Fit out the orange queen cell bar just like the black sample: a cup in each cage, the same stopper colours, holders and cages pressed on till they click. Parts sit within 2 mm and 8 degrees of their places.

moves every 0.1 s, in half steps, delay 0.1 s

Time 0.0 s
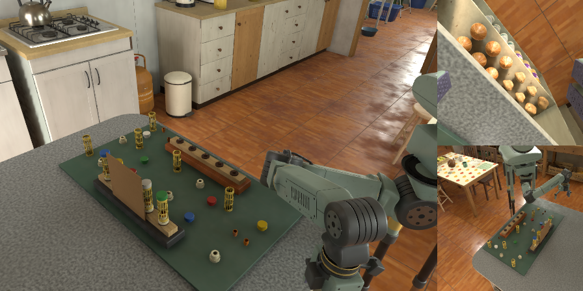C535 R556655339500600500515500401120e547634420

hold
R500480500e505474505
R500448500e517432510
R500424500e529400514
R500420500e536396515
R500420500e533414506
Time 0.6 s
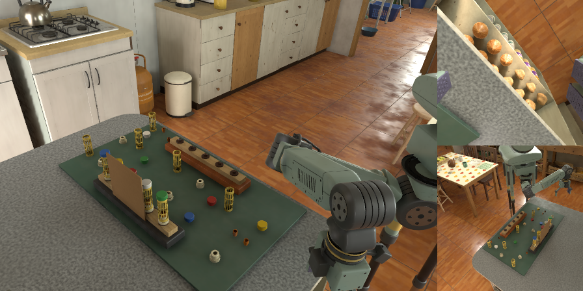C535 R556642339500600500515500401120e552617422

R500420500e525440493
R500438500
R500472500
hold
hold
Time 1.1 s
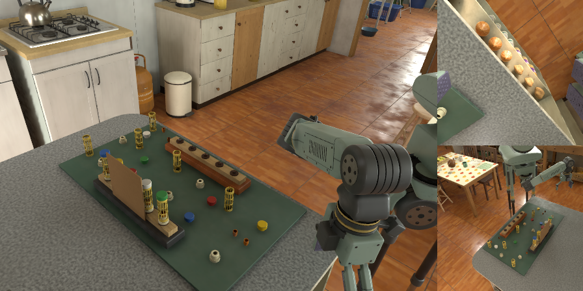C535 R556630339500600500515500401120e556608421

hold
B501499500
B502497500
B504493500
B506489500
B509485500
B511482500
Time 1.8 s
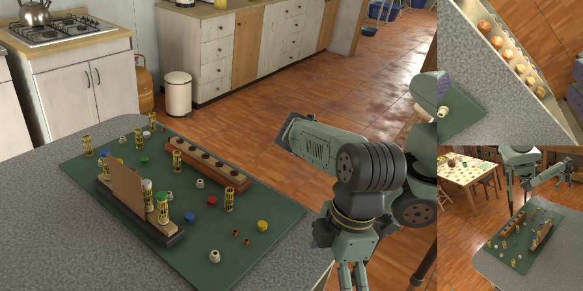C535 R554630342500600500515500401120e553608424

B513479500
B515476499
B517473499
B519470500
B520467500
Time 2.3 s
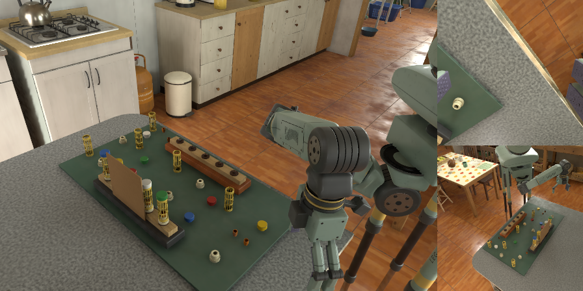C535 R545630353500600500515500401120e543608436

B521465500
B523462499
B524460499
B526458499
B527456500
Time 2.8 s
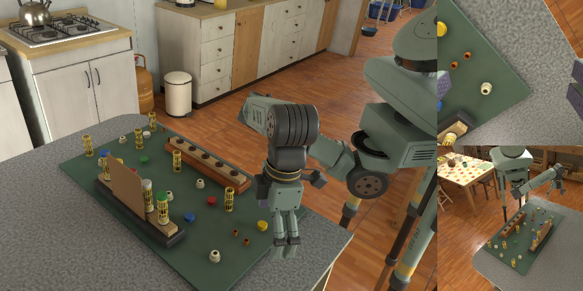C535 R530630371500600500514500401120e528608454

B527456500
B527455500
B529453499
B529452499
B529452499
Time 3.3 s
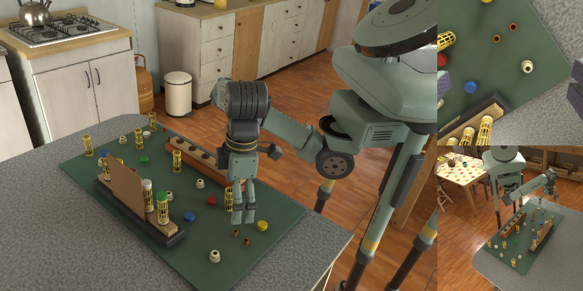C535 R512630393500600500514500401120e510608476

B529452500
B529453500
B528454499
B528454499
B527455499
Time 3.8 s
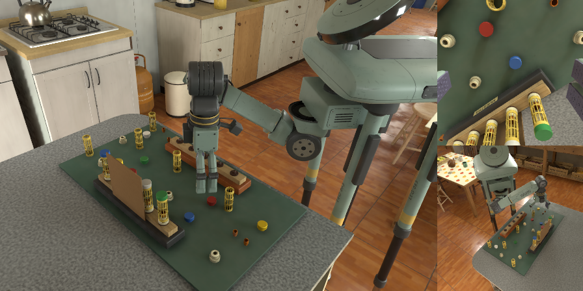C535 R494630415500600500514500401120e492608498

B527457500
B525459500
B525460500
B522463499
B521465499
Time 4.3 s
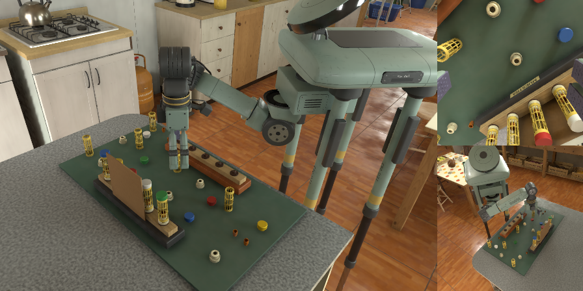C535 R478630435500600500514500401120e476608518

B519468500
B518471500
B517474500
B515477499
B512480500
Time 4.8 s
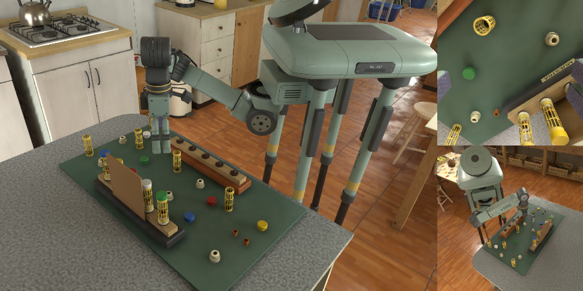C535 R466630449500600500514500401120e465608531

B510483500
B508486500
B506490500
B504494500
hold
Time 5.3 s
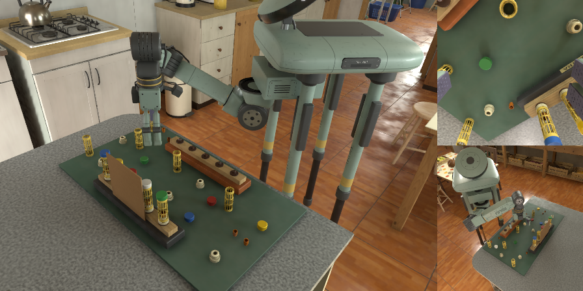C535 R460630456500600500514500401120e461609537

hold
hold
hold
hold
R481504504500496500460
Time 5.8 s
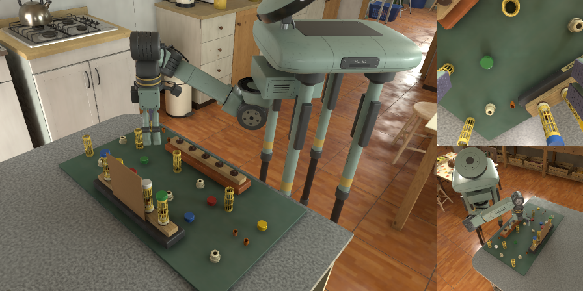C535 R460630456500600500514500401120e461608537

R461510507500492500460
R442518511500490500460e495514509
R430526511500488500500e502502516
R426528513500486500500e500502514
R426528513500484502500
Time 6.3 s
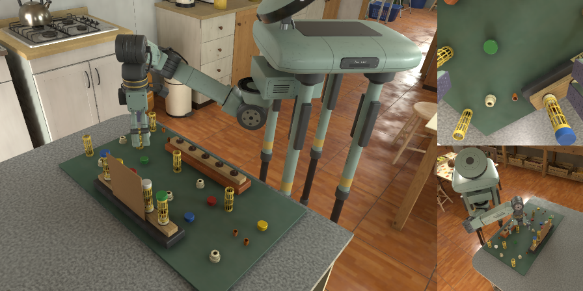C535 R448634458501600500522500402120e460611539

R428530511500484502460
R430534511500484502460
R430534511500486502460e494516503
R430534511500486502460e501500504
R434536512500484502460e500502502
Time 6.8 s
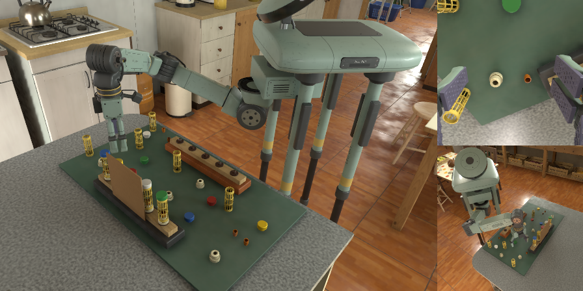C535 R429643461501600500535500406082e458615540

R442536511500486502460
R463534507500488502466
R484528502500490500500
R498516500
R500506500
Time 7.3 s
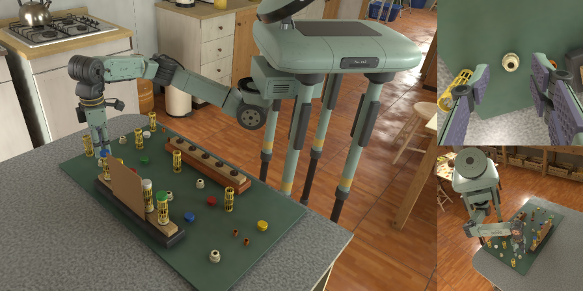C535 R419651463501600500545500411037e457619540

hold
hold
R496514498
R493530495
R495538495
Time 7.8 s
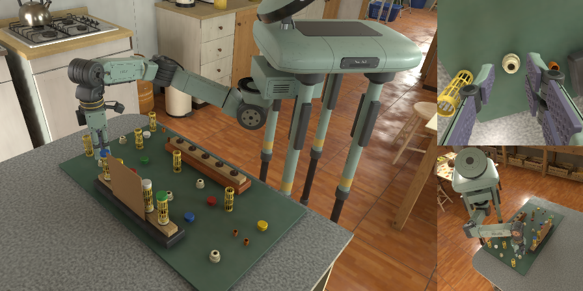C535 R418654463500600500545500411035e456620540

R498532498500500500465
R500522500
R500514500
hold
hold
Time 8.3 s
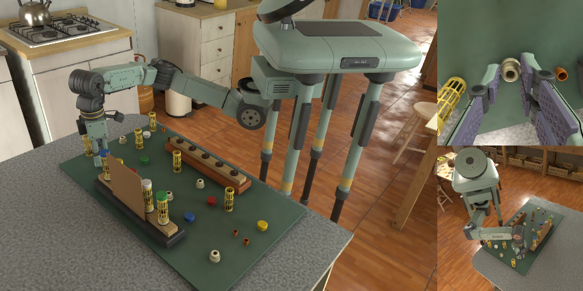C535 R418659462500600500545500411018e455623541

hold
hold
hold
R516482504500496500500
R533464510500492500500
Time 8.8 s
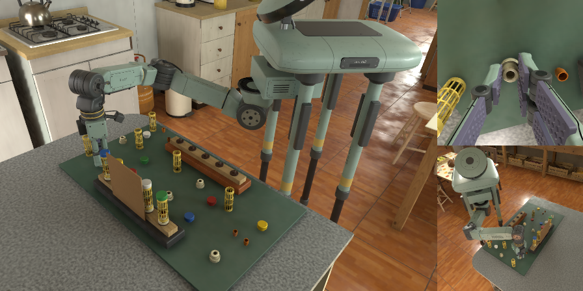C535 R419659463501600500546500411017e456622541

R562456522500488502500
R585460531500486500500
R597464534500484498500
R600464535500484496500
R600464535500484498500
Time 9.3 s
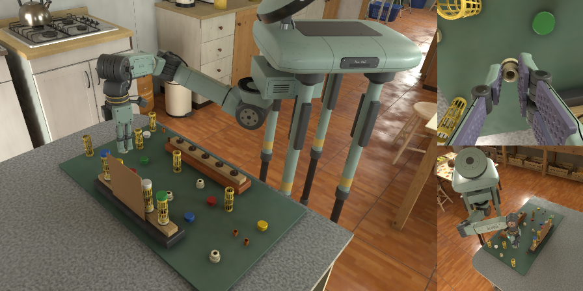C535 R440648470499600499557500418017e460617553

R600466535502484498500
R602468535502484496500
R604470535500484496500e522482533
R602478537500486498500
R598488534500486498500
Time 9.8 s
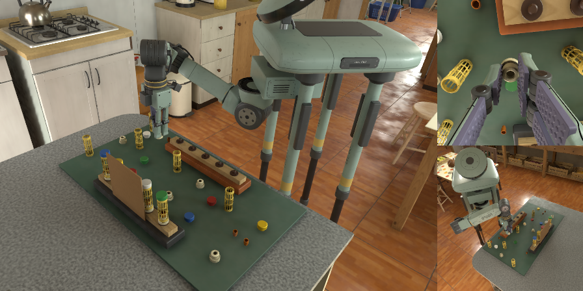C535 R466640479499600499568500427017e466613563

R571506525502486496500
R542522515502490496500
R519520506
R506508501500498498500
hold
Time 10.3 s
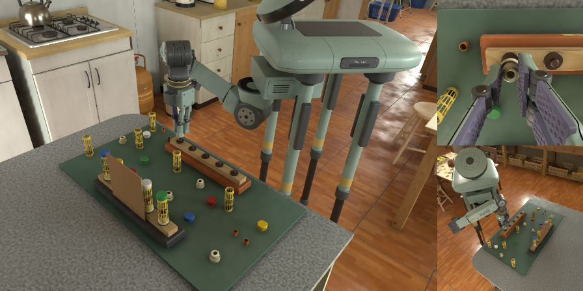C535 R477643483500600500573500432017e466615566

hold
R500512500
R500522500
R498524500
R498520500
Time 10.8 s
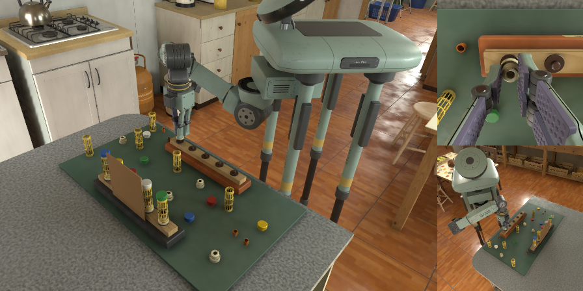C535 R477646482500600500573500432017e466617566

R500518500
R500520500
R500520500
R500518500
R500508498
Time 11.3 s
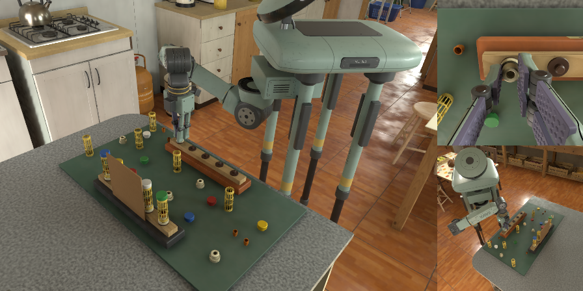C535 R477648483500600500573500432017e465618566

R500502498
R500500500
hold
hold
R500500498500500500510
R500500498500500500509
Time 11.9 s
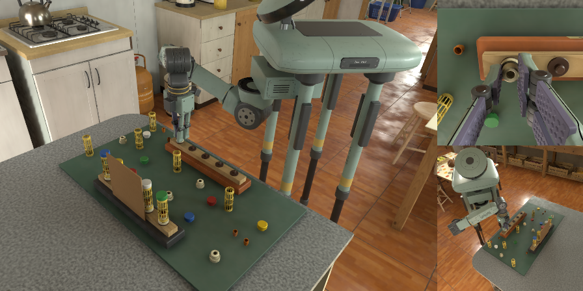C535 R477648482500600500573500432017e465618566

hold
hold
hold
hold
R500486500500502500509e506488503
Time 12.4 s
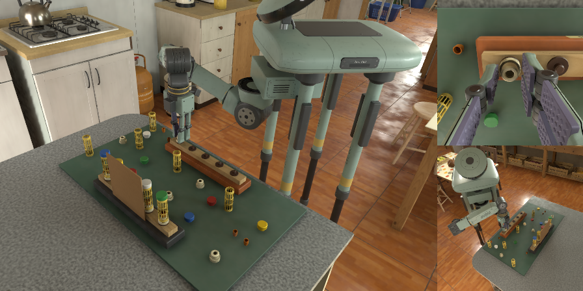C535 R477648482500600500573500432026e465618566

R500460500500504500500e510474499
R483446504500508500500e512472500
R454452510500510500500e510484503
R425466519500512500500e518482516
R408478523500514500500e524476521
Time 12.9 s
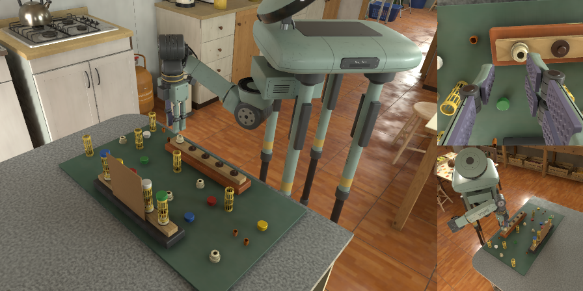C535 R469638484501600500568500427035e468613567

R400482524500514502500e516484514
R398486526500514502500e501500504
R392492525500514502500e494506497
R394496525500512502500
R398508524500512502500
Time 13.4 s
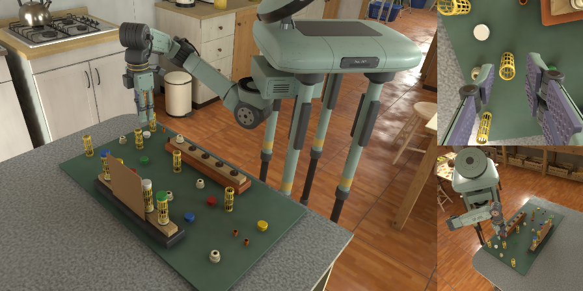C535 R442634491501600500559499419035e469612568

R406526523502514502500
R427554517502514502500
R461582509502514502500e494532515
R488588502500512502500e507516525
R498574500500510502500e513502524
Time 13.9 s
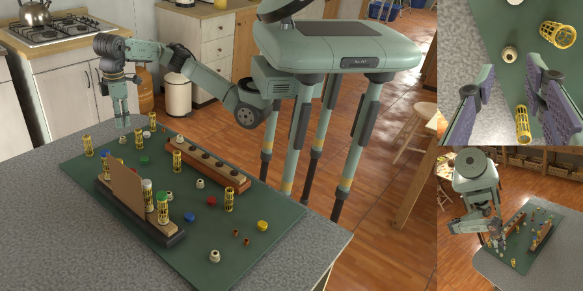C535 R427651495501600500548500412035e467618569

R502546500
R502520500
hold
hold
hold
R498514498
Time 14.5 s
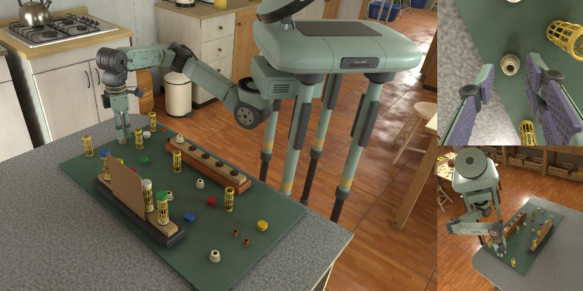C535 R427655495500600500547500411035e468618571

R498526498500502500465
R500526500
R500514500
R500506500
hold
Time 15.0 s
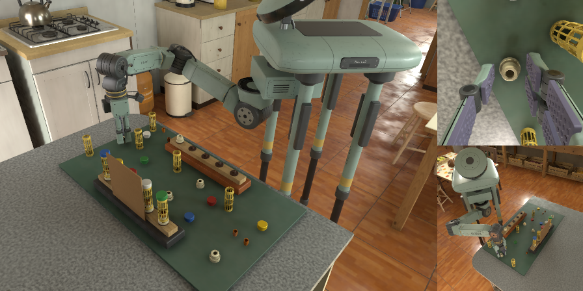C535 R427659494500600500546500411033e468620572

hold
hold
hold
hold
R500466500500496500500
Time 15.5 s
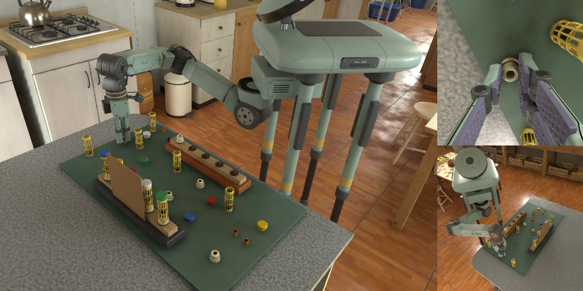C535 R427659494500600500546500411017e468620572

R502430500500492500500
R508404497500490500500
R521400493500488500500
R553418480500486500500
R582448470502486500500
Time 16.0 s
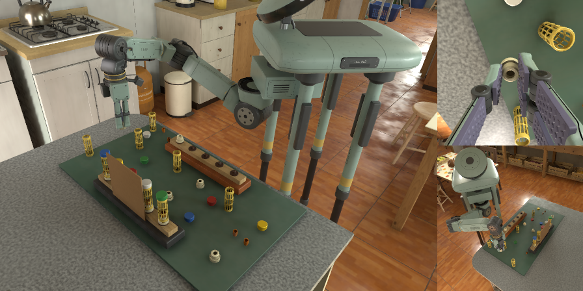C535 R430640493500600500553500415017e470611568

R603476463502486500500e514474498
R608492461500486498500e512480500
R610502461500486498500e506484497
R610506461498486498500e503486490
R610512461500486498500e500486486
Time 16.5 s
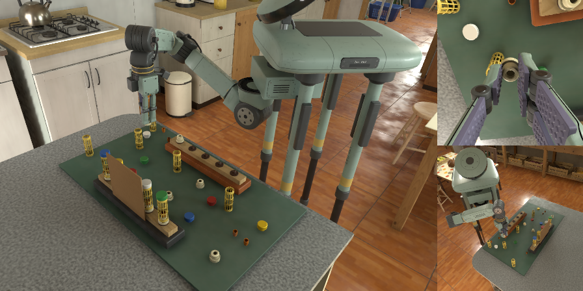C535 R456635484499600500563501422017e472605567

R612516460500488496500e499484478
R610520459500488496500e482500466
R603526463498486498500e471516458
R576532473498488498500e474518467
R546536486498492498500
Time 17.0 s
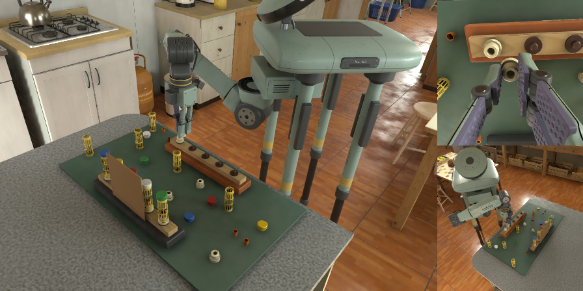C535 R483640474499600500572501431017e469605558

R521526493
R508512497
hold
hold
R500508500
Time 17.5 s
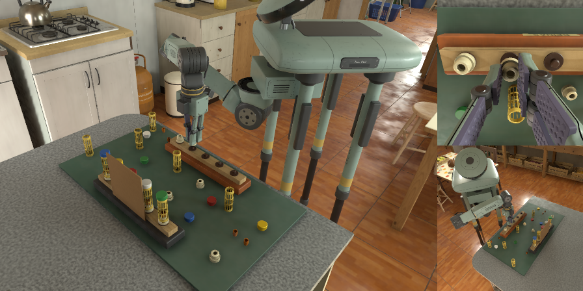C535 R488644472500600500574500432017e468606558

R500514500
R500518500
R500518500
R500518502
R500520500
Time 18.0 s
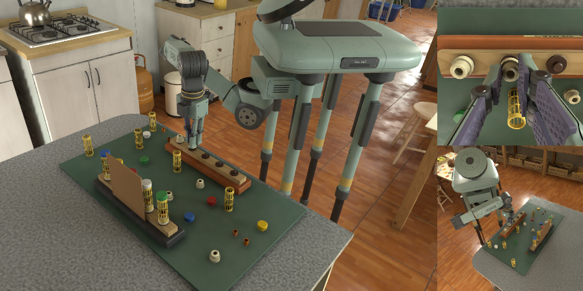C535 R488647473500600499573500432017e467607558

R500522500
hold
R502510500
R502502500
R502500500
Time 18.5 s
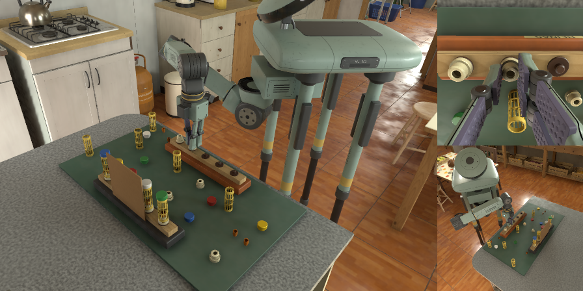C535 R488648473500600499573500432017e467608558

hold
hold
R502500500500498498510
R502500500500498498509
R500500500500500500500
hold
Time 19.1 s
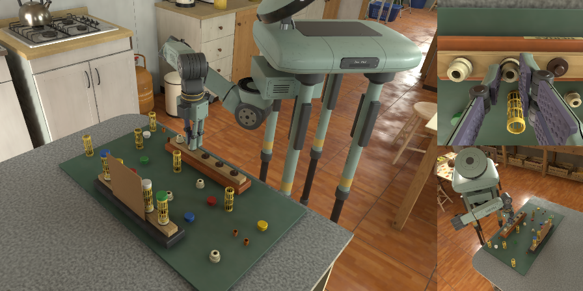C535 R488648473500600500574500433026e467608558

R499482496500500500509
R498452488
R490442465
R478456431e482486419
R472480404e475496396
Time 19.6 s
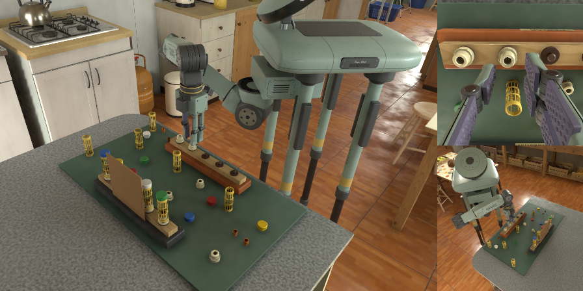C535 R485638466500600500574500433035e466604550

R467506391
R467522391500502502500
R467530391
R471540396
R472550402
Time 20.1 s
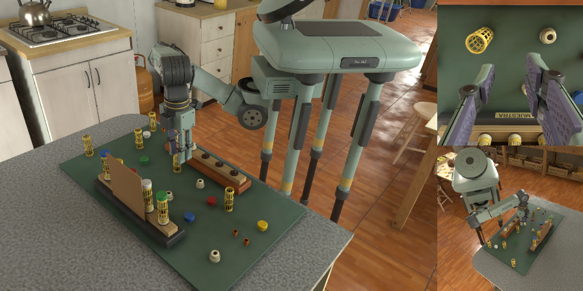C535 R478642440501600501573500432035e462605523

R477554425
R486556454
R492544481
R497522496
hold
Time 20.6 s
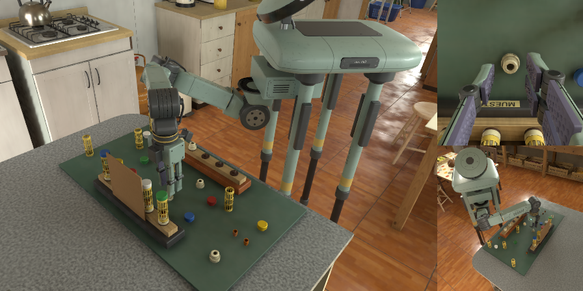C535 R474654427500600501573500432035e460611514

hold
R500514500
R500528500500500500465
R500528500
R500518500
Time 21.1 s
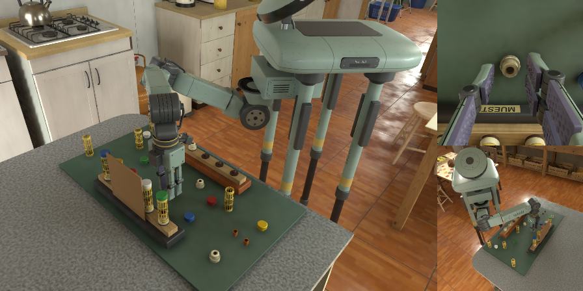C535 R474659427500600500573500432035e459612514

hold
hold
hold
hold
hold
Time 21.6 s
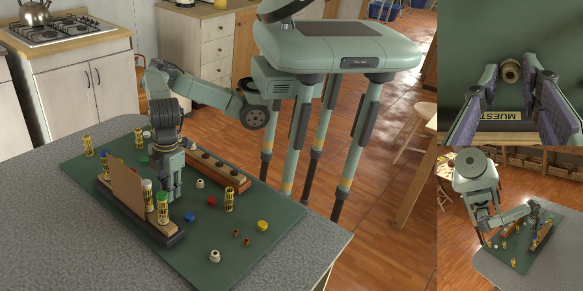C535 R474660427500600500573500432018e459613515

hold
R507482509
R515464522
R531454544e502486532
R544454564e497498544
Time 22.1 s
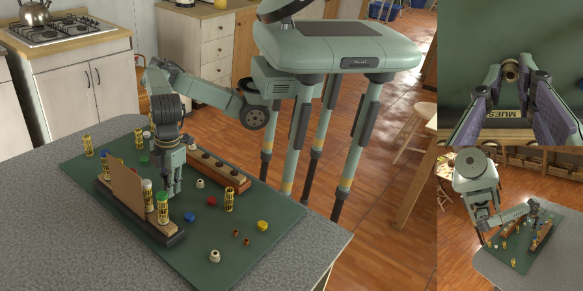C535 R476655430500600500573500432017e460611518

R551458575e498496550
R553460579
R553460579
R554462581
R554472581
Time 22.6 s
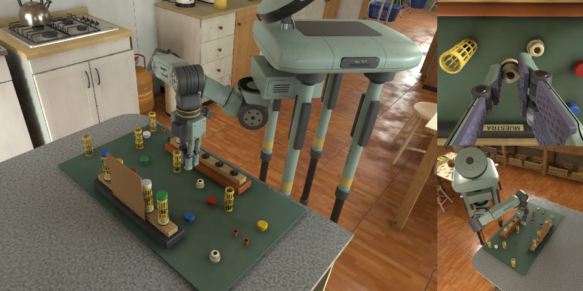C535 R489644449499600499573500432017e461608533

R551486575
R536506553
R520522531
R509520511
hold
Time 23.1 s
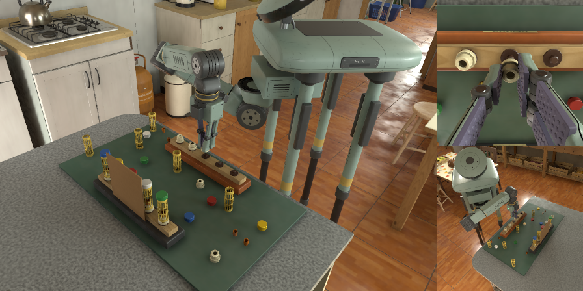C535 R498644463500600500573500432017e461609541

hold
hold
R500508500
R500514500
R500518500
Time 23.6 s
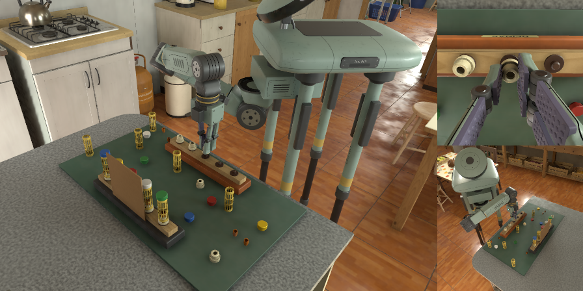C535 R499646463500600500573500432017e461609541

R498516500
R498516500
R500520500
R500522500
R500520500
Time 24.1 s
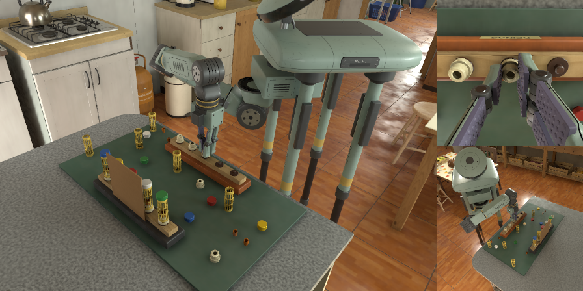C535 R498648463500600500573500432017e460611541

R500508500
R500502500
R502500500
hold
hold
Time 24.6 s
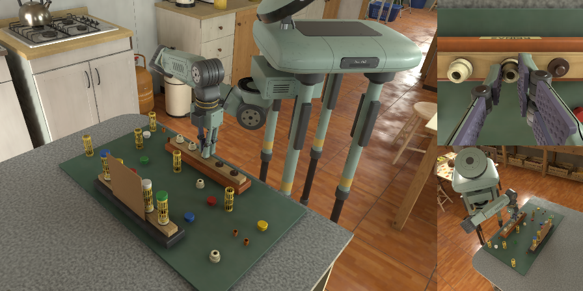C535 R498648463500600500573500432017e460611541

R502500500500500500510
R500500500500500500509
hold
hold
R497492494500500500509
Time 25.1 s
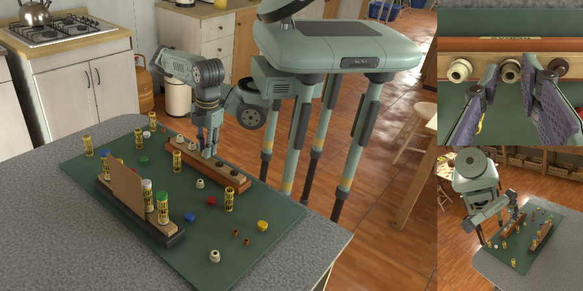C535 R498648463500600500573500432026e460611541

R488482484e505486491
R474486463
R455502438
R462522421
R489532414
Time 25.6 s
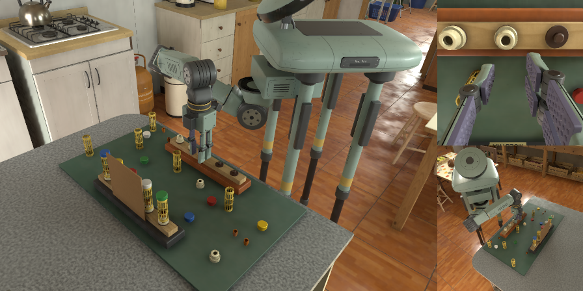C535 R491648451500600500573500432035e460610533

R517534426
R528532453
R521526478
R511512495
R504504500
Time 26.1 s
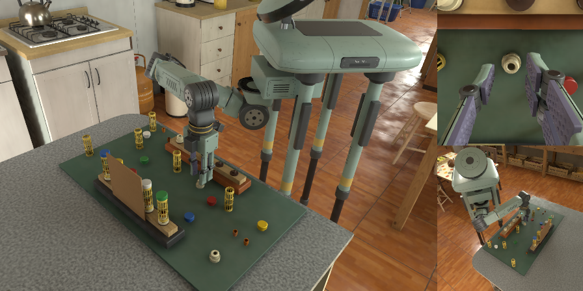C535 R495655441500600500573500432035e459610522

hold
hold
R500514500
R500526498500500500465
R498526498
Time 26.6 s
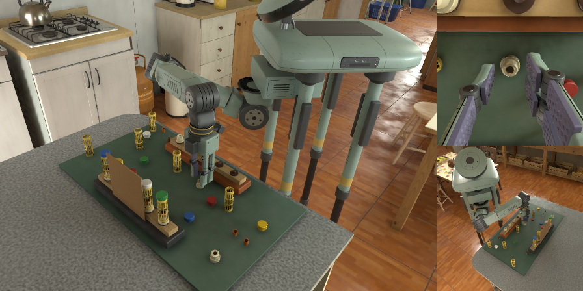C535 R495658440500600500573500432034e459611522

R500516500
hold
hold
hold
hold
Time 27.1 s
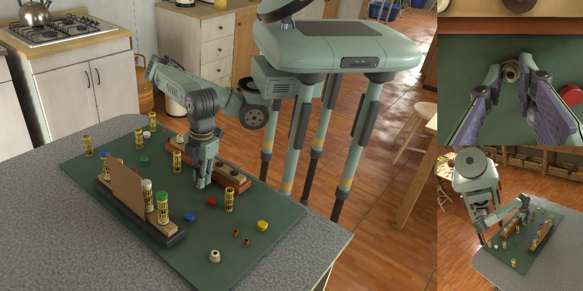C535 R495659440500600500573500432017e458612522

hold
R500476500
R502450502
R520438519
R540442535
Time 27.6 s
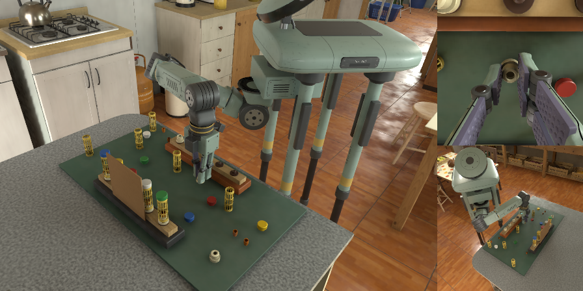C535 R497651442500600500573500432017e460609522

R554446549e505492511
R558454552e501498506
R545480542
R529504528
R513512512
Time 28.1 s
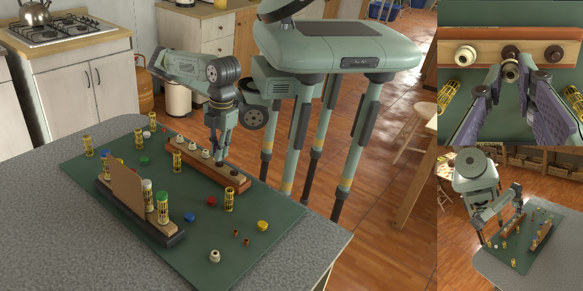C535 R509644453499600500573500432017e461607525

hold
hold
hold
R500508500
R500516502
R500520502
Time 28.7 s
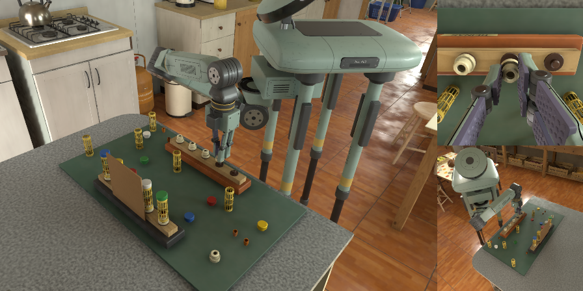C535 R509645453500600500573500432017e460608525

R500518500
R500516500
R500520500
R500522500
R500518500
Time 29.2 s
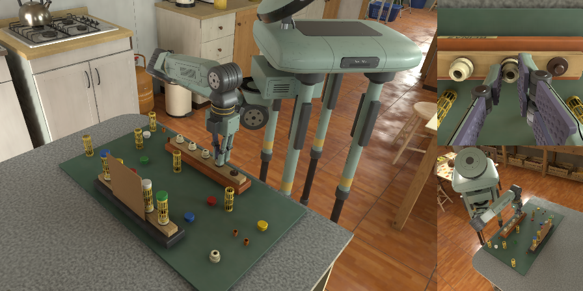C535 R509648453500600500573500432017e460609526

R500510500
R500502500
R500500500
hold
hold
R500500500500500500510
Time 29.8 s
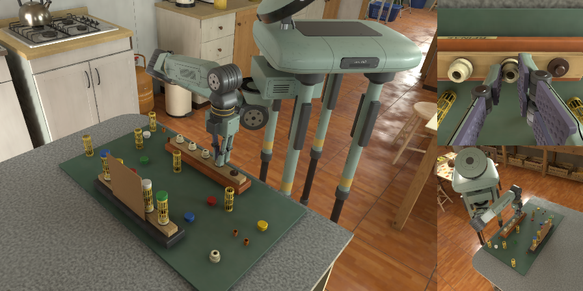C535 R509648453500600500573500432017e460609525

R500500500500500500509
hold
hold
R495488491500500500509
R489466478
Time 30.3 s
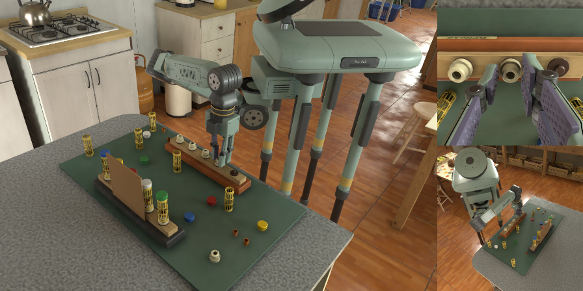C535 R509648453500600500573500432026e460609525

R480458451
R470470420
R467486395
R472496386500500500500
R480502385
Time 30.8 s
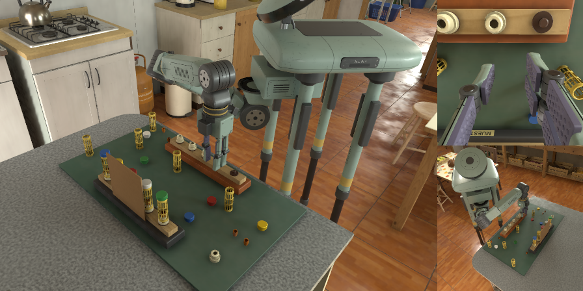C535 R502641435500600501573500432035e463606509

R486508383
R492510384
R499512381
R505514382
R513518383
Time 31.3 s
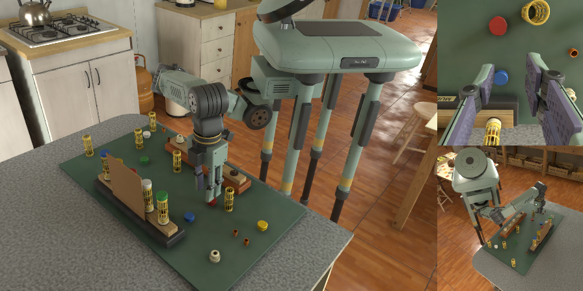C535 R500643405501600502573500432035e473608483

R520524386
R526532388
R528542409
R519548446
R511540475
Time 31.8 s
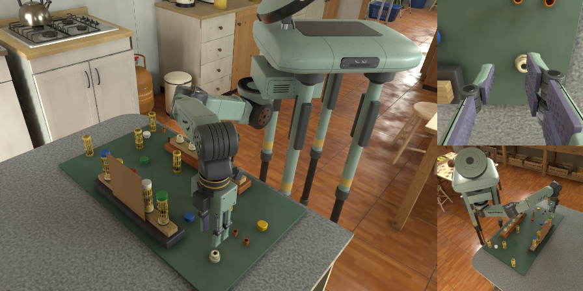C535 R505651379501600502573501432035e488615463

R503522490
hold
hold
hold
R500514500
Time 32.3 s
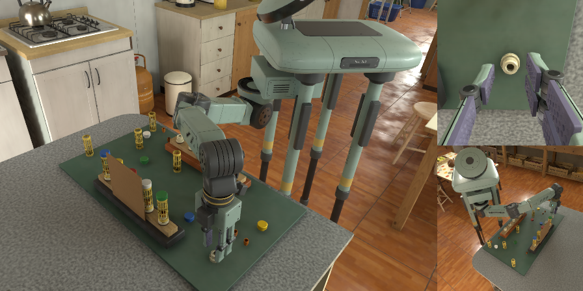C535 R506655377500600501573500432035e488616462

R500526500498500500465
R500528500
R500518500500500500500
hold
hold
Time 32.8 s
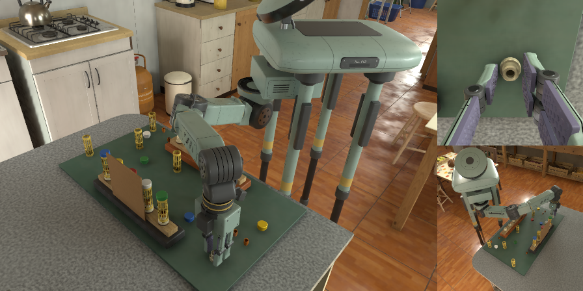C535 R506660377500600500573500432020e486618463

hold
hold
hold
R501468504
R503438510
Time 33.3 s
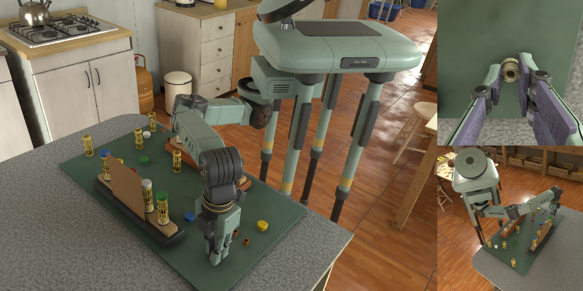C535 R506659377500600500573500432017e486617463

R508418533
R513424560e485450542
R516438585
R518458599
R519474605
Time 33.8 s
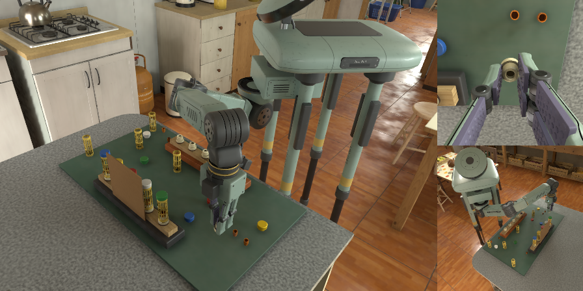C535 R509642390499600499573500432017e481606475

R521484607
R523492610
R521496609e454514561
R520500611e456522559
R519504609
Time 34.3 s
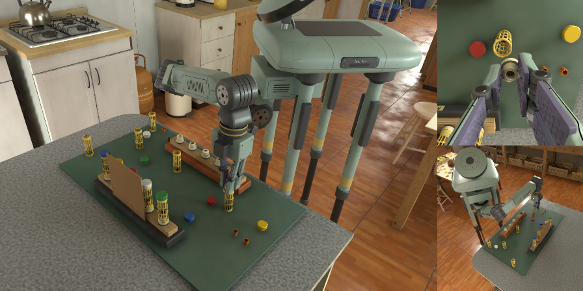C535 R515638418499600498573499432017e469606494

R521510607
R521516603
R515526576
R509530543
R504524519
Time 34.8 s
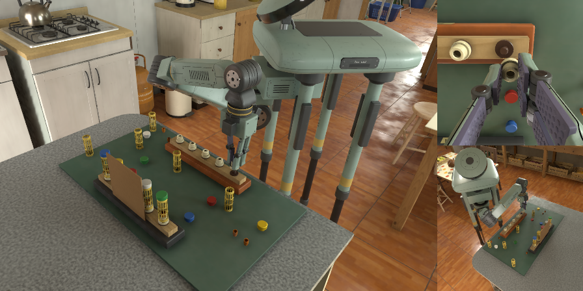C535 R519642442499600499573500432017e463608508

R501510506
hold
hold
R500506500
R500514500
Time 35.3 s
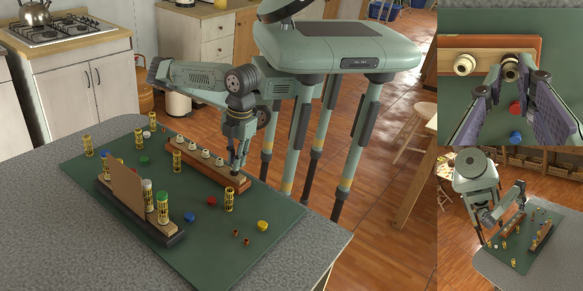C535 R520644443500600500573500432017e462609508

R500518500
R500518500
R500516500
R500518500
R500522500
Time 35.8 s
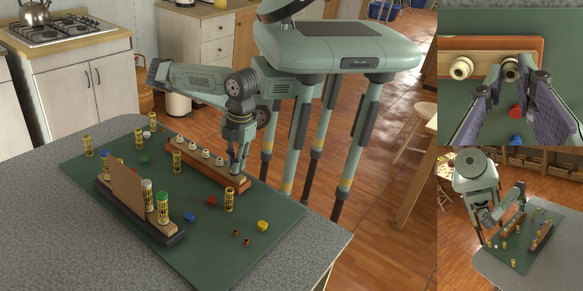C535 R520647443500600499573500432017e461610508

R500520500
R500508500
R500502500
R500500500
hold
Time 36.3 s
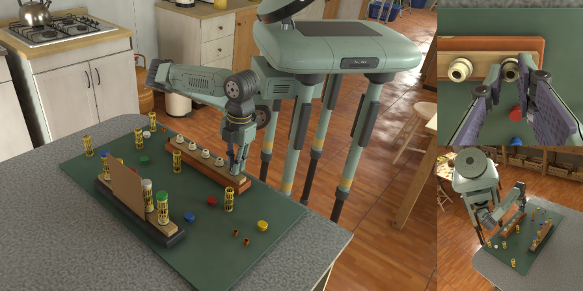C535 R520648443500600500573500432017e461611508

hold
R500500500500500500510
R500500500500500500509
hold
hold
R500484496500504500503
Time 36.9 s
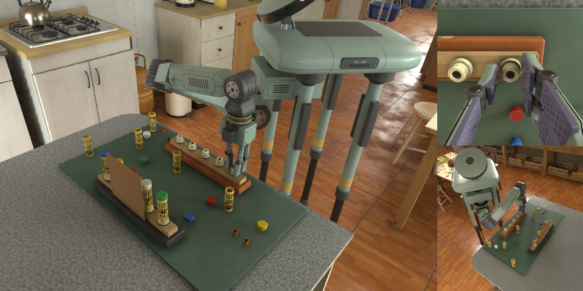C535 R520648443500600500573500432026e461611508

R501456490500514500500
R504442466500524500500
R508452433500532500500e533468448
R510478406500536500495e534490420
R511500395500540500500e537494416
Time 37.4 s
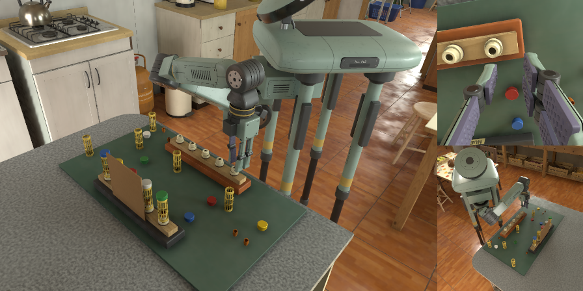C535 R521638431500600500557500418029e468605498

R511514393500540500500e540498420
R512520391498540502500e539516414
R511528393498540502500e539526416
R511534395498540500500
R511540399498540500500
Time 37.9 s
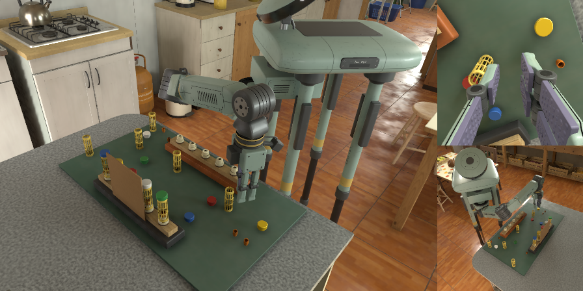C535 R524643403500600501524501403024e479608477

R510546404496540501500
R508552422496536501500
R505552456498528502500
R502540482498520500500
R501522494
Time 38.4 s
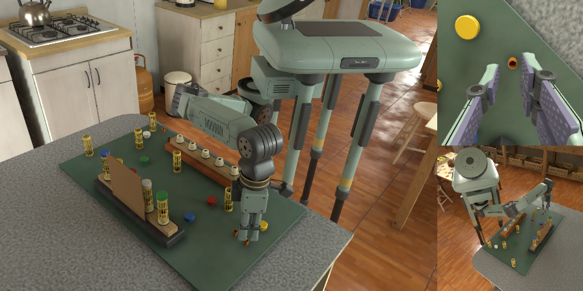C535 R525655388500600501496501400024e485612466

hold
hold
hold
R500514500
R500526500500500500476
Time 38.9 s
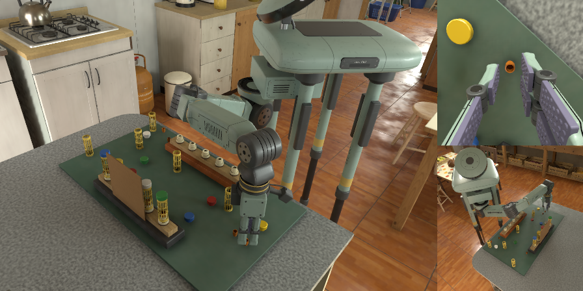C535 R525656387500600500495500400024e485613466

R498526500
R498516500
hold
hold
hold
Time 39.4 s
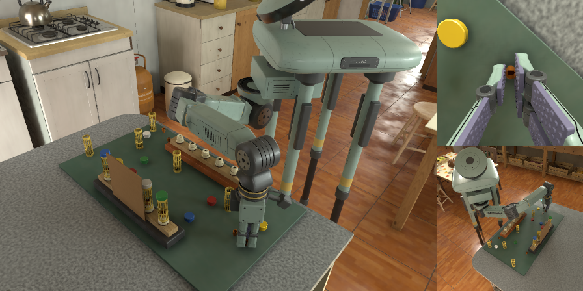C535 R525660387500600500495500400009e484614466

hold
hold
R506484513500492500500
R514466530500486500500
R523454559500478500500
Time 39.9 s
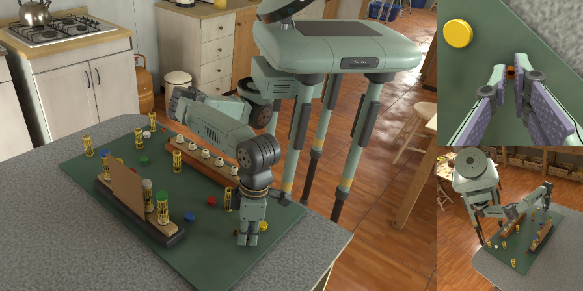C535 R526657390500600500500500400009e483613468

R524458582500472500500
R518460597502468500500
R510460600502468500500
R501458601502466500500
R491460602502466500500
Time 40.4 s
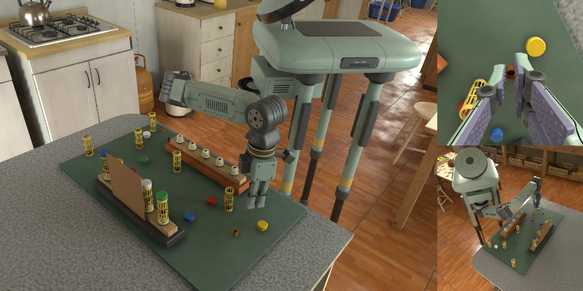C535 R530646414500600498527499404008e475607482

R482462598504468499500
R473466601504468499500
R464476596504468500500
R459488590502470500500
R464506564502474500500
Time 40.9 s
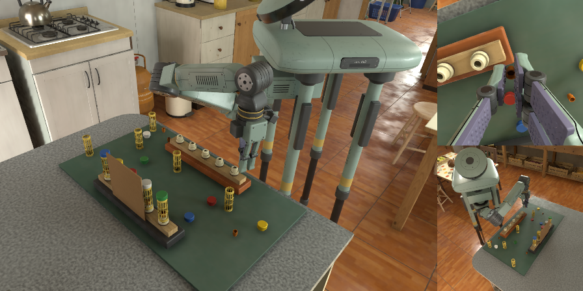C535 R523639438500600499552499415008e464610499

R473520537504480500500
R486520512504488500500
hold
hold
hold
R500506502
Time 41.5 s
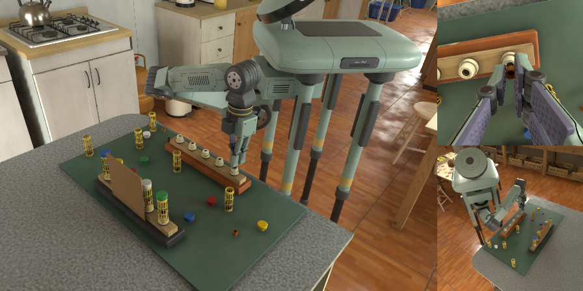C535 R520642443500600500560500420008e461614503

R500512502
R500516502
R500514500
R500512498
R500510500
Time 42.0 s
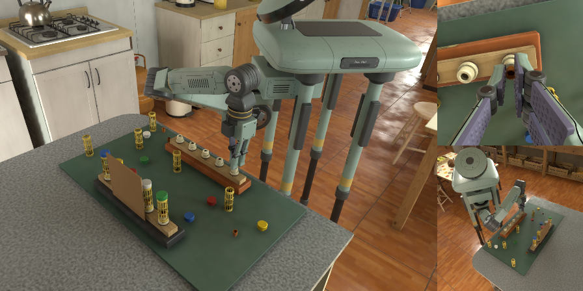C535 R520645443500600500560500420008e460616503

hold
hold
R500502500500500500510
R500502500500500500509
hold
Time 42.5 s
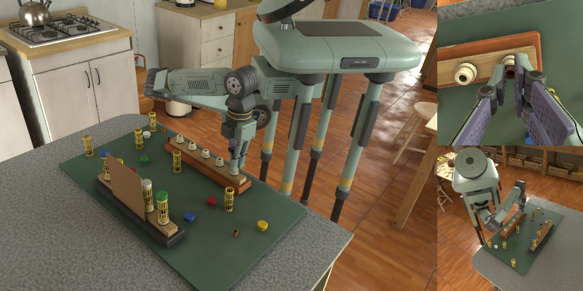C535 R520646443500600500560500420013e460616503

hold
R500486500500498500506
R500460500
R500450482500496500500
R500460452500494500500
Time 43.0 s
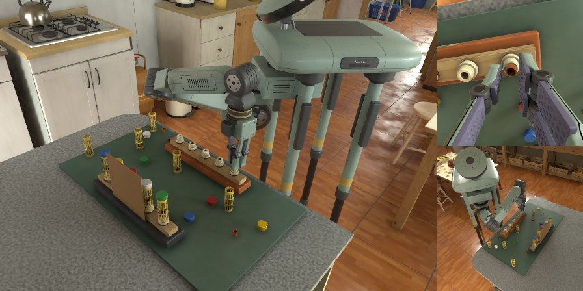C535 R520640443500600500561500421024e462614502

R498480421500492500500
R498496401500492500500
R499508393500492500500
R499516393500492502500
R499522395498492502500
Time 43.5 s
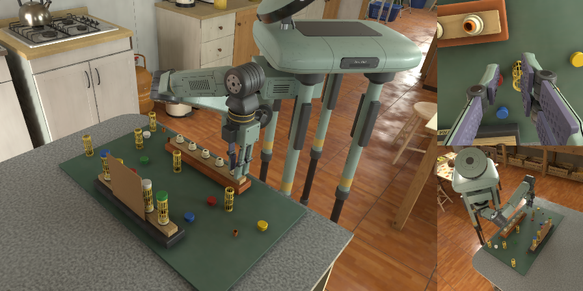C535 R519638421501600501566500425024e470613484

R499528395498490500500
R498542401498490500500
R499562415498492502500
R499568441496494501500
R500562470496494500500
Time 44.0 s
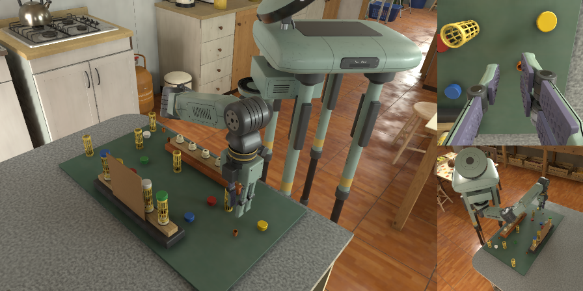C535 R519648397500600502572501431024e478619470

R500544488
R498520498
R500506500
hold
hold
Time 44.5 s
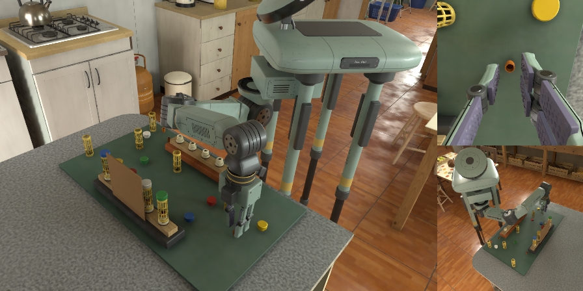C535 R519656394500600500573500432024e477622470

R500512500
R500524500500498500476
R500526500
R500516500
hold
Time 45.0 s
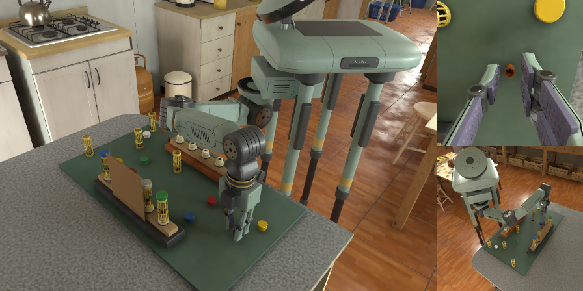C535 R519660394500600500574500433024e476624470

hold
hold
hold
hold
hold
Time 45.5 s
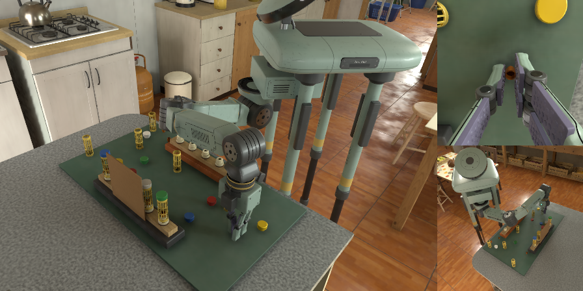C535 R519660394500600500574500433009e476624470

R500466504500508500500
R499430512500518500500
R495408538500528500500
R490414565500532500500
R483430591502536500500
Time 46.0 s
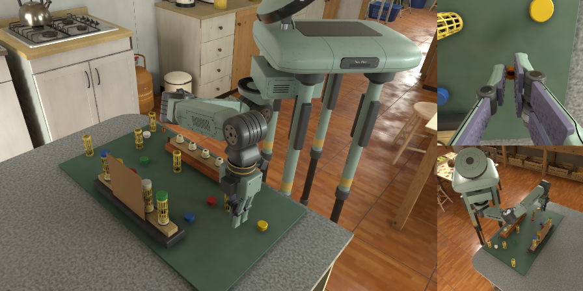C535 R518647399500600499564499423009e475615475

R481450604502536500500
R480464612502536500500
R479472616502536500500
R479482616504536499500
R481490617504536499500
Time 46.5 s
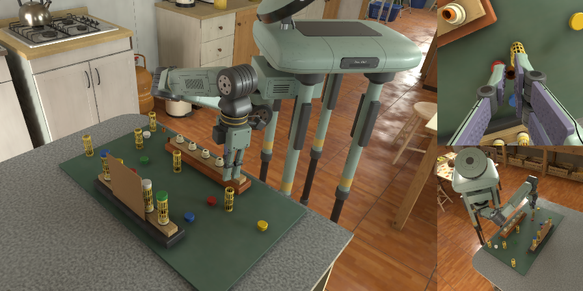C535 R513635427499600499536499407009e465609498

R481504619502536498500
R480518610502534498500
R486534579502530498500
R493544543504524499500
R498534516
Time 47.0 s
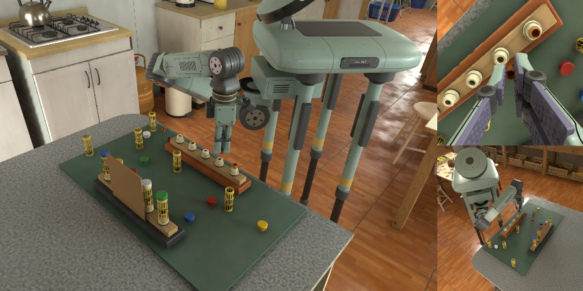C535 R509639452500600499508499400009e459611521

R499514506502504500500
hold
hold
R500506500
R500512500
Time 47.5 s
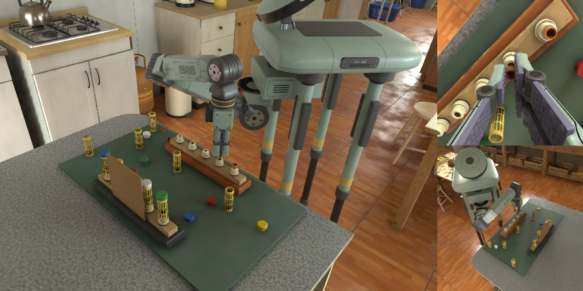C535 R509642453500600500504500400009e459611522

R500516502
R500514500
R500510500
R500508500500500500500
R500506500
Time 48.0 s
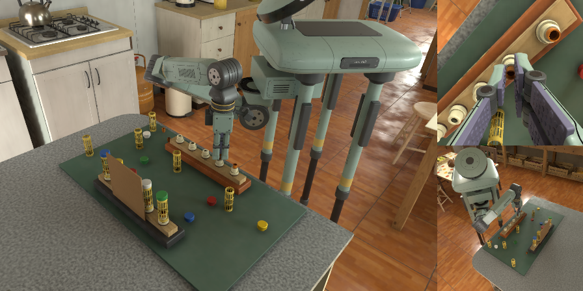C535 R509645453500600500504500400009e458613522

hold
hold
R500502500500500500510
R500502500500500500509
hold
hold
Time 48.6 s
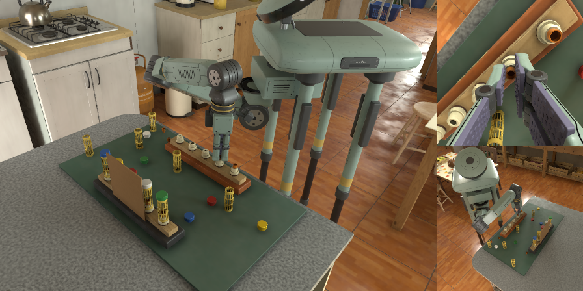C535 R509646453500600500504500400017e458613522

R500484500500504500506
R500458500500512500500
R486448514500522500500
R461458541500532500500
R438476563500536500500
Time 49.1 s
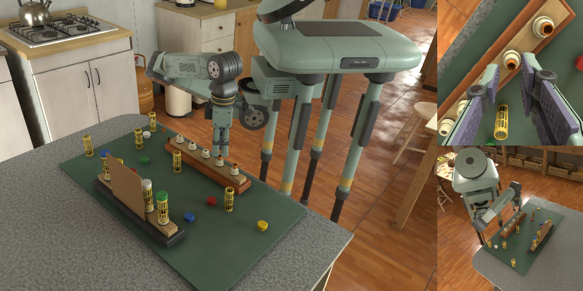C535 R507638455500600500493500400024e460609527

R424486575500538500500
R419494581500538500500
R419500583502538500500e525504622
R421506581502538500500e539496622
R421508581502538500500e554488620
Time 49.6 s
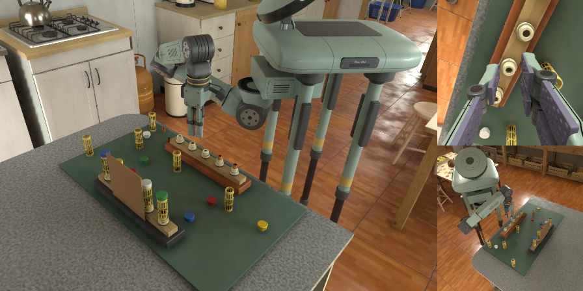C535 R488636475500600500460500408024e464612557

R421516581500538500500e549504605
R422524577502538502500e553504595
R433544568502536502500e552504581
R449568550502536500500e540514565
R470578531500534500500
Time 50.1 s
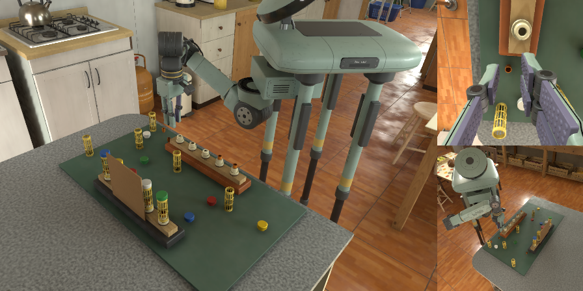C535 R469643494500600500432500427024e477614580

R486572514500528502500
R498548504500518502500
hold
R500504500
hold
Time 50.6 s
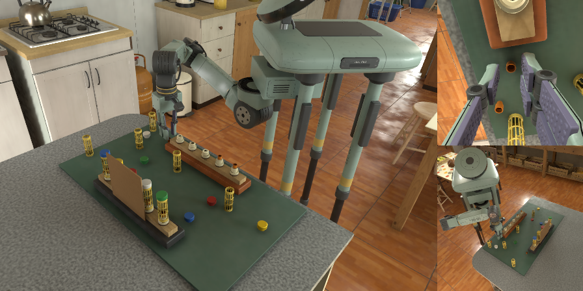C535 R466656497500600500420500440024e478617584

hold
R498512498
R498524498500500500476
R498526500
R500516500
hold
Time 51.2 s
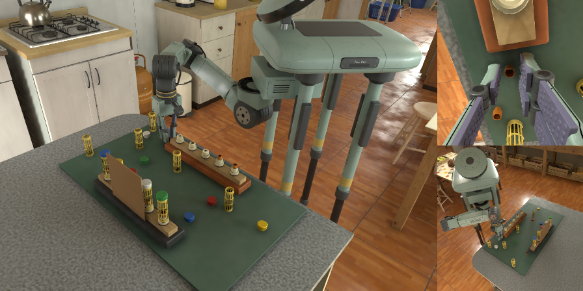C535 R466660497500600500420500440014e477619584

hold
hold
R500476500500492500500
R500448500500482500500
R500424500500474500500
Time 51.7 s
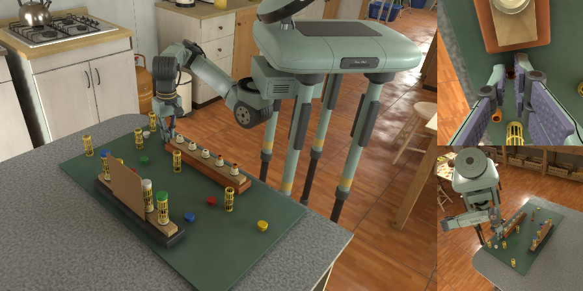C535 R466657497500600500423500437009e477618584

R502414498500466500500
R505410493502464500500
R512410485502462500500
R522414472502462500500
R529420463500462500500
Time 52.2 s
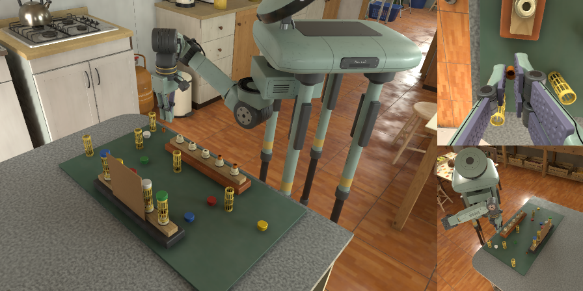C535 R468632494500600500448500415009e474611575

R536432454500462500500e487458442
R538452452500462498500e491462446
R533498460500462498500
R524544471500462500500
R512578483500462500500e470546494
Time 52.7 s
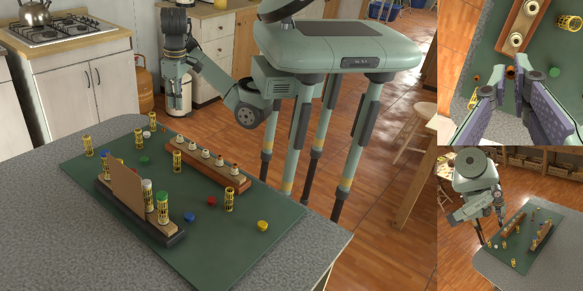C535 R476625484500600500476500403009e470607564

R505584491500464500500e488534515
R502570498500470498500e498524520
R502546502498478500500
R500524500498486500500
hold
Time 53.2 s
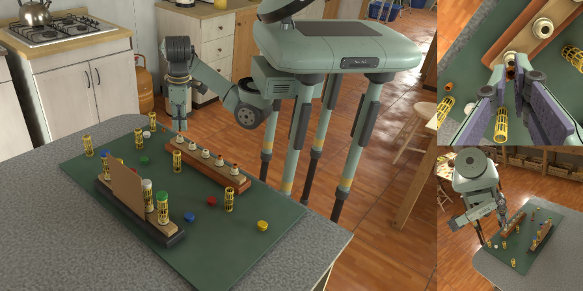C535 R477641483500600500503500400009e467614566

hold
hold
R500506500
R500512500
R500516500
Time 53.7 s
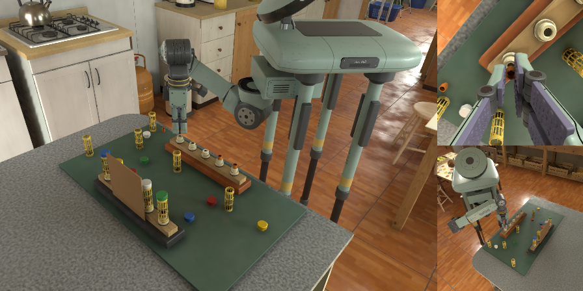C535 R477643483500600500504500400009e467615566

R500514500
R500510500
R500506500
R500504500
hold
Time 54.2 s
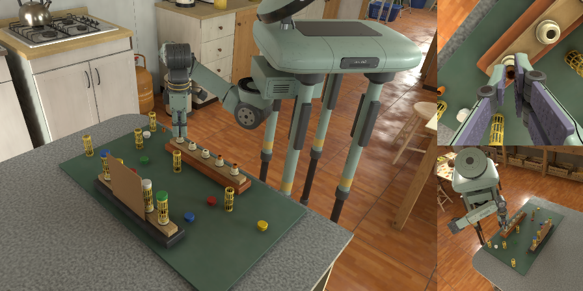C535 R477645483500600500504500400009e466616567

hold
R500500500500500500510
R500500500500500500509
hold
hold
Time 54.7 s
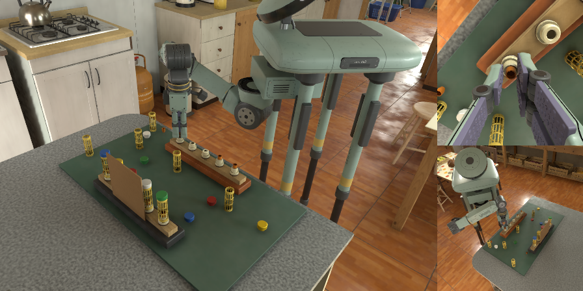C535 R477645483500600500504500400018e466616567

R500496500500500500506
R500472500500498500500
R497452506500494500500e510476497
R480464534500492500500e530476532
R462494566500490500500e548490570
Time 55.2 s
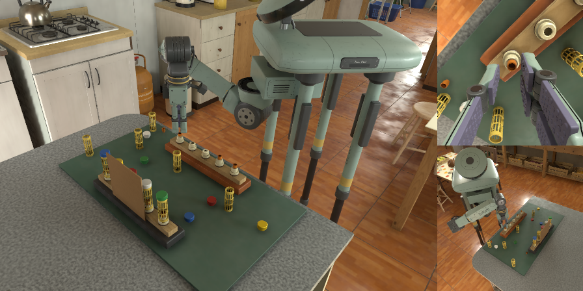C535 R476639485500600500507500400024e469612568

R449526586500488500500e553512589
R446544590500488500500e558522588
R444554590500488500500e566522587
R451554585500488500500e562520572
R464554562502490500500e550512553
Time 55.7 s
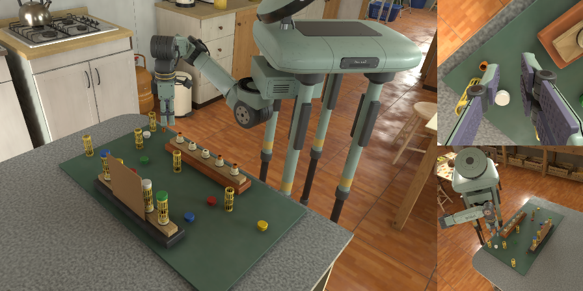C535 R462649508501600499518499402024e484617590

R479548538502492500500e536504533
R492530515e522494515
Re509496505
R500500500
hold
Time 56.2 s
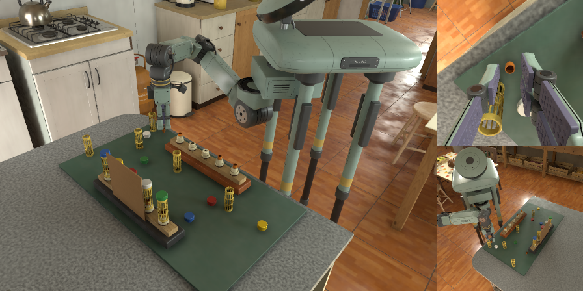C535 R460656513500600500521500402024e489618595

R500502500
R500512500
R498522500500500500476
R498522500
R498514500
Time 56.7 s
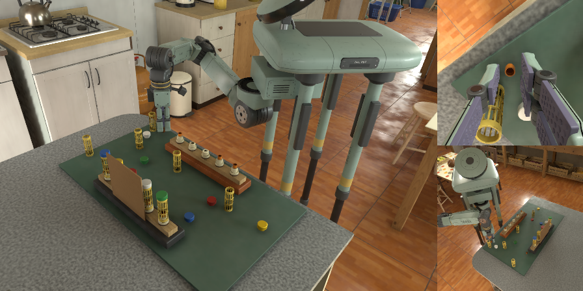C535 R459659513501600500521500402024e489619595

R500506500
hold
hold
hold
hold
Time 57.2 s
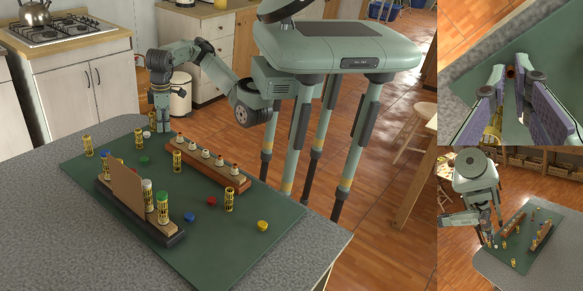C535 R459660513500600500521500402010e489620595

hold
R500474500500502500500
R502450496500504500500
R515442478500506500500
R532448456500508500500
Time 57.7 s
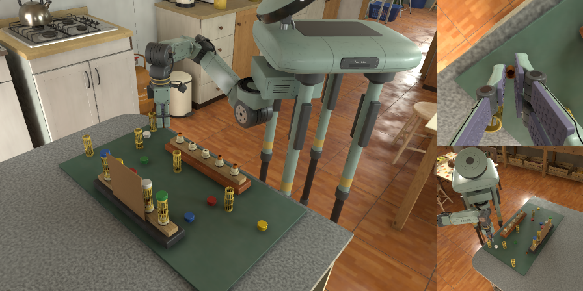C535 R461652511500600500519500402009e489615593

R544454435500508500500e489440456
R554456426500508500500e484442448
R556456420500508500500e464462437
R556460420498508500500e446486431
R556464420498508498500e445490425
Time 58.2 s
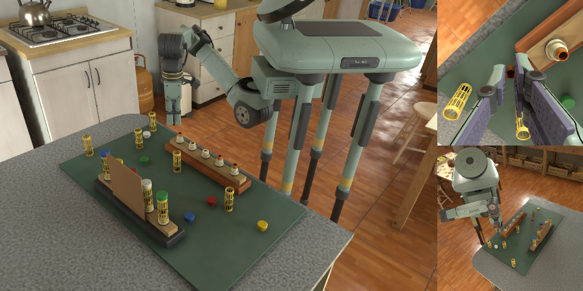C535 R474640492499600500511500401009e482604578

R556468420500508498500e446490415
R559484419500508500500e447496411
R552502424498506500500e456498418
R537524448498506500500e470504448
R517534476e475520475
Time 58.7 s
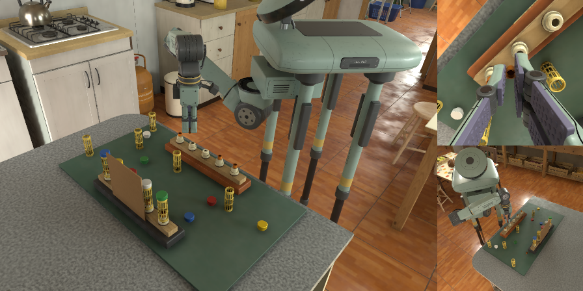C535 R487638473500600501505501400009e470602558

R505526495e483524494
R500512500
R500502500500502500500
hold
hold
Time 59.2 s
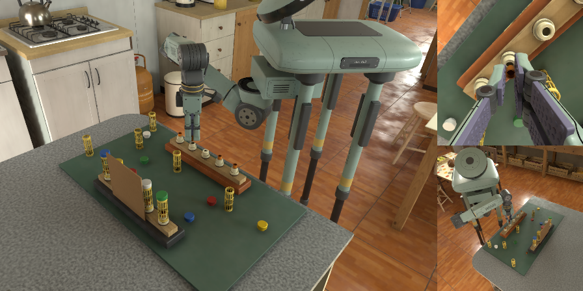C535 R488642472500600500504500400009e468605557

R500508502
R500514502
R500516502
R500514500
R500510500
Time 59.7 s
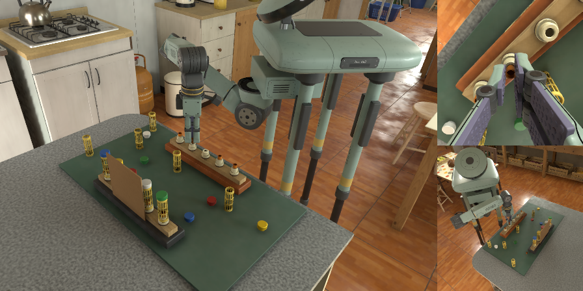C535 R488644473500600500503500400009e468606558

R500508500
hold
hold
R500502500500500500510
R500502500500500500509
hold
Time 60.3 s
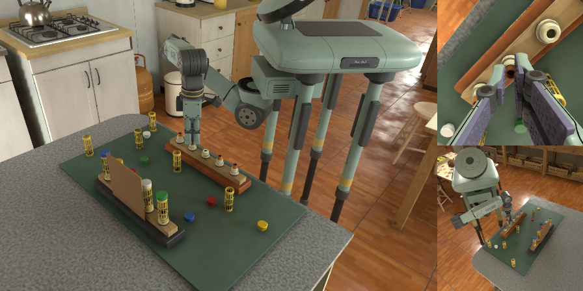C535 R488645473500600500503500400011e467606558

hold
R498498500500500500506
R492486497500508500500
R482476496500518498500
R457478493498528498500
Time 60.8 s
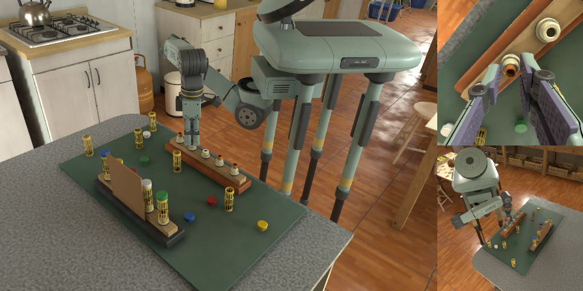C535 R487644472500600500500500400024e468605558

R433488490498536498500e496506500
R419498488498540498500e483524494
R417502486498540498500e485520492
R417504486498540498500
R415504485498540500500
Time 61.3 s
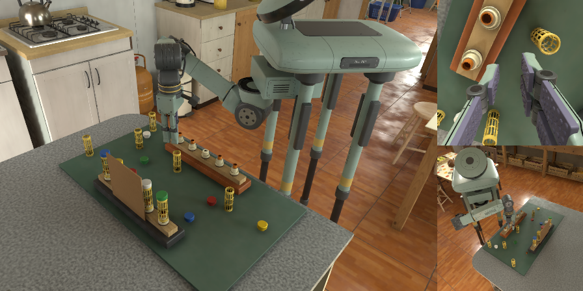C535 R469642470503600498468499405024e466608557

R415506483498540500500
R418508482498540500500
R418510478496540500500
R418510476496540500500
R421512470498540500500
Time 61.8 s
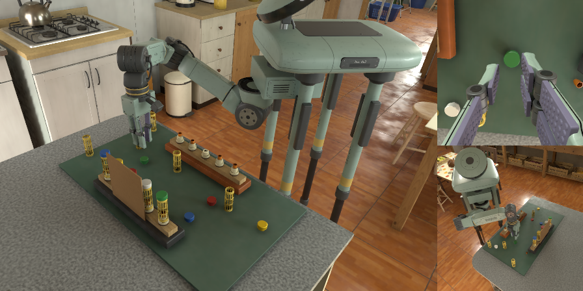C535 R447644465504600495436499423024e464608552

R424514464498540500500
R427518459498540500500
R433522453498540500500
R446528449496540500500
R458536450496540500500
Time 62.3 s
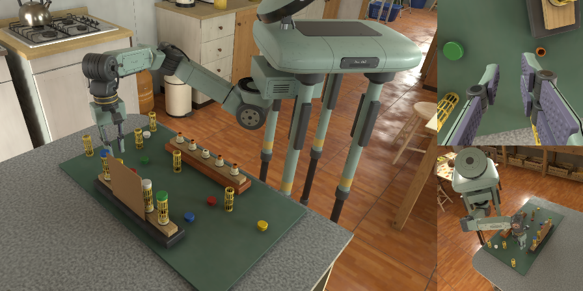C535 R428648455504600493413500451024e460610539

R474538467498532500500e487522474
R490534483498524500500e485530492
R499518494498514502500e490522503
hold
hold
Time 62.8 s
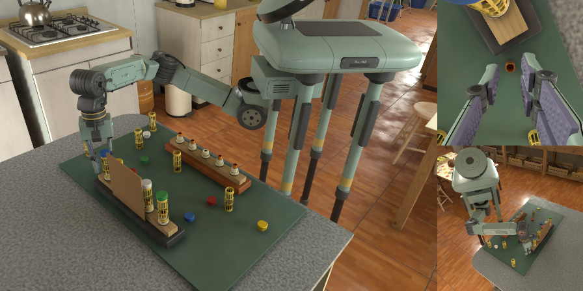C535 R424656449503600490404500471024e458615536

hold
R502514498
R502524498500500500476
R500526498
R500516500
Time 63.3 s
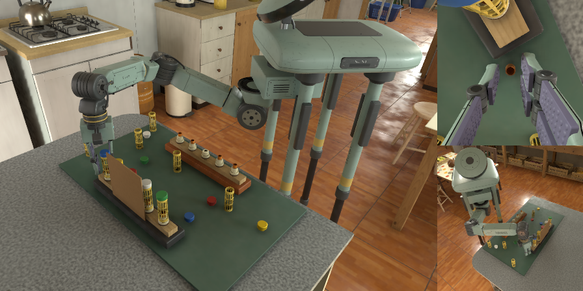C535 R424659449502600490404500471020e457616536

hold
hold
hold
R504488513500490500500
R511476528500480500500
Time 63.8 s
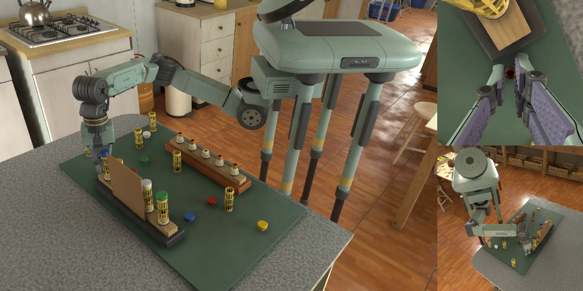C535 R424659450503600490405500469009e457616537

R526468550500472500500
R544472566500466498500
R562474566500462498500
R575474560502458498500
R583472543502458498500
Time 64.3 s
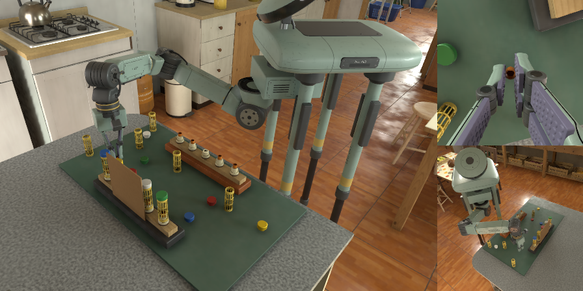C535 R435652463505599491417499445009e461615553

R587472529502460498500
R591472517502460498500
R594472510502460496500
R596472502500460496500
R597472496500460498500
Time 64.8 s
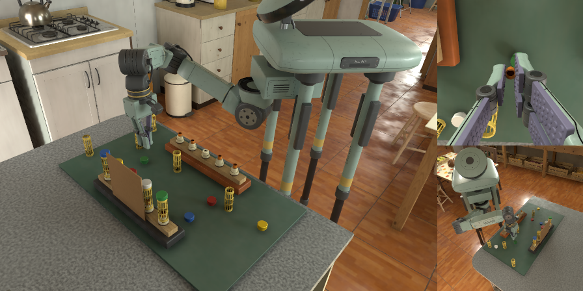C535 R458645469507600494442500419009e464613557

R594474488500460498500
R597476484500458498500
R595480482500458498500
R597482480500458498500
R593488479502460498500e496482451
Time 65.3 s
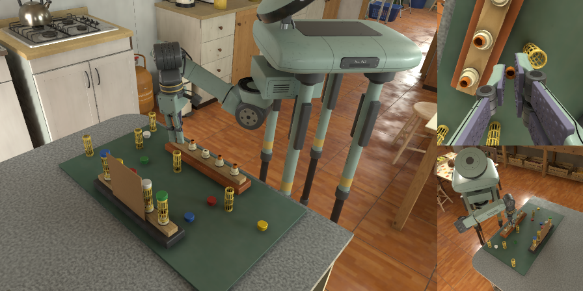C535 R482639466509600497474499403009e462610549

R589498483500462498500
R564512490500468498500
R535522496500476498500
R512518500500486498500
hold
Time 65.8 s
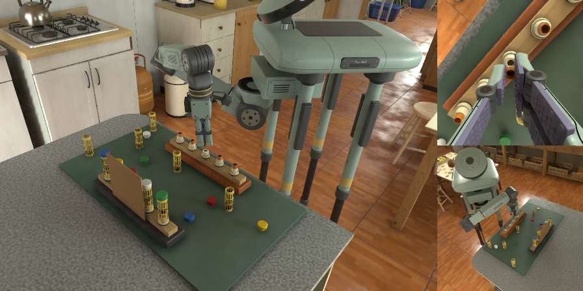C535 R498641463510599501503500400009e460610541

hold
hold
R500506500
R500512500
R500516500
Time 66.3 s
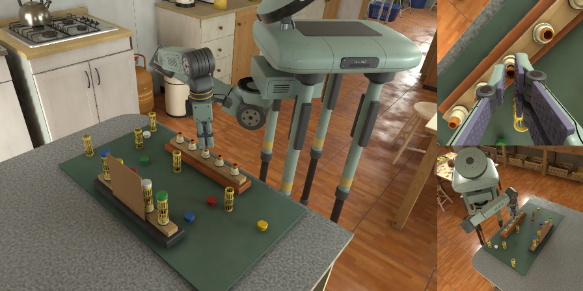C535 R498642463510599501503500400009e460611542

R500514500
R500510500
R500508500
hold
R500506500
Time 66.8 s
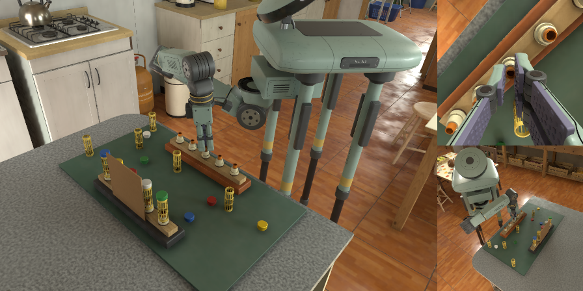C535 R498645463510599501503500400009e460612542

hold
hold
R500500500500500500510
R500500500500500500508
hold
hold
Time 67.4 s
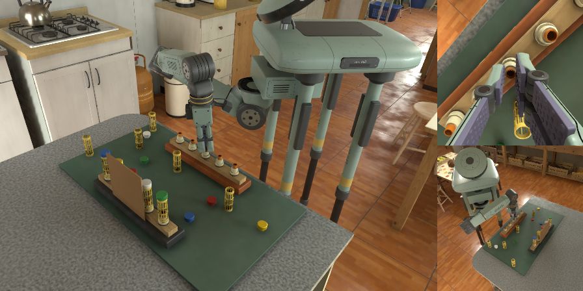C535 R498645463510599501503500400017e460612542

R496484501500498500518
R487456504500492502500
R466442514500486502500
R436448528500480504500
R413468537498478504500e505510543
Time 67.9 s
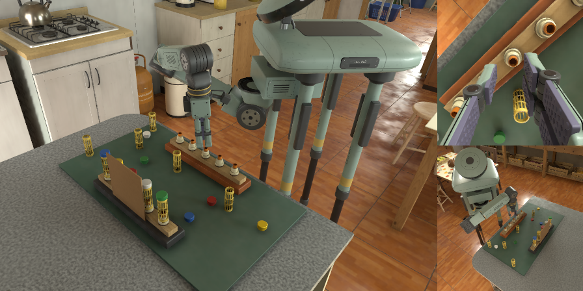C535 R494636465509600501510500401036e460612543

R402484542498476504500e520492565
R398496546499474506500e526486570
R398504546499474506500e527488562
R398510544499476506500e516504548
R398512542499476506500e517502542
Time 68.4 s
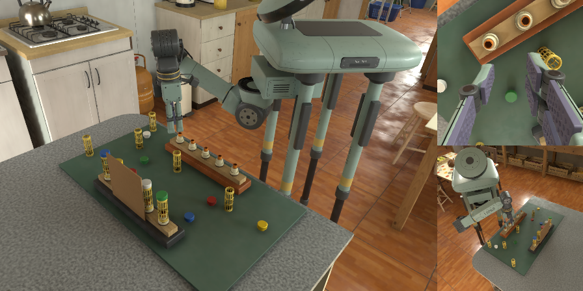C535 R468634476506600501532499405035e465611558

R398516544499476506500e513506538
R400522544499476506500e518500536
R415530536499478506500e510510530
R445534521499482506500
R472530511500488504500
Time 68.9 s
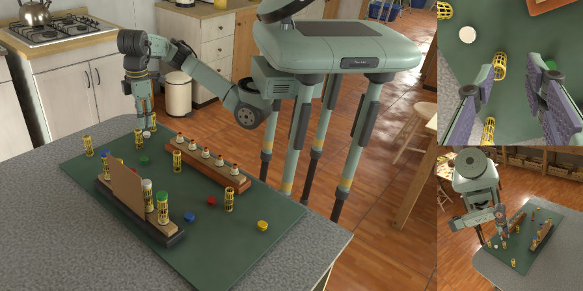C535 R445639486502600500550499414035e467614566

hold
hold
R500500498500500502500
hold
hold
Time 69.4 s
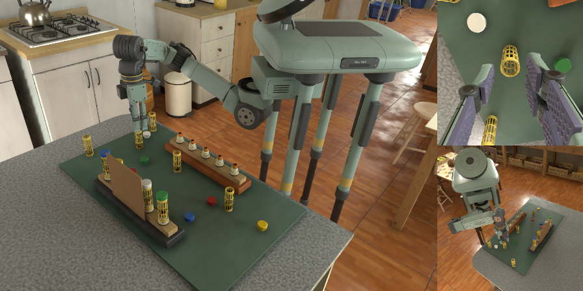C535 R442642487500600500554500416035e467615567

R500514500
R500530500
R500536500e501508510
R500530500500500500465e507498511
R500520500e505496507
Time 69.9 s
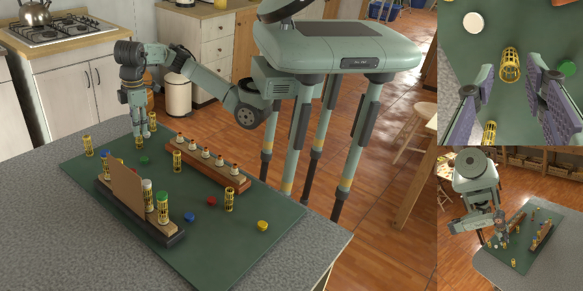C535 R442648487500600500553500415035e467617569

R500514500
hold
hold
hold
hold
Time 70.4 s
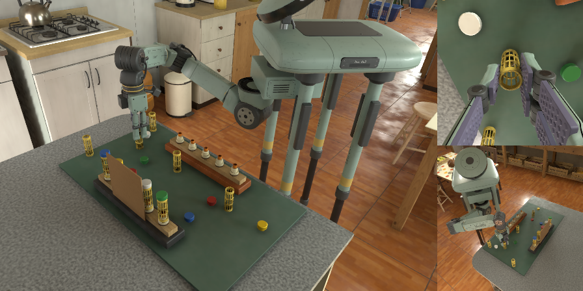C535 R442650487500600500554500416022e467617569

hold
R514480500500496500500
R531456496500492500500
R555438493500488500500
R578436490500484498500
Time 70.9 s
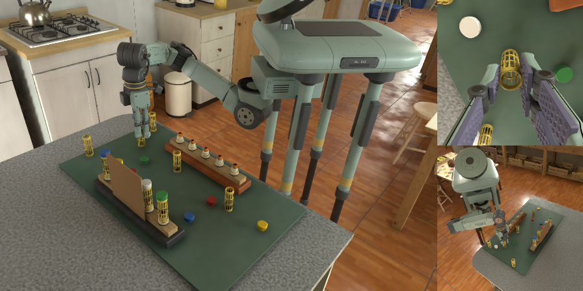C535 R447644486500600500557500418023e468614568

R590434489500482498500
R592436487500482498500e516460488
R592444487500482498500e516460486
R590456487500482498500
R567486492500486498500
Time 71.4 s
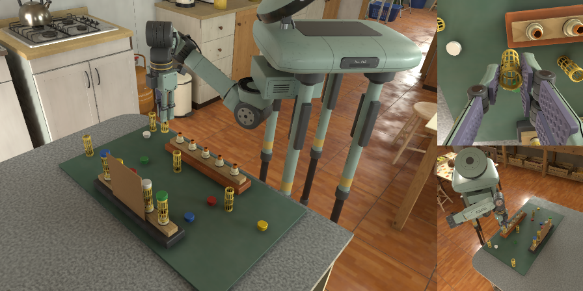C535 R470628483500600500569500428022e472604565

R537514497500490498500
R514520498500494498500
R504508499
hold
hold
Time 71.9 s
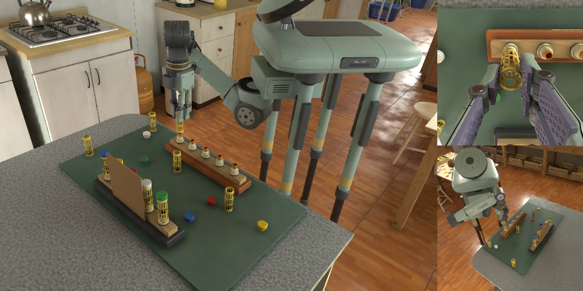C535 R477630483500600500573500432022e472605565

R500506500
R502514500
R502520500
R500522500
R498524500
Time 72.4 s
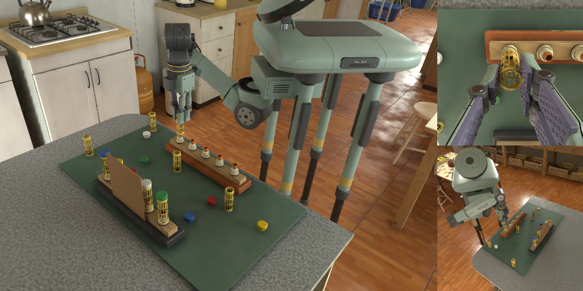C535 R477632483500600500573500432022e471606566

R500522500
R502522502
R502520500e501504506
R500516500
R502516500
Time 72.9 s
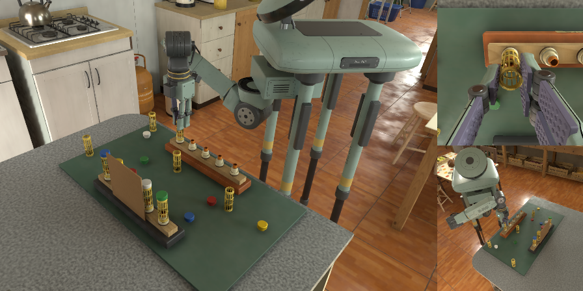C535 R477637482500600500573500432021e471608567

R502510502
R502504500
R502502500
hold
hold
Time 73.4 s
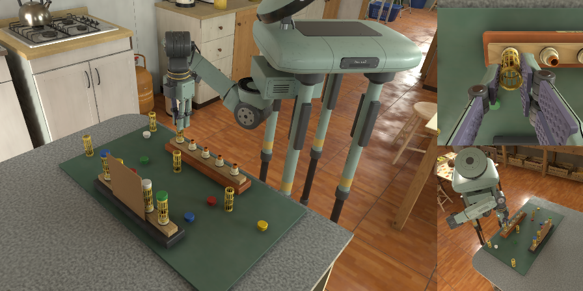C535 R477637482500600500573500432021e471608567

R500500500500500500500
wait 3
R500500500500500500510
R500500500500500500509
hold
hold
R500490500500500500504
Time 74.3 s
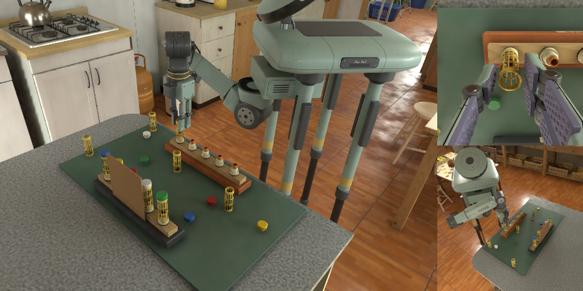C535 R477637482500600500573500432031e471608567

R502464500500504500500
R500436504500508500500
R493420511500512500500
R476430527502514500500e524472505
R458466549502516500500e520498531
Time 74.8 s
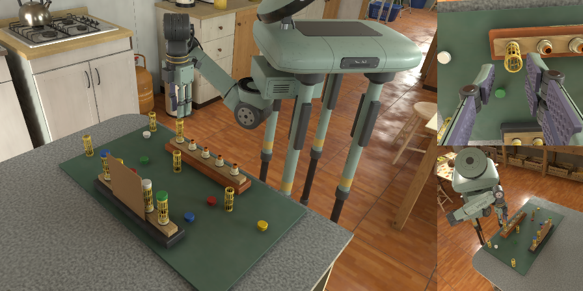C535 R475622485500600500568500427035e474602566

R441502569500516500500e520520553
R436530575500516500500e516536564
R441544571500516500500e519538561
R441552569502516500500e536524563
R441554569502516500500e541518560
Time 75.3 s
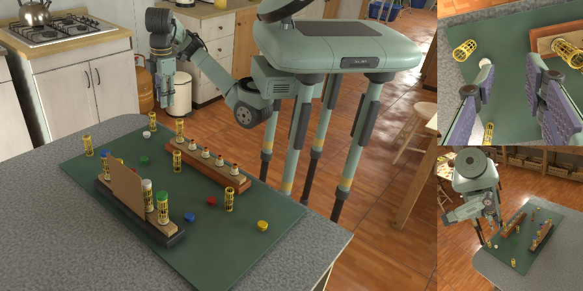C535 R458630505500600500555500417035e480609581

R443556567500516500500e530530552
R453554557500516500500e521532543
R469548536500512502500e527510530
R486536518502508502500e528490518
Re517490508
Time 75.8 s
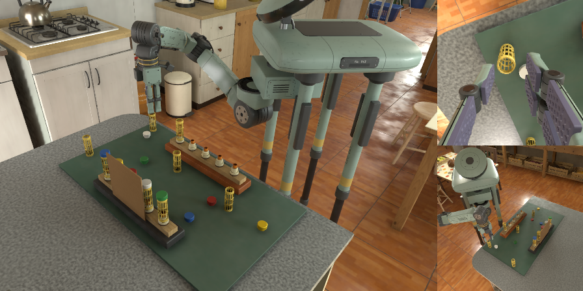C535 R450642515500600500546500411035e487613590

R498506500
hold
R500500500
R500504500
R500518502
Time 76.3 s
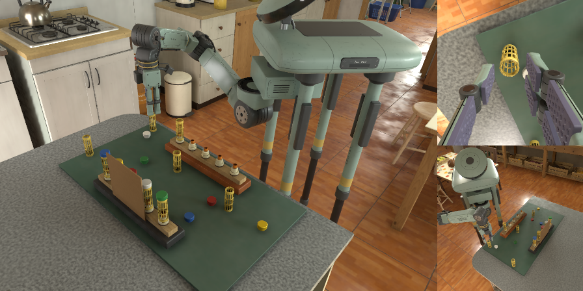C535 R450643515500600500546500411035e488613591

R500530502
R500532500
R500528500500500500465
R500520500
R500512500
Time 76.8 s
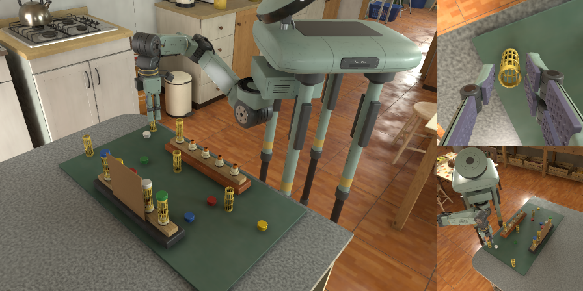C535 R450650515500600500546500411028e487616592

hold
hold
hold
hold
R515482492500498500500
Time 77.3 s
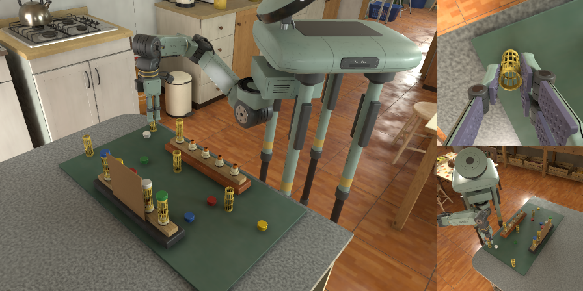C535 R450650515500600500546500411022e487616592

R534462482500494500500
R566450474500488500500e511466491
R591452467500484498500e515464492
R602456460500484498500e514462488
R602456456498484498500e506462481
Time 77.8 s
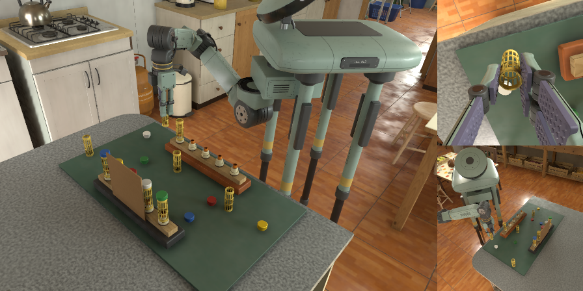C535 R467639508499600501555501416021e490608590

R597454450498484498500e500456470
R592454441500484498500e494450455
R580458425500484498500e470456432
R564462407500484498500e433476405
R533474397498484498500e419490387
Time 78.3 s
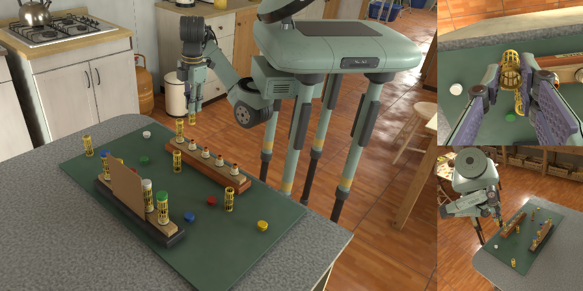C535 R489628491499600501566501425021e484598575

R507490392498484498500e420504379
R493508412498486500500e441510406
R487522446498490500500
R489518476
hold
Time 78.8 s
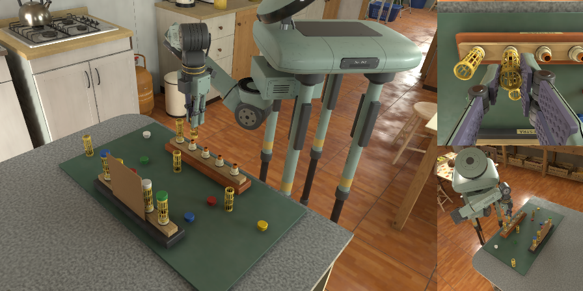C535 R488629473501600500573500432021e471599556

hold
hold
R498508500
R496516500
R496522500
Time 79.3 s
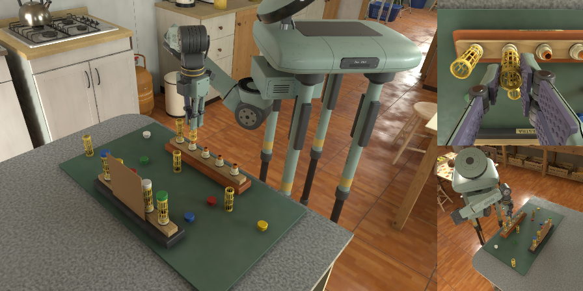C535 R488631473500600500573500432021e471600556

R498522500
R500522500
R500522500
R500524500
R500520500
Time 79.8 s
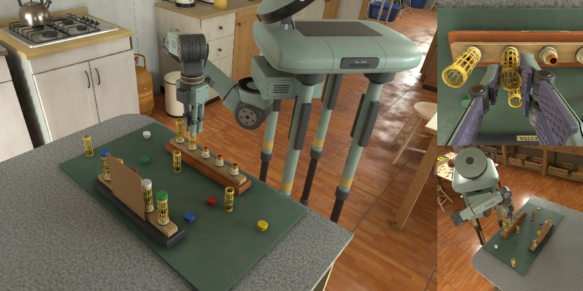C535 R487636473500600500573500432021e469603557

R500516500
R500518500
R500512500
R500506500
hold
hold
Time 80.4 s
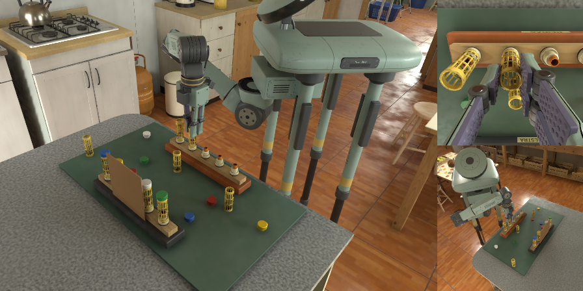C535 R488637473500600500573500432021e469603557

R500500500500500500500
hold
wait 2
R500500500500500500510
hold
hold
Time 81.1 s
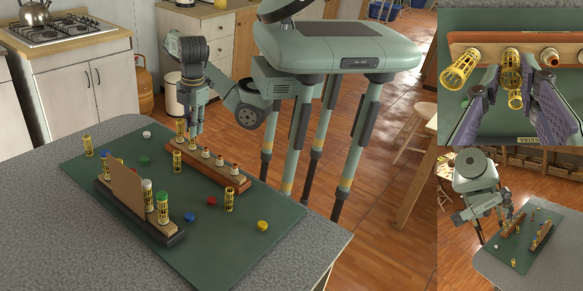C535 R488637473500600500573500432028e469603557

hold
R500498500500500500503
R500476500500504500500
R498448498500508500500
R475442489500514500500
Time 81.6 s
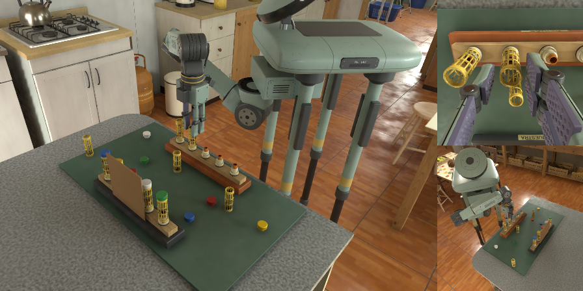C535 R487632473500600500571500430035e471600556

R448454479500518500500e490500468
R415480473500520500500e476518467
R395500473500520500500
R382512479500522500500
R383516485500522502500
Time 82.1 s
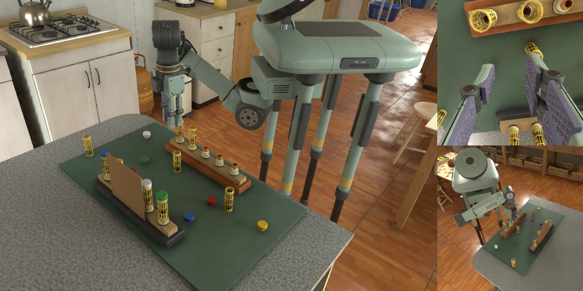C535 R466626467501600500558499419035e467603549

R382520491500522502500
R379522497500520502500
R381522503500520502500e490512485
R380522507500522504500
R382524511500522504500
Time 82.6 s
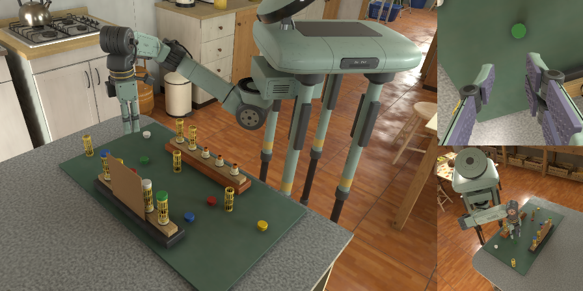C535 R436631467501600500542500409035e463607544

R383526518500520502500e492506481
R384528526500520502500
R389528533500520504500
R414534530500518504500
R445538521500514502500
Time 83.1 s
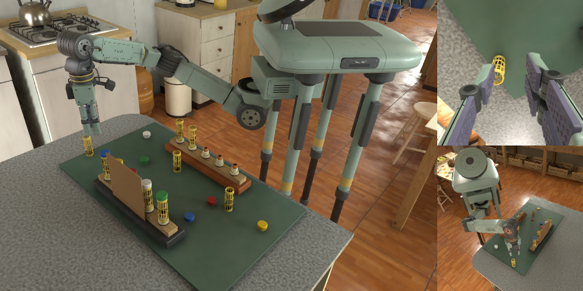C535 R408639473501600500525500403035e460610539

R474526511500508502500
R489512507
R498502502
hold
hold
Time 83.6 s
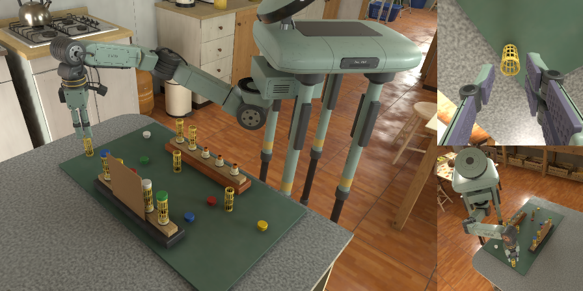C535 R405642475500600500521500402035e459612540

R500512500
R500526500
R500534500
R500534500500500500465
R502524500
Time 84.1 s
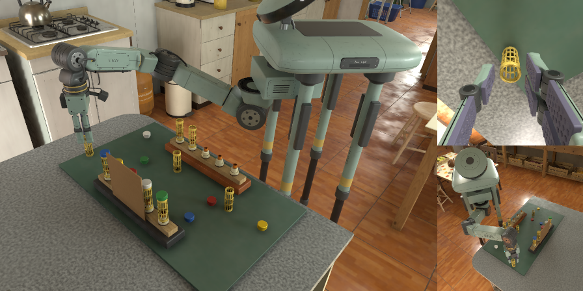C535 R405649475500600500521500402032e459615542

R500516500
R500508500
hold
hold
R513488490500496500500
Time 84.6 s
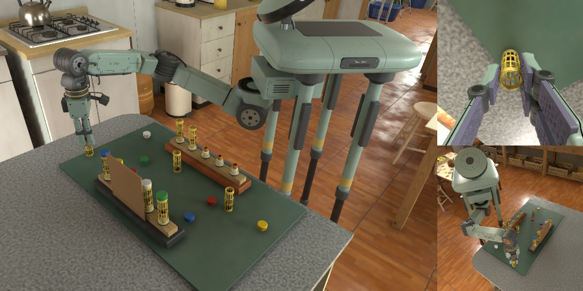C535 R405650475500600500521500402022e458616543

R529472477500492500500
R559462465500486500500
R583466462500484498500
R597470466500482500500
R600472472500482498500
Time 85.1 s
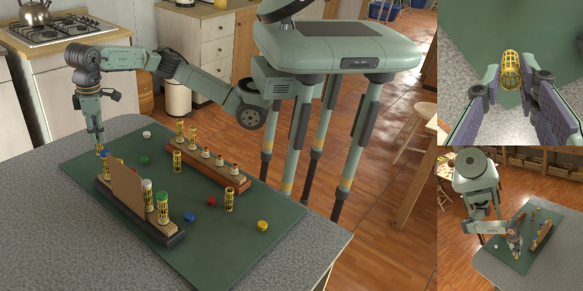C535 R421642467499600500533500406022e460611543

R603470479500482498500
R607470483500480498500e517474512
R606472489500480498500
R606470491500482498500
R605472495500482498500
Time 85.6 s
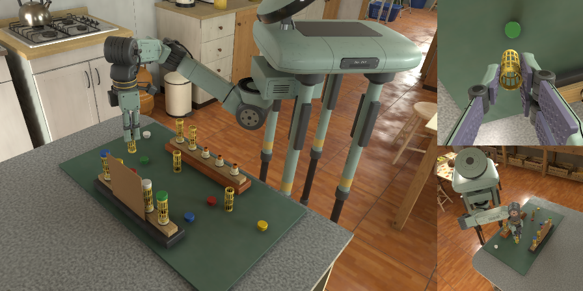C535 R448635463499600500548500412022e464605546

R607472497500482498500
R609472499500482498500
R609474501500482496500e514476498
R611476502500480498500
R611480502500480498500e500492482
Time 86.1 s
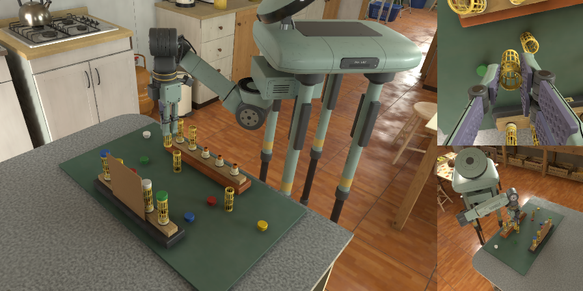C535 R478628463499600499564500423022e468599547

R611486502500480498500e490506468
R600496502502482498500e492502469
R576510501502486498500e497500479
R548520500500490498500e495502489
R520518499500494496500e494508497
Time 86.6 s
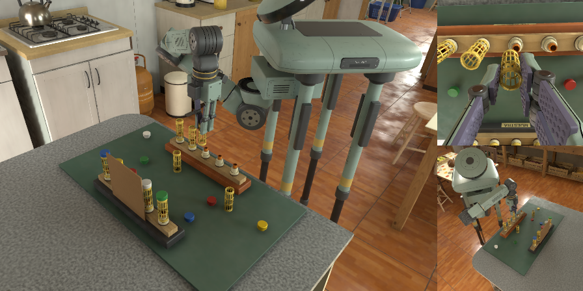C535 R497628463499600500572501431022e467600541

hold
hold
hold
R500506500
R500512500
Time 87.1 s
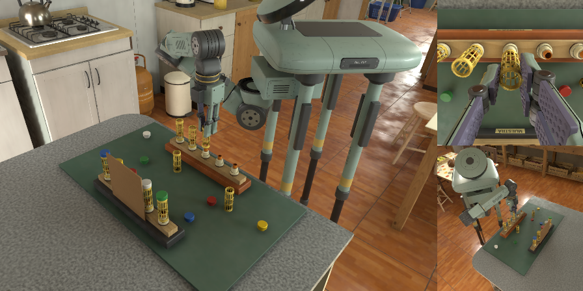C535 R498630463500600500573500432022e466600541

R500518500
R500520500
R500522500
R500524500
R500522500
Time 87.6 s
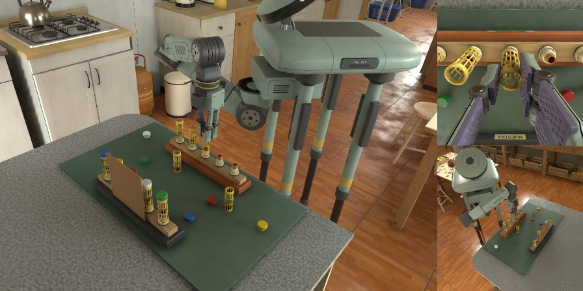C535 R498635463500600501573500432022e465602541

R500520500
R500516500
R500518500
R500510500
R500504500
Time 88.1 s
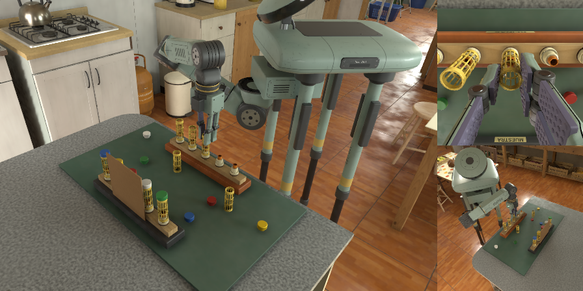C535 R498636463500600500573500432022e464603542

hold
hold
R500500500500500500500
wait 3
R500500500500500500510
R500500500500500500509
hold
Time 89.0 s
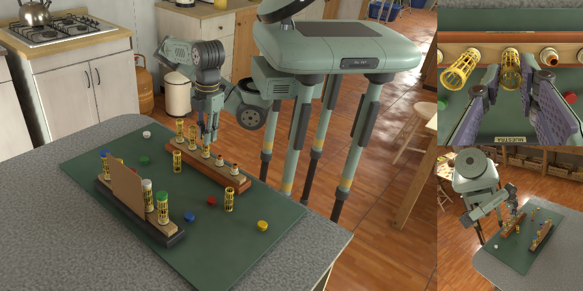C535 R498636463500600499573499432024e464604542

hold
R500498500502500500504
R500476500
R500448498
R485440494
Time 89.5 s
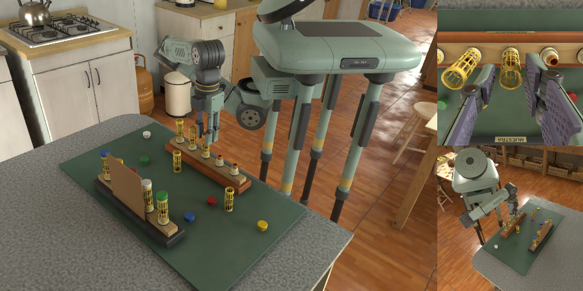C535 R498633463500600500573500432035e466601541

R463458491
R435494486
R416528479e482530502
R418552480e479538505
R430560483e479538505
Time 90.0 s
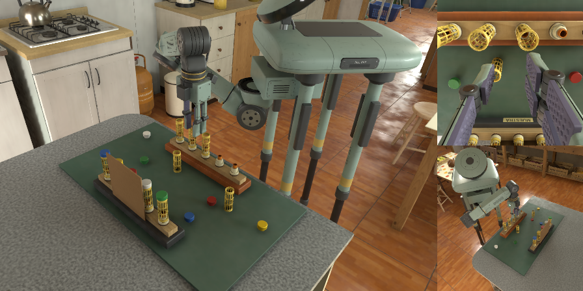C535 R484630459501600500573500432035e463605540

R457558491e483534508
R480556496
R498538500
hold
hold
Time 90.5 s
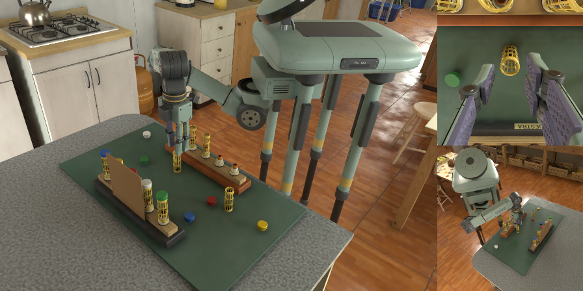C535 R477642458500600501573500432035e460611541

hold
R498514500
R498528500
R498534500
R500530500500498500465
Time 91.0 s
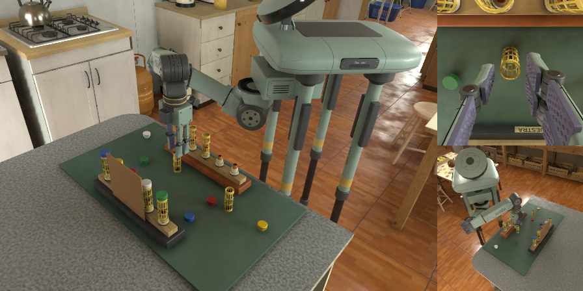C535 R477646458500600500573500432035e459613541

R500522500
R500514500
hold
hold
hold
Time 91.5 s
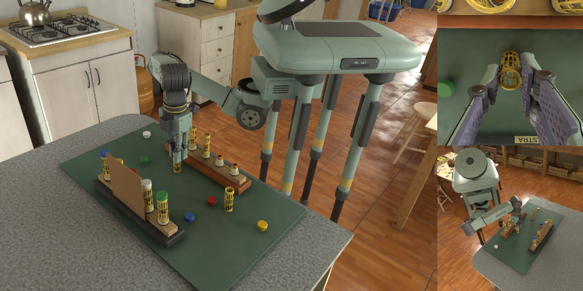C535 R477650458500600500574500432022e459615542

hold
hold
R508482485
R518462468
R544444457
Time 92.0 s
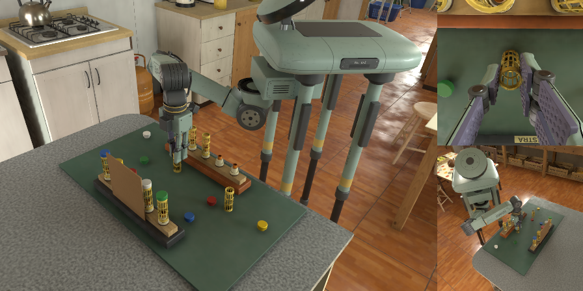C535 R478648456500600500574500432021e459613538

R567438460
R586432476
R591432497e531444476
R593440514e521464478
R588454521e509484473
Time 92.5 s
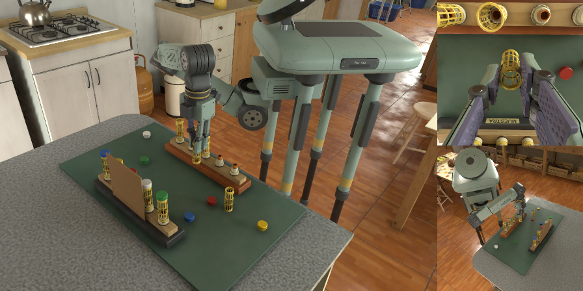C535 R497631450499600500574501432021e465600528

R566486516e500498480
R539512509e499502492
R516518504e496506500
hold
hold
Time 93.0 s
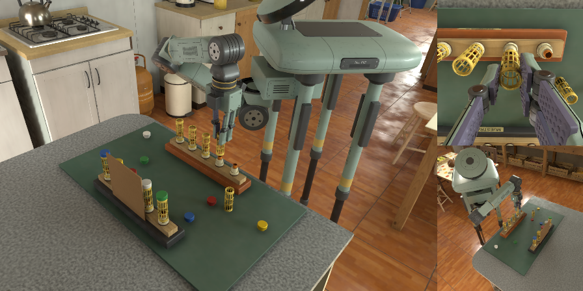C535 R509629453500600500574500432021e465600525

R500500500
hold
R500508500
R500514500
R500520500
R500522500
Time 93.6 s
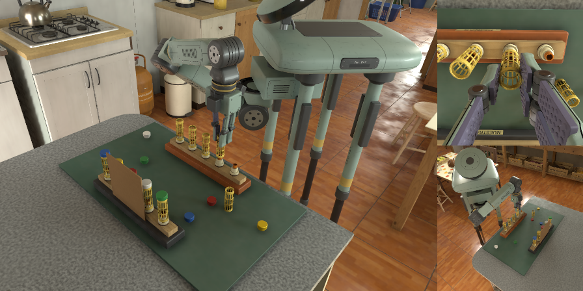C535 R509632453500600500574500432021e465601525

R500524500
R500522500
R498520500
R500520500
R500516500
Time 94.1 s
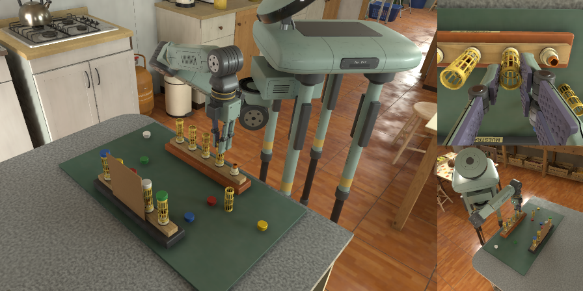C535 R509637453500600500574500432021e463603526

R500518500
R500512500
R500506500
R500504500
hold
hold
R500500500
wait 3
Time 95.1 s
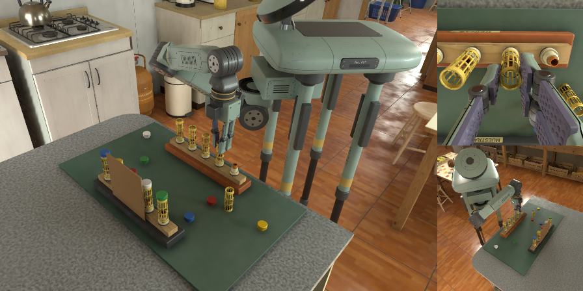C535 R509637453500600500574500432021e463603525

R500500500500500500510
hold
hold
hold
R500490500500500500503
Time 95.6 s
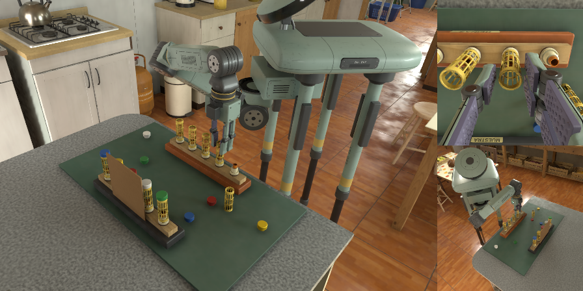C535 R509637453500600500574500432032e463603526

R500466500
R501448494
R504448480
R509466457e514484453
R513496429e506506420
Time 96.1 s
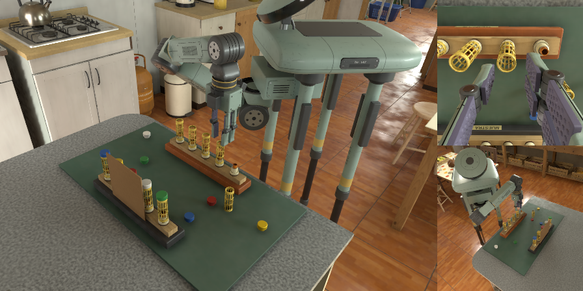C535 R510626449500600500574500432035e466599520

R515524409e507514408
R518538403e513512415
R518542403
R518544407e514522419
R514548419e506542422
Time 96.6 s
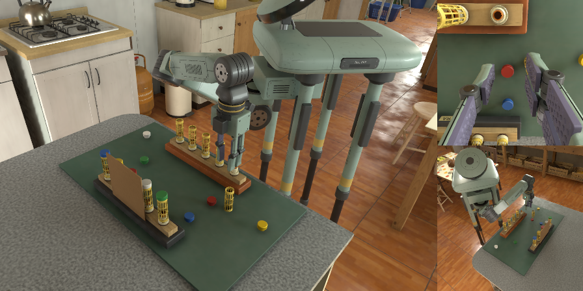C535 R514635425500600501574501432035e470602497

R511548447e499542447
R505538474
R501520492
hold
hold
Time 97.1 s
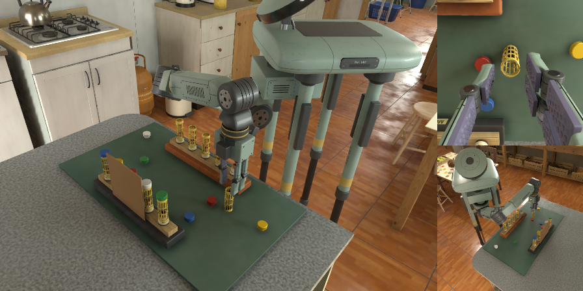C535 R515642418500600501574500432035e469608490

hold
R500514500
R500530498
R498536500
R498530500500500500465
R500522500
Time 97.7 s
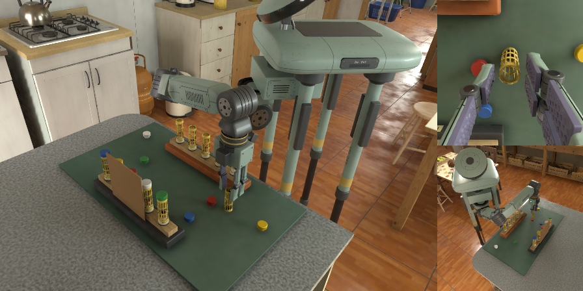C535 R515648417500600500574500432034e468611490

R500514500
hold
hold
R501480508
R504456519
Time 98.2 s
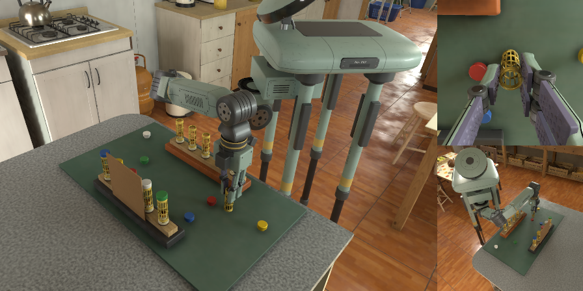C535 R515649418500600500574500432022e467611491

R507438539
R511434558
R511434570
R513438572
R511448572
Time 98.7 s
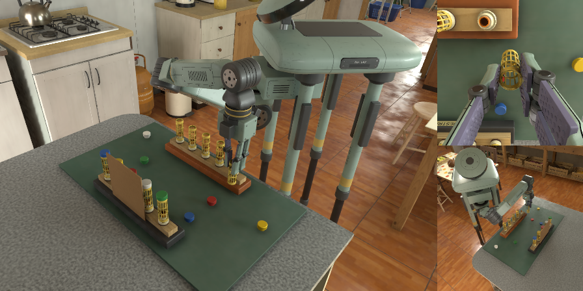C535 R518632432500600499574500432022e468604500

R511460570
R508484551
R504508529
R503516510
hold
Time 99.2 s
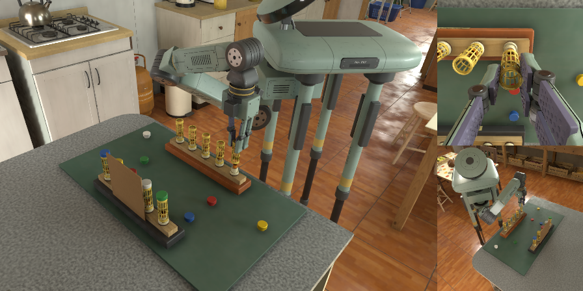C535 R520629443500600500574500432022e466603507

hold
hold
R500506500
R500514500
R500520500
R500522500
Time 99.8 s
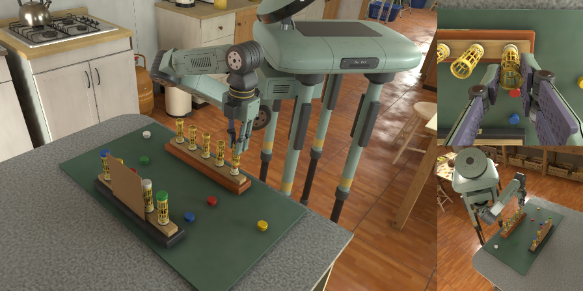C535 R520631443500600500574500432022e465604507

R500524500
R500522500
R500522500
R500520500
R500516500
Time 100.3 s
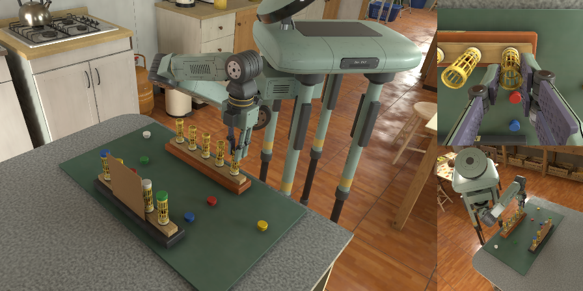C535 R520636443500600500574500432022e464607507

R500516500
R500512500
R500506500
R500504500
hold
hold
R500500500
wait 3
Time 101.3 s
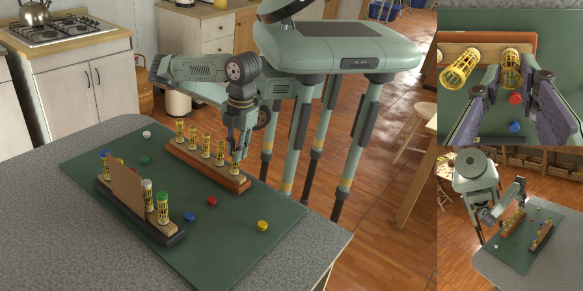C535 R520637443500600500574500432022e464607507

R500500500500500500510
R500500500500500500509
hold
hold
R500490500500500500506
R500466500
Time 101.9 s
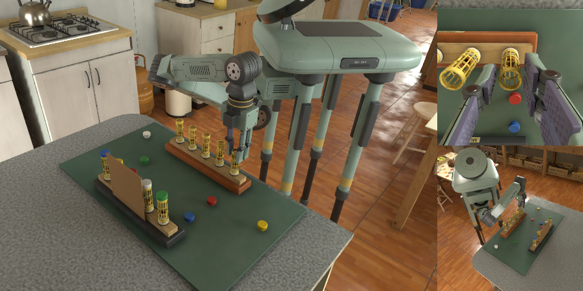C535 R520636443500600500574500432031e464606507

R503448494
R508446481
R517464462
R526492435
R533516415
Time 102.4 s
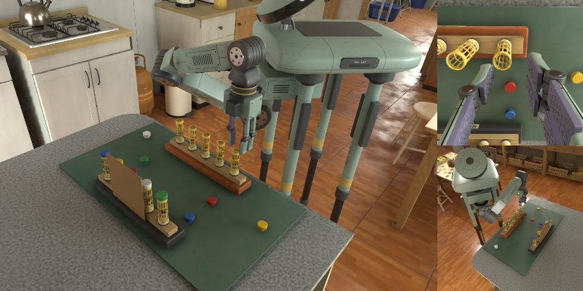C535 R522626438500600500574500432037e470601499

R536530408
R536534408
R538538408
R536540408
R533544411
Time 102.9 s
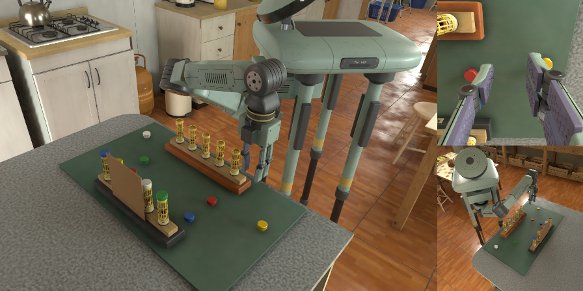C535 R531634414500600501574501432037e480602480

R530546423
R520544452
R509536475
R501520492
R500506498
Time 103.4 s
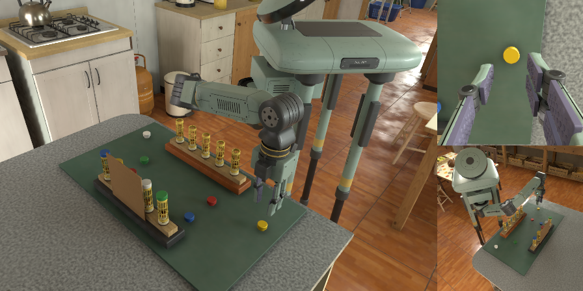C535 R536644401500600501574500432037e485607470

hold
hold
R500520500
R500538500
R498554500
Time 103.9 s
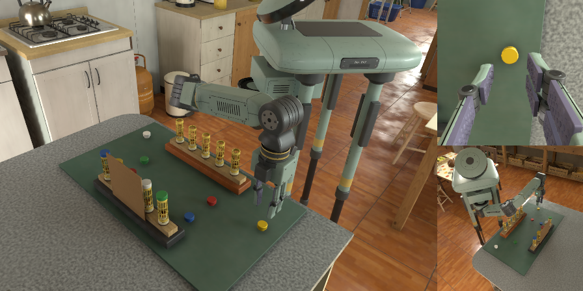C535 R537646400500600500574500432037e484609470

R498554500e488516502
R500552500
R502542500500500500463
R500526500
R500516500
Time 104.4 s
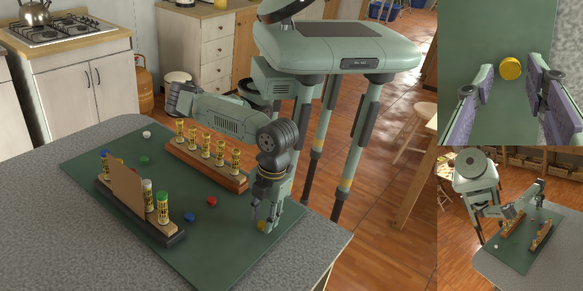C535 R537659400500600500574500432034e481613470

hold
hold
hold
hold
R483484510
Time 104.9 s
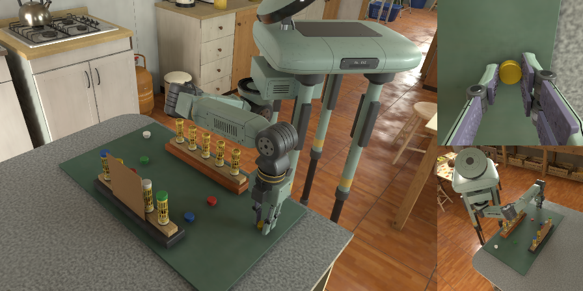C535 R536660400500600500574500432024e481613470

R465464524
R440452545
R426452561
R420452573
R424450579
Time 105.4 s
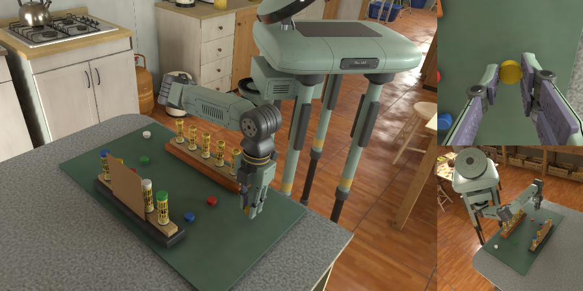C535 R522649412500600499574499432024e472609485

R427450584
R433450584
R435448587
R438448591
R440450593
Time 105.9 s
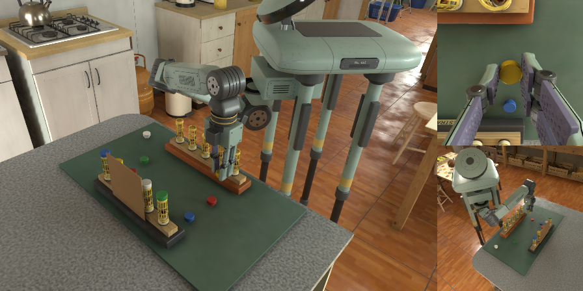C535 R506637432500600499574499432024e463608509

R444452594
R447456598
R451458601e498492598
R457466605e512480614
R465474606e523478622
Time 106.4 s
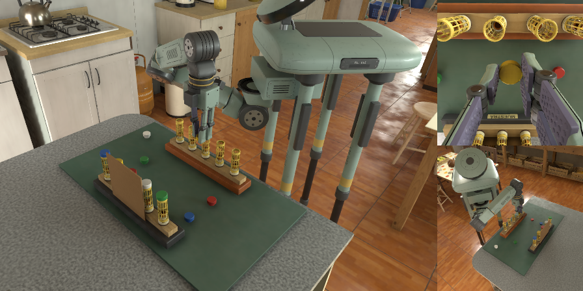C535 R492626457500600499574499432024e461607534

R475498584e516498595
R488516551e505514555
R495518524
hold
hold
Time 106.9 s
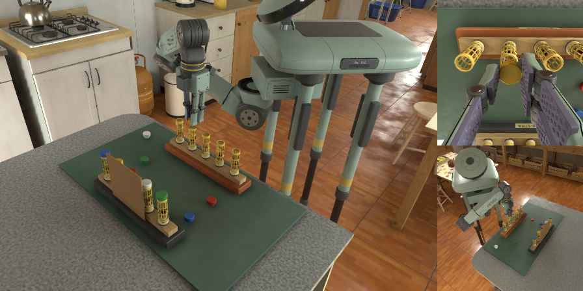C535 R488626473500600500574500432024e463608548

hold
R500508500
R500514500
R498518500
R498518500
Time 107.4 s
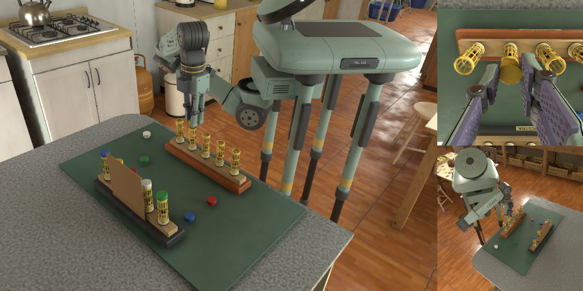C535 R488628473500600500574500432024e463609548

R500516500
R500512500
hold
hold
hold
R500500500500500500510
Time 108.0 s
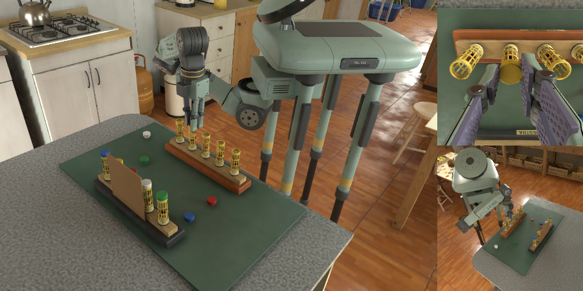C535 R488631473500600500574500432024e462611549

hold
hold
hold
hold
hold
R497490494500500500503
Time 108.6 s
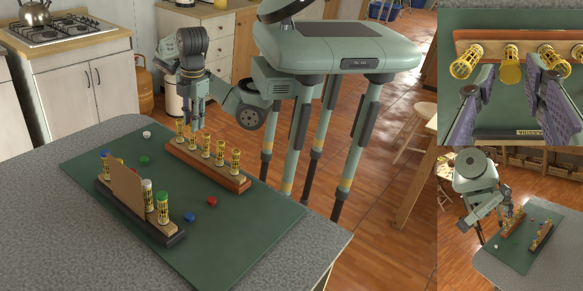C535 R488631473500600500574500432034e462611549

R492470483
R472472466
R443498455
R421530458e493506489
R412550475e500504514
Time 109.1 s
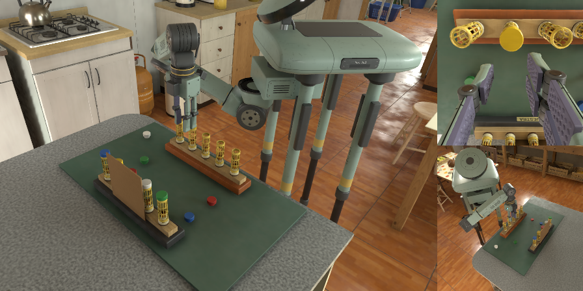C535 R477629464501600500574500432037e461610543

R408560495e495522526
R410566507e496526534
R410572511e499520538
R418574514e496528534
R436570512e491536523
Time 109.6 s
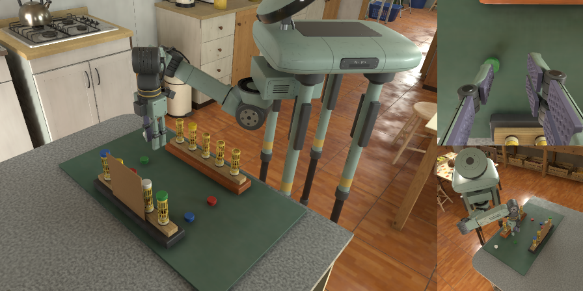C535 R455646465501600500574500432037e460615550

R463564507
R486544502
hold
R498506500
hold
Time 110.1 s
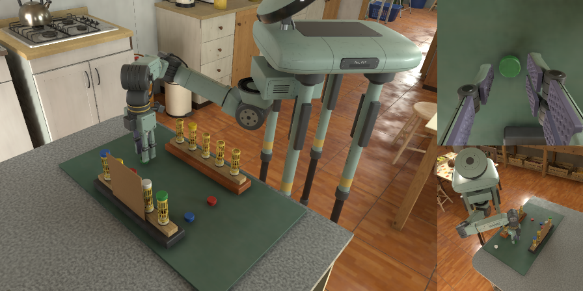C535 R450655466500600500574500432037e459620552

R500500500
R500506500
R500520500
R500528500500500500463
R500522500
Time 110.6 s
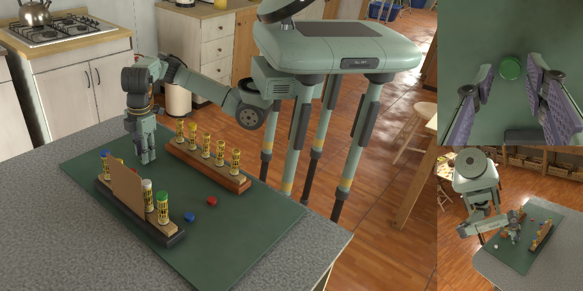C535 R450659466500600500574500432037e459622552

R500510500
R500504500
hold
hold
hold
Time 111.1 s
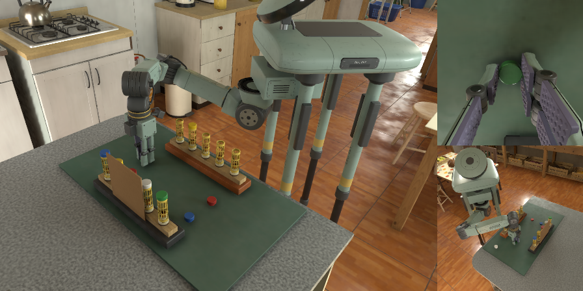C535 R450660466500600500574500432024e458622553

hold
R508468497
R523436493
R553422482
R578430475
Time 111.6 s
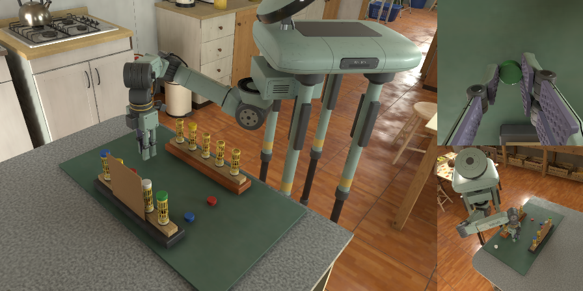C535 R457648464500600500574500432024e460617550

R593438469
R599444468
R601450466e519448458
R603450467
R603454467e513466445
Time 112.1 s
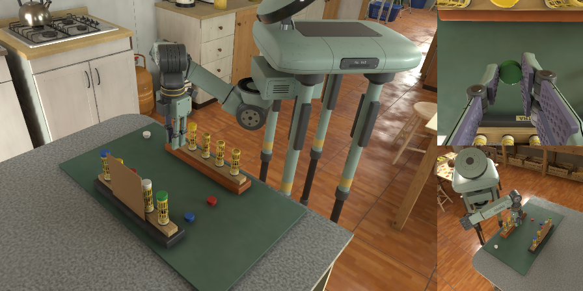C535 R480635456499600500574501432024e464603540

R605454467e506478432
R603458467e504486422
R605460465e510482417
R607470465e515486411
R603480467e517492413
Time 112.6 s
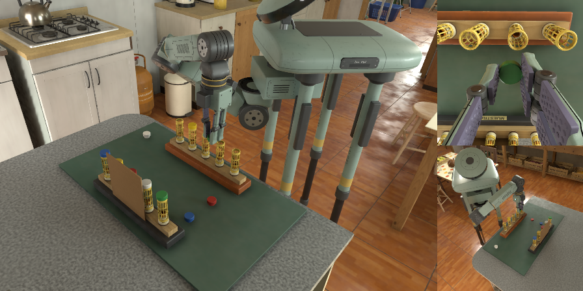C535 R508625447500600500574501432024e467598519

R578500475e507508428
R546518486e496524449
R519520492e491524473
R506510497e495512489
hold
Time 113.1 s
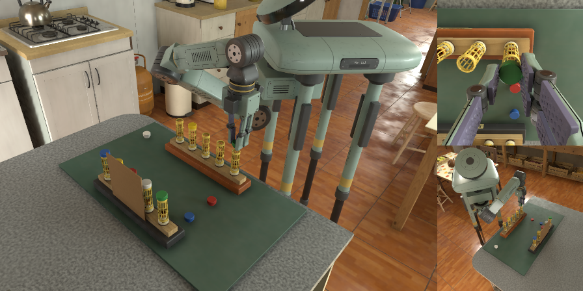C535 R520626443500600500574500432024e467601507

hold
R498508500
R500514500
R500518500
R500518500
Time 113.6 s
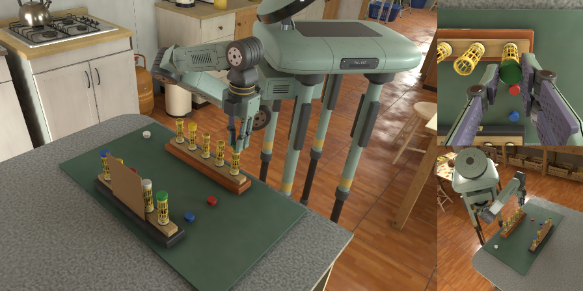C535 R520629443500600500574500432024e467602507

R500516500
R500514500
hold
hold
hold
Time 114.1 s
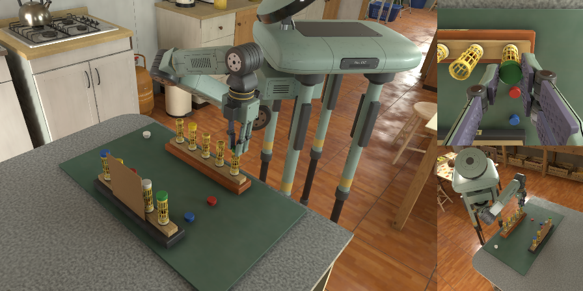C535 R520631443500600500574500432024e466603508

R500498500
R500492500
R500480500
R502472500
R502480500
R500492500
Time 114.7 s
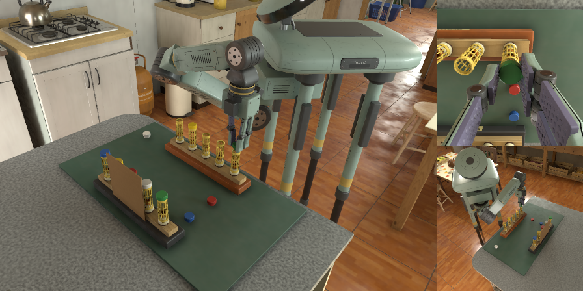C535 R520627443500600500574500432024e467601507

hold
hold
R487486494
R471478486
R447498475
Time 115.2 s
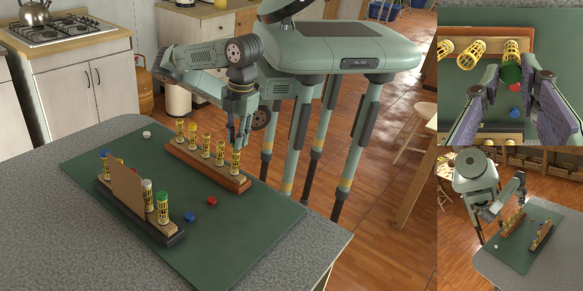C535 R517624442500600500574500432024e467601507

R427532469
R420554466
R423564468
R429570469
R433574471
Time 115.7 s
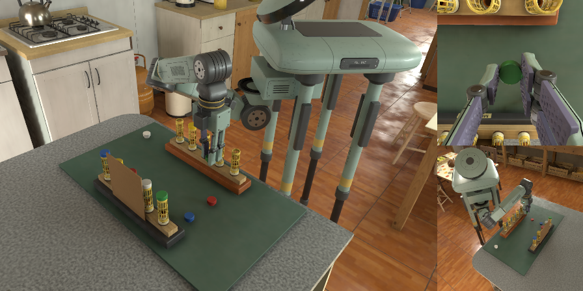C535 R498637434501600501574500432024e461612508

R441584474
R456584480e486524518
R475574489e493502523
R490554497e496500520
R498528500
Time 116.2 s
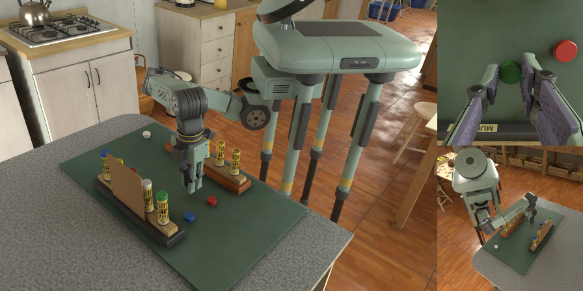C535 R488656430500600500574500432024e457618511

R500510500
hold
hold
R500506500
R500512500
R500512500
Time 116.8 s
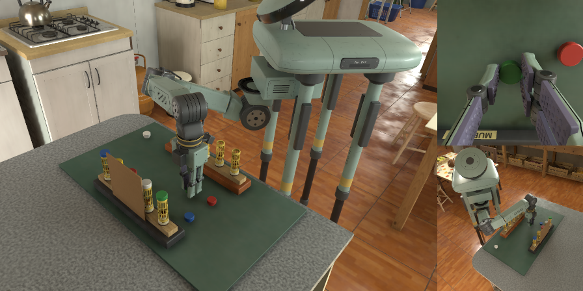C535 R488658430500600500574500432024e457619511

R500508500
hold
R500502500
hold
hold
R500500500500500500510
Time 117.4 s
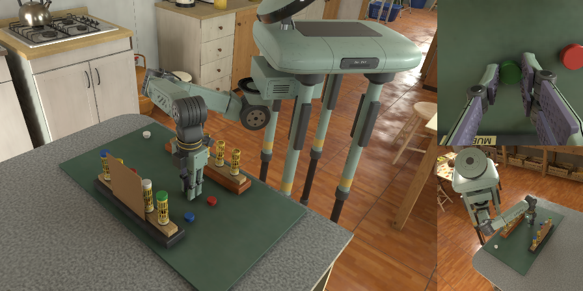C535 R488660430500600500574500432024e457620512

hold
hold
hold
R500486500500500500503
R500460500
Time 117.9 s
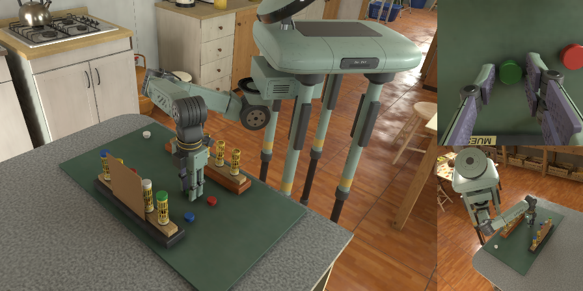C535 R488660430500600500574500432035e457619512

R517440494
R546434488
R570436487
R581430498
R581426512
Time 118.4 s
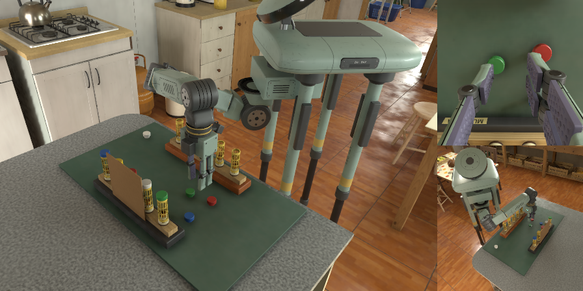C535 R501642428500600500574500432037e463610505

R579426528
R573432543
R567442561
R549466563
R528500550
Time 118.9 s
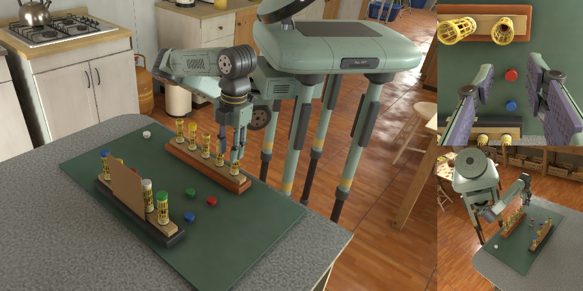C535 R518627438500600500574500432037e468599507

R511518528
hold
R500504502e501496506
Re501496504
hold
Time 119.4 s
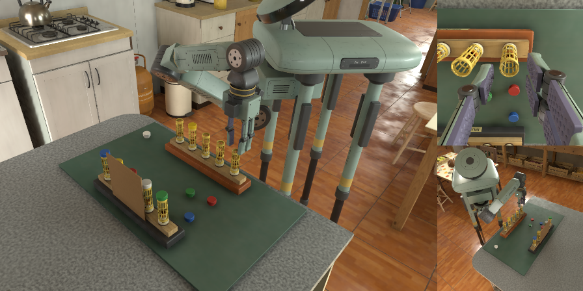C535 R520629443500600500574500432037e468600509

R500512500
R500532500
R500542502500500500463
R500536502
R500520500
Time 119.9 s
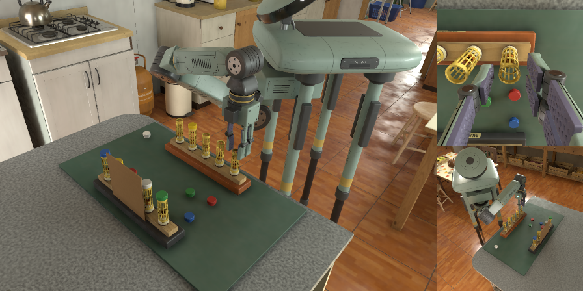C535 R520635443500600500574500432034e466603510

hold
hold
hold
hold
R500498498
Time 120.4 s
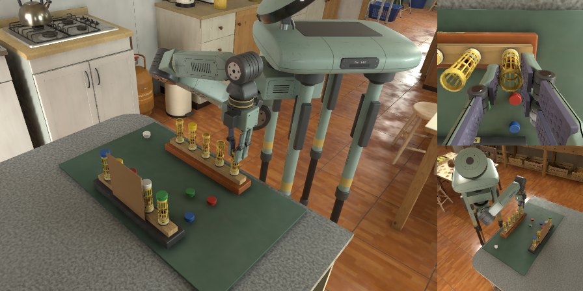C535 R520637443500600500574500432022e465603510

R500490498
R500470498
R502456500
R502466500
hold
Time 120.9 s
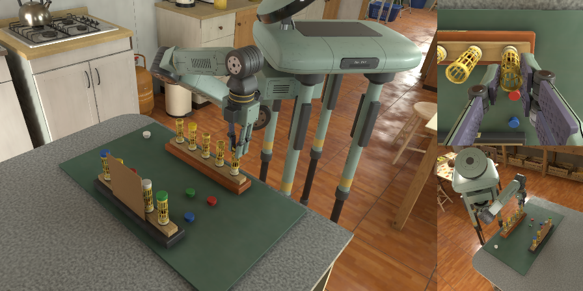C535 R520630443500600500574500432022e467600509

hold
hold
R498506502
R498512502
R498518502
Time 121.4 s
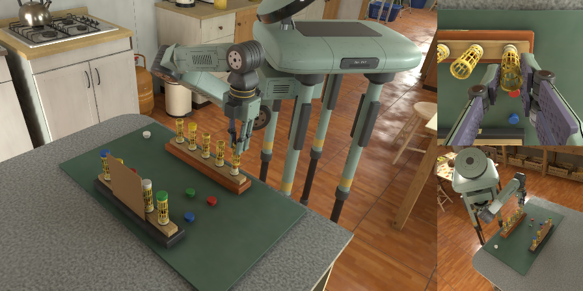C535 R520631443500600500574500432022e467601509

R500522500
R500522500
R500522500
R500520500
R500520500
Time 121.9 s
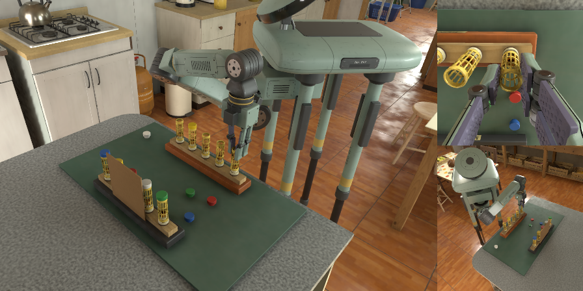C535 R520636443500600500574500432022e465603510

R500518500
hold
R500512500
R500506500
R500504500
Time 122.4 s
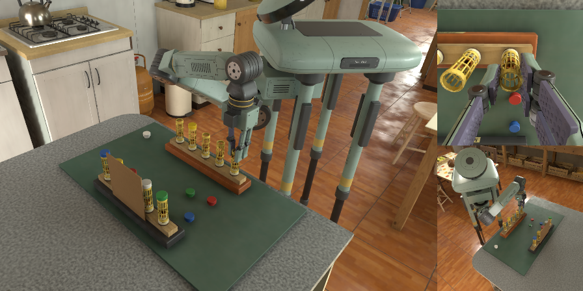C535 R520637443500600500574500432022e465603510

hold
hold
hold
R500502500
hold
hold
hold
R500500500
hold
hold
hold
hold
R500498500
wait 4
R500496500
hold
hold
R500498500
R500500500
hold
hold
R500500500500500500510
R500500500500500500509
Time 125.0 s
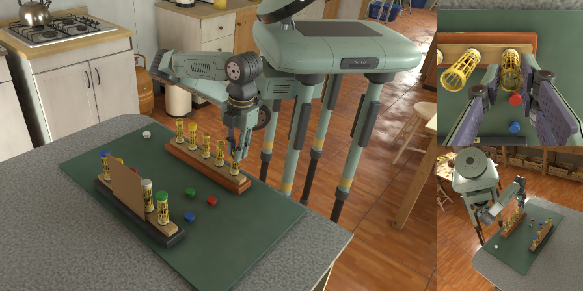C535 R520637443500600500574500432022e465604510

hold
hold
hold
hold
R498488500500500500506
R497464496e512480501
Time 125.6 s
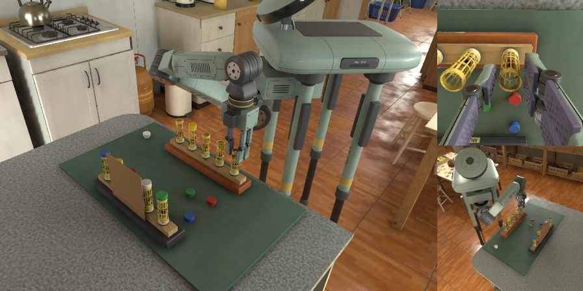C535 R520636443500600500574500432031e465603510

R481464477
R456490446
R437524424
R430542415
R432552415
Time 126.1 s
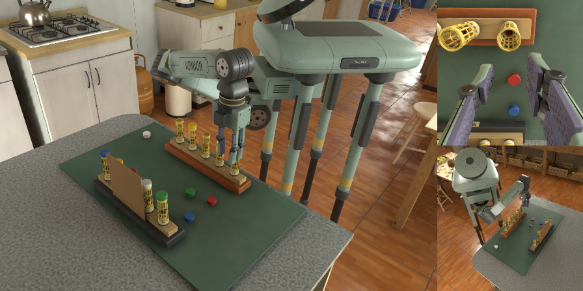C535 R510634432501600500574500432037e466605503

R434556417
R434558417
R434558419
R444558433
R461556455
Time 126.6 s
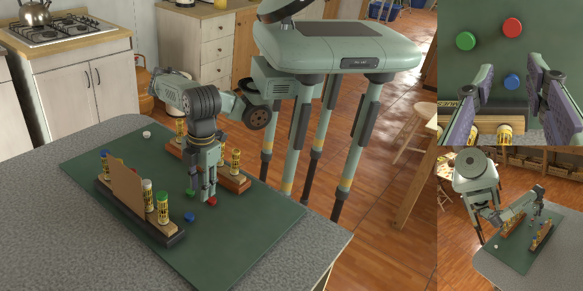C535 R493648411501600501574500432037e466614492

R481540475
R493520491
hold
hold
hold
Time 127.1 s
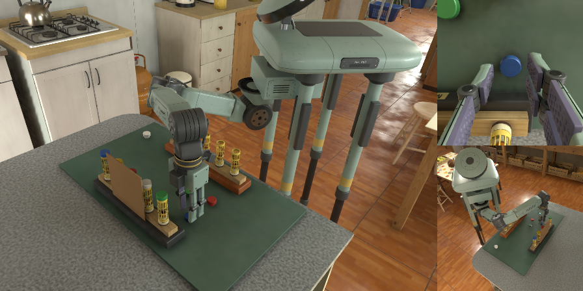C535 R489655406500600500574500432037e465617490

R500514498
R500526498500500500463
R500526500
R500516500
R500506500
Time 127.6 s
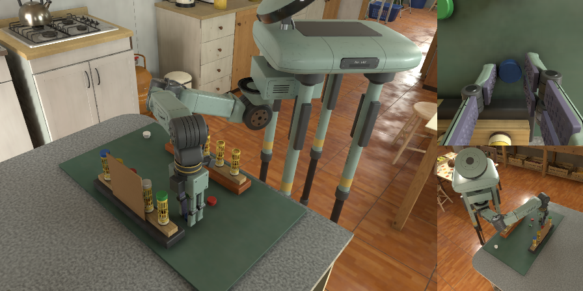C535 R489660406500600500574500432025e464619490

hold
hold
hold
hold
R498484516
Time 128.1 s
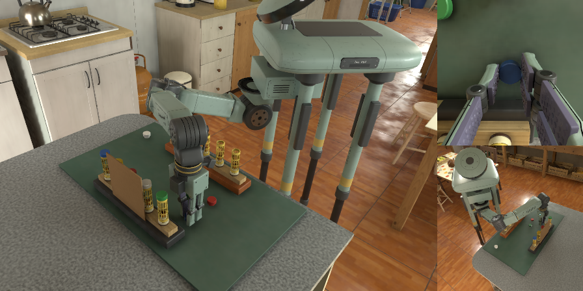C535 R489660406500600500574500432024e464619490

R494464533
R490448561
R488448583
R484448593
R482444598
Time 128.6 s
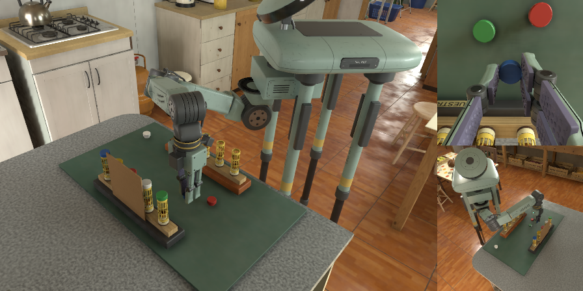C535 R487648422500600499574499432024e461614505

R484444597
R484444595
R484444595
R484444595e504482579
R484446595
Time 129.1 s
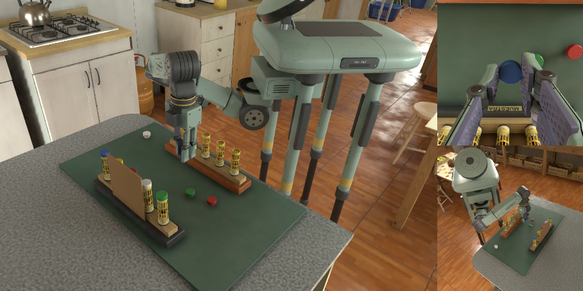C535 R483634447500600499574499432024e459610526

R484446599e512484582
R484452599e523476590
R483456601e535468603
R483468603e543472608
R484484599e543484604
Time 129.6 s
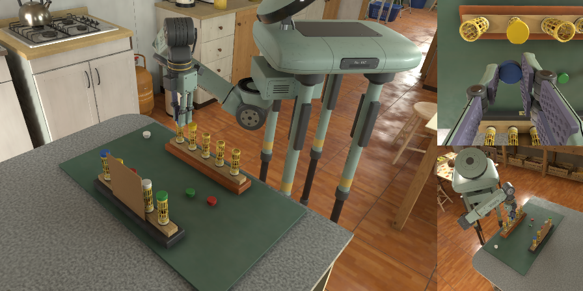C535 R479622472500600499574500432024e466605551

R487510571e527504576
R493528537
R497526512
hold
hold
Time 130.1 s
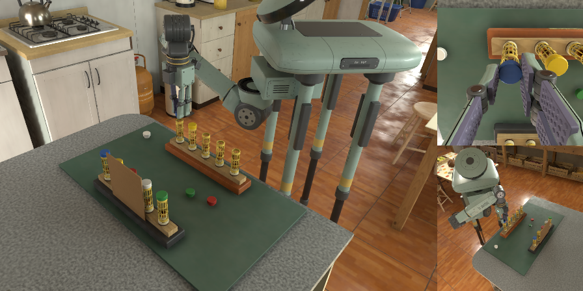C535 R477626482500600500574500432024e469607562

hold
R500506500
R500514502
R500518502
R500518500
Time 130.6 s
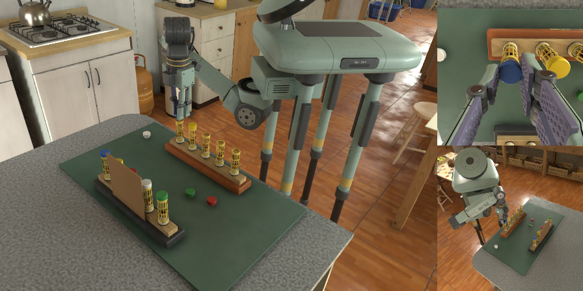C535 R477628483500600500574500432024e469608563

R500516500
R500512500
hold
R500502500
hold
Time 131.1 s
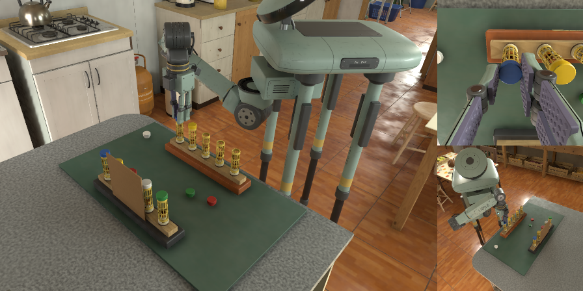C535 R477631483500600500574500432024e468609563

hold
R500500500500500500510
hold
hold
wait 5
R500486500500502500503
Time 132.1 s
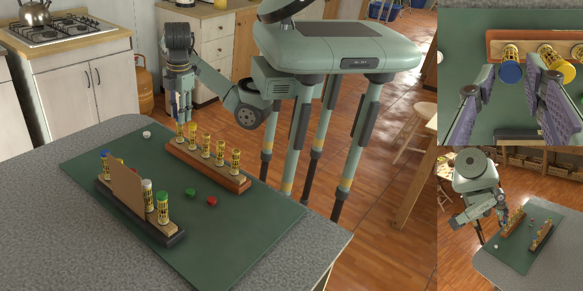C535 R477631483500600500574500432034e468609563

R500462500
R487454508500504500500e514476500
R465466524500506500500e522480519
R441492539500508500500e523496539
R425518549500508500500e518514547
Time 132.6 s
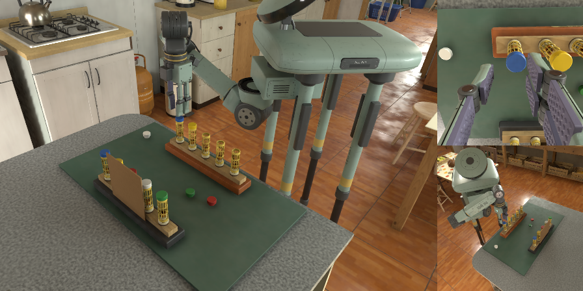C535 R471623487500600500571500429037e472606566

R421538553500508500500e510532548
R421548553500508502500e516526548
R427556549502510502500e522518547
R436566544502508502500e515526542
R447578536500508500500e503542537
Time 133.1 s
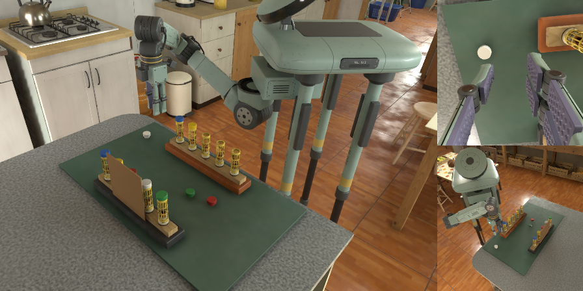C535 R453634499500600500565500424037e476612578

R461590523500508500500e498550532
R478584513500508502500e505536527
R491568507500506502500e515508522
R498540504e518488514
R500518500
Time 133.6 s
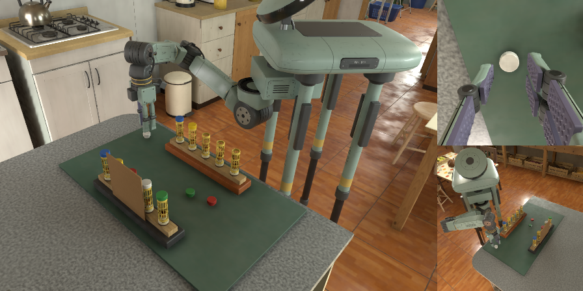C535 R446654504500600500561500420037e478618584

hold
hold
hold
R500514500
R500526500500500500463
R500524500
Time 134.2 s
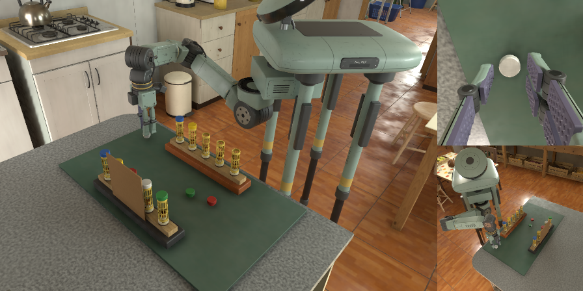C535 R446658503500600500561500420036e478619585

R500514500
R502506500
hold
hold
hold
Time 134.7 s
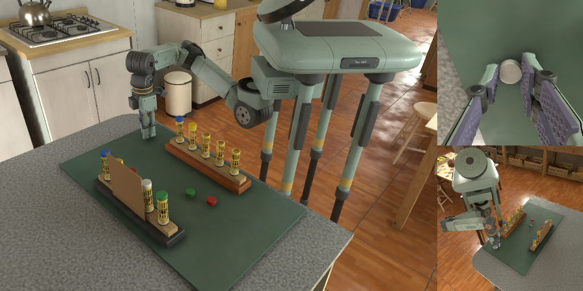C535 R446659503500600500561500420024e478620585

hold
hold
R510484485
R524464467500498500500
R540450440502496500500
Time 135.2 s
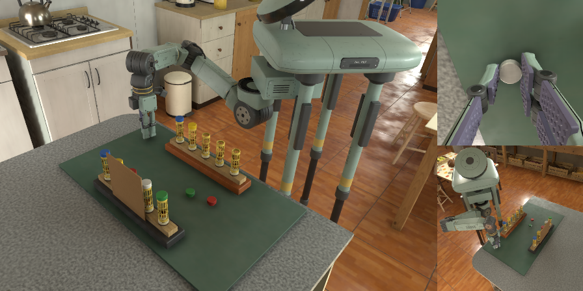C535 R447657501500600500561500421024e477618583

R550450422500494500500
R556450408500494500500e477448427
R556450406500494500500e481446423
R558450408500494500500e472466418
R559450413498494498500e467482413
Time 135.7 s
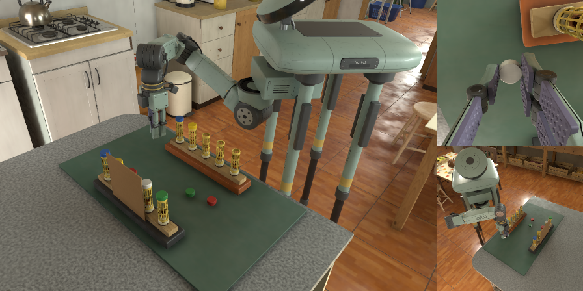C535 R460644480499600501565501424024e471606564

R563450415498494498500e475480412
R569448418498494500500e477484406
R576450423500494500500e487480410
R581452434500494500500e491482410
R592454443500494500500e497482415
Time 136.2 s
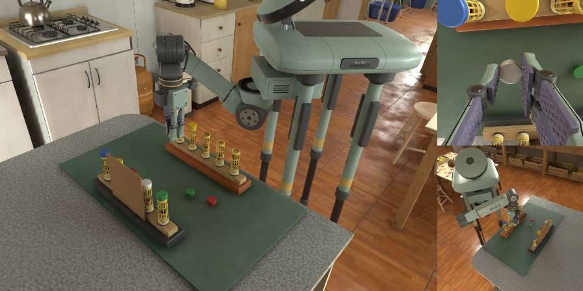C535 R478631459500600501569500427024e466601540

R598460456498494500500e498490421
R608470475498494498500e502492432
R610484494500494498500e510486453
R586504507500494500500e507490477
R553518513e494508487
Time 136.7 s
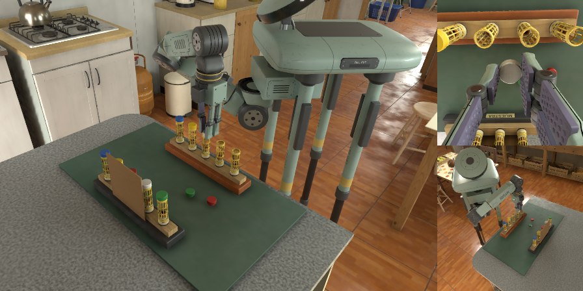C535 R504623452499600500572501431024e467597526

R523518509e489518493
Re492512497
R500502500
hold
hold
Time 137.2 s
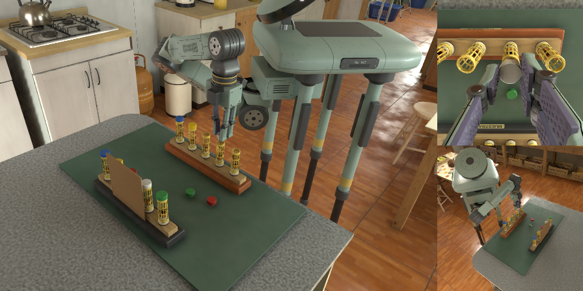C535 R509626453500600500573500432024e466599525

R498506498
R498512498
R500518498
R500518500
R500516500
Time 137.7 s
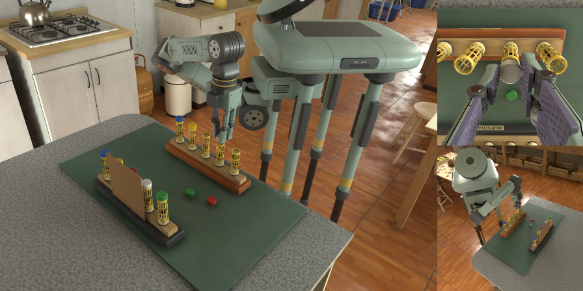C535 R509629453500600500573500432024e465600525

R500512500
R500506500
R500502500
hold
hold
R500502500500500500510
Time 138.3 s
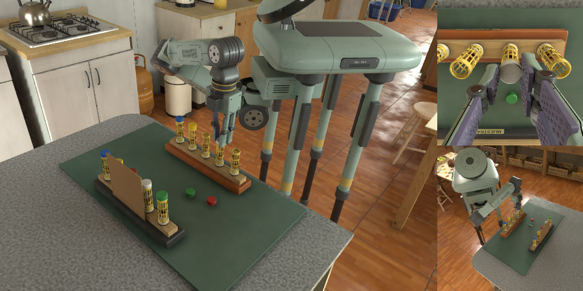C535 R509631453500600500573500432024e464601525

hold
hold
hold
hold
hold
R495494493500500500503
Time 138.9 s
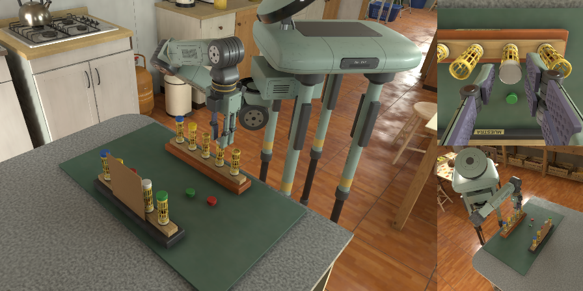C535 R509631453500600500573500432034e464601525

R486486484
R474498468
R458532452
R447560441
R445570439500498500500
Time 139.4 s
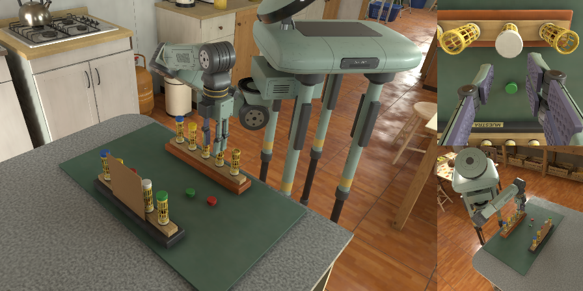C535 R499637442500600501573500432037e463605519

R445574439e485534472
R447574441
R458568450
R470558466
R486538482
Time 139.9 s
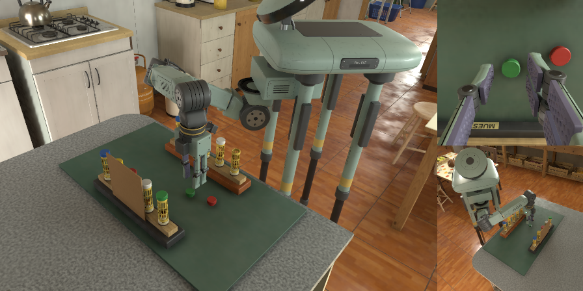C535 R489653430500600501574500432037e459613512

R495518495
hold
hold
hold
R500514500
R500526500500500500463
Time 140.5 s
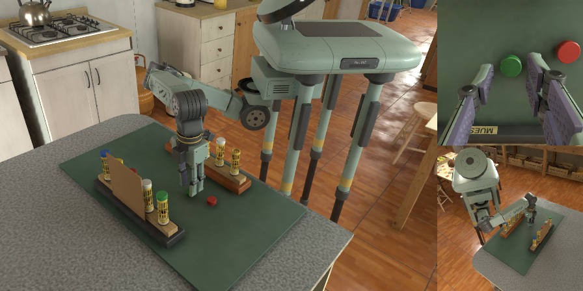C535 R488655430500600500574500432037e459615513

R500526500
R500514500
R502506500
hold
hold
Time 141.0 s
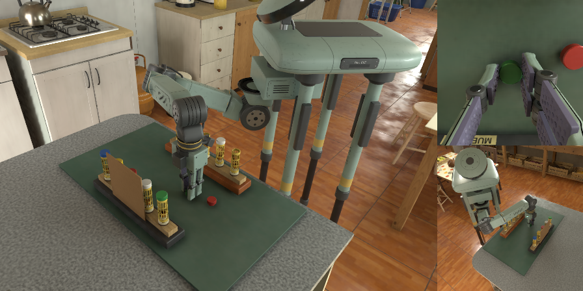C535 R488660430500600500573500432024e458616513

hold
hold
hold
R510472503
R521442509
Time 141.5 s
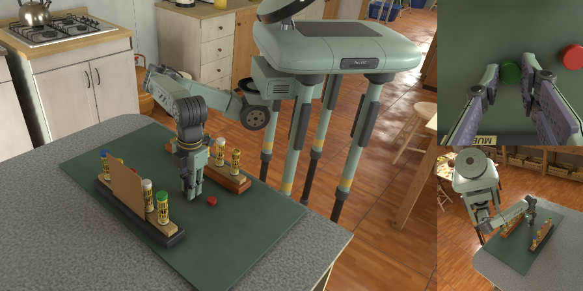C535 R489660430500600500573500432024e458616513

R540418517
R554416523
R563412526
R565412528
R567416531
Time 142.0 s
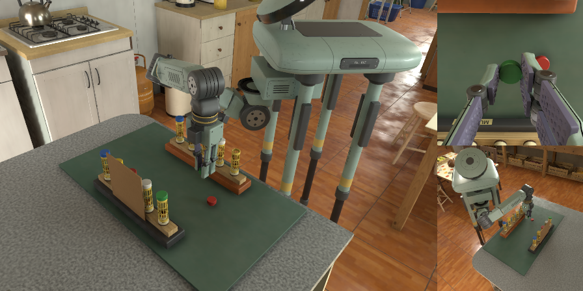C535 R501638435500600500574500432024e464604512

R569422529e523472481
R569434529e519480476
R565456528
R548492522
R525524511
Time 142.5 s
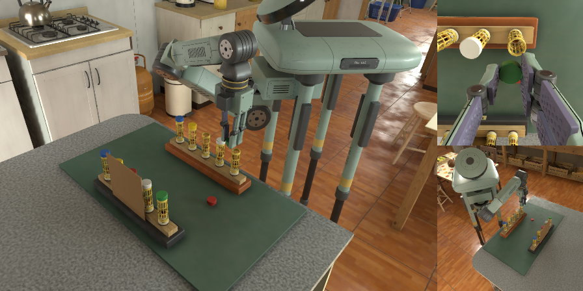C535 R518622443499600500574500432023e469597509

R506526503
hold
hold
R500500500
R500502500
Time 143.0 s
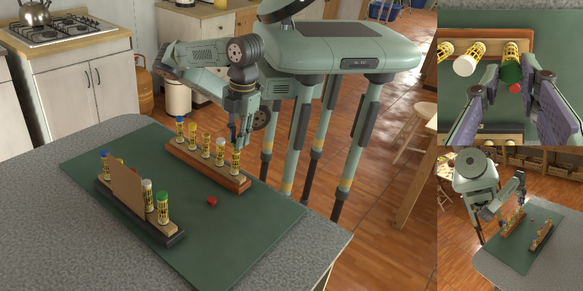C535 R520626443500600500574500432023e468599509

R500508498
R500514498
R500520498
R498518500
R498516502
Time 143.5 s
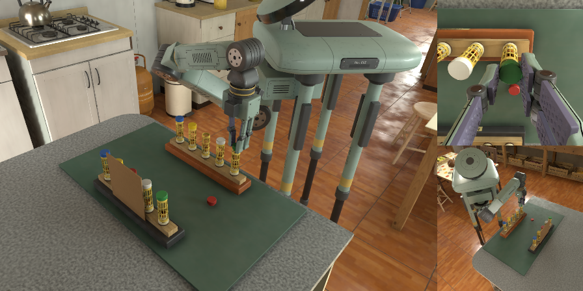C535 R520629443500600500574500432023e468600509

R500512500
R500508500
hold
hold
R500500500500500500510
hold
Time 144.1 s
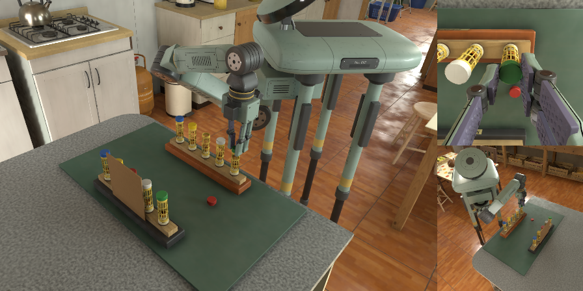C535 R520631443500600500574500432023e467601509

hold
hold
R497496496500504500503
R492490487500508500500
R479502471500514500500
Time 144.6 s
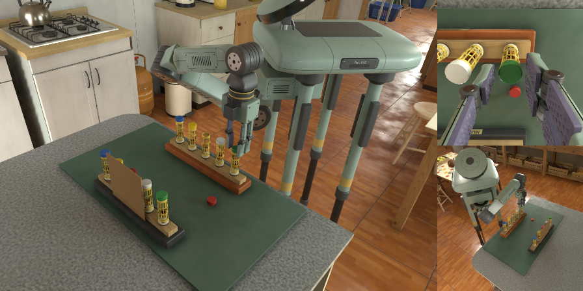C535 R519630443500600500572500431037e467600509

R466532453500518500500e491524477
R457560444500522500500e478548465
R457572442500524500500e480548469
R461572445498524500500
R460572447498524502500
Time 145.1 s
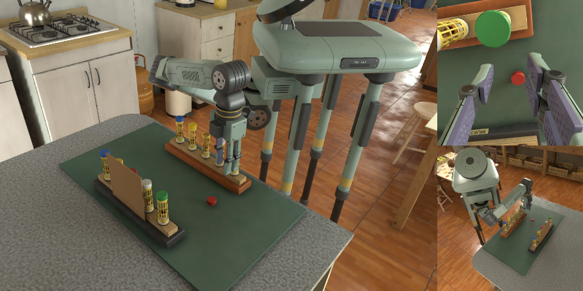C535 R510642430500600501559501419037e464609502

R465566455498522502500
R478556469498518500500
R490534487498510500500
R497514496
hold
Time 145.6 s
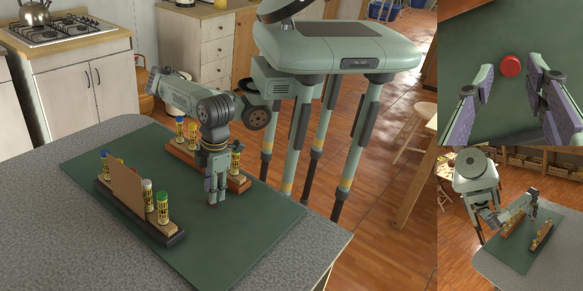C535 R504655422500600500546500411037e463613500

hold
hold
R502512500
R502526500500500500463
R500526500
R500516500
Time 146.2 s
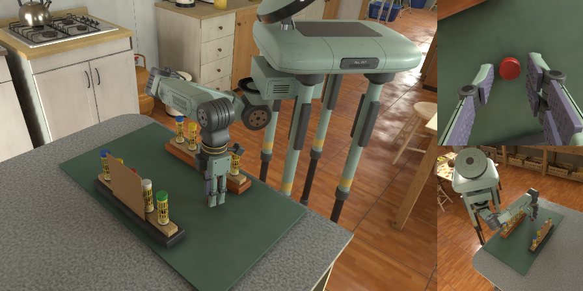C535 R504659422500600500546500411032e462615500

hold
R500502500
hold
hold
hold
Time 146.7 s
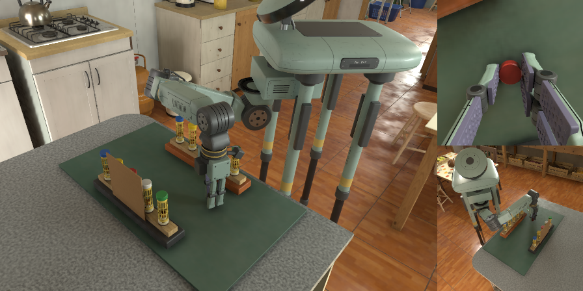C535 R504660422500600500546500411024e462615500

hold
R489474509500496500500
R477444521500492500500
R464424544500488500500
R458422563502484500500
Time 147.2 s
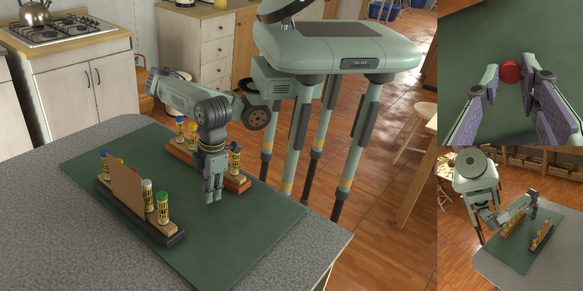C535 R501652425500600500550499413024e461613505

R462422576502482500500
R471420583502480500500
R485424587502480500500
R495428590502480500500
R510432596502480500500e506480565
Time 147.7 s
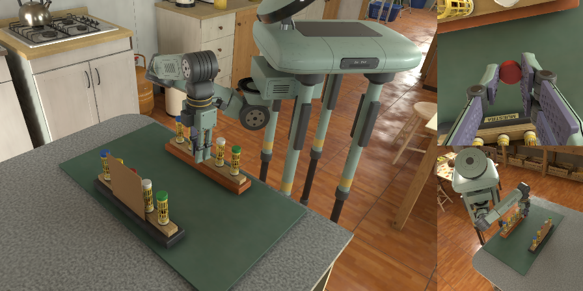C535 R494632445500600499563499423024e460609522

R523446594502482500500e515470570
R528480570502484500500e511482556
R521512543502488500500
R512518520
R503508504502498498500
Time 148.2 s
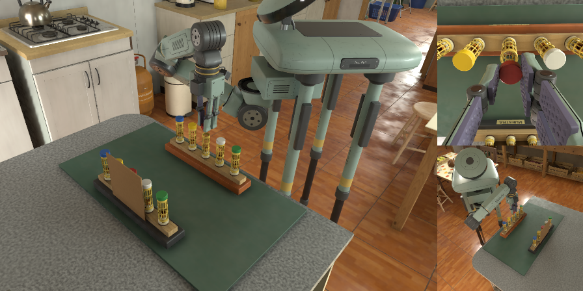C535 R498626463499600499573500432024e461607534

hold
hold
R500510500
R500518498
R498520498
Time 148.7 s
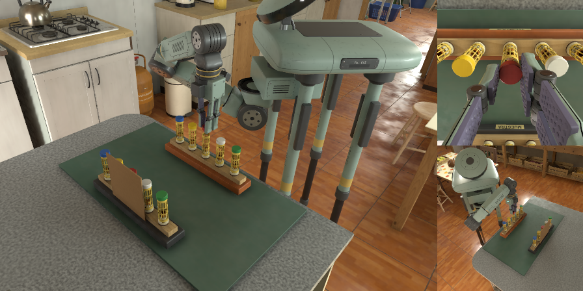C535 R499627463500600500573500432024e461608534

R498518500
R500514500
R500512500
R500506500
hold
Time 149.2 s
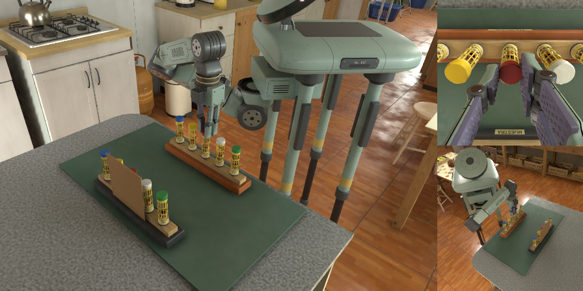C535 R498631463500600500573500432024e460610534

hold
R500504500500500500513
hold
hold
hold
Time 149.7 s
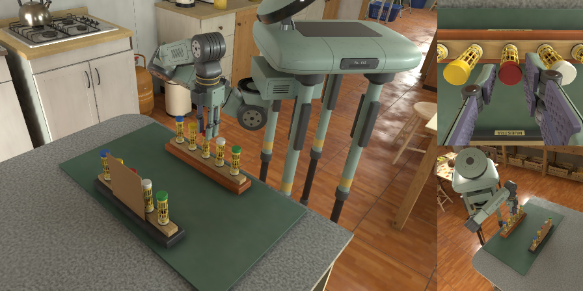C535 R498631463500600500573500432037e460610534

R500490500
R500476500
R500460500500500500540
R500448500500500500540e516468498
R500450500500500500540e524458505
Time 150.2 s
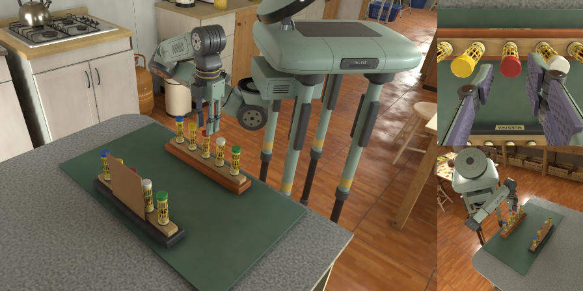C535 R498624463500600500573500432043e462606533

R502458500500500500537e523460509
R500472500e519472506
R500484500e512484503
hold
R500498500
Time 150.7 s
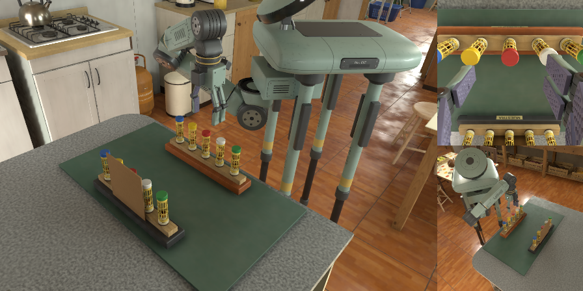C535 R498617463501600500574499432079e466600535

R500500500
hold
hold
hold
hold
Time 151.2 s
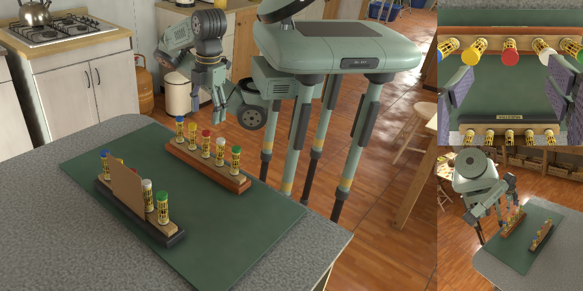C535 R498617463500600500573500432079e466600535

hold
hold
hold
hold
hold
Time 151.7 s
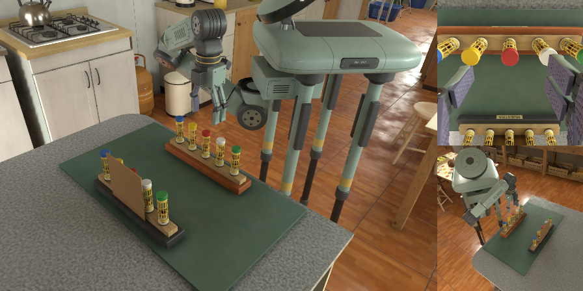C535 R498617463500600500573500432079e466600535

done
